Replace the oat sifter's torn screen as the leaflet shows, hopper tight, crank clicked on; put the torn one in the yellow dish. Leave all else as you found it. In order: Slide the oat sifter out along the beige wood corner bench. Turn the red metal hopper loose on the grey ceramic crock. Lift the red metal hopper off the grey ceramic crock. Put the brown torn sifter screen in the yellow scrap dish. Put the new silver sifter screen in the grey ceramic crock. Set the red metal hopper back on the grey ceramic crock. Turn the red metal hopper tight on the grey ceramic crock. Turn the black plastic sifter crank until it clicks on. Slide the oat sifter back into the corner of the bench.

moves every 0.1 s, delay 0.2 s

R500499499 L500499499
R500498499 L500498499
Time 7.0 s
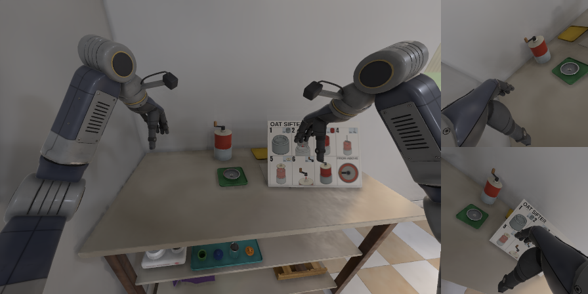C527 R566551350500600500498500600096t515488623i521606624m504606625r487607622l472604602e608558292 L452548361500600500502500400096t515512623i521394624m504394625r487393622l472396602e415558306 E499527

R499495499e499496501 L499495499e500496500
R499490498e500491501 L499490498e500492500
R500486498e500487500 L499486498e500487500
R500482499e499484501 L500483499e501484500
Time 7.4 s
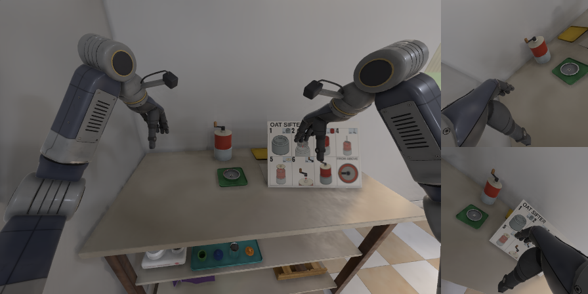C527 R566551350500600500498500600096t515488623i521606624m504606625r487607622l472604602e607558292 L452547361500600500502500400096t515512623i521394624m504394625r487393622l472396602e415558306 E499527

R500478499e498480501 L500478499e502480500
R499478499e498480501 L500478499e502480500
R500483499e499484501 L499483499e500484500
R499483499e500484501 L499484499e500484501
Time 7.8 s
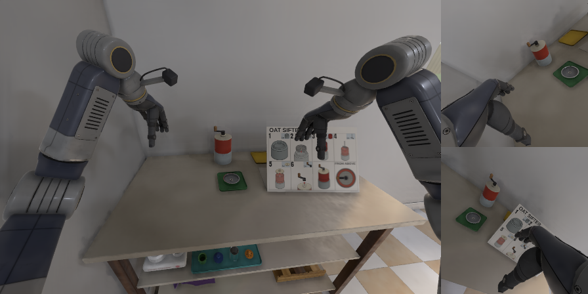C527 R566549350500600500498500600096t515488623i521606624m504606625r487607622l472604602e607557292 L452545361500600500502500400096t515512623i521394624m504394625r487393622l472396602e415557306 E499527

R499480499e500481501 L500481499e500482501
R500478498e500479501 L500477498e501479500
R500478498e500479500 L500478498e500479500
R500478499e499479501 L500479499e500479500
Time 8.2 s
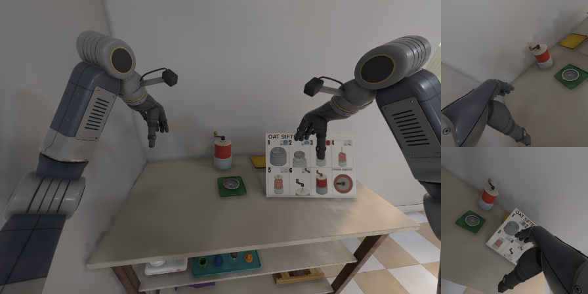C527 R566550350500600500498500600096t515488623i521606624m504606625r487607622l472604602e607558292 L452546361500600500502500400096t515512623i521394624m504394625r487393622l472396602e415558306 E499527

R500479499e499480501 L499479499e501480500
R499482499e500483501 L499481499e501482500
R499482499e500483501 L500482499e500483500
R500480499e500481501 L500480499e500481500
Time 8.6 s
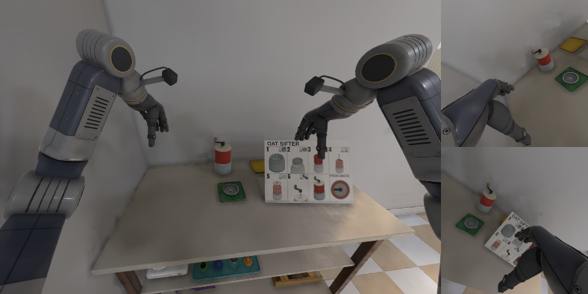C527 R566549350500600500498500600096t515488623i521606624m504606625r487607622l472604602e607557292 L452545361500600500502500400096t515512623i521394624m504394625r487393622l472396602e415557306 E499527

R500478498e500479500 L499478498e500480500
R500479498e500480500 L499479498e500481500
R499479499e499480501 L499480498e501481500
R499482499e499483501 L500482499e500483500
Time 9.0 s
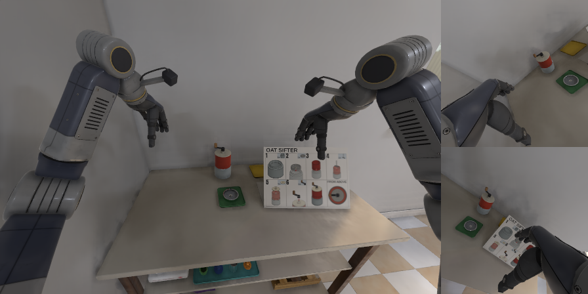C527 R566549350500600500498500600096t515488623i521606624m504606625r487607622l472604602e607557292 L452546361500600500502500400096t515512623i521394624m504394625r487393622l472396602e415557306 E499527

R499482499e499483501 L500481499e501482500
R500483499e500484501 L500483499e500484501
R500480498e500481501 L500481498e500482501
R500478498e499479501 L499478498e500479500
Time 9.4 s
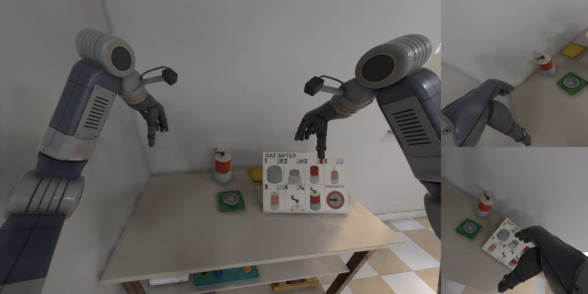C527 R566549350500600500498500600096t515488623i521606624m504606625r487607622l472604602e607557292 L452545361500600500502500400096t515512623i521394624m504394625r487393622l472396602e415557306 E499527

R499479498e499480501 L499479498e500480500
R499480499e499481501 L499481499e500482501
R499479499e500480501 L499479499e501480501
R500478499e500479500 L500478499e501479500
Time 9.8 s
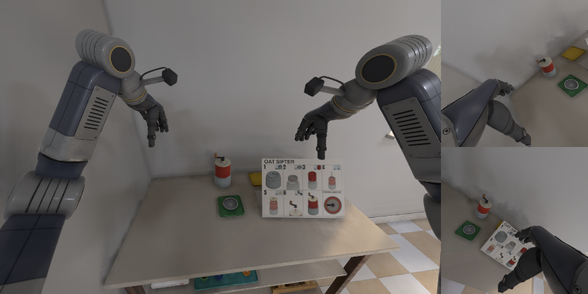C527 R566549350500600500498500600096t515488623i521606624m504606625r487607622l472604602e607558292 L452546360500600500502500400096t515512623i521394624m504394625r487393622l472396602e415557306 E499527

R500479498e500480500 L500480499e501480500
R500483498e500483501 L500483498e500484500
R499487499e501487500 L500487498e498487500
R499492499 L499492499
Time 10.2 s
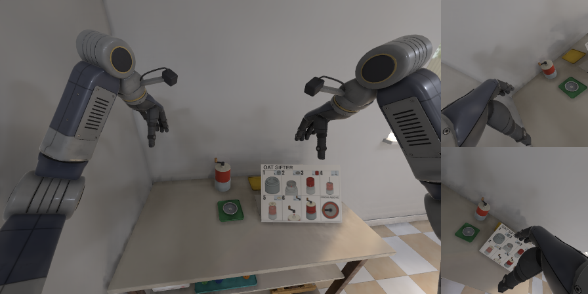C527 R566549350500600500498500600096t515488623i521606624m504606625r487607622l472604602e607557291 L452546361500600500502500400096t515512623i521394624m504394625r487393622l472396602e415557306 E499527

Re500497501 Le500497500
hold
hold
hold
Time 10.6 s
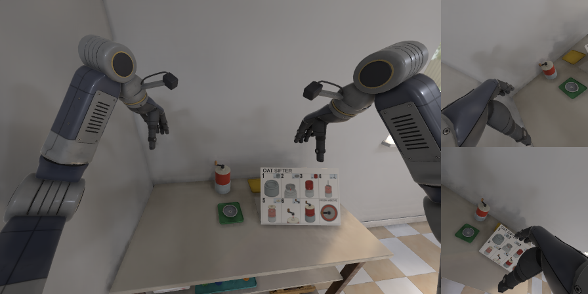C527 R566551350500600500498500600096t515488623i521606624m504606625r487607622l472604602e608558291 L452548361500600500502500400096t515512623i521394624m504394625r487393622l472396602e414558306 E499527

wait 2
Lt500503499i500496498m500498499
Lt500511495i500486493m500492496r500495498l500498499
Lt500518489i500481488m500485491r500489494l499493495
Lt500520485i500480486m500484489r500481487l498485488
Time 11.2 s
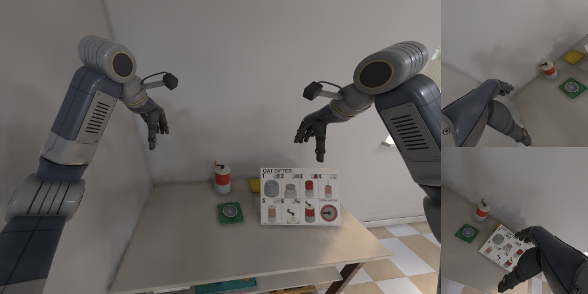C527 R566551350500600500498500600096t515488623i521606624m504606625r487607622l472604602e608558291 L452548361500600500502500400096t515514623i521394624m504393625r487393622l472396602e414558306 E499527

Li500487488m500485488l498484485
Lt500507493m500490491r500492493
Lr500493494l500495494
Ll500496496
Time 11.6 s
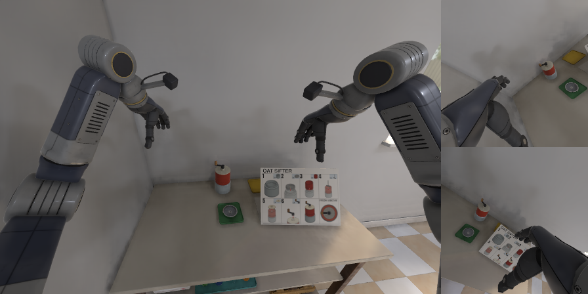C527 R566551350500600500498500600096t515488623i521606624m504606625r487607622l472604602e608558291 L452548361500600500502500400096t515535608i521372609m504374612r487375609l470381591e414558306 E499527

L499499500t500497503i500505504m500504504r500505504l501505505
L497499507t500489509i500513510m500511510r500512510e498496498
L494499516500501500500t500488510i500512510m500512510r500513510e496491496
L489500529500502500500t500489508i500510508m500511508r500506504l500505504e502490499
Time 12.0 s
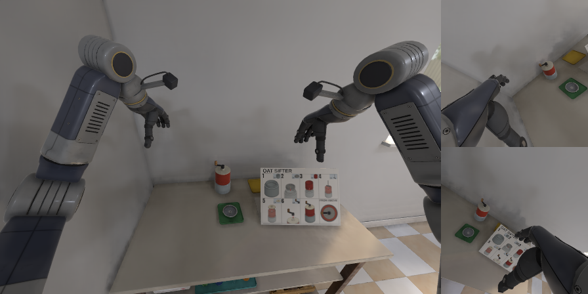C527 R566551350500600500498500600096t515488623i521606624m504606625r487607622l472604602e608558291 L452548361500600500502500400096t515535608i521373610m504372611r487374609l471382591e414558306 E499527

L486500539501502500500t500493504r500504503e508490502
L485501545501502500500t500497502i500503501m500501500
L485504547501502500500t500498501i500507503m500504501
L486515543501503500500t500505497i500501500m500501501r500501500
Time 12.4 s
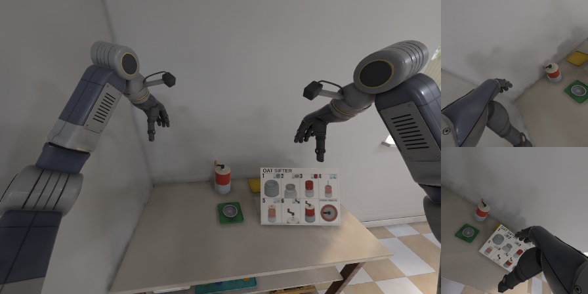C527 R566551350500600500498500600096t515488623i521606624m504606625r487607622l472604602e608558291 L447548376500600499499499400096t515521618i521385620m504385620r487383616l472391599e415553306 E499527

L487526537501503500500t500500499
L490537527502503500500t500491503i500503501m500501500
L494545517502503500500t500499501i500498500m500499500
L495550509501503500500t500497501i500501500m500501500
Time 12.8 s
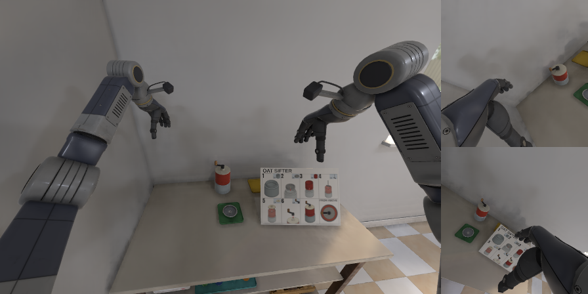C527 R566551350500600500498500600096t515488623i521606624m504606625r487607622l472604602e608558291 L441556394500600499495499400096t515522618i521388620m504386621r487385617l472391599e423550308 E499527

L497551504t500503499i500497499m500499500l499496497
L499551502500502500500
L500551501500503500500t500502499i500498499
L499551501500503500500
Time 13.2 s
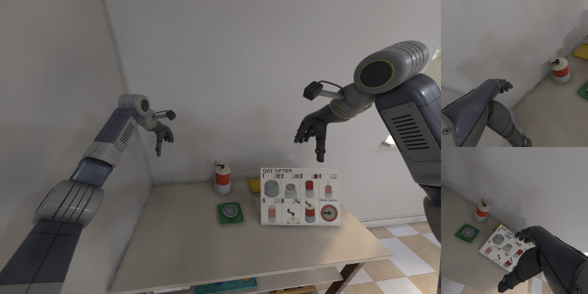C527 R566551350500600500498500600096t515488623i521606624m504606625r487607622l472604602e608558291 L439579399500600500491500400096t515519619i521387620m504386621r487385617l472390599e419566309 E499527

L499551501500502500500l500499499
L499548501500502500500
L498544501501502500500e498524494
L499533501501502500500e499516495
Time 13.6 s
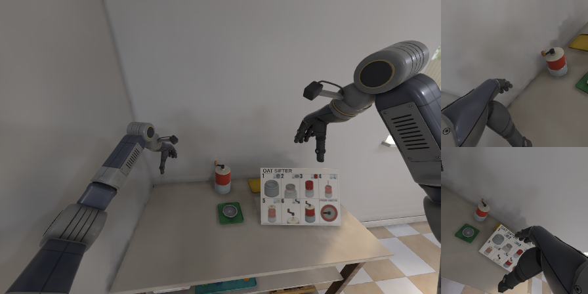C527 R566551350500600500498500600096t515488623i521606624m504606625r487607622l472604602e608558291 L439602400500600500487500401096t515520618i521386620m504386621r487385617l472390598e417582307 E499527

L500521500e501509498
L500510499
hold
hold
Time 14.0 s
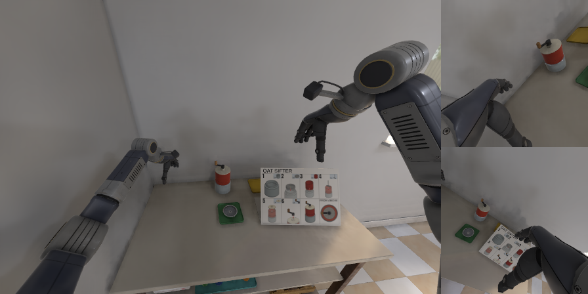C527 R566551350500600500498500600096t515488623i521606624m504606625r487607622l472604602e608558291 L439615401500600500485500401096t515520618i521386620m504386621r487385617l472391599e416590304 E499527

hold
hold
L500499498
L500499497
L499499497
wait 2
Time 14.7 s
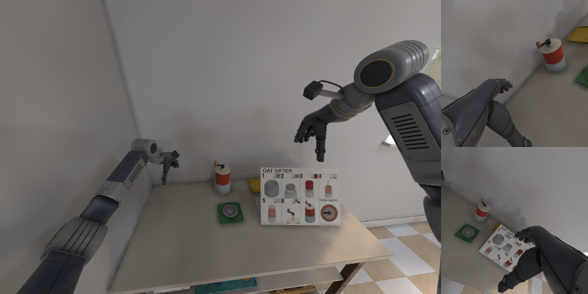C527 R566551350500600500498500600096t515488623i521606624m504606625r487607622l472604602e608557291 L439615401500600500485500401096t515520618i521386620m504386621r487385617l472390599e415591304 E499527

L500499499
B502501496
B508505485
B517510470
B525514455
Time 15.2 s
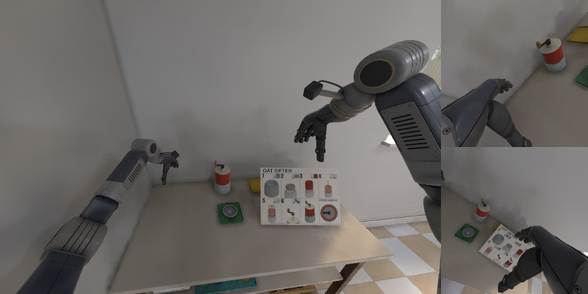C527 R566551350500600500498500600096t515488623i521606624m504606625r487607622l472604602e608558291 L439615401500600501485500401096t515520618i521386620m504386621r487385617l472390598e415591304 E499527

B531517444
B536519437
B538520433
B537520433
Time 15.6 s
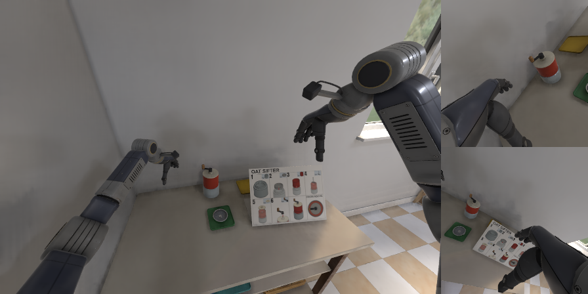C527 R566551351500600500498500600096t515488623i521606624m504606625r487607622l472604602e607558292 L439615401500600501485501401096t515520618i521386620m504386621r487385617l472390598e416590305 E499527

L501498497500500500500 B534518438
B530516447
B523513458
B515508472
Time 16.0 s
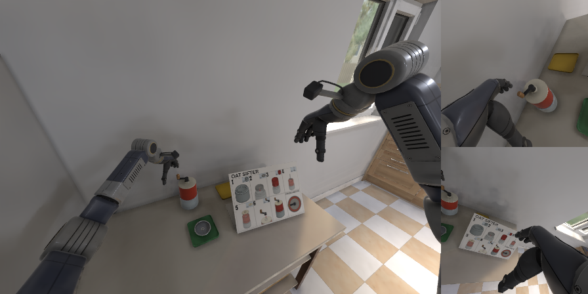C527 R566551350500600500498500600096t515488623i521606624m504606625r487607622l472604602e608558291 L439615401500600500485500401096t515520618i521386620m504386621r487385617l472390598e416590303 E499527

L500498496 B506503488
hold
hold
hold
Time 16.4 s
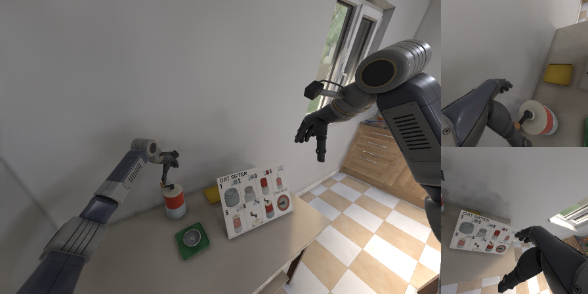C527 R566551349500600500498500600096t515488623i521606624m504606625r487607622l472604602e608557290 L439615400500600500485500401096t515520618i521386620m504386621r487385617l472389598e416590302 E499527

hold
hold
hold
hold
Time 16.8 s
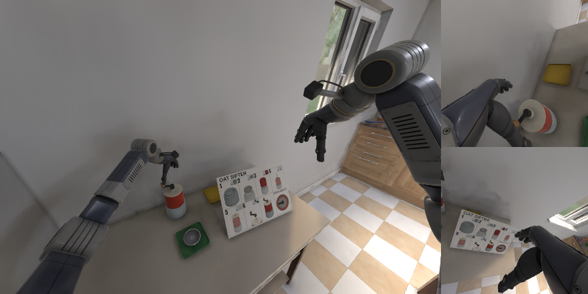C527 R566551350500600500498500600096t515488623i521606624m504606625r487607622l472604602e608558292 L439615401500600500485500401096t515520618i521386620m504386621r487385617l472389598e415591305 E499527

hold
hold
E499501
E483507
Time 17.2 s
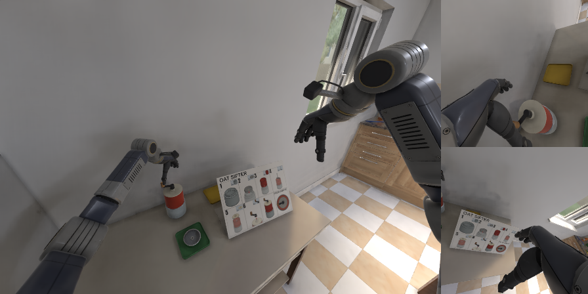C527 R566551350500600500498500600096t515488623i521606624m504606625r487607622l472604602e608558291 L439615401500600500485500401096t515520618i521386620m504386621r487385617l472389598e415591304 E499527

E455518
E424530
E406537
E409536
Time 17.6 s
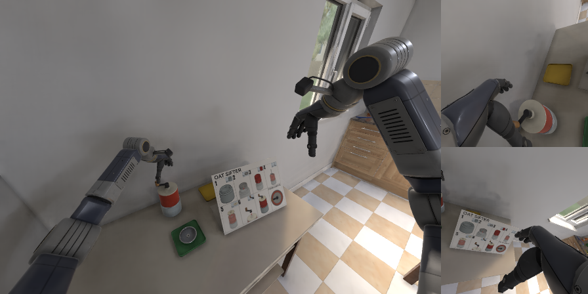C529 R553550357500600500487500599096t515488623i521606624m504606625r487607622l472604602e600557303 L420614393500600500496500400096t515520618i521386620m504386621r487385617l472389598e408590294 E492529

E434526
hold
hold
hold
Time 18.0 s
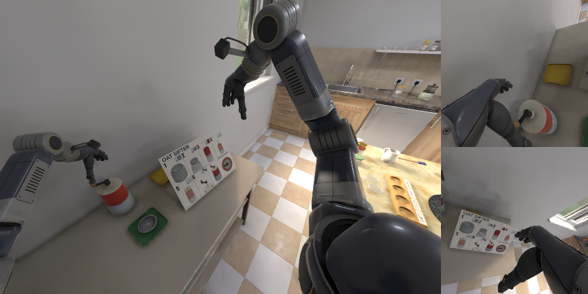C537 R508547367500600500455500589096t515488623i521606624m504606625r487607622l472604602e570554332 L371611358500600500529500404096t515520618i521386620m504386621r487385617l472389598e391587261 E473537

hold
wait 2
L501500499i500501500m500501500r500501500l500501500
L500506499500504500500t500498501i500502501r500502501
L499515500500507500500t500492503i500504502m500503501
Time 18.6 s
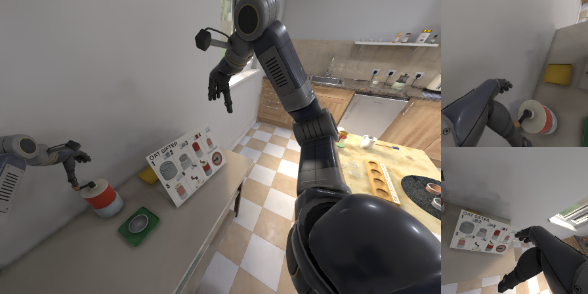C538 R501547368500600500451500587096t515488623i521606624m504606625r487607622l472604602e565554336 L364611351500600500534500406096t515520618i521386620m504386621r487385617l472389598e390587255 E470538

L499525500500506500500t500497501i500501500m500501500r500501501
L500532499500505500500t500491503i500504501m500503501
L500535499t500501500i500500501m500499500
L500534499t500495502i500503502m500501501
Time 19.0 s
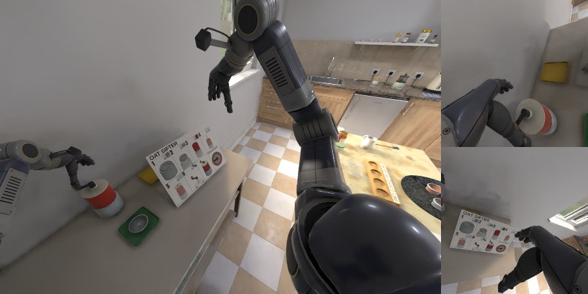C538 R501547368500600500451500587096t515488623i521606624m504606625r487607622l472604602e565554336 L364617352500600500527500404096t515515620i521389621m504388622r488387618l473393600e391589255 E470538

L501533498t500490502i500506502m500503501
L501530498t500505498i500498499m500499500l499496497
L500523499
L500516499
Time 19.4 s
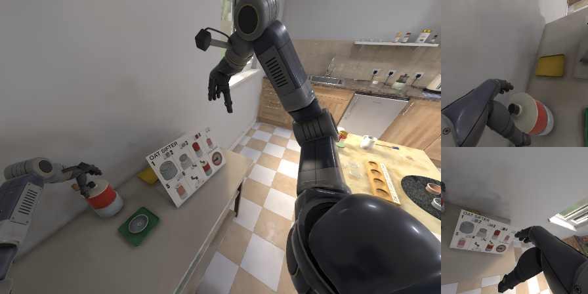C538 R501547368500600500451500587096t515488623i521606624m504606625r487607622l472604602e565553336 L364633352500600500524500403096t515509622i521393623m504389622r488387618l473393600e394596254 E470538

L501508499t500504499
hold
hold
L500499498
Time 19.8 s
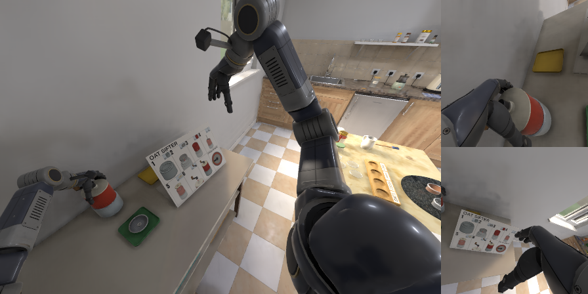C538 R501547368500600500451500587096t515488623i521606624m504606625r487607622l472604602e565554336 L364641352500600500524500403096t515518620i521388621m504387622r488387618l473392600e395599254 E470538

Ll499497498
hold
Lt500492504i500509504m500509503r500508504l500509505
L500499498t500488504i500512504m500512503r500512504l500513508
L500499497t500488504i500512504m500511503r500512503
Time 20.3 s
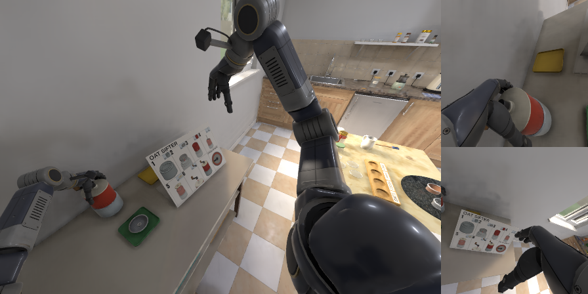C538 R501547368500600500451500587096t515488623i521606624m504606625r487607622l472604602e565554336 L364641352500600500524500403096t515518620i521389621m504388622r488387618l472390598e395599254 E470538

Lt500490502i500497499m500507501r500506500
L500500497t500489502i500503501m500506501l500499499
Lt501470503i499515503m500511501
Lt501455500i499527504m500517501r500505501
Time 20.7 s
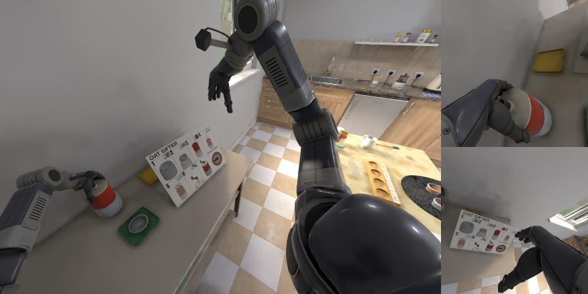C538 R501547368500600500451500587096t515488623i521606624m504606625r487607622l472604602e565554336 L364641352500600500524500403096t515508624i521394624m504397625r488399621l472403606e395599253 E470538

Li499524503r500506501
L500500499t501454499i499528504m500524499r500509501l500501500
L500499499t500457499i499526504m500523499l500502501
L500498498t500458500r501508501
L500497498i499525504m501521499
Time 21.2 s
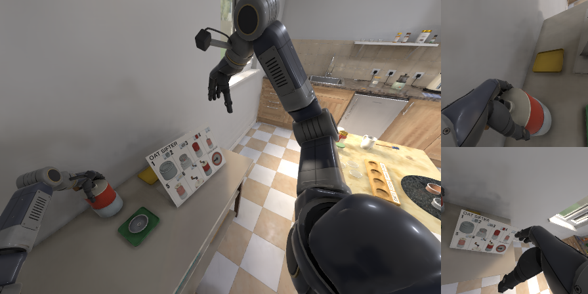C538 R501547368500600500451500587096t515488623i521606624m504606625r487607622l472604602e565554336 L363641352500600500524500403093t516505625i521398625m504397625r487400621l473406607e395599253 E470538

L500497494
L502497486e495504488
L504497479
L504497476
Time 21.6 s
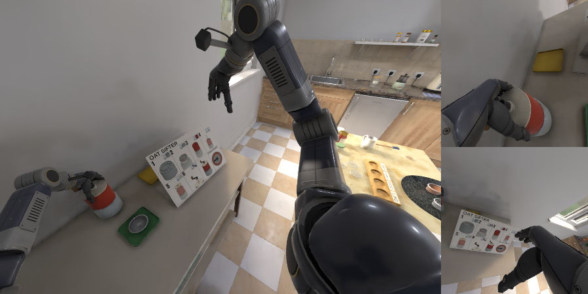C538 R501547368500600500451500587096t515488623i521606624m504606625r487607622l472604602e565553336 L364641350500600500524500403094t516506624i521398625m504398625r487401622l473406607e395600252 E470538

L504497475
L504497475
L505497476t499457501i499523504m501519500
L505497476
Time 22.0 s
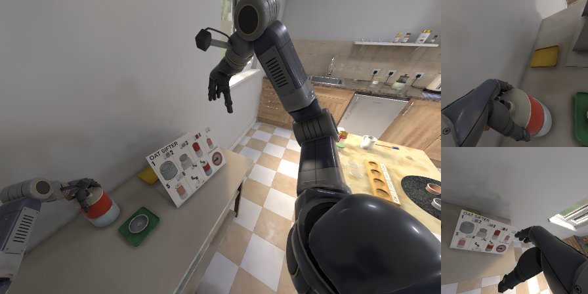C538 R501547368500600500451500587096t515488623i521606624m504606625r487607622l472604602e565554336 L365641340500600500525500403094t516507624i521398625m504398625r487401622l473406607e393606243 E470538

L504497475
L504497475t499454499i498526503
L505496475t499450499i498528504m500520499
L505496475t499449498
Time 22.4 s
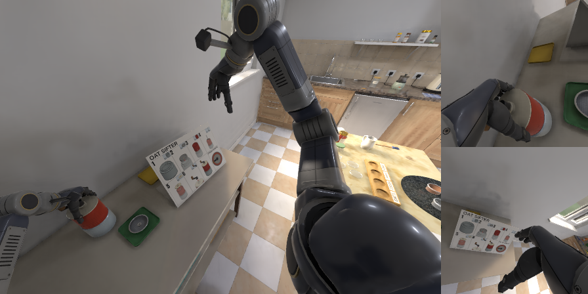C538 R501547368500600500451500587096t515488623i521606624m504606625r487607622l472604602e565554336 L367640329500600500525500403095t516508624i522397625m504398625r487402622l473406607e394612234 E470538

L504496475t499451499r502507501e502507483
L504497475e502506483
L504496477m501521499e504506485
L504496480e504506488
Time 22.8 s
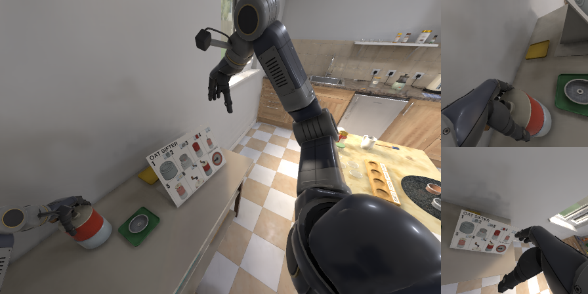C538 R501547368500600500451500587096t515488623i521606624m504606625r487607622l472604602e565553336 L368640319500600500525500403094t515507624i521397625m503398625r487401622l473406607e396617225 E470538

L503499486t499450498e503505492
L502503493e503503496
L502505498e502501500
Le501500501
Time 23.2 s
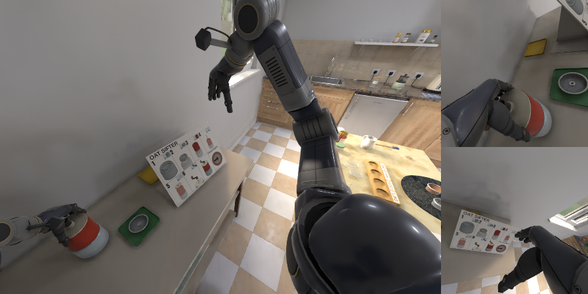C538 R501547368500600500451500587096t515488623i521606624m504606625r487607622l472604602e565553336 L369640312500600501525501403094t515507624i521397625m504398625r487401622l473406607e398620219 E470538

hold
hold
Lt500451499
L501505499
L501506499
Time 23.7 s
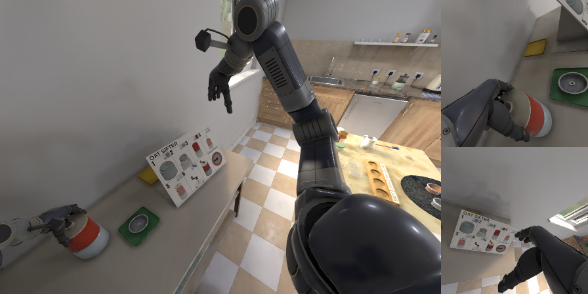C538 R500547368500600500451500587096t515488623i521606624m504606625r487607622l472604602e565554337 L369641312500600501525501403094t515507624i521397625m504398625r487401622l473406607e398620219 E470538

L501507499499496500500
L501507499499488499500
L500507500499477499500
L499507501499467499500
L499507501499461499500
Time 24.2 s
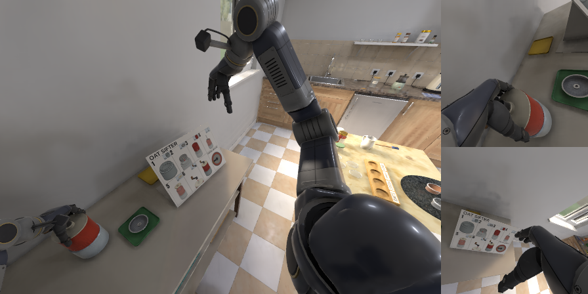C538 R500547368500600500451500587096t515488623i521606624m504606625r487607622l472604602e564554337 L369641312500600501537501407094t513507624i522397625m504398625r488401622l473406607e399621220 E470538

L499507500499459499500e506502519
L498507500498459499500t502451499i497527503m501520499e503498523
L498507499498459499500e502495527
L498507499499459499500e502493530
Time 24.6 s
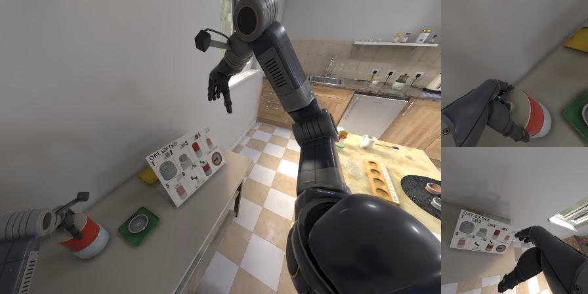C538 R500547368500600500451500587096t515488623i521606624m504606625r487607622l472604602e564554337 L368641313500600502582501443094t513507624i522397625m504398625r488401622l472406607e402623226 E470538

L498507498499459499500t503452499i498524503e502490532
L498506497499459499500t503453500e503487534
L498506497499458499500e504485535
L498505497499458499500t501455500i497523503m500519499r501507501e505483535
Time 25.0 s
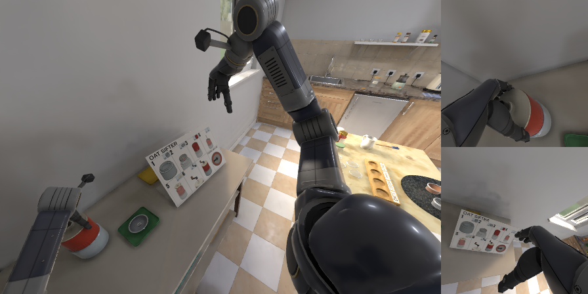C538 R500547368500600500451500587096t515488623i521606624m504606625r487607622l472604602e564554337 L367640314499600501600501501093t515507624i521399625m504398625r488401622l472406607e403620238 E470538

L498505496499459498500t501456500i497522503e507481534
L499504496499465498500e509483529
L500503497500475499500e517492525
L500503497500482499500t500458501e526499522
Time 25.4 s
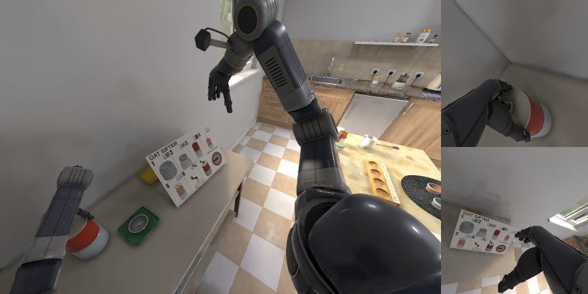C538 R500547368500600500451500587096t515488623i521606624m504606625r487607622l472604602e564554336 L366640313499600500581500558093t516507624i521399625m504399625r487402622l472406607e405612253 E470538

L500504496500485499500e525498522
L501504496500485499500i499521504m502518500e520494520
L501504496500484499500e515489518
L501504496500482499500t499458501r501506501e510484518
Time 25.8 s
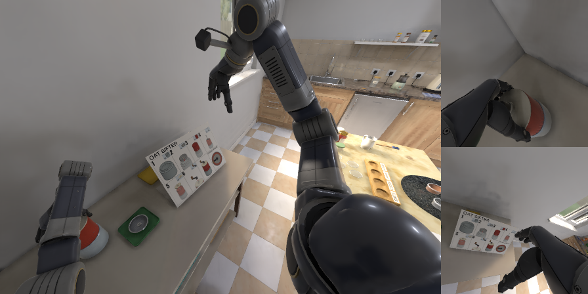C538 R501547368500600500451500587096t515488623i521606624m504606625r487607622l472604602e565553336 L365640312499600500563500578094t516508624i520399625m503399625r487402622l473406607e413609264 E470538

L501504497500482499500t499455500i498525503e506482515
L502504497500489499500t499451499i498527503m500518499e503489509
Le502497503
Lt499453499i498522503r501506501
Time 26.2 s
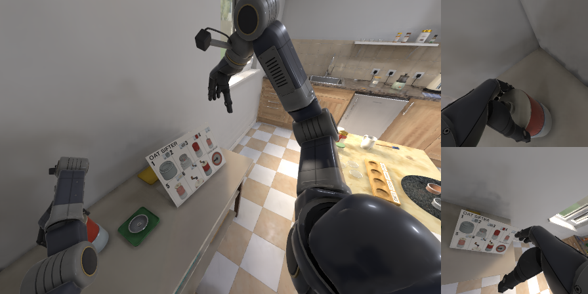C538 R501547368500600500451500587096t515488623i521606624m504606625r487607622l472604602e565553336 L365640312499600500542501591094t516508624i521399626m504399625r488402622l472406607e418603271 E470538

Lt499455500i498521503
L502506497t499469502i498515503m501513500r501504501
L502504497t499491501i499505501m500504500r500501500
L502502497t500501500i500501500m500499500r500499500l500499500e505499503
Lt500502500i500499500m500498500r500498500l500498499
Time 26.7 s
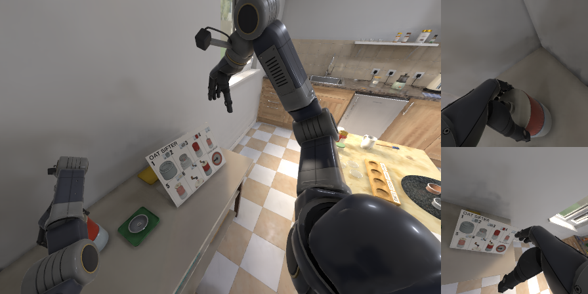C538 R501547368500600500451500587096t515488623i521606624m504606625r487607622l472604602e565553336 L365640312499600500541501591094t516507624i521399625m504399625r488402622l472406607e418602272 E470538

L502501498501502499500t500502500i500498500m500496500r500496500l500497498
L502501499501511500500t500502500i500497500m500496500r500495500l500494497
L502501499500522500500t499507496i499492496m500491497r500489496l500487493
L501501500500535500500t498507495i500492495m500493497r500490496
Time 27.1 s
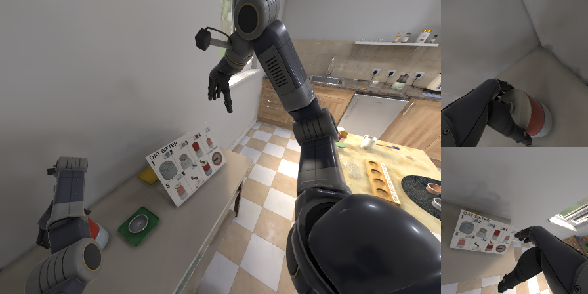C538 R501547368500600500451500587096t515488623i521606624m504606625r487607622l472604602e565553336 L365640312500600500542500591096t516513623i522395624m504396625r487399622l473406607e420602272 E470538

L501502501500544500500i500492494
L502501500500547500500t499501499l499496497
L502500499500548500500t500499501i500500499l499496497
L502500499500548500500
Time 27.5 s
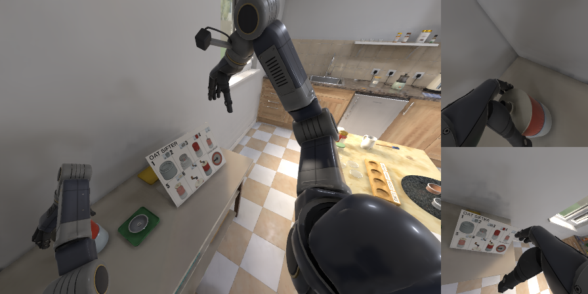C538 R501547368500600500451500587096t515488623i521606624m504606625r487607622l472604602e565553336 L366640312500600501580500560096t515519619i521388622m504388622r487388619l473394601e424616264 E470538

L502500499500548500500
L502500499500547500500l499496497
L502500499500547501500
L502500498500547500500
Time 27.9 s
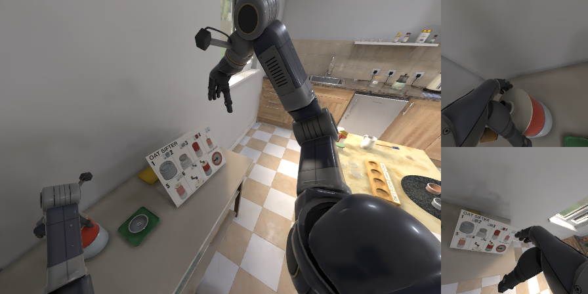C538 R501547368500600500451500587096t515488623i521606624m504606625r487607622l472604602e565553336 L367640313501600500600499490096t515518619i521387620m504388622r487388618l473393600e426627249 E470538

L501500497500547500500
L501499497501548500500
L501500497501548499500
L500500497500547499500
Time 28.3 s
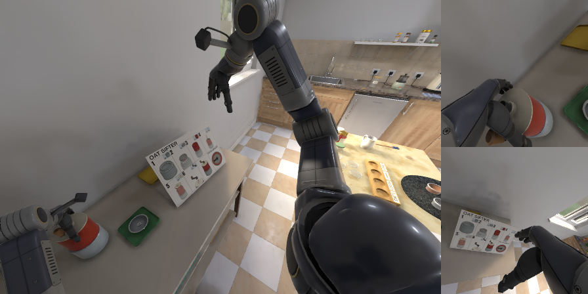C538 R500547368500600500451500587096t515488623i521606624m504606625r487607622l472604602e565553336 L367640313500600499568500426096t515518620i521388620m504388622r487388618l472392600e424631241 E470538

L500500496500547499500
L500500496500548499500
L500499496500548500500
L500499497500548500500
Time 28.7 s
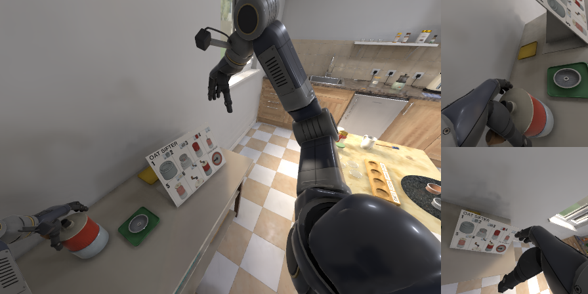C538 R501547368500600500451500587096t515488623i521606624m504606625r487607622l472604602e565553336 L368640312500600500501500400096t515518620i521388620m504388622r487388618l472392600e414626241 E470538

L499499497500548499500
L499499497500547499500
L499499497500545500500
L499499497500536500500
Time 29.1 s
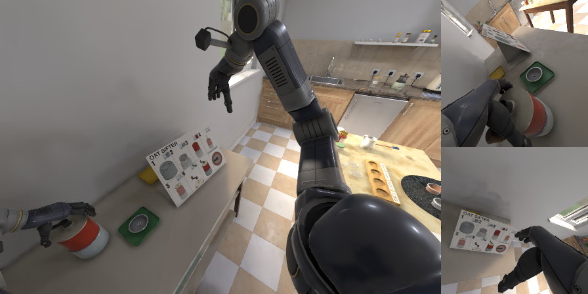C538 R501547368500600500451500587096t515488623i521606624m504606625r487607622l472604602e565553336 L368641311500600500433500426096t515518620i521388620m504388622r487388618l472392600e401613246 E470538

L500498497500525500500
L501499498501513500500
hold
hold
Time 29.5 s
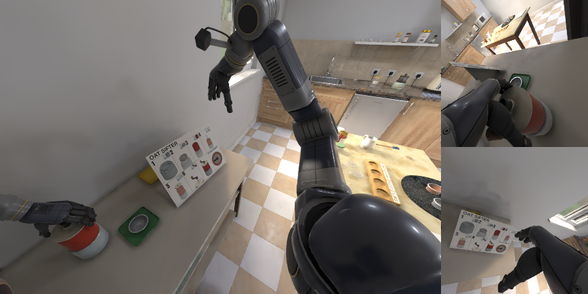C538 R501547368500600500451500587096t515488623i521606624m504606625r487607622l472604602e565553336 L367640310500600500404500473096t515518620i521388620m504388622r487388618l472392600e394596254 E470538

hold
hold
hold
hold
L501500499
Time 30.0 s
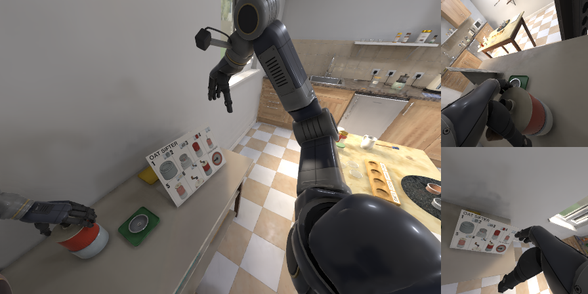C538 R501547368500600500451500587096t515488623i521606624m504606625r487607622l472604602e565553336 L367640310501600501403501476096t515518620i521388620m504388622r487388618l472392600e393595255 E470538

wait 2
L502500498500493501500t500496503i500505503m500505503r500504503l500507505
L502501497500487500500t500489505i500511505m500512503r500511503
L501501497500491500500t500488504i500512504m500512502r500512503
Lt500490502i500502501m500511501r500511501l500504502
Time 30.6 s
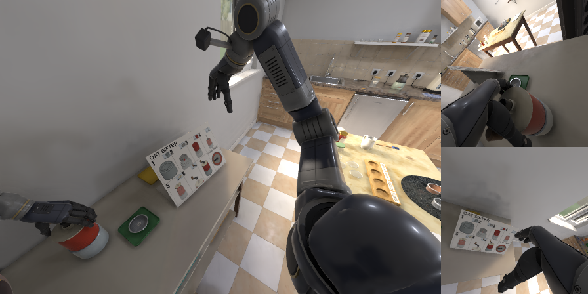C538 R501547368500600500451500587096t515488623i521606624m504606625r487607622l472604602e565553336 L367641310500600500404500471096t515518620i521388621m504389623r487388619l472394601e394597254 E470538

Lt501483504i499507502m500500501r500500501l499498499
Lt501467504i499517504m500505501r500497500
Lt502453501i499529505m500510501
L501501499t502455500m500512501
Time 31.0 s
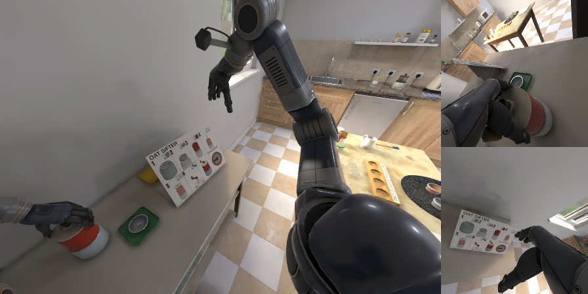C538 R501547368500600500451500587096t515488623i521606624m504606625r487607622l472604602e565553336 L367641310500600500407500464096t515509623i521393623m504397625r487401622l473402606e394600252 E470538

L502504499t502452499i498532505m500518500r500505500l500502501
L502506500500499499500
L502506500500491499500l500502501
L502507500500481499500i498533505r500506501
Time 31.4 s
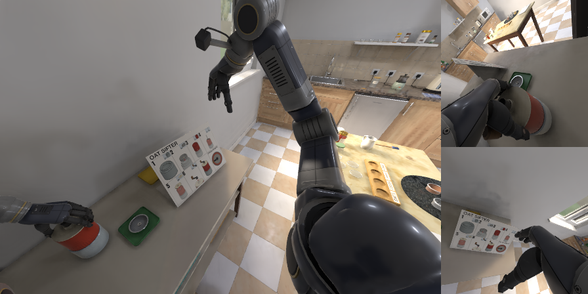C538 R501547368500600500451500587096t515488623i521606624m504606625r487607622l472604602e565553337 L367641310499600500407500464095t515505625i522394624m504396625r487399622l472401605e394600252 E470538

L503507500500470499500
L503507500500461499500
L503507500500458499500
L502507501500457499500
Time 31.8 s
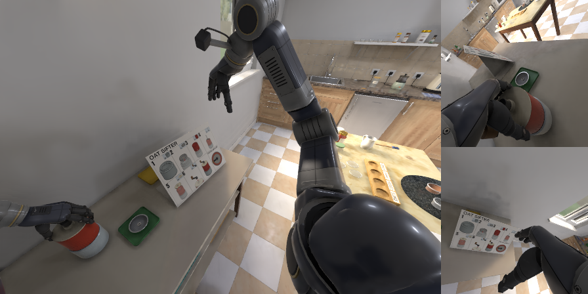C538 R500547368500600500451500587096t515488623i521606624m504606625r487607622l472604602e564554337 L367640310499600500420499440095t516506625i522394624m504397625r487401622l472403606e397608249 E470538

L502507501500457499500
L502507501500457500500
L501507501500457500500
L501507501501457499500
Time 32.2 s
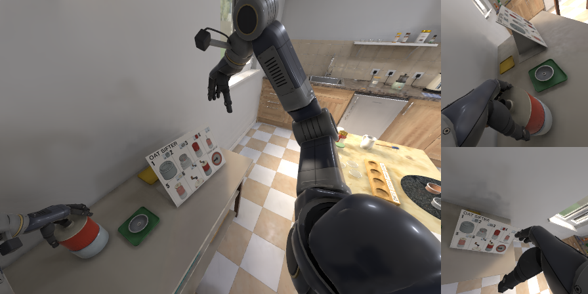C538 R500547368500600500451500587096t515488623i521606624m504606625r487607622l472604602e564553337 L368640311499600500472500404095t516506625i522394624m503397625r487401622l472403606e408622242 E470538

L500507501501457499500t500452499m501517500r501505500
L500507501500457500500
L500507501500457500500
L499507501500457500500
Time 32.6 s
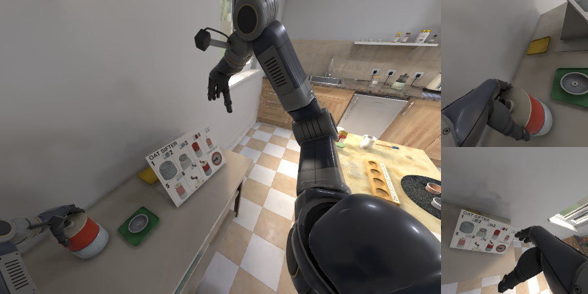C538 R500547368500600500451500587096t515488623i521606624m504606625r487607622l472604602e564553337 L368640312500600500537500407095t515506625i522395624m503397625r487401622l472403606e419630240 E470538

L499507500500458500500
L499507500500458500500
L498507499500457500500r501506501
L498507499499456500500
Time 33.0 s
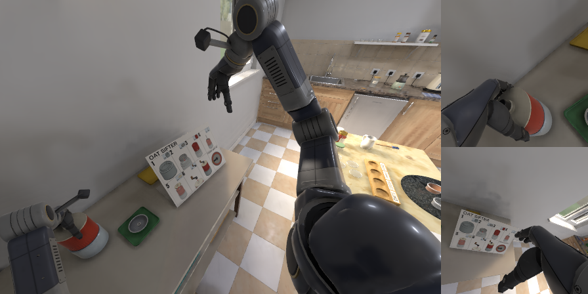C538 R500547368500600500451500587096t515488623i521606624m504606625r487607622l472604602e564553337 L368640313500600500586500448095t514506624i522395624m504397625r487401622l472403606e425631243 E470538

L498507499499457500500
L498507498499457500500
L498507498499457500500t503453500i497532505
L499507497499457500500
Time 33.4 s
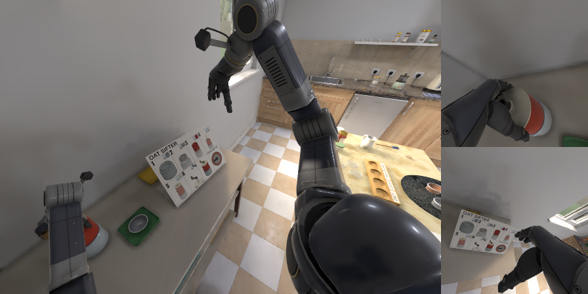C538 R500547368500600500451500587096t515488623i521606624m504606625r487607622l472604602e564553337 L367640313500600501599500511095t513506624i522395624m504397625r487401622l472403606e425625254 E470538

L499507497499457500500
L500507497499458499500
L501507497499466499500t504452500
L501507497499476499500
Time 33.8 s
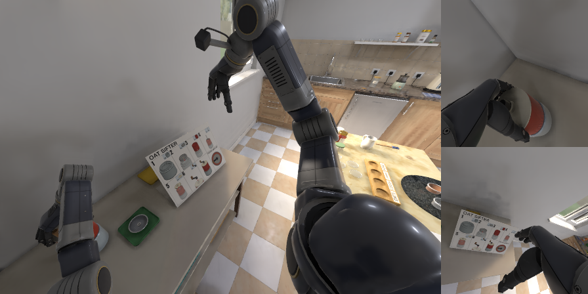C538 R500547368500600500451500587096t515488623i521606624m504606625r487607622l472604602e564553337 L365640313499600500566500575096t513507624i521394624m504398626r487402622l472403606e422609270 E470538

L502507498499487499500
hold
hold
L502505499t503464503i497525505m501512501r501504501
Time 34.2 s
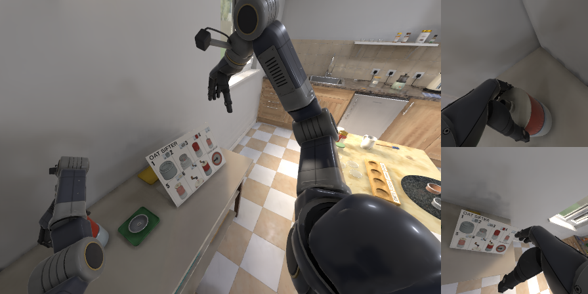C538 R500547368500600500451500587096t515488623i521606624m504606625r487607622l472604602e564553336 L365640312499600500541501591096t514507624i521394624m504398626r487402622l472403606e420602274 E470538

L502503499t501488502i499508502m500504500r500501500
Lt500501500i500499500m500499500r500499500
L502502499500501500500t500501500i500498499m500498500r500498500l500498499
L502502499500510500500t500502500i500497498m500497500r500497500l500497498
L502502499500521500500t500501500i500497498m500496499r500496500l500496498
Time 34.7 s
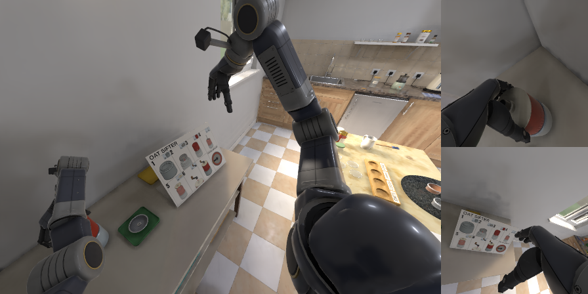C538 R500547368500600500451500587096t515488623i521606624m504606625r487607622l472604602e565553336 L366640312500600500541500591096t514511623i521392623m503396625r487401622l472403606e421602273 E470538

L502501499499534500500t499507496i500492495m500492496r500488497l500489493
L503500499499543500500t499508495i500494496r500489496
L503500498500547500500t499506495i500498499
L503500498500548500500t500501499i500503502m501499500l499495496
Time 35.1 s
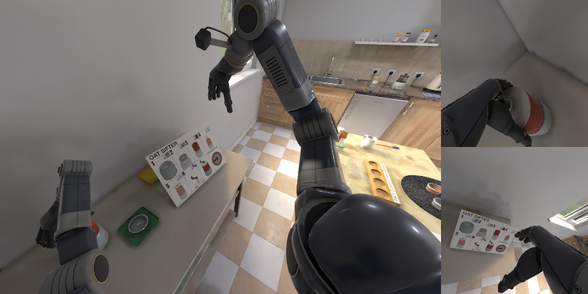C538 R501547368500600500451500587096t515488623i521606624m504606625r487607622l472604602e565553336 L366640312500600500567500574096t515515622i521388621m503392624r487395622l473399604e424611268 E470538

L503500498500548500500t500499499e501525465
L502500499500547500500t500499500
L502500498500547500500t500499500l499497498
L502500497500548500500t501499501
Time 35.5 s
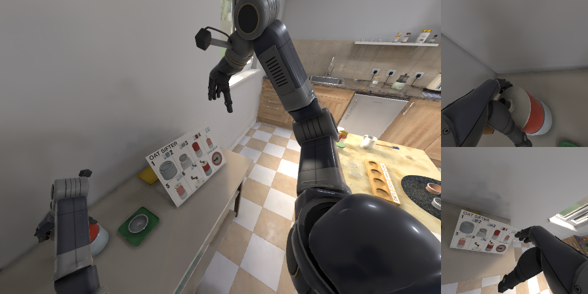C538 R501547368500600500451500587096t515488623i521606624m504606625r487607622l472604602e565553336 L368640312500600500599500510096t515519619i521387620m504387622r487387618l473394601e426625253 E470538

L502500497500548500500t500499501
L501500497500547499500l499496497
L500500496500547499500
L499500496501547500500
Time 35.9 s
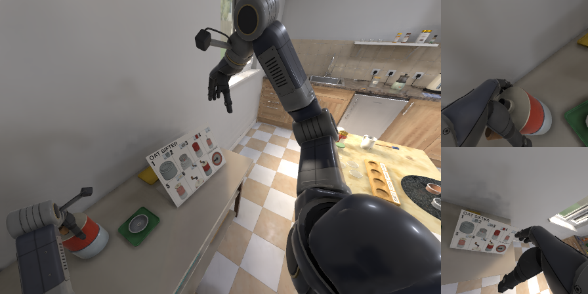C538 R501547368500600500451500587096t515488623i521606624m504606625r487607622l472604602e565554336 L369641312499600499581500441096t515519619i521388621m504387622r487387618l472393600e426631241 E470538

L499500496501547499500
L499499497500548499500
L499499497500548499500
L499500497500548499500
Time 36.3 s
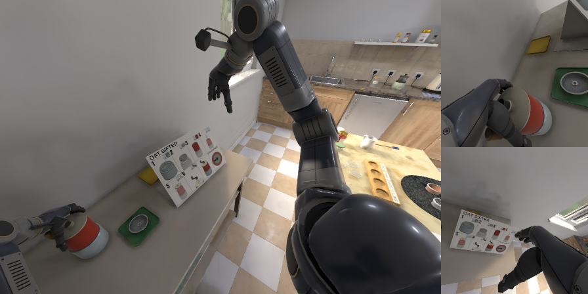C538 R500547368500600500451500587096t515488623i521606624m504606625r487607622l472604602e565554336 L369641311499600500521500402096t515518620i521388621m504387622r487387618l472391599e418629239 E470538

L499499497500548500500
L499499497500547500500
L498499497500547500500
L498499498500546500500
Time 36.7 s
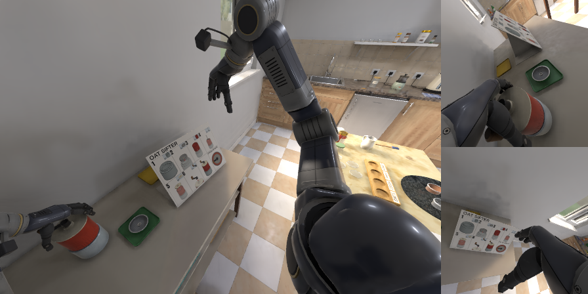C538 R501547368500600500451500587096t515488623i521606624m504606625r487607622l472604602e565554336 L368641310499600500449500414096t515518620i521388621m504387622r487387618l472391599e405618244 E470538

L499498499500537500500
L500499499500526500500
L500499498500514500500
hold
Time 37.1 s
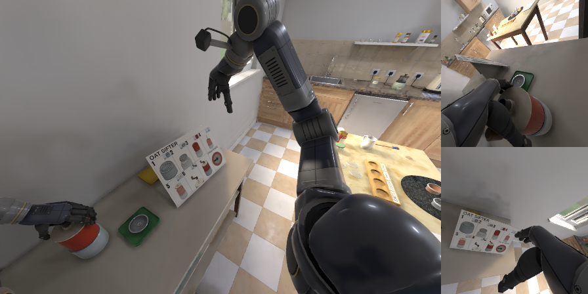C538 R501547368500600500451500587096t515488623i521606624m504606625r487607622l472604602e565554336 L367641310500600500407500464096t515518620i521388621m504387622r487387618l472391599e395600252 E470538

hold
hold
L501501499500493500500t500496503i500505503m500505503r501504502l500507504
L502502499500488500500t500488505i500512505m500513503r501512503l500508505
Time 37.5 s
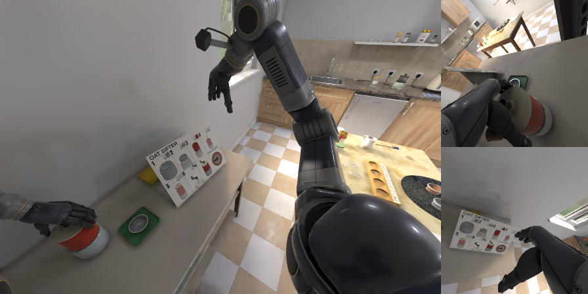C538 R501547368500600500451500587096t515488623i521606624m504606625r487607622l472604602e565554336 L367640310500600500403500476096t515518620i521388621m504387622r487387618l472391599e393596254 E470538

L502501498500491500500t500487504i500514504m500513502
Li499505502m500501500r500505502l499500500
Lt502473505i499511503m500503501
Lt502457503i498521504m500509501
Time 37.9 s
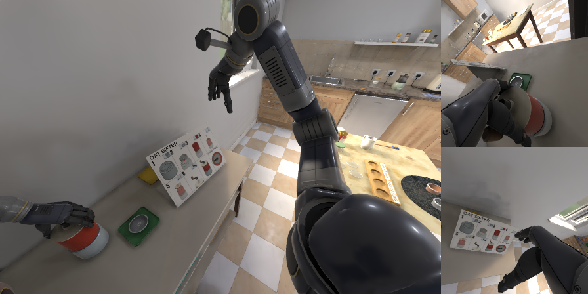C538 R501547368500600500451500587096t515488623i521606624m504606625r487607622l472604602e565554336 L368641310500600500406500465096t514514622i522394624m504397625r488397621l473400605e395600252 E470538

Lt503453501i498529505m500512501
Lt502454500i498528505m500513501r500501500l500498499
L501504500t502452499i498532505m500518500r500505500l500501501
L502506500500498500500
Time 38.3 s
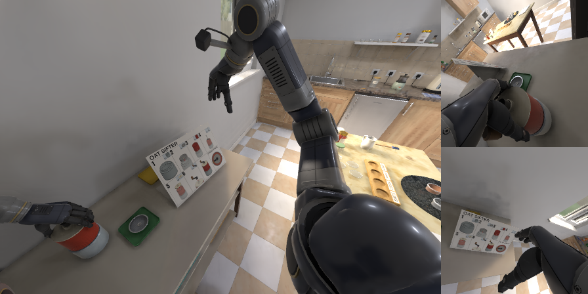C538 R501547368500600500451500587096t515488623i521606624m504606625r487607622l472604602e565554336 L367641310500600500407500464096t514506624i522394624m504396625r488397622l472401605e394600252 E470538

L502506500500491500500i498534505r500506501
L502506500500481499500r500506501
L502507500500470499500
L503507501500462500500
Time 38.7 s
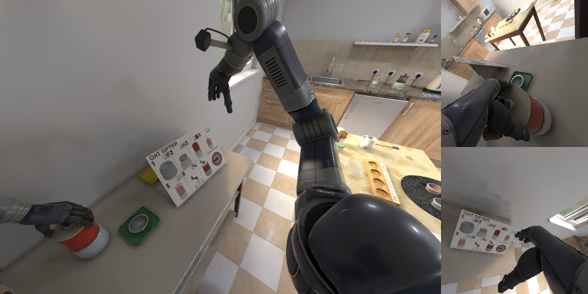C538 R500547368500600500451500587096t515488623i521606624m504606625r487607622l472604602e564554337 L367641310499600500409499459096t515506624i522394624m504396625r487399622l472402606e395602252 E470538

L502506501500458500500
L502506501500457499500
L502507501500456499500
L501507501500456499500
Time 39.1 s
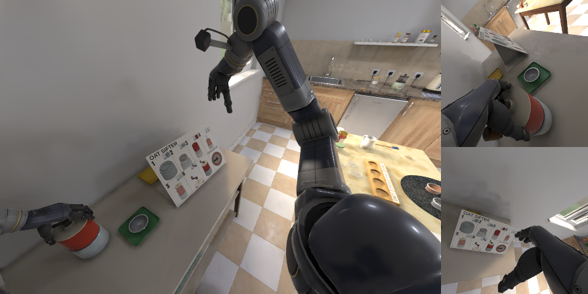C538 R500547368500600500451500587096t515488623i521606624m504606625r487607622l472604602e564554337 L368640311499600500442499418096t515506624i522394624m504397625r487400622l472402606e403616245 E470538

L501506501500457499500
L500506501500457500500
L500507501500457500500
L499507501500457500500t500452500m502518501r501506501
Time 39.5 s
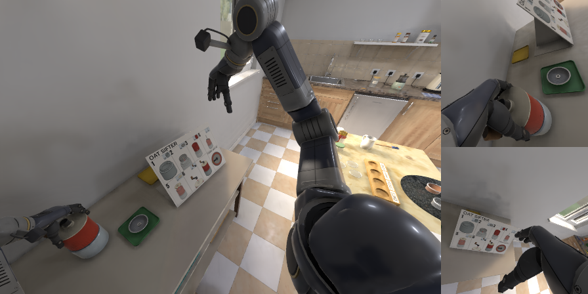C538 R500547368500600500451500587096t515488623i521606624m504606625r487607622l472604602e564554337 L368640311500600500505500400096t515506624i522394624m503397625r487400622l472402606e414627240 E470538

L499506500500457500500
L499507500500457500500
L499507499500457500500
L499507498500457500500t502451500i497531505m501517500r501505501
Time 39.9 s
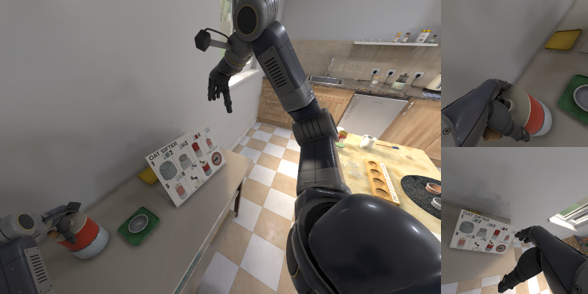C538 R500547368500600500451500587096t515488623i521606624m504606625r487607622l472604602e564554337 L368640312500600500565500424096t514507624i522395624m504397626r487400622l472402606e423631240 E470538

L498507498500457500500
L498507498499457500500
L499507497499457500500
L499507497499457500500
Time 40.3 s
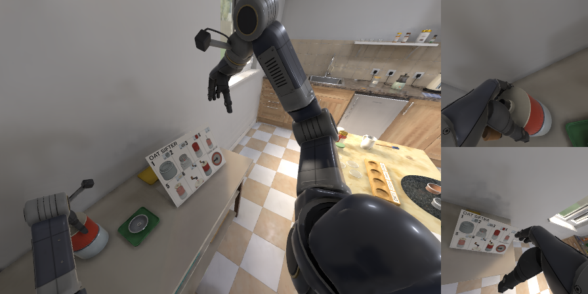C538 R500547368500600500451500587096t515488623i521606624m504606625r487607622l472604602e564554336 L367640313500600501598500479096t513507624i523393624m505397626r488400622l472402606e426629247 E470538

L499507497499457499500t503452500i496534505m500517500
L499507496499457499500
L500507496499457500500
L500507496499458500500
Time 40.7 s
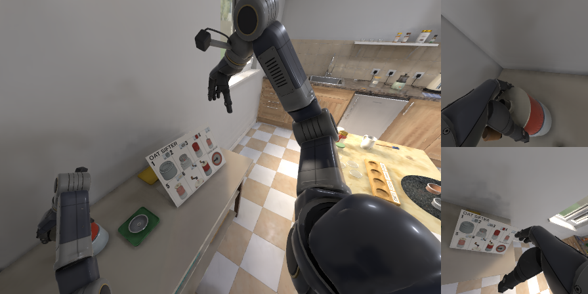C538 R500547368500600500451500587096t515488623i521606624m504606625r487607622l472604602e564554336 L366640313500600501591500542096t513507624i523393624m504397626r488400622l472402606e425620260 E470538

L501507496499466499500
L502507497499475499500t504452500
L502507497499486499500
hold
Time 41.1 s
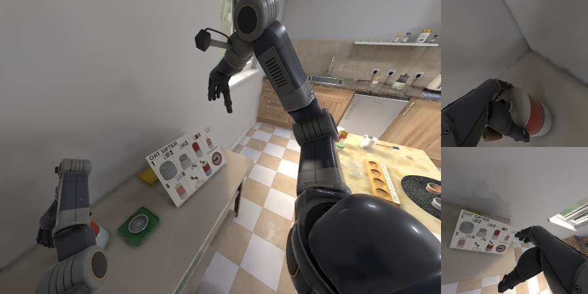C538 R500547368500600500451500587096t515488623i521606624m504606625r487607622l472604602e564554336 L365640312499600501552500586096t514507624i522394624m504397626r488400622l472402606e422606271 E470538

hold
L502503498
L502500498
L502495498e507496506
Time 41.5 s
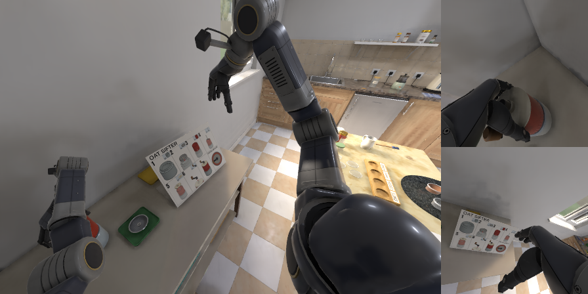C538 R500547368500600500451500587096t515488623i521606624m504606625r487607622l472604602e564554336 L365640312499600501541500591096t515507624i522394624m504397626r488400622l472402606e420602273 E470538

L502491498e511493509
L502487499t500453500i497531504e508491508
L501488498e506491507
L501492498
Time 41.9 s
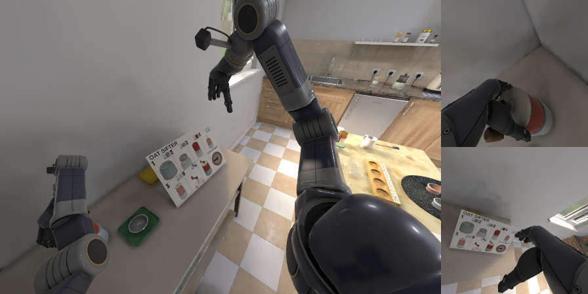C538 R501547368500600500451500587096t515488623i521606624m504606625r487607622l472604602e565553336 L366638312500600500541500591096t516507624i521395624m504397626r488401622l472402606e424601275 E470538

hold
hold
L499499498t498453500i499529504m502517500
hold
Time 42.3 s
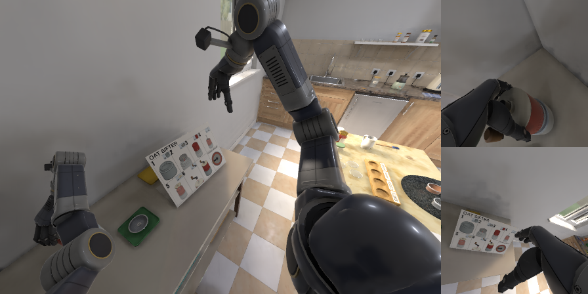C538 R501547368500600500451500587096t515488623i521606624m504606625r487607622l472604602e565553336 L366635312500600500541500591095t516507624i520397625m503398626r487401622l472402606e425599277 E470538

hold
hold
L500498497
hold
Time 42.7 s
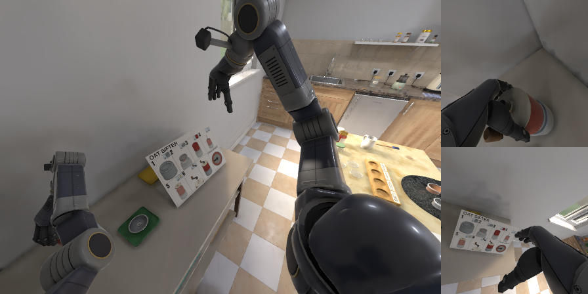C538 R501547368500600500451500587096t515488623i521606624m504606625r487607622l472604602e565553336 L366635312500600500541500591095t514507624i521397625m504397626r487401622l472402606e425599277 E470538

L500499498
hold
Lt499454500i498528504r501506501
hold
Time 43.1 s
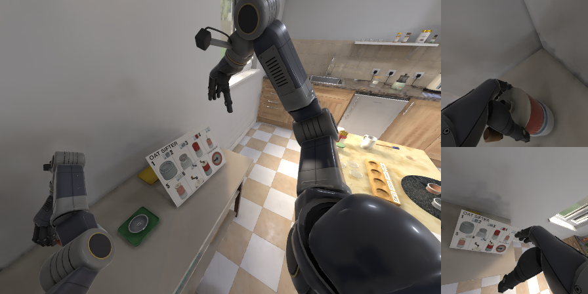C538 R501547368500600500451500587096t515488623i521606624m504606625r487607622l472604602e565553336 L366635312500600500541500591095t514507624i521397625m504397626r487401622l472402606e425599276 E470538

Ri501500500r500492501l500499501
Ri502500500m501500500r500462496l502480507
Rm502500500r502437471l505448498
Ri502500500m502500500r502447450l507438471
Rr502474452l505459452
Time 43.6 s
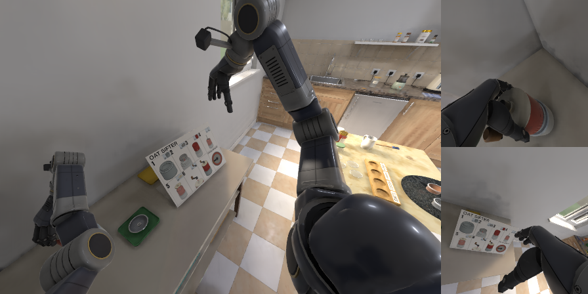C538 R501547368500600500451500587096t515488623i522605624m504606625r487593623l472599605e565553336 L366635312500600500541500591095t514507624i521396625m504397626r487401622l472402606e425599276 E470538

Rr501496473l502487464
Rl500500483
hold
R504501500500501500500t500503501i500497501m500499500r500500499l501501497 L501496498500506500500
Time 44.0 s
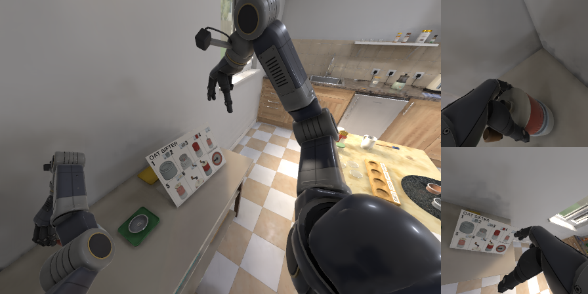C538 R501547368500600500451500587096t515488623i524605624m506606625r490540569l478538565e565553336 L366635312500600500541500591095t514507624i521396625m504397626r487401622l472402606e425599276 E470538

R511505502500503500500t500507502i500495501m500496500r500500497l501500497e510503497 L501490498500518500500
R522510504500506500500t500501500i500499500m500498500r500500499l500501499e522504492 L500485498501528500500
R534514507500510500500e532503486 L501482498500535500500
R541517509500512500500t500497499e539503480 L509483500500536500500
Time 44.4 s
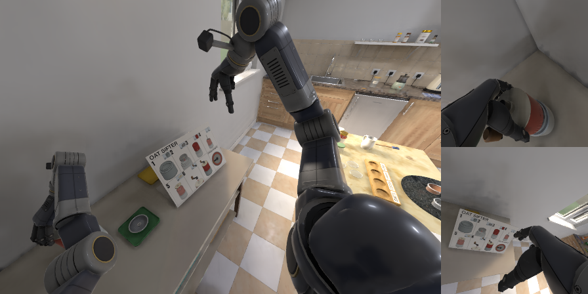C538 R503548369500600500453500588096t515490624i524602625m506605625r490540566l479539560e567554335 L366633311500600500552500585095t514507624i521396625m504397626r487401622l472402606e427603275 E470538

R543519511500513500500e542499474 L520488503500532500500
R544520511500513500500e540495470 L533494507500528500500
R544519511500513500500e532502474 L544497510500525500500
R544519511501513500500e523513481 L550499510500523500500
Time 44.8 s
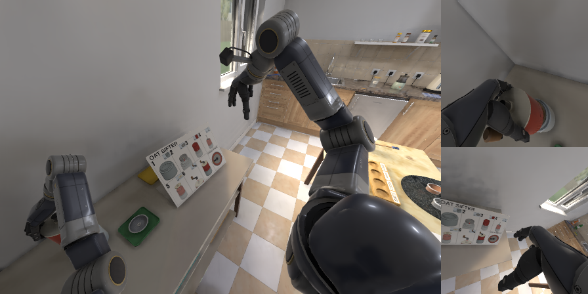C538 R519556373500600500469500595096t515489623i524604625m506604625r490540566l478539560e584555326 L370627312500600500588500548095t514507624i521396625m504397626r487401622l472402606e433614269 E470538

R543520510501513500500e519516483 L551500510500523500500
R543521506500513500500e518517482 L550500508500524500500t501455500
R544520502500514500500e518517480 L551499505500524500500
R544520497500514500500e518516478 L551499499500525500500
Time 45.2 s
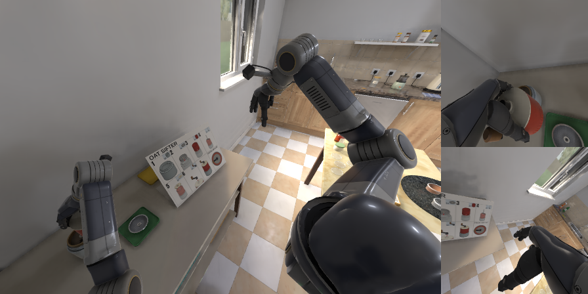C538 R539565379500600500488500599096t515489623i524604625m506604625r490540566l478539560e596558316 L391627317500600500599500512095t514507624i521396625m504397626r487401622l472402606e442622262 E470538

R544521492500514499500e517515475 L551500492500526499500
R542521487500514499500 L549500486500527499500
R541521483500514500500 L547500479499527500500
R539520480500514500500 L544499473499526500500
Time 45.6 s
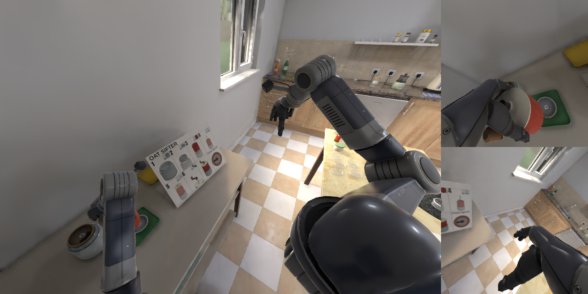C538 R559575378500600500510500599096t515489623i524604625m506604625r490540566l478539560e604566305 L414627318499600500596501473095t514507624i521396625m504397626r487401622l472402606e448629253 E470538

R538520476500514499500 L541500467500525499500
R537520472500514499500 L538500463500524499500
R536520471500513500500 L535499461499523499500
R535519471500513500500e503525468 L534499462499523499500
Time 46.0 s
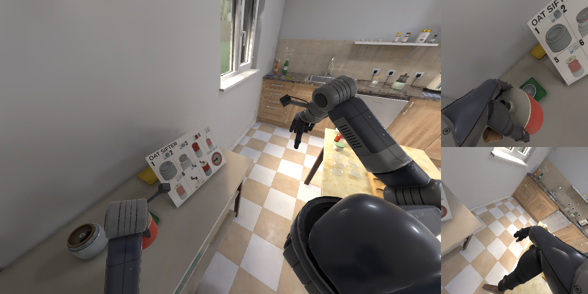C538 R577585370500600500531500595096t515489623i524604625m506604625r490540566l478539560e609575292 L435627307499600500577501437095t514507624i521396625m504397626r487401622l472402606e451636240 E470538

R535519471500513500500e493541479 L533500463500522500500
R535519472500512499500e482555490 L527500469500518500500
R533518474499512499500e477554496 L518500478499512499500
R526515478499510500500e478540499 L510500487499507499500
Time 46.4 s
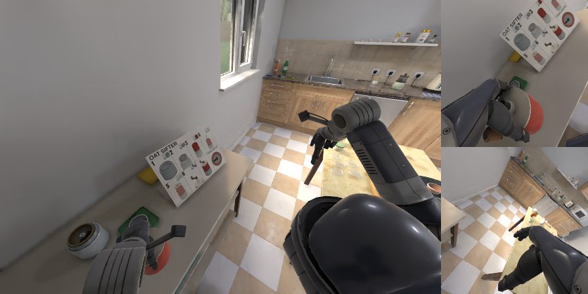C538 R593594358499600501550500587096t515489623i524604625m506604625r490540566l478539560e610589279 L450627291499600501550501413095t514507624i521397625m504397626r487401622l472402606e450639225 E470538

R518511484499507500500e484526499
R511506490499504499500e491514500
Lt502455501i498527504m502518501r501507501
L500499499
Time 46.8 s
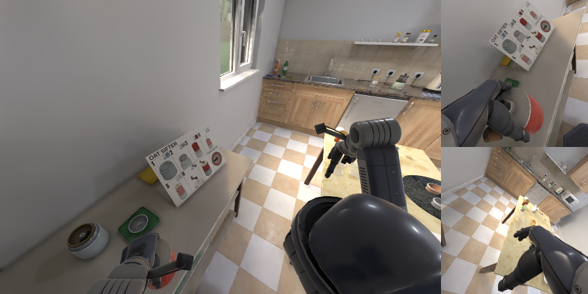C538 R605601349499600500563500578096t515489623i524604625m506604625r490540566l478539560e601607277 L456627284500600500539500408095t514507624i521397625m504397626r487401622l472402606e449640220 E470538

hold
hold
hold
hold
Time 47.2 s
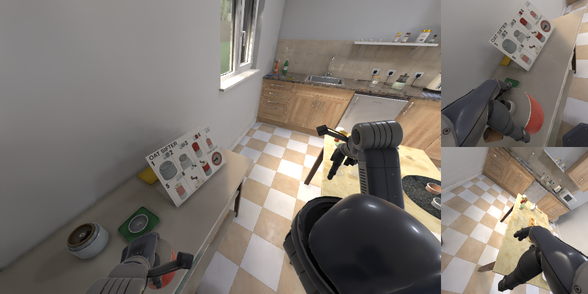C538 R606601348500600500564500577096t515489623i524604625m506604625r490540566l478539560e600608277 L456627284500600500539500408096t515508624i521397625m504398627r487401623l472402606e449640220 E470538

R499498497 L499499499
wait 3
B500500501
B500500505
B500499512
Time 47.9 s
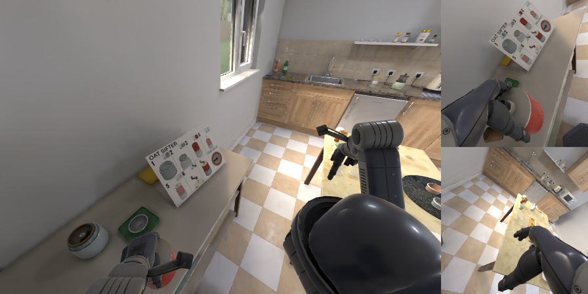C538 R606601347500600500564500577096t515489623i524604625m506604625r490540566l478539560e600608277 L456627285500600500539500408096t515508624i521397625m504398627r487401623l472402606e449640220 E470538

B500498518
B500498523
B500498529
B499498534
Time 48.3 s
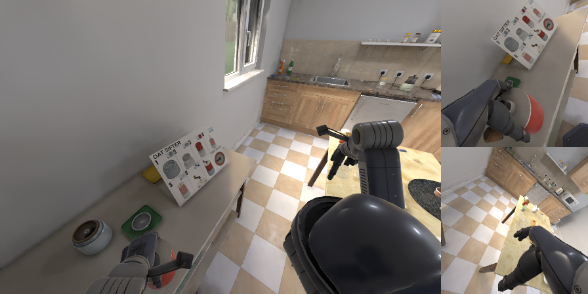C538 R606601347500600500564500577096t515489623i524604625m506604625r490540566l478539560e600608277 L456627285500600500539500408096t515508624i521397625m504398627r487401623l472402606e449640221 E470538

B499497540
Lt500454501i498526504m501518500 B500497545
B500496550
B499496554
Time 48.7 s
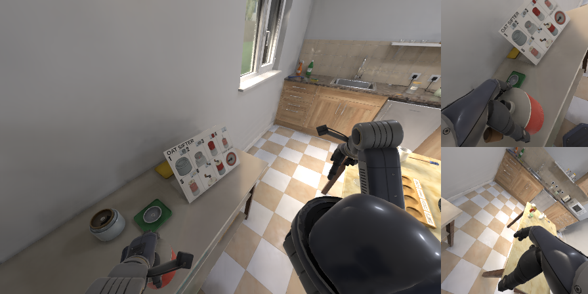C538 R606601347500600500564500577096t515489623i524604625m506604625r490540566l478539560e599608279 L456627285500600500539500408096t515508624i521397625m504398627r487401623l472402606e449640220 E470538

B499496559
B500496563
B500495566
B499495570
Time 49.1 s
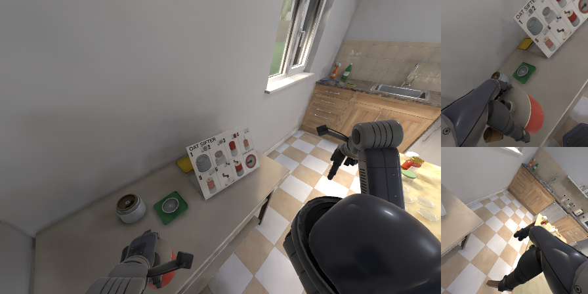C538 R606601347500600499564501577096t515489623i524604625m506604625r490540566l478539560e600608277 L456627284500600500539500408096t515508624i521397625m504398627r487401623l472402606e449640220 E470538

B499495573
B499494576
B499494578
B499494580
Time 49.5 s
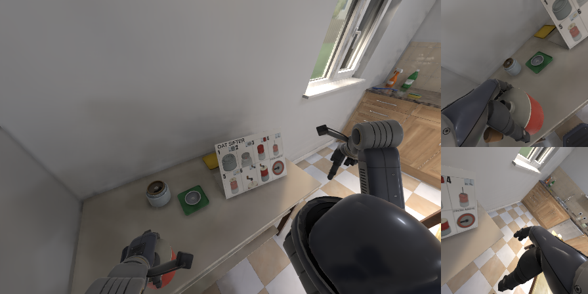C538 R606601347500600499564501577096t515489623i524604625m506604625r490540566l478539560e600608277 L456627284500600500539500408096t515508624i521397625m504398627r487401623l472402606e449640220 E470538

B500494581
B500494582
B499494583
B499494583
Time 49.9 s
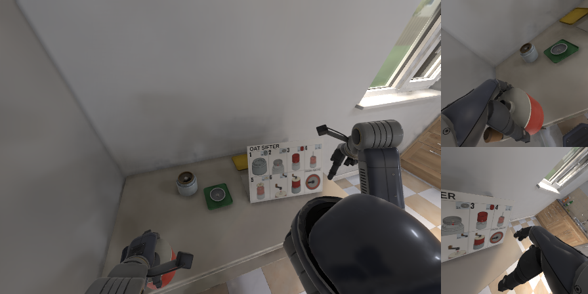C538 R606601347500600499564500577096t515489623i524604625m506604625r490540566l478539560e600608277 L456627285500600500539500408096t515508624i521397625m504398627r487401623l472402606e449640221 E470538

R500498498501500500500 B500494583
B500494582
B499494581
B499494579
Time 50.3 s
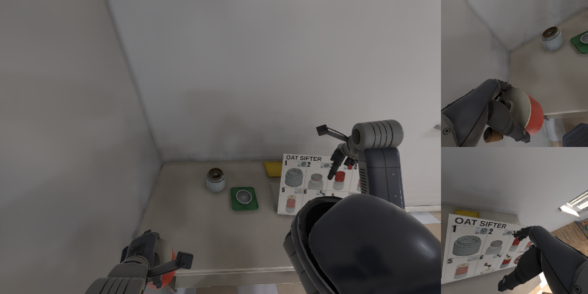C538 R606601348500600500564500577096t515489623i524604625m506604625r490540566l478539560e600608277 L456627285500600500539500408096t515508624i521397625m504398627r487401623l472402606e449640221 E470538

B499494577
Lt499454501i499525504m501518500r501506501 B499495575
B500495572
R499499498 B500495569
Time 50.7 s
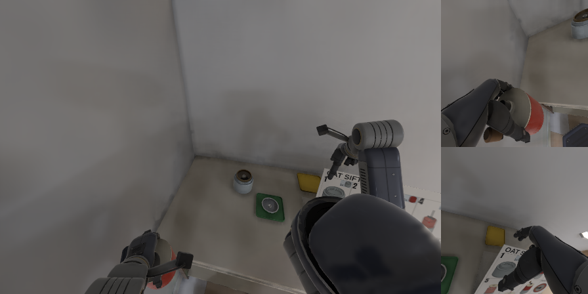C538 R606601348500600500564500577096t515489623i524604625m506604625r490540566l478539560e600608277 L456627284500600500539500408096t515508624i521397625m504398627r487401623l472402606e449640220 E470538

B499495566
B499496562
L500499498 B500496558
B500496553
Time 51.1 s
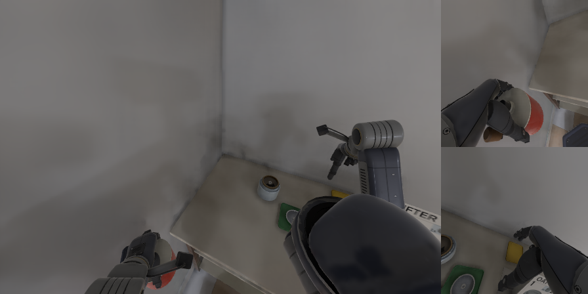C538 R606601347500600500564500577096t515489623i524604625m506604625r490540566l478539560e600608277 L456627284500600500539500408096t514508624i522397625m504398627r487401623l472402606e449640220 E470538

B499496548
B499497543
B500497539
B500498533
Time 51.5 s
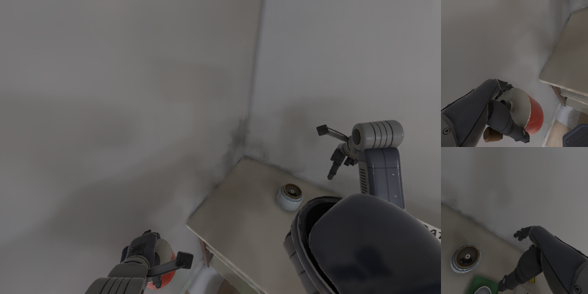C538 R606601347500600500564500577096t515489623i524604625m506604625r490540566l478539560e600608277 L456627285500600500539500408096t513508624i522397625m504398627r487401623l472402606e449640220 E470538

B500498527
B500498522
B499499516
Lt501454501i497525504 B499500510
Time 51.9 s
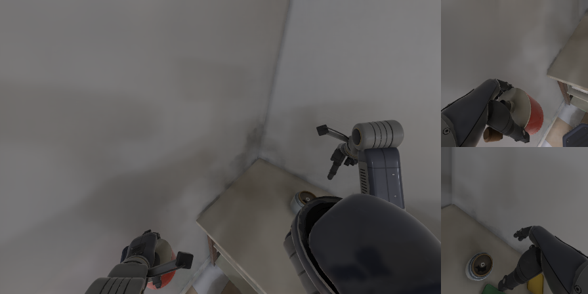C538 R606601347500600500564500577096t515489623i524604625m506604625r490540566l478539560e600608277 L456627285500600500539500408096t513508624i522397625m504398627r487401623l472402606e449640220 E470538

hold
hold
hold
hold
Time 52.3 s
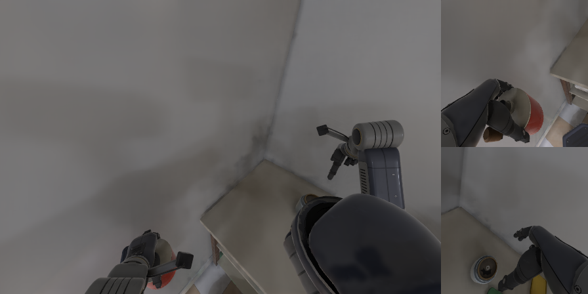C538 R606601347500600500564500577096t515489623i524604625m506604625r490540566l478539560e600608277 L456627285500600500539500408096t514508624i521396625m504398627r487401623l472402606e449640221 E470538

R500507498
R500517498e487518497
R500529497e476529496
R500538498e467536493
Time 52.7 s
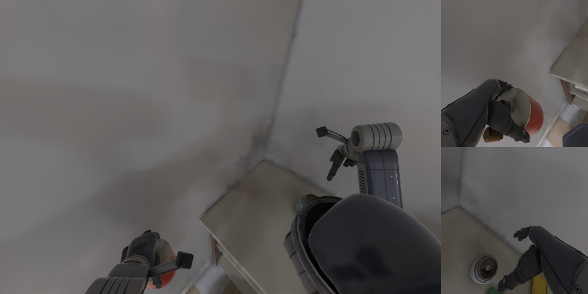C538 R606604347500600500563500577096t515489623i524604625m506604625r490540566l478539560e599609277 L456627285500600500539500408096t514508624i521396625m504398627r487401623l472402606e449640220 E470538

R500544498e460537491
R500546498e453536493
R500544498e451531495
R500540497e456524495 Lt502454501m501518500r501506501
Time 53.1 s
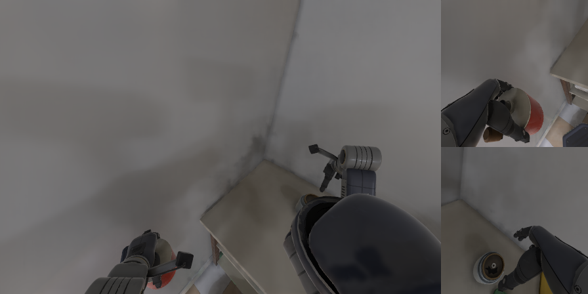C538 R607621347500600500563500577096t515489623i524604625m506604625r490540566l478539560e586624274 L456627285500600500539500408096t514508624i521396625m504398627r487401623l472402606e449640220 E470538

R500530498e466516497
R500519498e477510499
R500509498e488505500
hold
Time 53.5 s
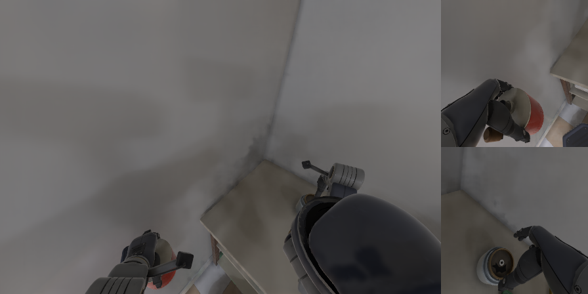C538 R607637347500600500563500577096t515489623i524604625m506604625r490540566l478539560e567635272 L456627285500600500539500408096t514508624i521396625m504398627r487401623l472402606e449640220 E470538

R500499499
hold
R500500498
R501507496
R503516495e482505498
R503523495e475507499
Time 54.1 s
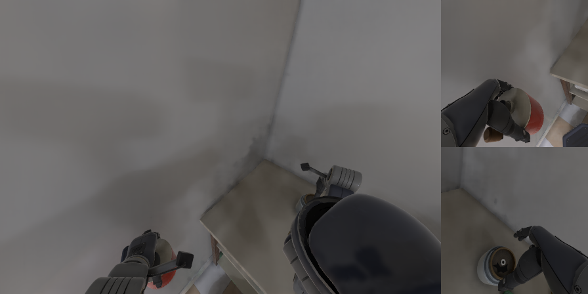C538 R607639347500600500564500577096t515489623i524604625m506604625r490540566l478539560e564636272 L456627285500600500539500408096t515508624i521396625m504398627r487401623l472402606e449640221 E470538

R502525495e475506498
R501522496e480504498
R500517498e486503498
R500510498e492502499
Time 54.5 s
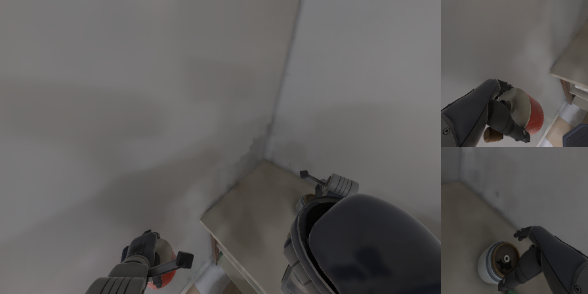C538 R608649345500600500564500577096t515489623i524604625m506604625r490540566l478539560e555638271 L456627285500600500539500408096t515508624i521396625m504398627r487401623l472402606e449640220 E470538

hold
hold
hold
Rt500512501i500489501m500492500
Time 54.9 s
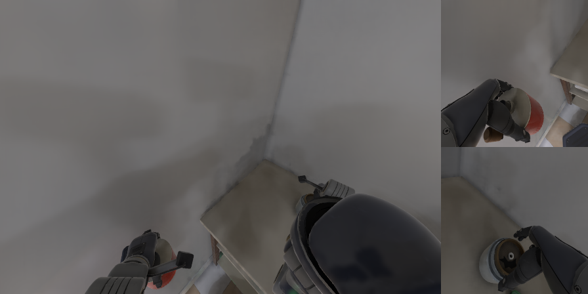C538 R608654345500600500564500577096t515489623i524604625m506604625r490540566l478539560e551639271 L456627285500600500539500408096t515508624i521396625m504398627r487401623l472402606e449640221 E470538

Rt500516501i500485501m500488500
Ri500487500m500488500 Lt500454501i499525504r501505501
Rt500501500i499500500m500499500
Rt500507501i499499501m500499500r500500499l501500499
Rt500508501i499497501r500501498l501500498
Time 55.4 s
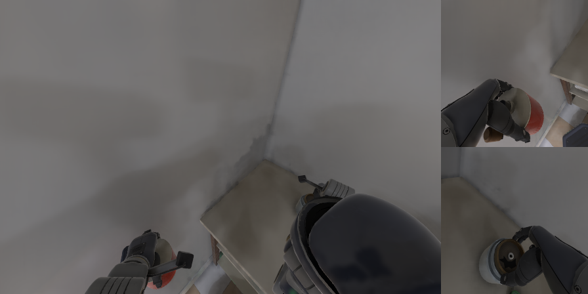C538 R609653345500600500564500577078t515500624i524593625m506594625r490540566l478539560e551639271 L456627285500600500539500408096t514508624i521396625m504398627r487401623l472402606e449640221 E470538

R500496499t500509501i500494500m500496500r500500497l500500497
R500488499r500501498
R503477497500502500500t500508500m500495500r500500498l500500498
R509468494500505500500t501510501i499494501r500501498
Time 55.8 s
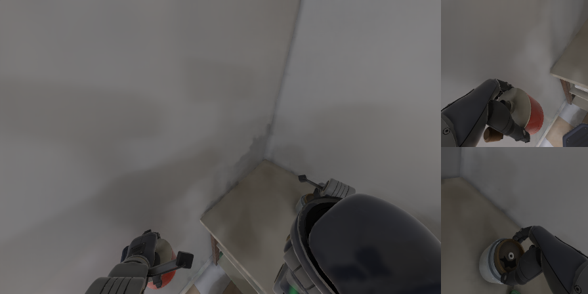C538 R608652345500600500564500577077t515501625i524593625m506594625r490540563l479539557e551639271 L456627285500600500539500408096t514508624i521397625m504398627r487401623l472402606e449640221 E470538

R517465489500509500500t501512501m500495500l501501498
R526466483500513500500t501513501i499493501m500494500r500501498
R535474479500516500500t500514500i500492500m500493500
R540485476500516500500t500515500i500491501l500500499e515493511
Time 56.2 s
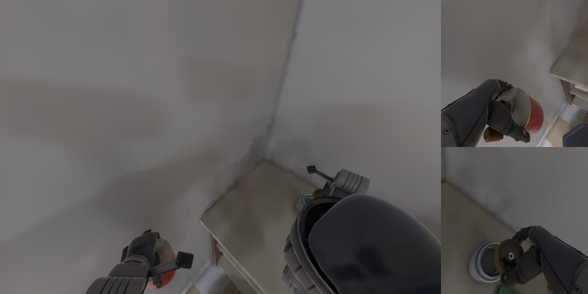C538 R614639342500600500571500570077t515502625i524593626m506594625r490541561l479540555e558637276 L456627285500600500539500408096t514508624i521397625m504398627r487401623l472402606e449640221 E470538

R542494475500516500500t500517500m500492500r500500499l500500499
R543498475500516499500t501518500i499490501r500500498e510494509
R544498474500516499500e512493508
R543499474500515500500t501520499i499489500m500491499r499501498l500501499e513492510
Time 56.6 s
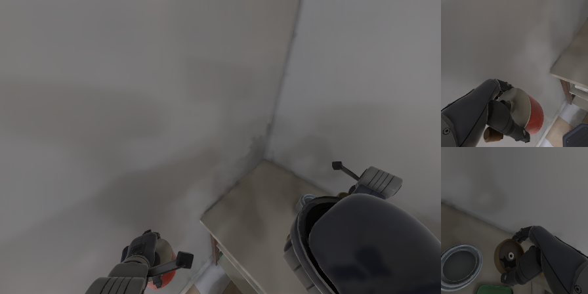C538 R632633332500600500587500550076t515502625i524593626m506593625r490541560l479540554e566634280 L456627285500600500539500408096t514508624i521397625m504398627r487401623l472402606e449640221 E470538

R544499473500515499500t501521499i499488500m500490499l500501498e514491511
R543499474500515499500t501523499m500489499
R543499474500516499500e518487510
R544499474500516499500t501525499i498487500r500501499l500500499e518485512
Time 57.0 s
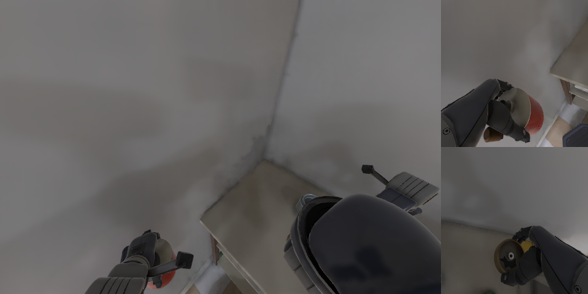C538 R652633321500600500596500528076t515502624i524592625m506593625r490542558l478541552e572630285 L456627285500600500539500408096t514508624i521397625m504398627r487401623l472402606e449640220 E470538

R543499475500515499500
R543500474500516499500
R542506474500517499500e520482508
R540515476499518499500e517483508
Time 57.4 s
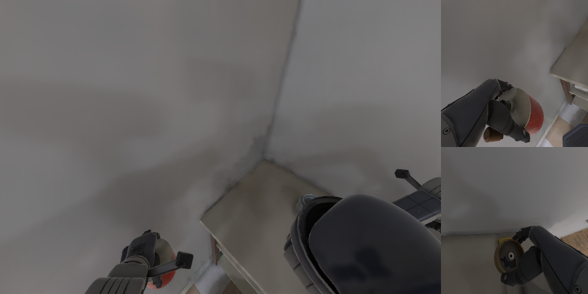C538 R671633309500600500600500505075t515502624i524592625m505593625r490543557l478541551e581624289 L456627285500600500539500408096t514508624i521397625m504398627r487401623l472402606e449640220 E470538

R533526481499518499500
R526536484500517499500
R520541488500516499500
R515541490500515499500
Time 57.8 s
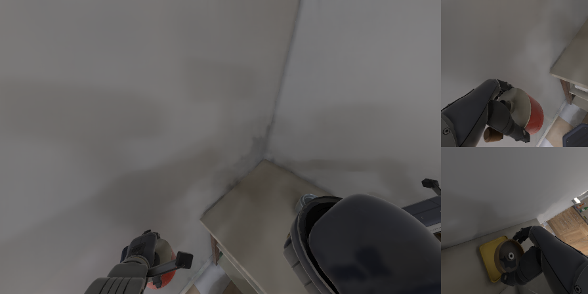C538 R687642300499600500597501478075t515502624i523592625m505593625r490543557l478541551e589616291 L456627285500600500539500408096t514508624i521397625m504398627r487401623l472402606e449640221 E470538

R510536493500511499500
R505526496
R501515499
R499506499
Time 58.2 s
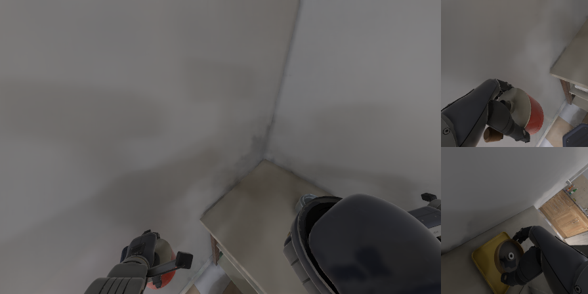C538 R694660297499600500591501460075t515502624i523592625m505593625r490543557l478541551e592613289 L456627285500600500539500408096t514508624i521397625m504398627r487401623l472402606e449640220 E470538

R499500499500501499500 Lt499454500i497524504m501519500
R499499499
hold
R499503499
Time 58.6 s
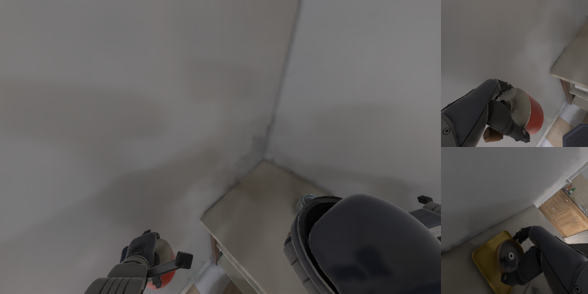C538 R694662297500600500591500459075t515502624i523592625m505593625r490543557l478541551e592613289 L456627285500600500539500408095t514507624i521396625m504398627r487401623l472402606e449640220 E470538

R500509499
R500514498
R499516498
R499516499
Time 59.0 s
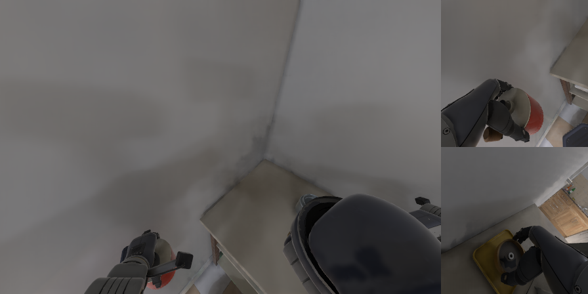C538 R694665297500600500591500459075t515502624i523592625m505593625r490543557l478541551e592613289 L456627285500600500539500408095t514507624i520396624m504397627r487401623l472402606e449640220 E470538

R499513500
R499507499
R499503499
hold
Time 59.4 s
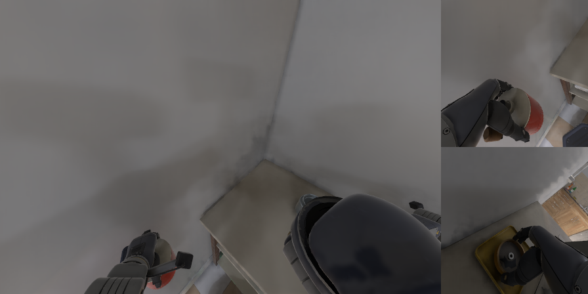C538 R694672297500600500591500459075t515502624i523592625m505593625r490543557l478541551e593613288 L456627285500600500539500408095t514507624i520396624m504397627r487401623l472402606e449640221 E470538

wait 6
R500500499t500513501i499493501m501494500
Rt501500500i500499500m500499500
Rt500499500i500502500m500502500
Rt500498500i500503500m500503500
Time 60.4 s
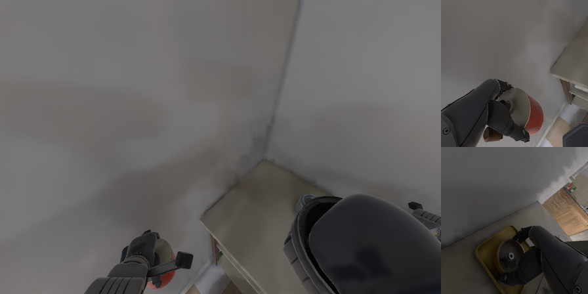C538 R694672297500600500591500459076t515502624i523592625m505593625r490543557l478541551e593613288 L456627285500600500539500408095t514507624i520396624m504397627r487401623l472402606e449640221 E470538

Rt500497500i500504500m500504500
Rt500493500i500507500m500507500r500500502l500500501
Rr500498503l500499504
Rm501504500r501496504l500499503
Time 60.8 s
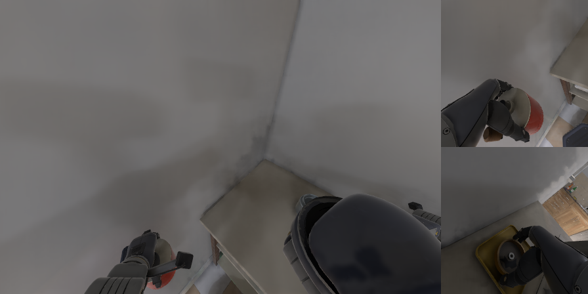C538 R694673297500600500591500459084t515498624i524597625m505597625r490543557l478541551e593613288 L456627285500600500539500408095t514507624i520396624m504397627r487401623l472402606e449640221 E470538

Rr500498505l501498505
Rr500500504l501500503
R499494499r500501503
R499486499r500500502l500500502
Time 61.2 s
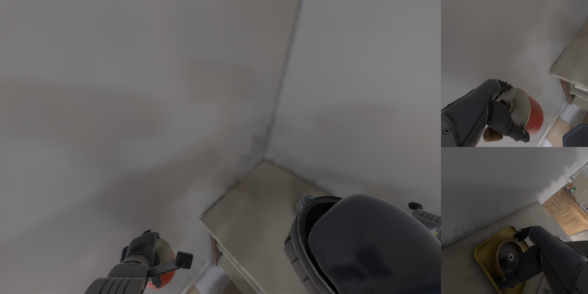C538 R694672297500600500591500459094t515492624i524602625m506602625r490540562l478540556e593613288 L456627285500600500539500408095t514507624i520396624m504397627r487401623l472402606e449640221 E470538

R495477500500498500500r500500502l500499502
R487469500500496500500
R476471506500493500500r500500501
R465480517500488501500
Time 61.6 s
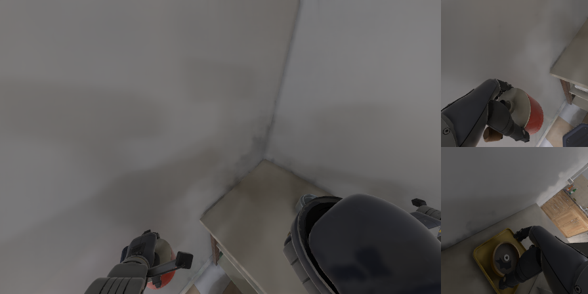C538 R692665297501600500592500461094t515492624i524601625m506602625r490540565l478539559e591615288 L456627285500600500539500408095t514507624i520396624m504397627r487401623l472402606e449640221 E470538

R460489527500486501500
R460496533500486500500
R460500535500486501500
R459500533500485501500 Lt501455500i499525504
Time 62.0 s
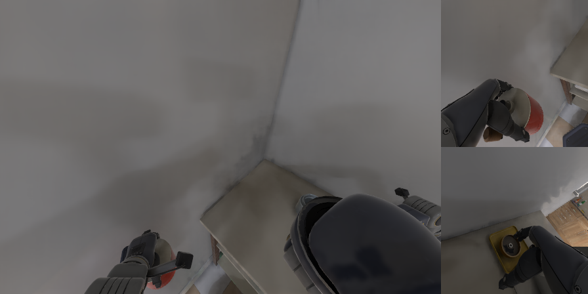C538 R677657306501600500597499477094t515492624i524601625m506602625r490540566l478539559e580624290 L456627285500600500539500408095t514507624i520396624m504397627r487401623l472402606e449640221 E470538

R455500525500484501500
R450500514500484501500
R448500501500484500500
R449500488500484500500
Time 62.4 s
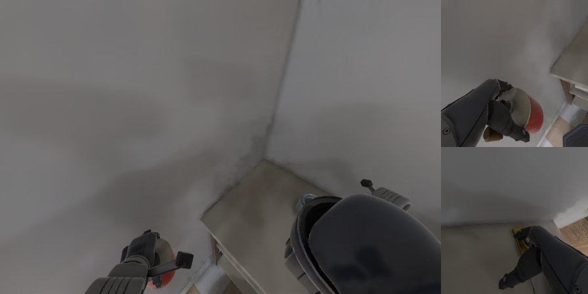C538 R658657319500600500600500501094t515492624i524601625m506602625r490540566l478539559e566632288 L456627285500600500539500408095t514507624i521397625m504397627r487401623l472402606e449640220 E470538

R452500479501485501500
R454500474501485502500
R455500471500486501500
R457500472500487501500
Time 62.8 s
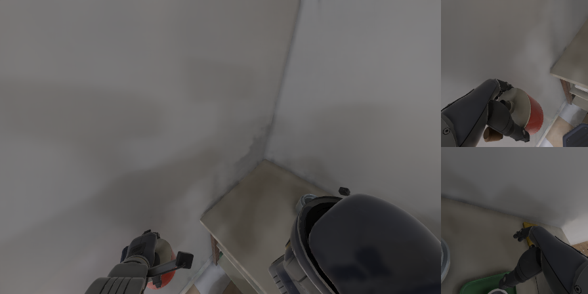C538 R636657314501600500597499524094t515492624i524601625m506602625r490540566l478539559e550639277 L456627285500600500539500408095t514507624i521397625m504397627r487401623l472402606e449640221 E470538

R465500476500490501500
R475500482500493501500
R486501489500496501500
R495501495
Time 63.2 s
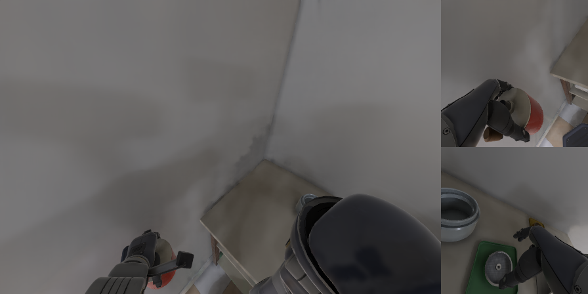C538 R619657303501600500591499541094t515492624i524601625m506602625r490540566l478539559e534640264 L456627285500600500539500408095t514507624i521397625m504397627r487401623l472402606e449640221 E470538

hold
hold
hold
hold
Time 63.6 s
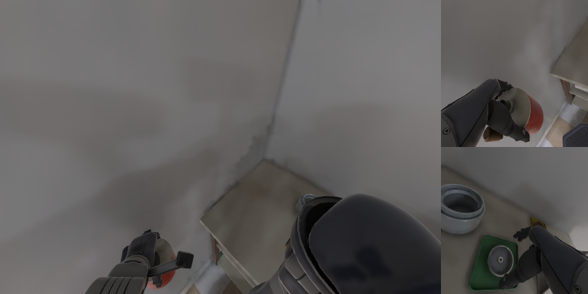C538 R617657301500600500590500543094t515492624i524601625m506602625r490540566l478539559e530639261 L456627285500600500539500408095t514507624i521397625m504397627r487401623l472402606e449640221 E470538

R500508499t500497500i500503500m500503500
R500518499
R500524499500499500500
R500526499
R500523499
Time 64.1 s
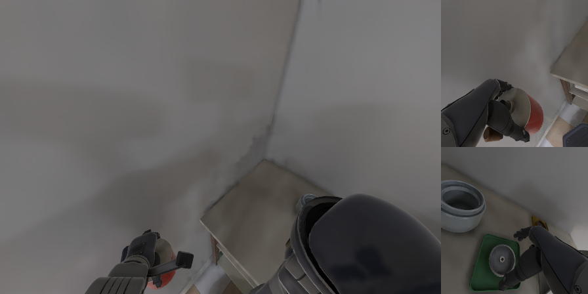C538 R617661301500600500590500543096t515490624i524604625m506604625r490540566l478539559e529639260 L456627285500600500539500408095t514507624i521397625m504397627r487401623l472402606e449640221 E470538

R500517499
R500509499
hold
hold
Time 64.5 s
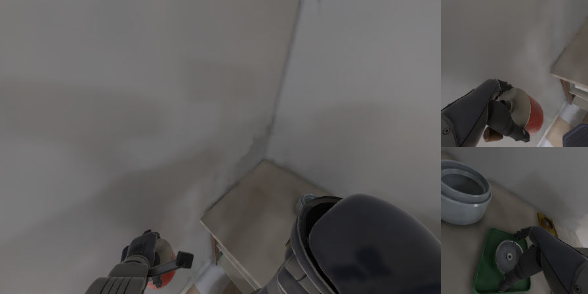C538 R617671301500600500590500544096t515489623i524604625m506604625r490540566l478539559e526638257 L456627285500600500539500408095t514507624i521397625m504397627r487401623l472402606e449640221 E470538

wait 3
R501500498
hold
R500499499
hold
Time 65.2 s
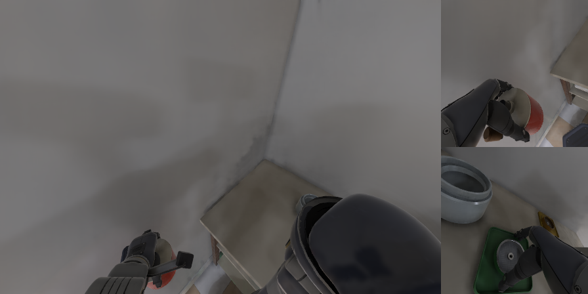C538 R617672301500600500590500544096t515489623i524604625m506604625r490540566l478539559e526638257 L456627285500600500539500408095t514507624i521397625m504397627r487401623l472402606e449640221 E470538

hold
Rt500506501i500494501m500496500
Rt500514501i500486501m500488500
Ri500487500m500488500
Ri500490499m500488500
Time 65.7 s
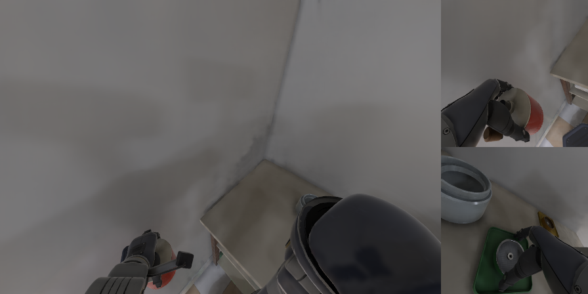C538 R617672301500600500590500544094t515492624i524600626m506602625r490540566l478539559e526638257 L456627285500600500539500408095t514507624i521397625m504397627r487401623l472402606e449640221 E470538

Rt500497500i500501500m499500500
Rt500505501i499496501m500497500r500500498l501500499
Rt501518503i499493502m500495500r500500497l501500497
Rt501524501i499488501m500488499
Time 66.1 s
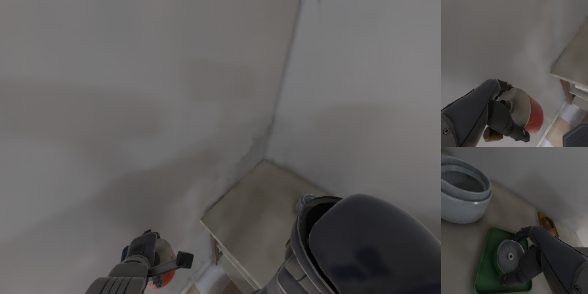C538 R617672301500600500590500544081t514497625i524592625m506593625r490540566l478539559e526638257 L456627285500600500539500408095t514507624i521397625m504397627r487401623l472402606e449640221 E470538

R500498499t501521500i500488500r500500497l501500497
R500492499m500488499r500500497
R500483499l501501498
R500473501500498500500i499489500r500500497l500500498
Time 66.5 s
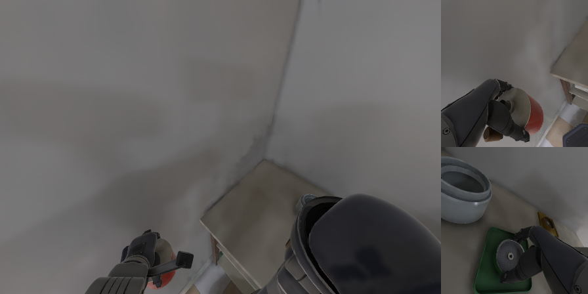C538 R617671301500600500590500544076t515500626i524591626m506591625r490540562l479539556e526638257 L456627285500600500539500408095t514507624i521397625m504397627r487401623l472402606e449640221 E470538

R499464503500496500500l500500498
R498458507500493500500
R498456512500491500500i499490500m500490499r500501498l500501498
R496461522500489500500
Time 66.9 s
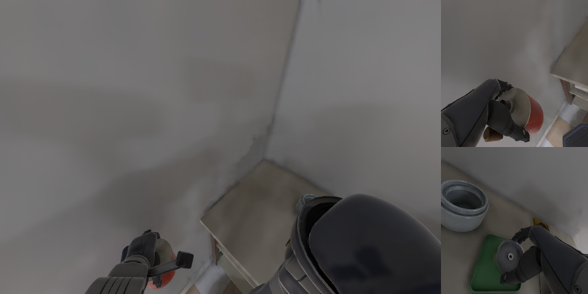C538 R617658303500600500588500547076t515500625i524590626m506591625r490540559l479539553e529639260 L456627285500600500539500408095t514507624i521397625m504397627r487401623l472402606e449640221 E470538

R493470532500488501500
R491483540500489501500r499501499l500501499
R491494545500490500500e517498511
R490498547501490500500
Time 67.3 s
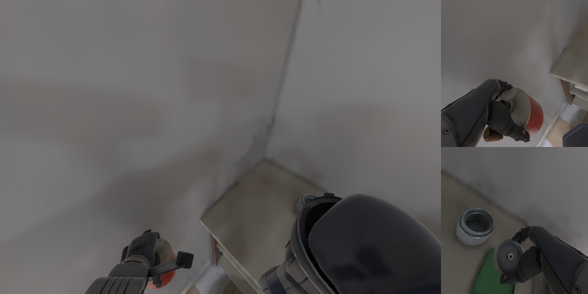C538 R615643314500600500579500562076t515500625i524590626m506591625r490541557l479540552e541640270 L456627285500600500539500408095t514507624i521397625m504397627r487401623l472402606e449640221 E470538

R491499545501490500500r500502499l500501500
R491499543501491500500 Li497523504m502520500
R491500538501492500500
R494505524500495500500
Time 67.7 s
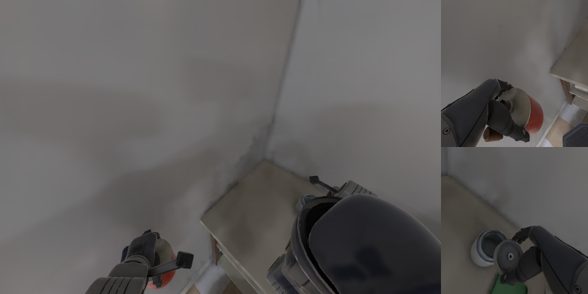C538 R611643335500600500568500573076t515500625i524590626m506591625r490543556l478542551e548639275 L456627285500600500539500408095t514507624i521397625m504397627r487401623l472402606e449640221 E470538

R498509510500498500500
R499506502501499500500
hold
hold
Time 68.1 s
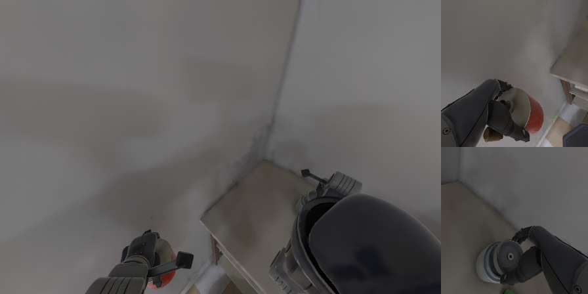C538 R609646345500600499563501577076t515500625i524590626m506591625r490543556l478542551e550638279 L456627284500600500539500408095t514507624i520395624m504397627r487400623l472402606e449640220 E470538

hold
R500505499501500498500
R500510499501500496500
R500511499501500497500
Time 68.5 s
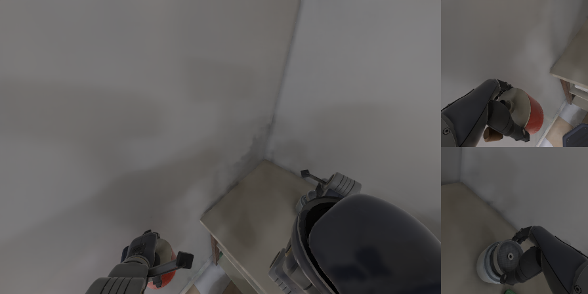C538 R609646345501600500563500578076t515500625i524590626m506591625r490543556l478542551e550639279 L456627285500600500539500408095t514507624i520395624m504397627r487400623l472402606e449640220 E470538

R499510499
R499510498
R500509498
R500505499
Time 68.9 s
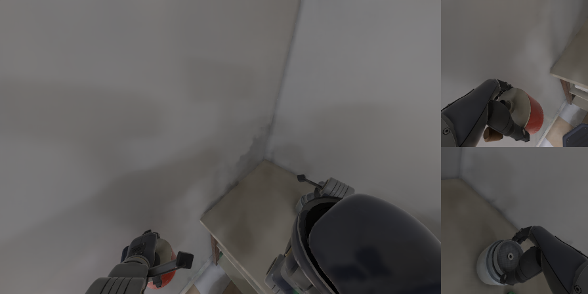C538 R609651345504600501563497578076t515500625i524590626m506591625r490543556l478542551e546639275 L456627285500600500539500408095t514507624i520395624m504397627r487400623l472402606e449640221 E470538

hold
R500501499
hold
Rt500516501i500493500m500493499
Rt500506501i500498500m500498500
Rt500499500i500501500m500501500 Li499525504m501520500r500506501
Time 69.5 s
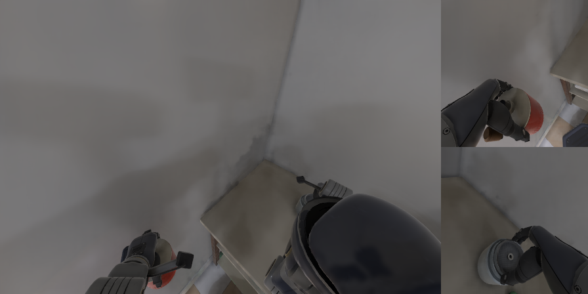C538 R609653345504600501563497578076t515499625i524590626m506590625r490543556l478542551e546640274 L456627285500600500539500408095t514507624i520395624m504397627r487400623l472402606e449640221 E470538

Rt500498500i500502500m500502500
Rt500497500i500503500m500503500
Rt500497500i500504500m500504500
Rt501495499i500508500m500508500r500498503l501498503
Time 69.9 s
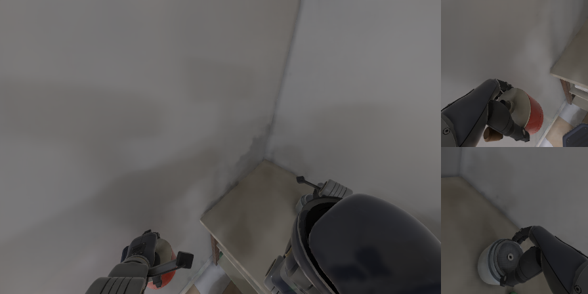C538 R609653345504600501563497578081t514496625i524592625m506592625r490543556l478542551e546640274 L456627285500600500539500408095t514507624i521397625m504397627r487401623l472402606e449640221 E470538

Rt501495499r500499503l500499503
R500497498t501497499r500498506l500499504
R500490498500500501500t500501500r500499504l500499502
R500483499500500502500t500503501l501498504
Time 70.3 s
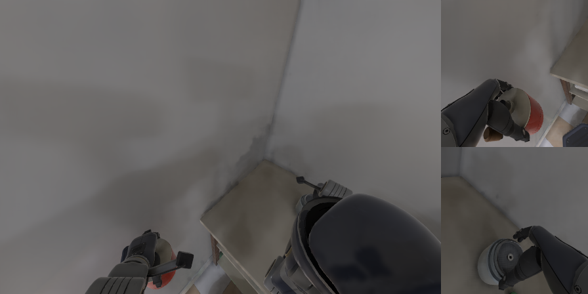C538 R609653345504600501563497578094t515491624i524600625m506600625r490542559l478541554e545640274 L456627285500600500539500408095t514507624i521397625m504397627r487401623l472402606e449640221 E470538

R500480499499500502500r500500502
R500482499499500502500t500501500r500500502l501499503
R500489499r500500502
Rr500500502
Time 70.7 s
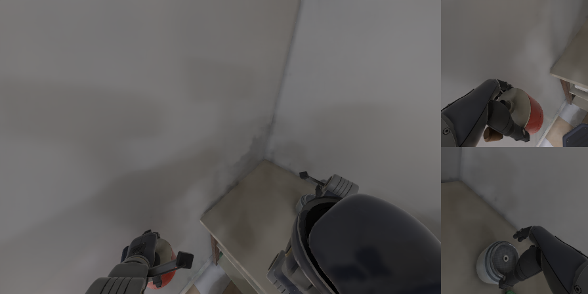C538 R609646345501600500563499578093t515493625i524600625m506600625r490541563l479539558e548639277 L456627285500600500539500408095t514507624i521397625m504397627r487401623l472402606e449640220 E470538

Rl500501501
hold
R500498499
R500492499r500499501
R497486498500502500500
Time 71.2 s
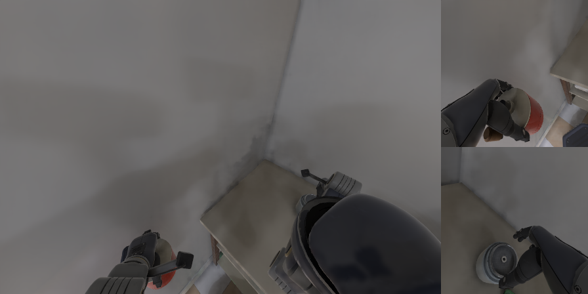C538 R609645345500600500563500578092t515493624i524600625m506600625r490541565l479539559e550638279 L456627285500600500539500408095t514507624i521397625m504397627r487401623l472402606e449640220 E470538

R485486494500509500500
R472490490500515500500 Lt499455500i499523504r502506501
R463494486500520500500
R460496485500523500500
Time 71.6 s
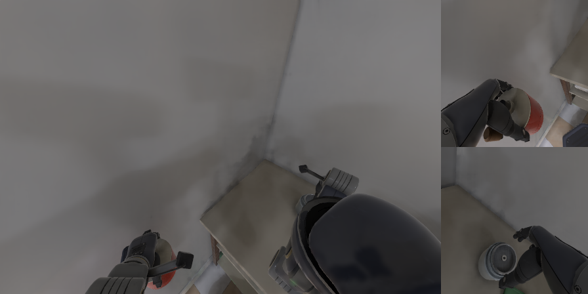C538 R604640344500600500570500571092t515493624i524600625m506600625r490540566l479539560e549638280 L456627285500600500539500408095t514507624i521397625m504397627r487401623l472402606e449640220 E470538

R462497486500522500500
R466498487500519501500
R475499491500514501500
R484499494500510500500
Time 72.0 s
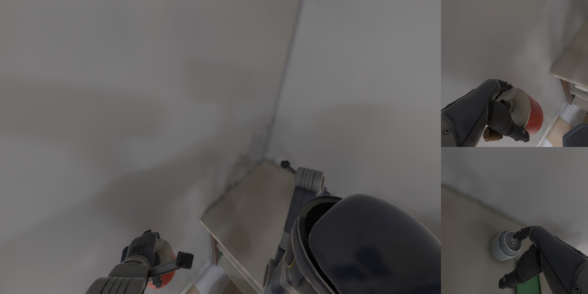C538 R588639338501600500589499545092t515493624i524600625m506600625r490540566l479539560e543640273 L456627285500600500539500408095t513507624i521396625m504397627r487400623l472402606e449640221 E470538

R492499496
R498500498499501501500
hold
Lt501455500r501506501
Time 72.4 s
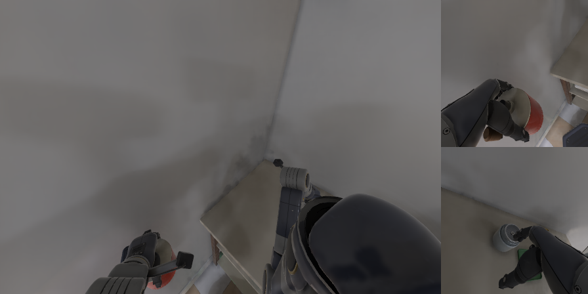C538 R581638336501600501594499533092t515493624i524600625m506600625r490540566l479539560e542640271 L456627285500600500539500408095t513507624i521396625m504397627r487400623l472402606e449640220 E470538

hold
B500500497
B500501492
B500501486
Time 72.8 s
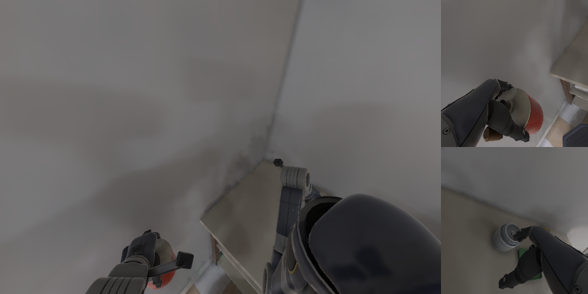C538 R581639336500600500594500534092t515493624i524600625m506600625r490540566l479539560e542640272 L456627285500600500539500408095t514507624i521396625m504397627r487400623l472402606e449640220 E470538

B500501480
B501502473
B501503468
B501503463
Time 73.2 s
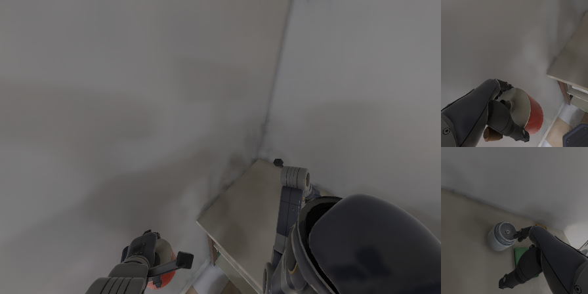C538 R581638336500600500594500534092t515493624i524600625m506600625r490540566l479539560e542640272 L456627285500600500539500408095t514507624i521396625m504397627r487400623l472402606e449640220 E470538

B501503457
B501503452
B500503448
B501504443
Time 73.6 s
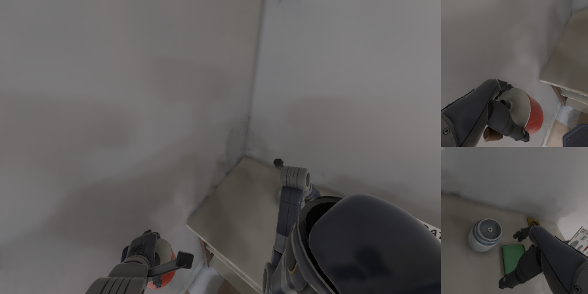C538 R581638336500600500594500534092t515493624i524600625m506600625r490540566l479539560e542640272 L456627285500600500539500408095t514507624i521396625m504397627r487400623l472402606e450640220 E470538

Lt502455500i498524504r500506501 B501504439
B501505435
B501505431
B502505428
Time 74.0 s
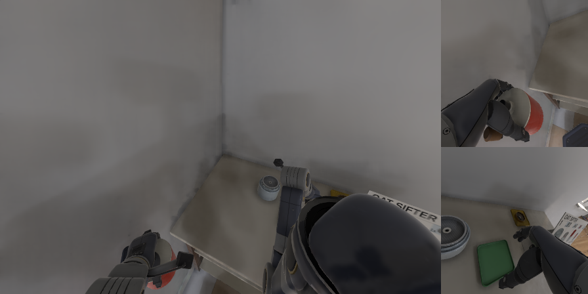C538 R581638336500600500594500534092t515493624i524600625m506600625r490540566l479539560e541640273 L456627285500600500539500408095t514507624i521396625m504397627r487400623l472402606e450640219 E470538

B502505426
B501505423
B501505421
B502506419
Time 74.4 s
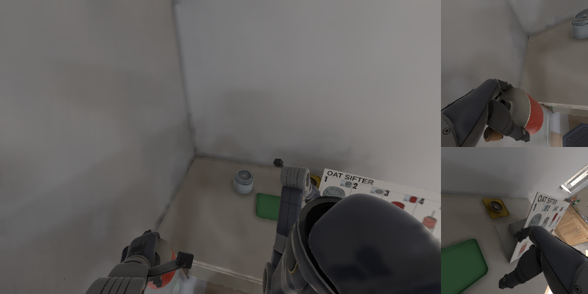C538 R581639336500600500594500534092t515493624i524600625m506600625r490540566l479539560e541640273 L456627285500600500539500408095t514507624i521396625m504397627r487400623l472402606e450640219 E470538

B502506418
B502506417
B501506417
B501506417
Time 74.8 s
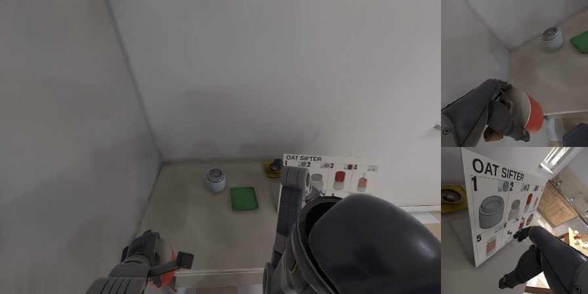C538 R581638336500600500594500534092t515493624i524600625m506600625r490540566l479539560e541640273 L456627285500600500539500408095t514507624i521396625m504397627r487400623l472402606e450640219 E470538

R500499498 B502505418
B502505418
B502506420
B501506422
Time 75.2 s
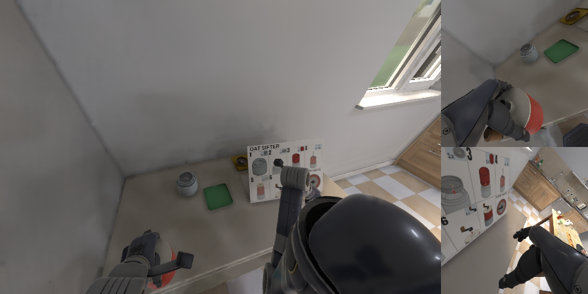C538 R581638336500600500594500534092t515493624i524600625m506600625r490540566l479539560e541640273 L456627285500600500539500408095t514507624i521396625m504397627r487400623l472402606e450640219 E470538

B501505424
B502505426
Lt500455500r502506501 B502505430
B501505433
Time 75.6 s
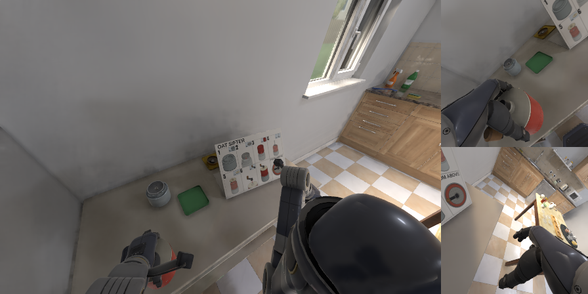C538 R581638336500600500594500534092t515493624i524600625m506600625r490540566l479539560e541640273 L456627285500600500539500408095t514507624i521396625m504397627r487400623l472402606e450640219 E470538

B501504437
B501504441
B501504445
B501504449
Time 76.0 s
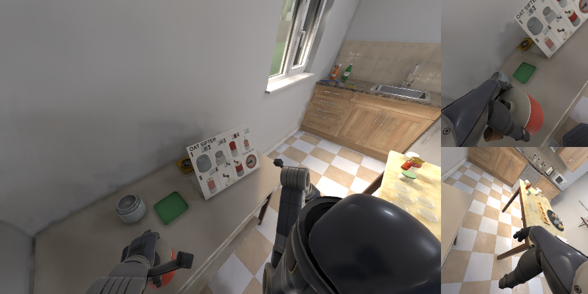C538 R581638336500600500594500534092t515493624i524600625m506600625r490540566l479539560e541640272 L456627285500600500539500408095t514507624i521396625m504397627r487400623l472402606e450640219 E470538

B501503455
B501503460
B501502465
B500502471
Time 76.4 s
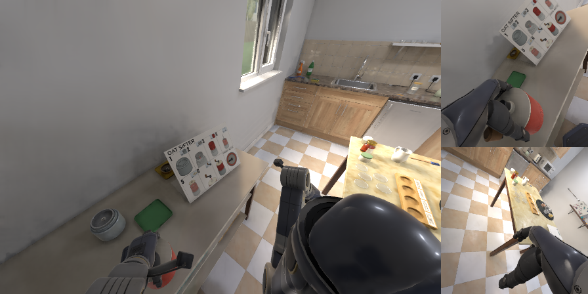C538 R581638336500600500594500534092t515493624i524600625m506600625r490540566l479539560e542640272 L456627285500600500539500408095t514507624i521396625m504397627r487400623l472402606e449640220 E470538

B500502477
B500501482
B500500488
B500500494
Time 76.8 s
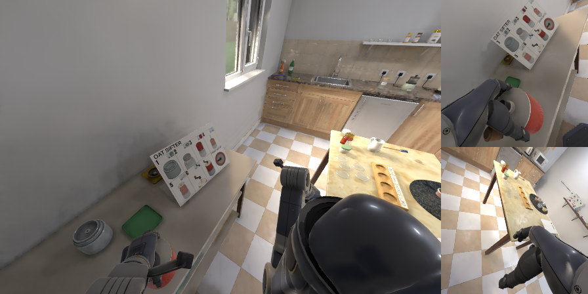C538 R581638336500600500594500534092t515493624i524600625m506600625r490540566l479539560e542640272 L456627285500600500539500408095t514507624i521396625m504397627r487400623l472402606e449640220 E470538

hold
hold
L498499499
L491499501500497500500
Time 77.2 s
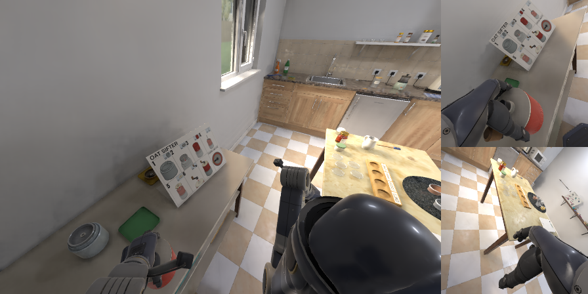C538 R581639336500600500594500534092t515493624i524600625m506600625r490540566l479539560e542640271 L456627285500600500539500408095t514507624i521396625m504397627r487400623l472402606e449640220 E470538

L482499504500494500500
L470499509500491500500
L460499513500488500500
L454499514501486500500
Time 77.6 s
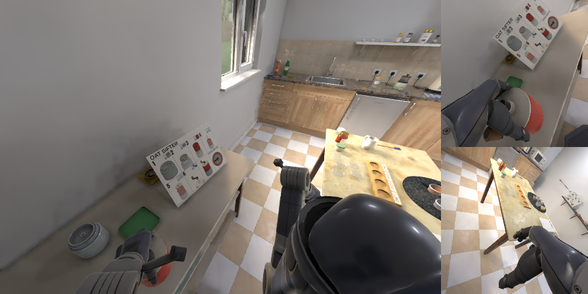C538 R581638336500600500594500534092t515493624i524600625m506600625r490540566l479539560e542640272 L450627286500600500545500410095t514507624i521396625m504397627r487400623l472402606e449640221 E470538

L452499515501486501500
L451499515500485501500
L451499514500485500500
L451498515501485501500
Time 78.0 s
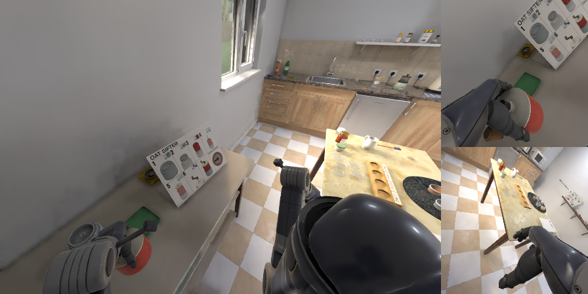C538 R581638336500600500594500534092t515493624i524600625m506600625r490540566l479539560e542640272 L430628294500600500562500422095t514507624i521396625m504397627r487400623l472402606e449639227 E470538

L451499515501485501500
L451499515500485501500
L452498515500485501500
L452498515501485501500t499455500r501505501
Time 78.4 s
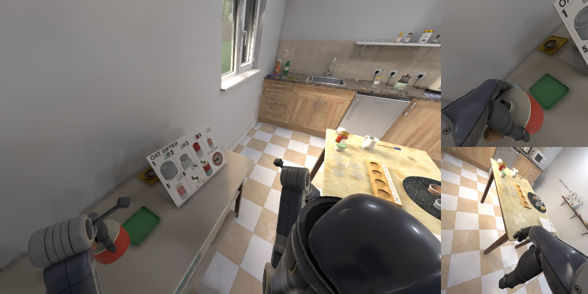C538 R581638336500600500594500534092t515493624i524600625m506600625r490540566l479539560e542640271 L408628301501600500579499438095t514507624i521396625m504397627r487400623l472402606e446637237 E470538

L452499515501485501500
L451499515500485501500
L453498515500485501500
L459498514501481501500
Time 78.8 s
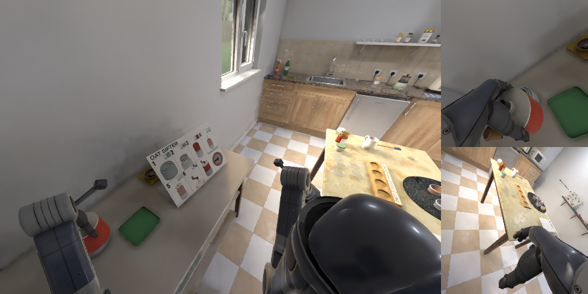C538 R581638336500600500594500534092t515493624i524600625m506600625r490540566l479539560e542640271 L386628308501600500591499458095t514507624i521396625m504397627r487400623l472402606e441631249 E470538

L467498511501475501500
L479498507500470501500
L490498503500465501500
L497498501500463501500
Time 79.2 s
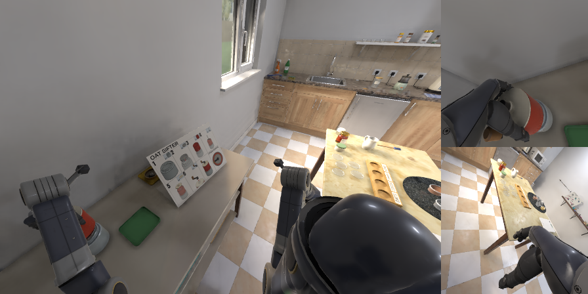C538 R582638336500600500594500534092t515493624i524600625m506600625r490540566l479539560e543640271 L369628313501600500599499490095t513506624i521396625m504397627r487400623l472402606e434623259 E470538

L500499500500465501500
L501503499500474501500
L501506499500485501500
L501504499500493500500
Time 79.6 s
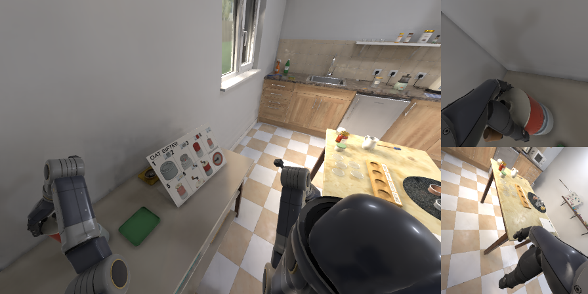C538 R582638336500600500594500534092t515493624i524600625m506600625r490540566l479539560e542640271 L367628314500600500591500542095t513507624i521396625m504397627r487400623l472402606e433615268 E470538

hold
hold
L500499498
hold
L499502498500495500500t501455500r500506501
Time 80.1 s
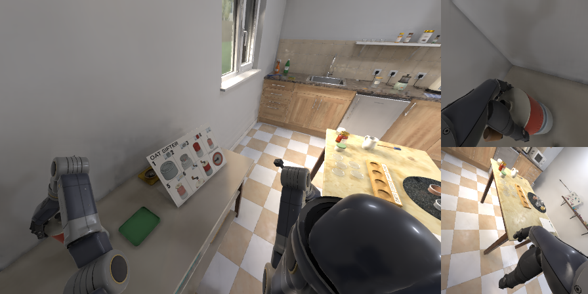C538 R582638336500600500594500534092t515493624i524600625m506600625r490540566l479539560e542640271 L368630314500600500586500551095t513506624i521396625m504397627r487400623l472402606e433613270 E470538

L498507498500485500500
L497511497500477500500
L497511497500472500500
L498510497500471500500
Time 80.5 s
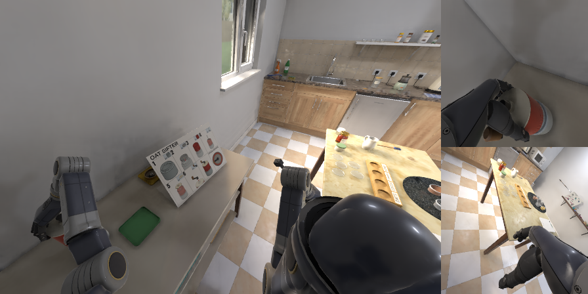C538 R582638336500600500594500534092t515493624i524600625m506600625r490540566l479539560e542640271 L367633314500600500577500563095t514506624i521396625m504397627r487400623l472402606e432611271 E470538

L498509497500472500500
L499509497500479500500
L500508498501491500500
L501506499
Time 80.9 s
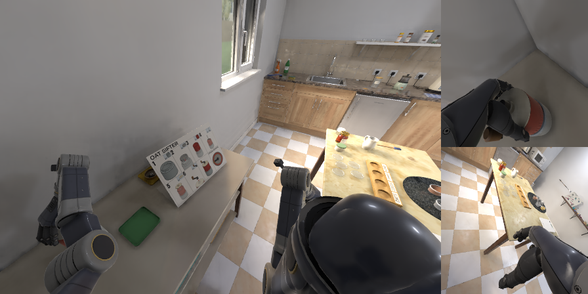C538 R582638336500600500594500534092t515493624i524600625m506600625r490540566l479539560e543640271 L366638313500600499544500590095t514506624i521396625m504397627r487400623l472402606e426601276 E470538

L501504499
hold
hold
Lt503456500m501521500
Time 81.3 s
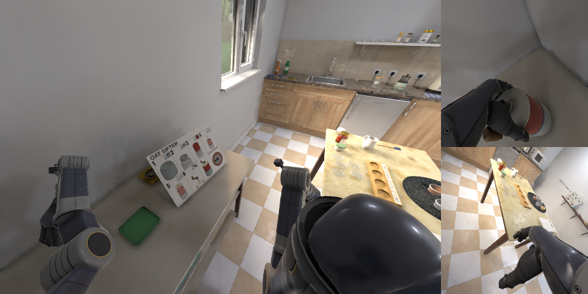C538 R581639336500600500594500534092t515493624i524600625m506600625r490540566l479539560e542640271 L365639313499600500540500591095t513506624i521396625m504397627r487400623l472402606e425599277 E470538

L500504500500505499500
L501505500500514499500
L501505501500526499500
L502505501500536500500
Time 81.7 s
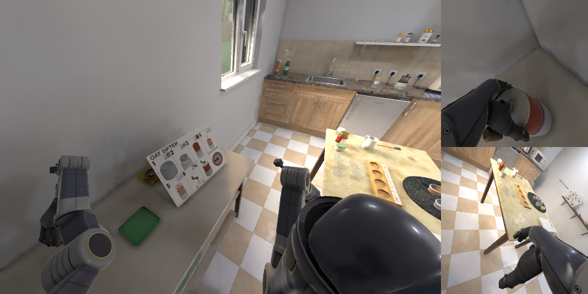C538 R581639336500600500594500534092t515493624i524600625m506600625r490540566l479539560e542640271 L365639313500600500545500589095t513506624i520396624m503397627r486400623l472402606e425599277 E470538

L503505501500542500500
L503506501500544499500
L503506501500544499500
L504505500500545500500
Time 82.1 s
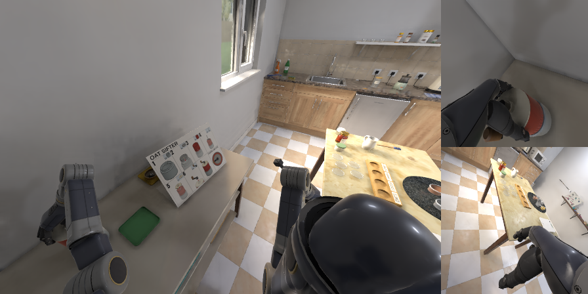C538 R581639336500600500594500534092t515493624i524600625m506600625r490540566l479539560e542640272 L366639314500600500585500553095t514506624i520396624m503397627r486400623l472402606e432614270 E470538

L504505499500545500500
L503506499499544500500
L503505498499544500500
L503505497500544500500
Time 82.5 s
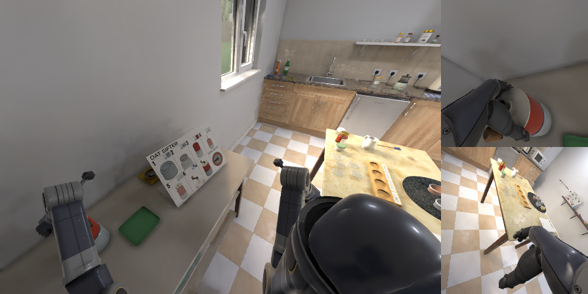C538 R581638336500600500594500534092t515493624i524600625m506600625r490540566l479539560e542640272 L367640314500600501599500490095t514506624i520396625m503397627r486400623l472402606e435625258 E470538

L503506497500545500500
L502505497500545500500
L502505496500544500500t500455500m502520500r502505501
L502505496500544500500e485496499
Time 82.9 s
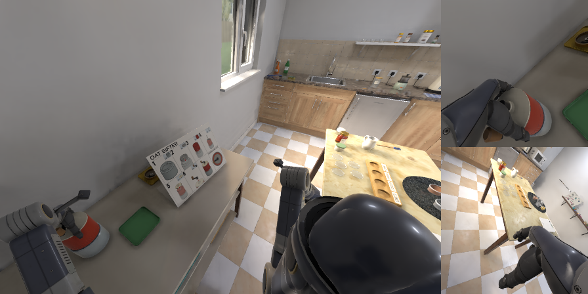C538 R581638336500600500594500534092t515493624i524600625m506600625r490540566l479539560e542640272 L368640314500600500572500431095t514507624i520396625m503397627r486401624l472402606e433630249 E470538

L501505496500544500500e481492503
L501505496500544500500e477489504
L500505496500545500500e473485506
L499505496500545500500
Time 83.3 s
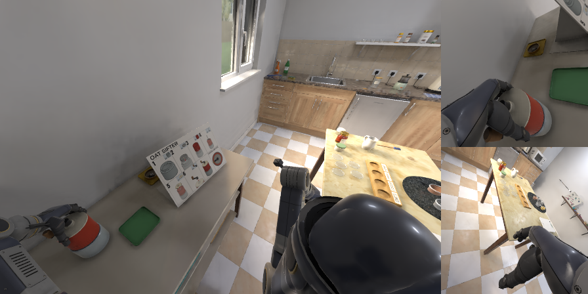C538 R581638336500600500594500534092t515493624i524600625m506600625r490540566l479539560e542640272 L369640312500600500515500401095t515506624i521396625m503397627r487400624l472402606e425628249 E470538

L499505496500544500500
L499505496500544500500
L498505497500539500500
L499505497500530500500t498455500
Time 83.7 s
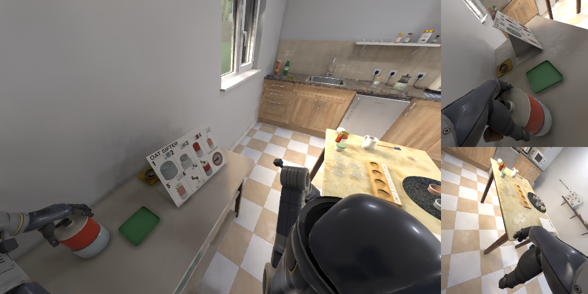C538 R581638336500600500594500534092t515493624i524600625m506600625r490540566l479539560e542640272 L368640311500600500451500413095t515506624i521396625m503397627r487400624l472402606e412619252 E470538

L499505498500519500500
L500505498500509500500
hold
L500505499
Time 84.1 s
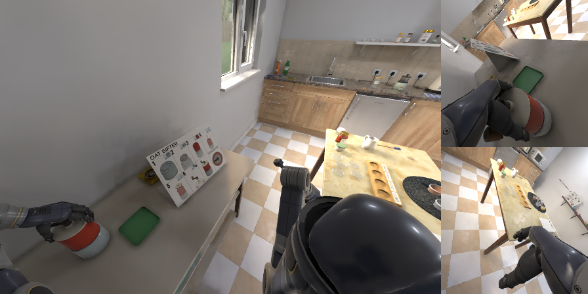C538 R581638336500600500594500534092t515493624i524600625m506600625r490540566l479539560e542640272 L368640310500600500422500437095t514506624i521396625m503397627r487400624l472402606e403610255 E470538

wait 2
Lt499478503i499512503m501510501r501502500
L500504499t501500500i500501500m500501500r500501500
L500503499t500501500i500499500m500498499r500498500l500499499
L500503499500499500500t500501500i500498500m500497499r500497499l500498499
L501502499501491500500t500501500i500498500m500496498r500496498l500496498
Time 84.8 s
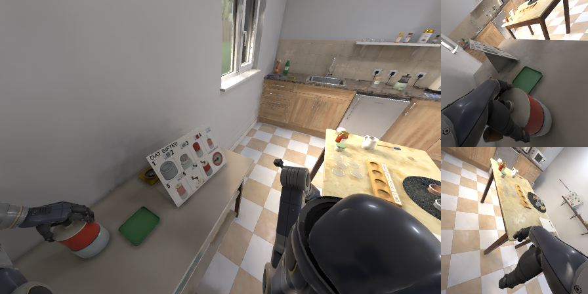C538 R581638336500600500594500534092t515493624i524600625m506600625r490540566l479539560e542640272 L368640310500600500422500438096t514508624i521395624m503397627r487400623l472402606e403609255 E470538

L502502499501480500500t500505498i499495497m500492495r500491495l500492496
L502503500500467501500t501509496i499493496r500491496
L503502501500458501500t502509495i499496496m501497498l500494496
L504500502500454500500t502506496i500500499r501497499l500496497
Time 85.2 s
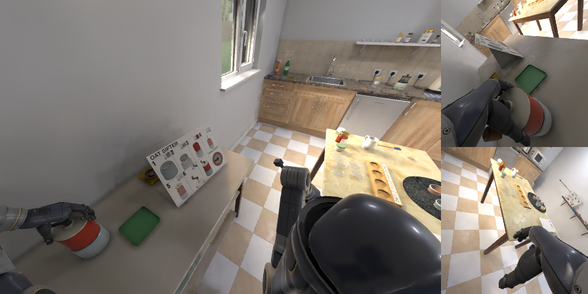C538 R582638336500600500594500534092t515493624i524600625m506600625r490540566l479539560e542640271 L368640310501600500432500427096t513513622i522390623m503391624r487395621l472398603e406613253 E470538

L504499502500453500500t501500500i500502501
L503499502500453500500l500498498
L501500502500454500500t500497501m500499500l500499499e531515495
L500500502500454500500
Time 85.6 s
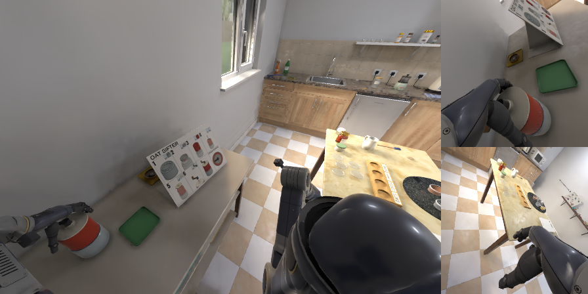C538 R582638336500600500594500534092t515493624i524600625m506600625r490540566l479539560e543640271 L370641311500600499494499400096t515521619i521387620m504388622r488388618l472391599e420625249 E470538

L500500503500454500500r500499500
L500500503500454500500
L499500502500453500500
L498500502499453500500
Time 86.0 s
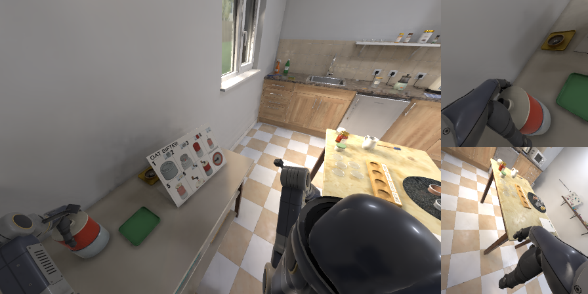C538 R581638336500600500594500534092t515493624i524600625m506600625r490540566l479539560e542640271 L369641312501600500561500421096t515518620i521388621m504387622r488388618l472390598e432630247 E470538

L498500501499453500500
L498500501499453500500
L498500500499454500500
L498500499499454500500
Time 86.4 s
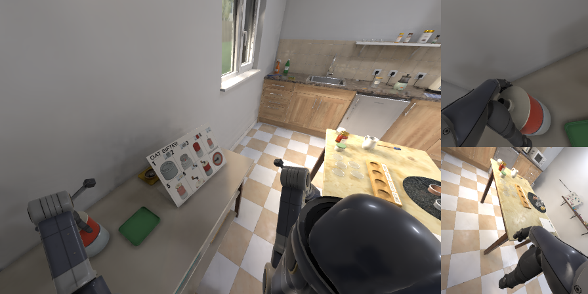C538 R581638336500600500594500534092t515493624i524600625m506600625r490540566l479539560e542640271 L368641313501600501598500482096t515518620i521388621m504387622r488387618l472390598e436628254 E470538

L497500498500453500500
L497499498500453500500
L498499497500455500500
L499499497500464500500
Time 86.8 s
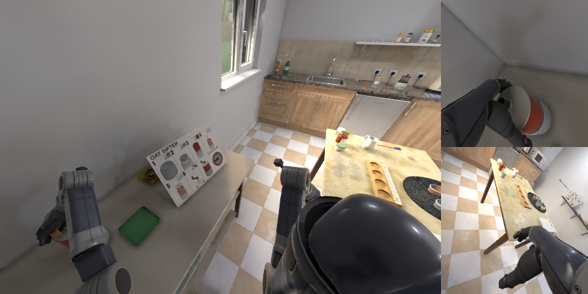C538 R581638336500600500594500534092t515493624i524600625m506600625r490540566l479539560e542640271 L367641313500600501581500559096t515518620i521388621m504387622r488387618l472390598e432612270 E470538

L499499497500474500500
L499499498500486500500
hold
hold
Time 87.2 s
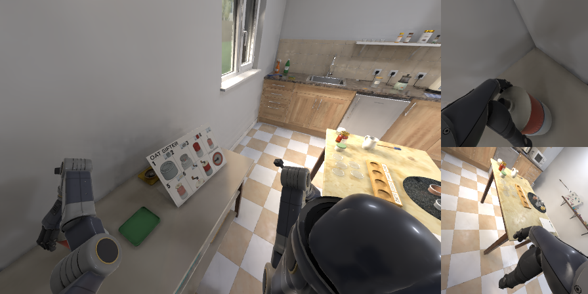C538 R582638336500600500594500534092t515493624i524600625m506600625r490540566l479539560e542640271 L367641313500600500546500589096t515518620i521388621m504387622r488387618l472390598e427602276 E470538

hold
hold
hold
L501500499
hold
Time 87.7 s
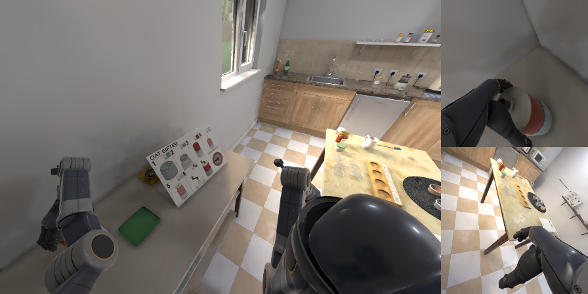C538 R582638336500600500594500534092t515493624i524600625m506600625r490540566l479539560e542640271 L366641313500600500542500591096t515518620i521388621m504387622r488387618l472390598e426601277 E470538

hold
hold
hold
L500499499500508500500t500492504i500508504m500509503r500509503l500508506
L500498499500514500500t500488505i500512505m500512504r500513503l500510507
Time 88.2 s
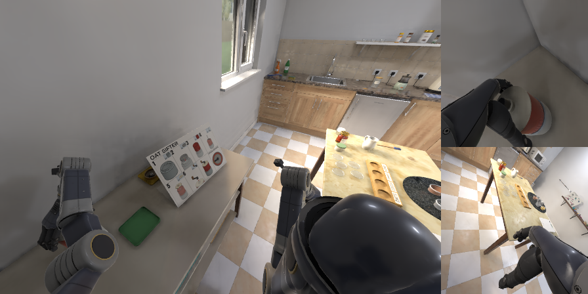C538 R582638336500600500594500534092t515493624i524600625m506600625r490540566l479539560e542640271 L367641313500600500542500591096t515518620i521388621m504387622r488387618l472390598e427601277 E470538

L501499499500510500500t500488504i500512504m500512503l500509506
Lt499500500i500499500m500502501r500507501l500506503
Lt500483504i499507503m500505501r500501500l500501500
Lt500464504i499518504m500510501
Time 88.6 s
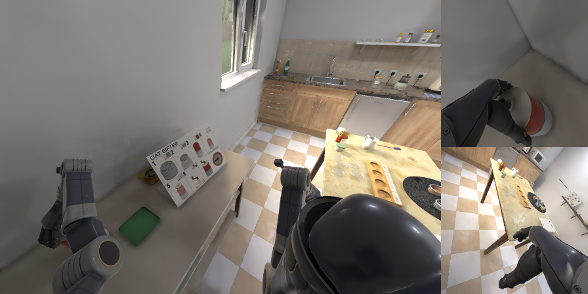C538 R582638336500600500594500534092t515493624i524600625m506600625r490540566l479539560e542640271 L366641313500600500554500584096t516512623i521394624m504396625r488399621l472400605e429605275 E470538

Lt501448501i499530505m500515500r500502501
Lt501452500m500516500r500505501
L500504498t501453499i499530505m501520499r500511501l500502501
L500507498500502500500t500454499m501521499r501510501
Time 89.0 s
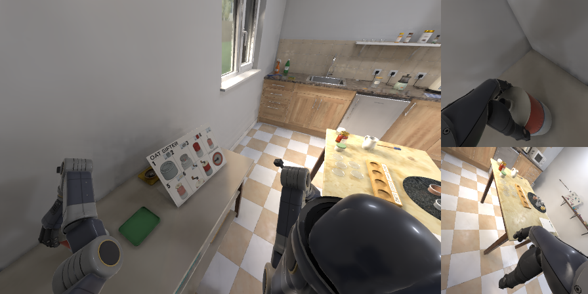C538 R581638336500600500594500534092t515493624i524600625m506600625r490540566l479539560e542640271 L366640313500600500555500584095t516505625i521395624m504396625r488399621l472400604e429605275 E470538

L501507498499510500500r501510501
L501507499499520500500
L502508499499531499500
L502508499499541500500
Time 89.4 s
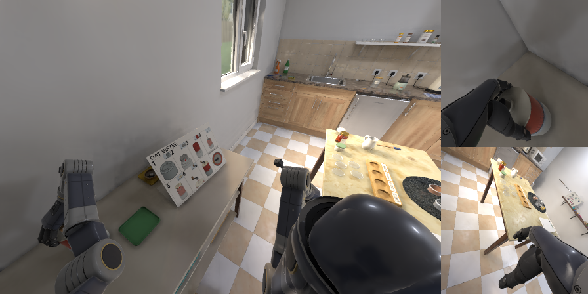C538 R581638336500600500594500534092t515493624i524600625m506600625r490540566l479539560e542640272 L366640313500600501563500578096t517506625i522395624m503397625r487401621l472402605e429607274 E470538

L502508499499545500500
L503508498499545500500
L502508498499545500500t498452499m501519500r501509501
L502508498499546500500
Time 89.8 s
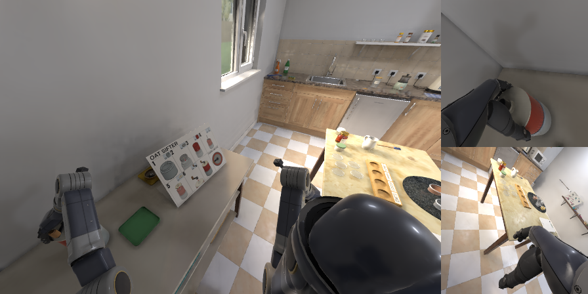C538 R581639336500600500594500534092t515493624i524600625m506600625r490540566l479539560e542640272 L367640314500600501596499527095t517506624i521395624m503397625r487401621l472402605e434620264 E470538

L502508497499546501500
L501508497499545501500t499453500i498528505m502519500
L501508496499545500500t499455500i498527505
L501508496500546500500
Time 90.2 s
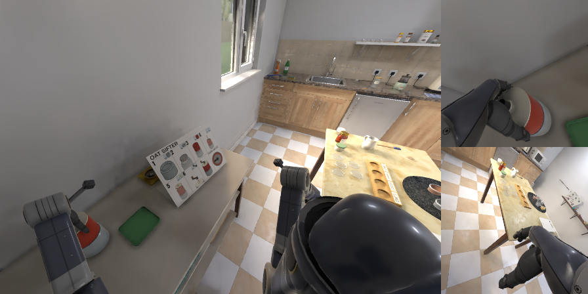C538 R581639336500600500594500534092t515493624i524600625m506600625r490540566l479539560e542640272 L368641314500600500591500459095t515507624i521395624m503397625r487401621l472402605e435629253 E470538

L500508496500546500500t500452500i499529505m501518500r502509501
L500508496500545500500
L499508496500545500500e480491503
L499508496500546500500
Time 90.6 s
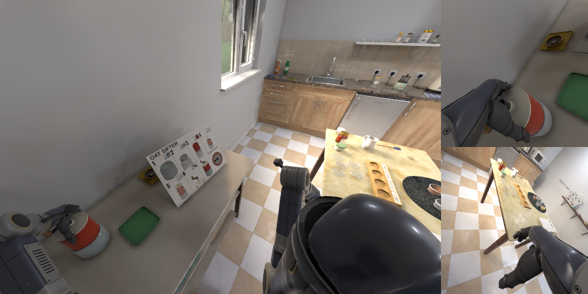C538 R581638336500600500594500534092t515493624i524600625m506600625r490540566l479539560e542640272 L368641313500600500544500410096t515508624i521394624m504398625r487402622l472402605e429630248 E470538

L498508496500546500500
L498508497500545499500
L498508497500545499500
L497508497500544499500
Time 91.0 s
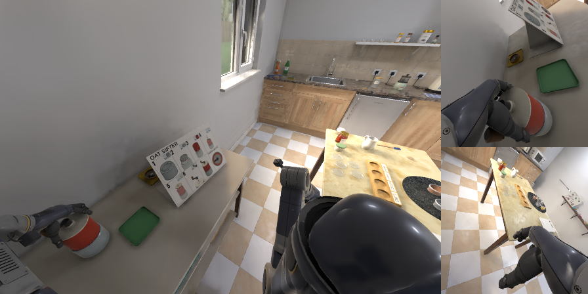C538 R581639336500600500594500534092t515493624i524600625m506600625r490540566l479539560e542640272 L368641312499600500476500403096t516508624i522395624m504398625r488402622l472402605e418624251 E470538

L498507498500536499500
L498507498500526499500
L498507498500514500500
L499507499
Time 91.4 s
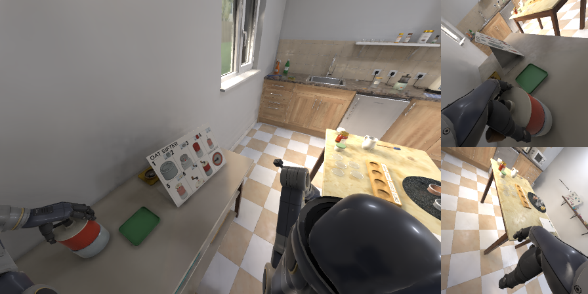C538 R581639336500600500594500534092t515493624i524600625m506600625r490540566l479539560e542640272 L368641311500600500426500432096t516508624i522395624m504398625r488402622l472402605e405612255 E470538

hold
L499507499500500499500
Lt497451500i497528505m501517500
Lt497463502i498521504m501513500r501506501l501501501
L499505499t499488502i499507502m500504500r500502500l500500501
L499502499t500501500i501500500m500499500r500499500l500499499
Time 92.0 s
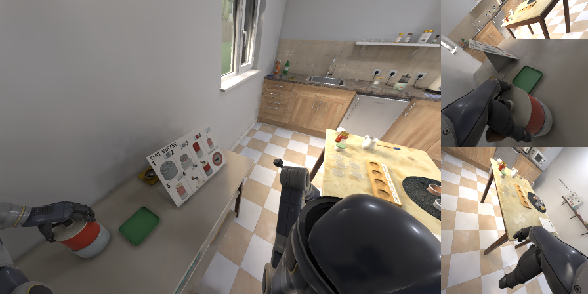C538 R581639336500600500594500534092t515493624i524600625m506600625r490540566l479539560e542640272 L368641311500600500421500438096t516508624i522394624m504398625r488402622l472402605e403609255 E470538

Lt500502500i500498499m500498500r500498500l500498499
L499501499500498500500t500502500i500497498m500497500r500497500l500499499
L500501498500490500500t499501500i500497498m500496500r500496500l499493496
L502501499501479499500t499506496i499492494m500492496r500488497l499486492
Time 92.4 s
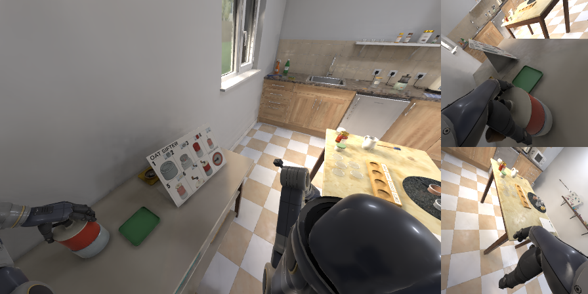C538 R581639336500600500594500534092t515493624i524600625m506600625r490540566l479539560e542640271 L368641311500600500421500438096t517513623i522392623m505396625r488401622l472404606e403609255 E470538

L503500500501465499500t498507496i499493496m500493497
L503499500500455500500t499505496i499497498r500492497
L502499500500452500500t499501499i500503502l500497498
L502500501500452500500e535523493
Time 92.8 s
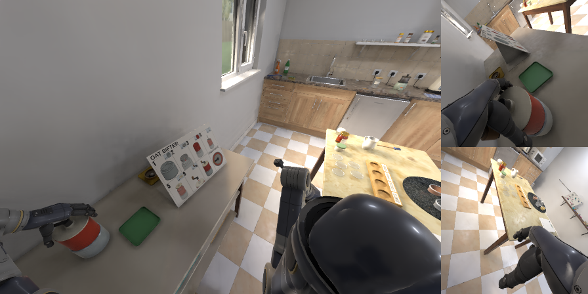C538 R582638336500600500594500534092t515493624i524600625m506600625r490540566l479539560e543640271 L368641311500600500445500416096t516518620i521385618m505389623r488390620l472393601e410617252 E470538

L502500501500452500500t500499501
L501500501500451500500
L500500502500451500500
L500500502500452500500
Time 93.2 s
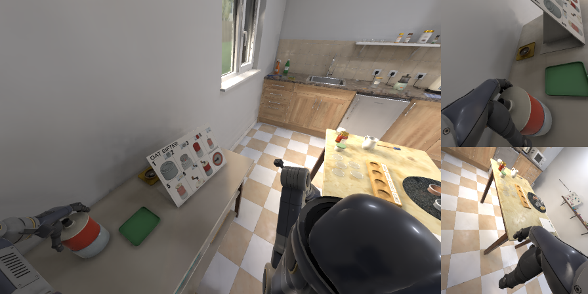C538 R582638336500600500594500534092t515493624i524600625m506600625r490540566l479539560e542640271 L369641312500600500516500401096t515519619i521388620m505387622r488387618l472390599e425628248 E470538

L500499502500452500500
L499500502500452500500
L499500502499451500500
L499500501499451499500l500498499
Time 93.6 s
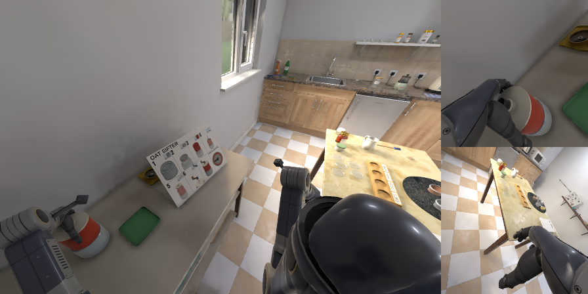C538 R581638336500600500594500534092t515493624i524600625m506600625r490540566l479539560e542640271 L368641313500600501579500439096t515519620i521388620m505387622r488387618l472390599e434631248 E470538

L499500500499451500500l500500499
L498500500499451500500
L498500500499451500500l500499499
L498499499500451500500
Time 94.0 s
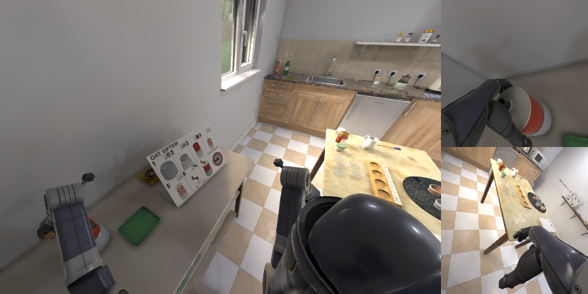C538 R581639336500600500594500534092t515493624i524600625m506600625r490540566l479539560e542640271 L368641313500600501599500510096t515518620i521388620m505387622r488387618l472390599e436625258 E470538

L498499498500451500500l499497498
L498499498500454499500l499496497
L499499497500462500500l499497498
L499499497500473500500l500499499
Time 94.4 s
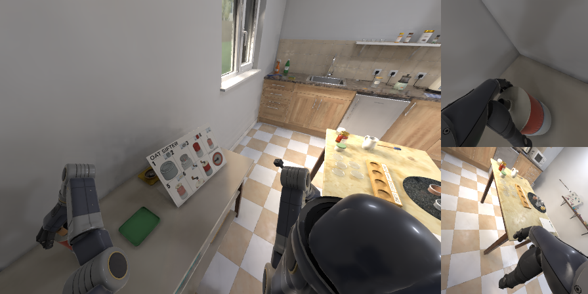C538 R581639336500600500594500534092t515493624i524600625m506600625r490540566l479539560e542640271 L367642313500600500565500576096t515518620i521388620m505387622r488387618l473392600e431609273 E470538

L500499498500486500500
hold
hold
hold
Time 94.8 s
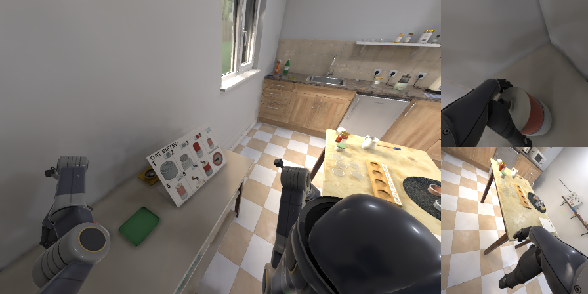C538 R582638336500600500594500534092t515493624i524600625m506600625r490540566l479539560e543640271 L366641313500600500528500596096t515518620i521388620m505387622r488387618l472390598e423595278 E470538

L500501498500505500500t500496502i500502501m499505502r500504502l500504503
L501501497500509500500t500488505i500509505m499513503r500512503l500510507
Li500509505m500513503r500512503
L501499499500502500500t500491503i500511503m500510501r500509501l500509505
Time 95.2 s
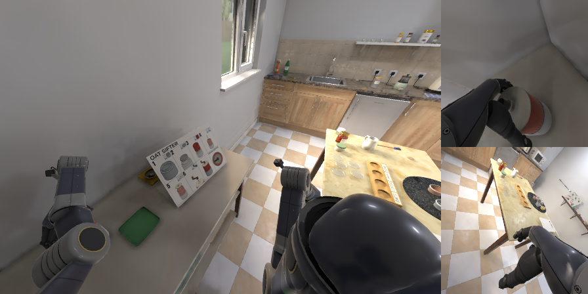C538 R582639336500600500594500534092t515493624i524600625m506600625r490540566l479539560e542640271 L366642313500600500530500595096t515518620i521389621m504388623r488388619l472391599e424596278 E470538

Lt500494502i499506502m500502501r500503500l500502501
Lt500474504i499514504m500507501
Lt501456502i499521505m500513501
L501501499t501451500i499528505m501516500
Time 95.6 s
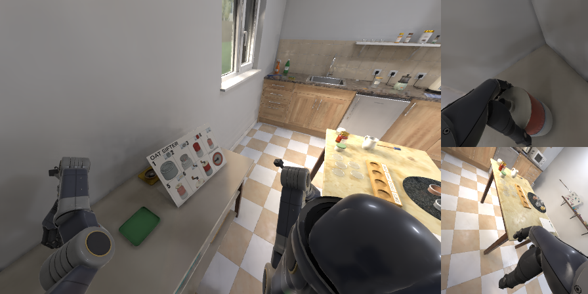C538 R582638336500600500594500534092t515493624i524600625m506600625r490540566l479539560e542640271 L367642312500600500536500593096t516513623i522394624m504397625r488401621l472401605e425599277 E470538

L500504498t500454499i498533506m501521499r500509501l500501501
L500506498501501500500t500454500i498534506m501522499r500510501l500504502
L501506498501509499500
L501507499500519499500
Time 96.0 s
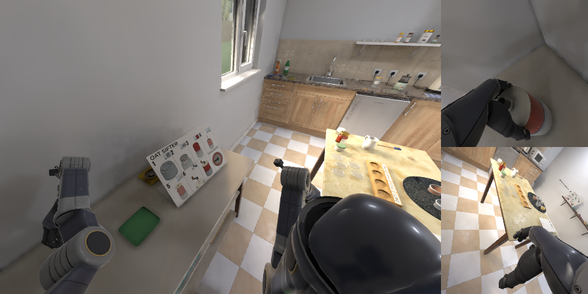C538 R581639336500600500594500534092t515493624i524600625m506600625r490540566l479539560e542640271 L366641313499600500536501593095t516505624i522393623m503397625r488400621l472400605e425598277 E470538

L502507500500531499500t500450499i498532505m501519499
L503508500500540499500
L503508500499544499500
L503507500499544499500
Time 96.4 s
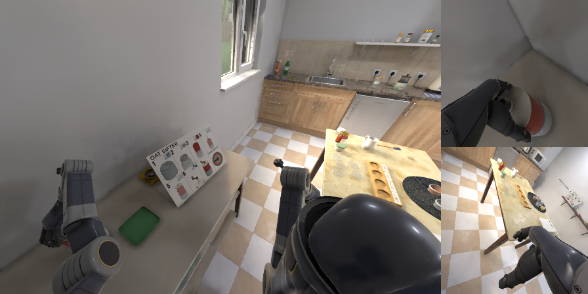C538 R581639336500600500594500534092t515493624i524600625m506600625r490540566l479539560e542640271 L366641313499600501560500580096t516508624i522394624m503398625r487403621l472405607e430607274 E470538

L503507499500544500500t499451500m502519500r501508501
L504507499500545500500e511527470
L504507498499544500500
L504507498499544500500
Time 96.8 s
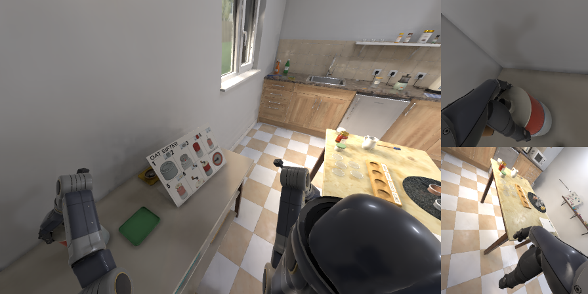C538 R581639336500600500594500534092t515493624i524600625m506600625r490540566l479539560e542640272 L367641314500600501596500526095t516507624i522395624m503398625r487403621l472405607e435622262 E470538

L503507497499544500500
L503507497499544500500
L503507496499544500500
L503507496500544500500
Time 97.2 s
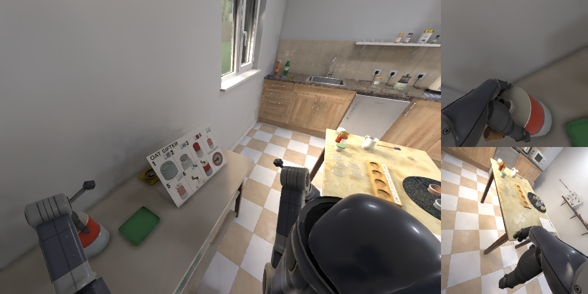C538 R581639336500600500594500534092t515493624i524600625m506600625r490540566l479539560e542640272 L368641313500600501592500461096t515507624i522395624m503398625r487403622l472405607e436629252 E470538

L502507496500544500500
L502507496500544500500
L501507495500544500500t500451500i497529505r502507501
L501507495500545500500
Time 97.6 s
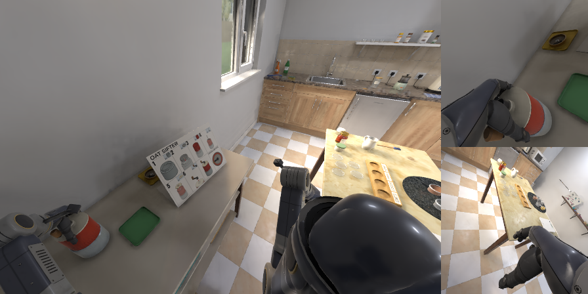C538 R581639336500600500594500534092t515493624i524600625m506600625r490540566l479539560e542640272 L368642313500600500548500412096t515508624i522395624m503398625r487403622l472405607e430630248 E470538

L500507496500545500500
L499507496500544500500
L499507496500544499500
L498507496500543499500t496450499i499531505m503518499r502505500
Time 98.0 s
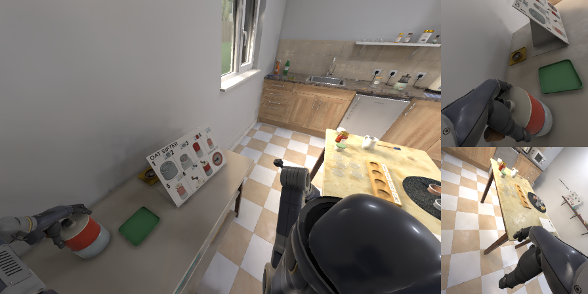C538 R581639336500600500594500534092t515493624i524600625m506600625r490540566l479539560e542640272 L368642312500600500483500401096t517508624i521393624m503399626r487404622l472405607e418624250 E470538

L498507497500536499500
L499507497500526499500
L500507497500515499500
Lt495451499r502506500
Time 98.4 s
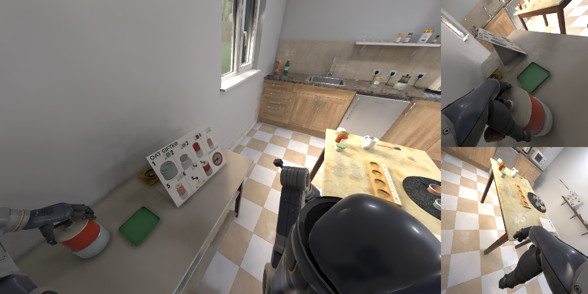C538 R581639336500600500594500534092t515493624i524600625m506600625r490540566l479539560e542640272 L368642311500600500430500428096t517508624i521395624m503399626r487404622l472405607e405612254 E470538

hold
hold
L500502498t494451499r502507501
L500499498
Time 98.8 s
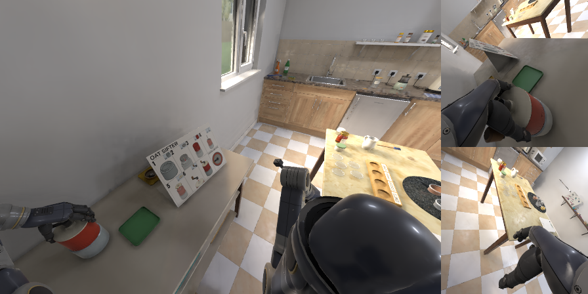C538 R581639336500600500594500534092t515493624i524600625m506600625r490540566l479539560e542640272 L368642311500600500422500437096t517508624i521395624m503399626r488404622l472405607e403610255 E470538

L500497499
L500496499501499500500t497452500i498528504r501506501
L501496499501490500500t499453500i498526504
L502497499501480500500t500454501
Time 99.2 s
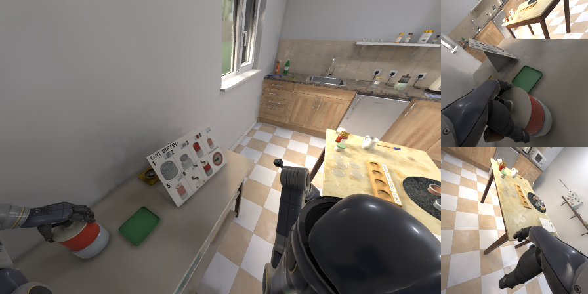C538 R582638336500600500594500534092t515493624i524600625m506600625r490540566l479539560e543640271 L368641310500600499422500438095t513508624i522396625m504399626r488403622l472405607e404609255 E470538

L503497499501472500500t503454501i497523504m501518499r501506501
L502497501500468500500
L502497504500471500500t504454502r501505500e521515500
L501497508501477500500
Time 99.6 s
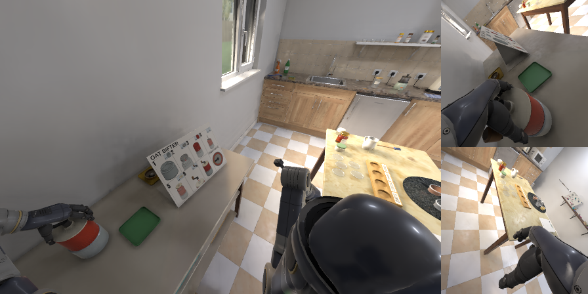C538 R582638336500600500594500534092t515493624i524600625m506600625r490540566l479539560e543640271 L369641310500600500442500418095t511508624i522397625m504399626r488402622l472405607e409616252 E470538

L500497515501487500500t504454501i497525504
L498497521t504452500i497526504r501506501
L498496523t503451500i497527504m501519499
L498496522
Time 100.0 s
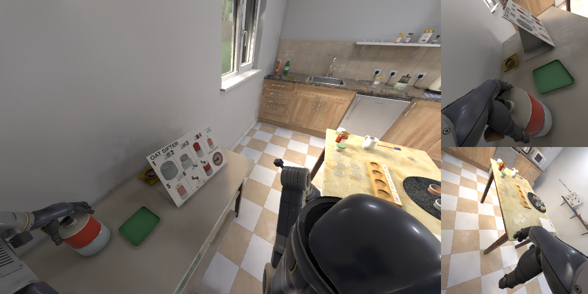C538 R582638336500600500594500534092t515493624i524600625m506600625r490540566l479539560e543640271 L368641314501600500473500404096t514508624i522396625m504399625r488402622l472405607e416621253 E470538

L498496522
L498496522
L499496522t499452500i498526504r501505500
L499496522
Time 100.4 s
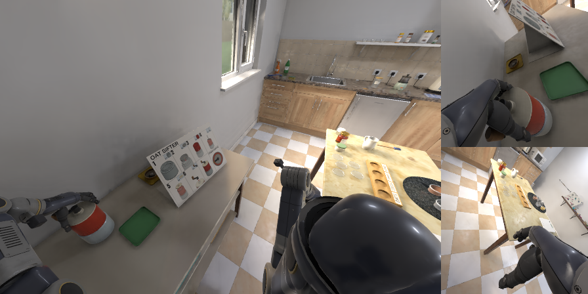C538 R582638336500600500594500534092t515493624i524600625m506600625r490540566l479539560e543640271 L367641325501600500473500404095t516507624i521396625m504399625r488403622l472405607e414615257 E470538

L498496522t499453500i498525504
L498496521
L498496521
L498496521
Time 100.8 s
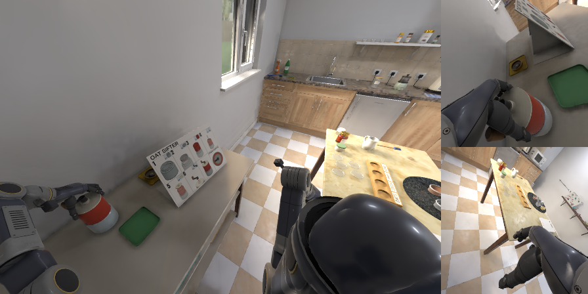C538 R582638336500600500594500534092t515493624i524600625m506600625r490540566l479539560e543640271 L366641335501600500473500404095t516508624i521396625m504399625r488403622l472405607e411608262 E470538

L499496519t498454500r501506500
L500496515
L500500508
L500504501
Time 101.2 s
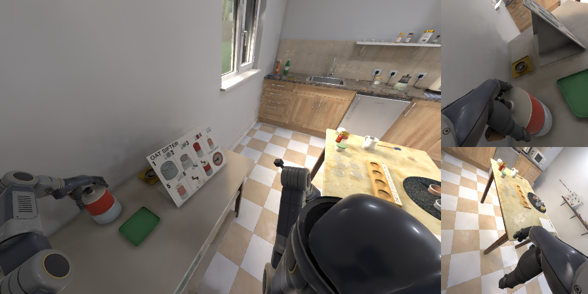C538 R582638336500600500594500534092t515493624i524600625m506600625r490540566l479539560e543640271 L365641345501600500473500404095t516508624i521396625m504399625r488403622l472405607e408599267 E470538

L501505498
Lt499452500r501507501
L501505498500500500500
hold
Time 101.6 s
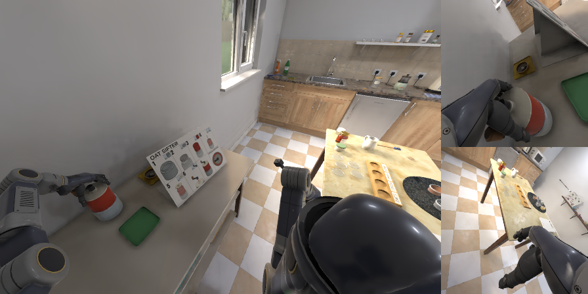C538 R582638336500600500594500534092t515493624i524600625m506600625r490540566l479539560e542640271 L364641348500600500473500404095t515508624i521396625m504399625r487403622l472405607e406596268 E470538

hold
L501504498t499463502i499519504m501515500r501505500
L501501498t500488502i499506502m500505500r500502500l500499500
Lt500501500i500499500m500499500r500499500
L501499498t500502499i499500500m500498500r500498500l500498499
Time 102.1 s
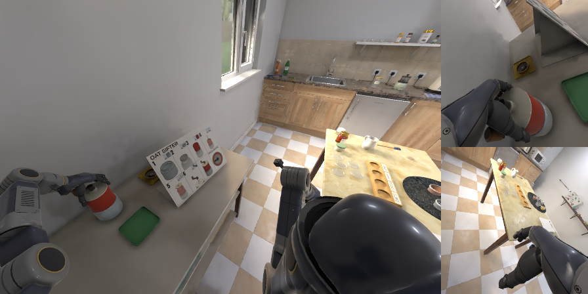C538 R581638336500600500594500534092t515493624i524600625m506600625r490540566l479539560e542640271 L364641348500600500474500404096t515508624i521396625m504399625r487403622l472405607e406596268 E470538

L501491496500496500500t500502498i499500500m500496500r500496500l500497499
L500481496500491500500t500503498i500498499m500496499r500495500l500496498
L500469497500482500500t500507496i500493496m500491497r500488497l500490495
L500459498500474500500t500505498i500494496r500489496l500488493
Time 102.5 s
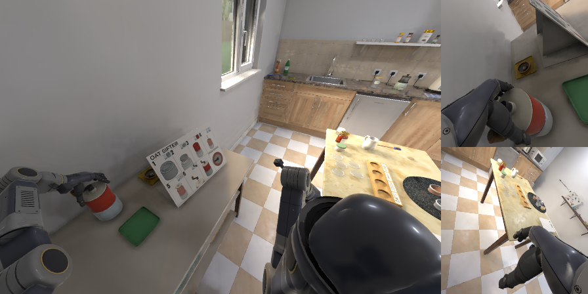C538 R582638336500600500594500534092t515493624i524600625m506600625r490540566l479539560e543640271 L364638347500600500478500402096t515511622i521393624m503395625r487400622l472402606e407597268 E470538

L502456497500470499500i500495497
L505458494500470499500t500501500i500497498
L513468480500474500500l500498498
L520479465499479500500
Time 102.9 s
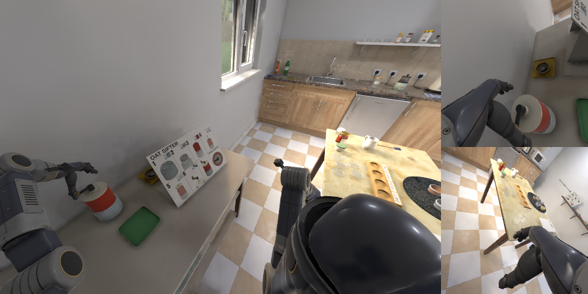C538 R582638336500600500594500534092t515493624i524600625m506600625r490540566l479539560e543640271 L365621347500600501518501402096t515517620i521391623m503388623r487388618l472391599e412602268 E470538

L524488459499484500500l500499499
L524492460499487499500l499497498
L519495468499491499500
L513497479499494499500e510508497
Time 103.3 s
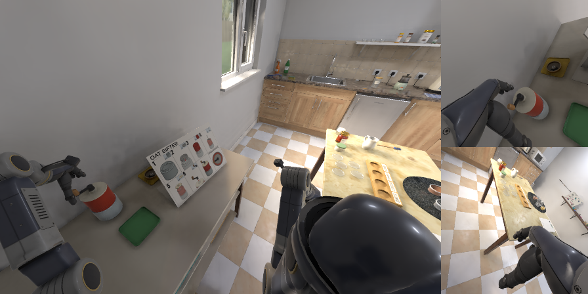C538 R582638336500600500594500534092t515493624i524600625m506600625r490540566l479539560e542640271 L373612332499600501546501411096t515518620i521392623m503387622r487388618l473393600e419612265 E470538

L506499490l500500499
hold
hold
Ll499497498
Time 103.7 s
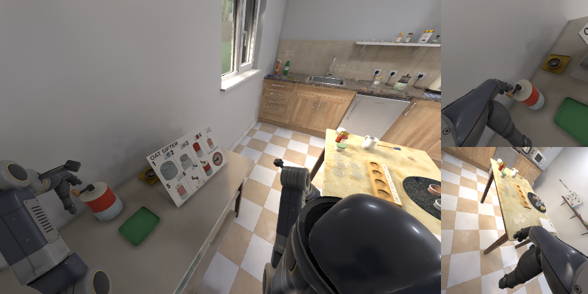C538 R581639336500600500594500534092t515493624i524600625m506600625r490540566l479539560e542640271 L378611325500600501554500416096t515518620i521392623m503387622r487388618l472391599e424617263 E470538

hold
hold
Ll500500499
Ll500501500
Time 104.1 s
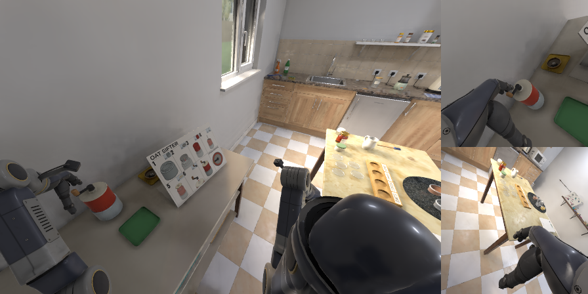C538 R582638336500600500594500534092t515493624i524600625m506600625r490540566l479539560e542640271 L378611325501600500553500415096t515518620i521392623m503387622r487388618l472390598e424616263 E470538

hold
hold
hold
hold
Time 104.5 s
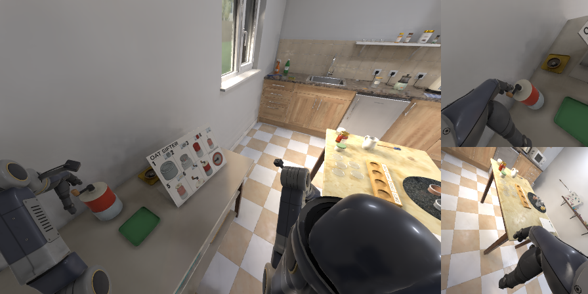C538 R582639336500600500594500534092t515493624i524600625m506600625r490540566l479539560e542640271 L378611325501600500553500415096t515518620i521392623m503387622r487388618l472390598e424616263 E470538

hold
hold
hold
hold
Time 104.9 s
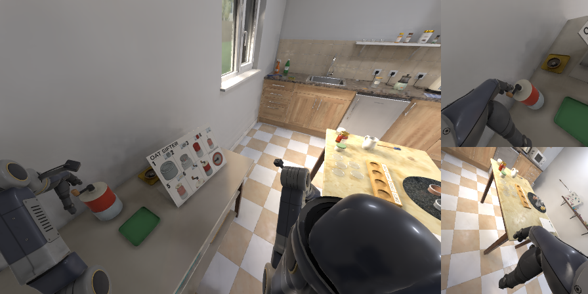C538 R582638336500600500594500534092t515493624i524600625m506600625r490540566l479539560e542640271 L378611325501600500553500415096t515518620i521392623m503387622r487388618l472390598e424616263 E470538

hold
hold
hold
hold
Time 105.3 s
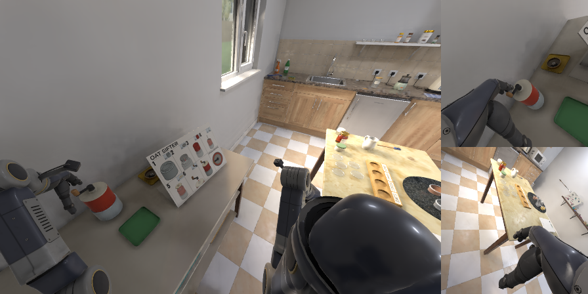C538 R582638336500600500594500534092t515493624i524600625m506600625r490540566l479539560e542640271 L378611325501600500553500415096t515518620i521392623m503387622r487388618l472390598e424616263 E470538

done
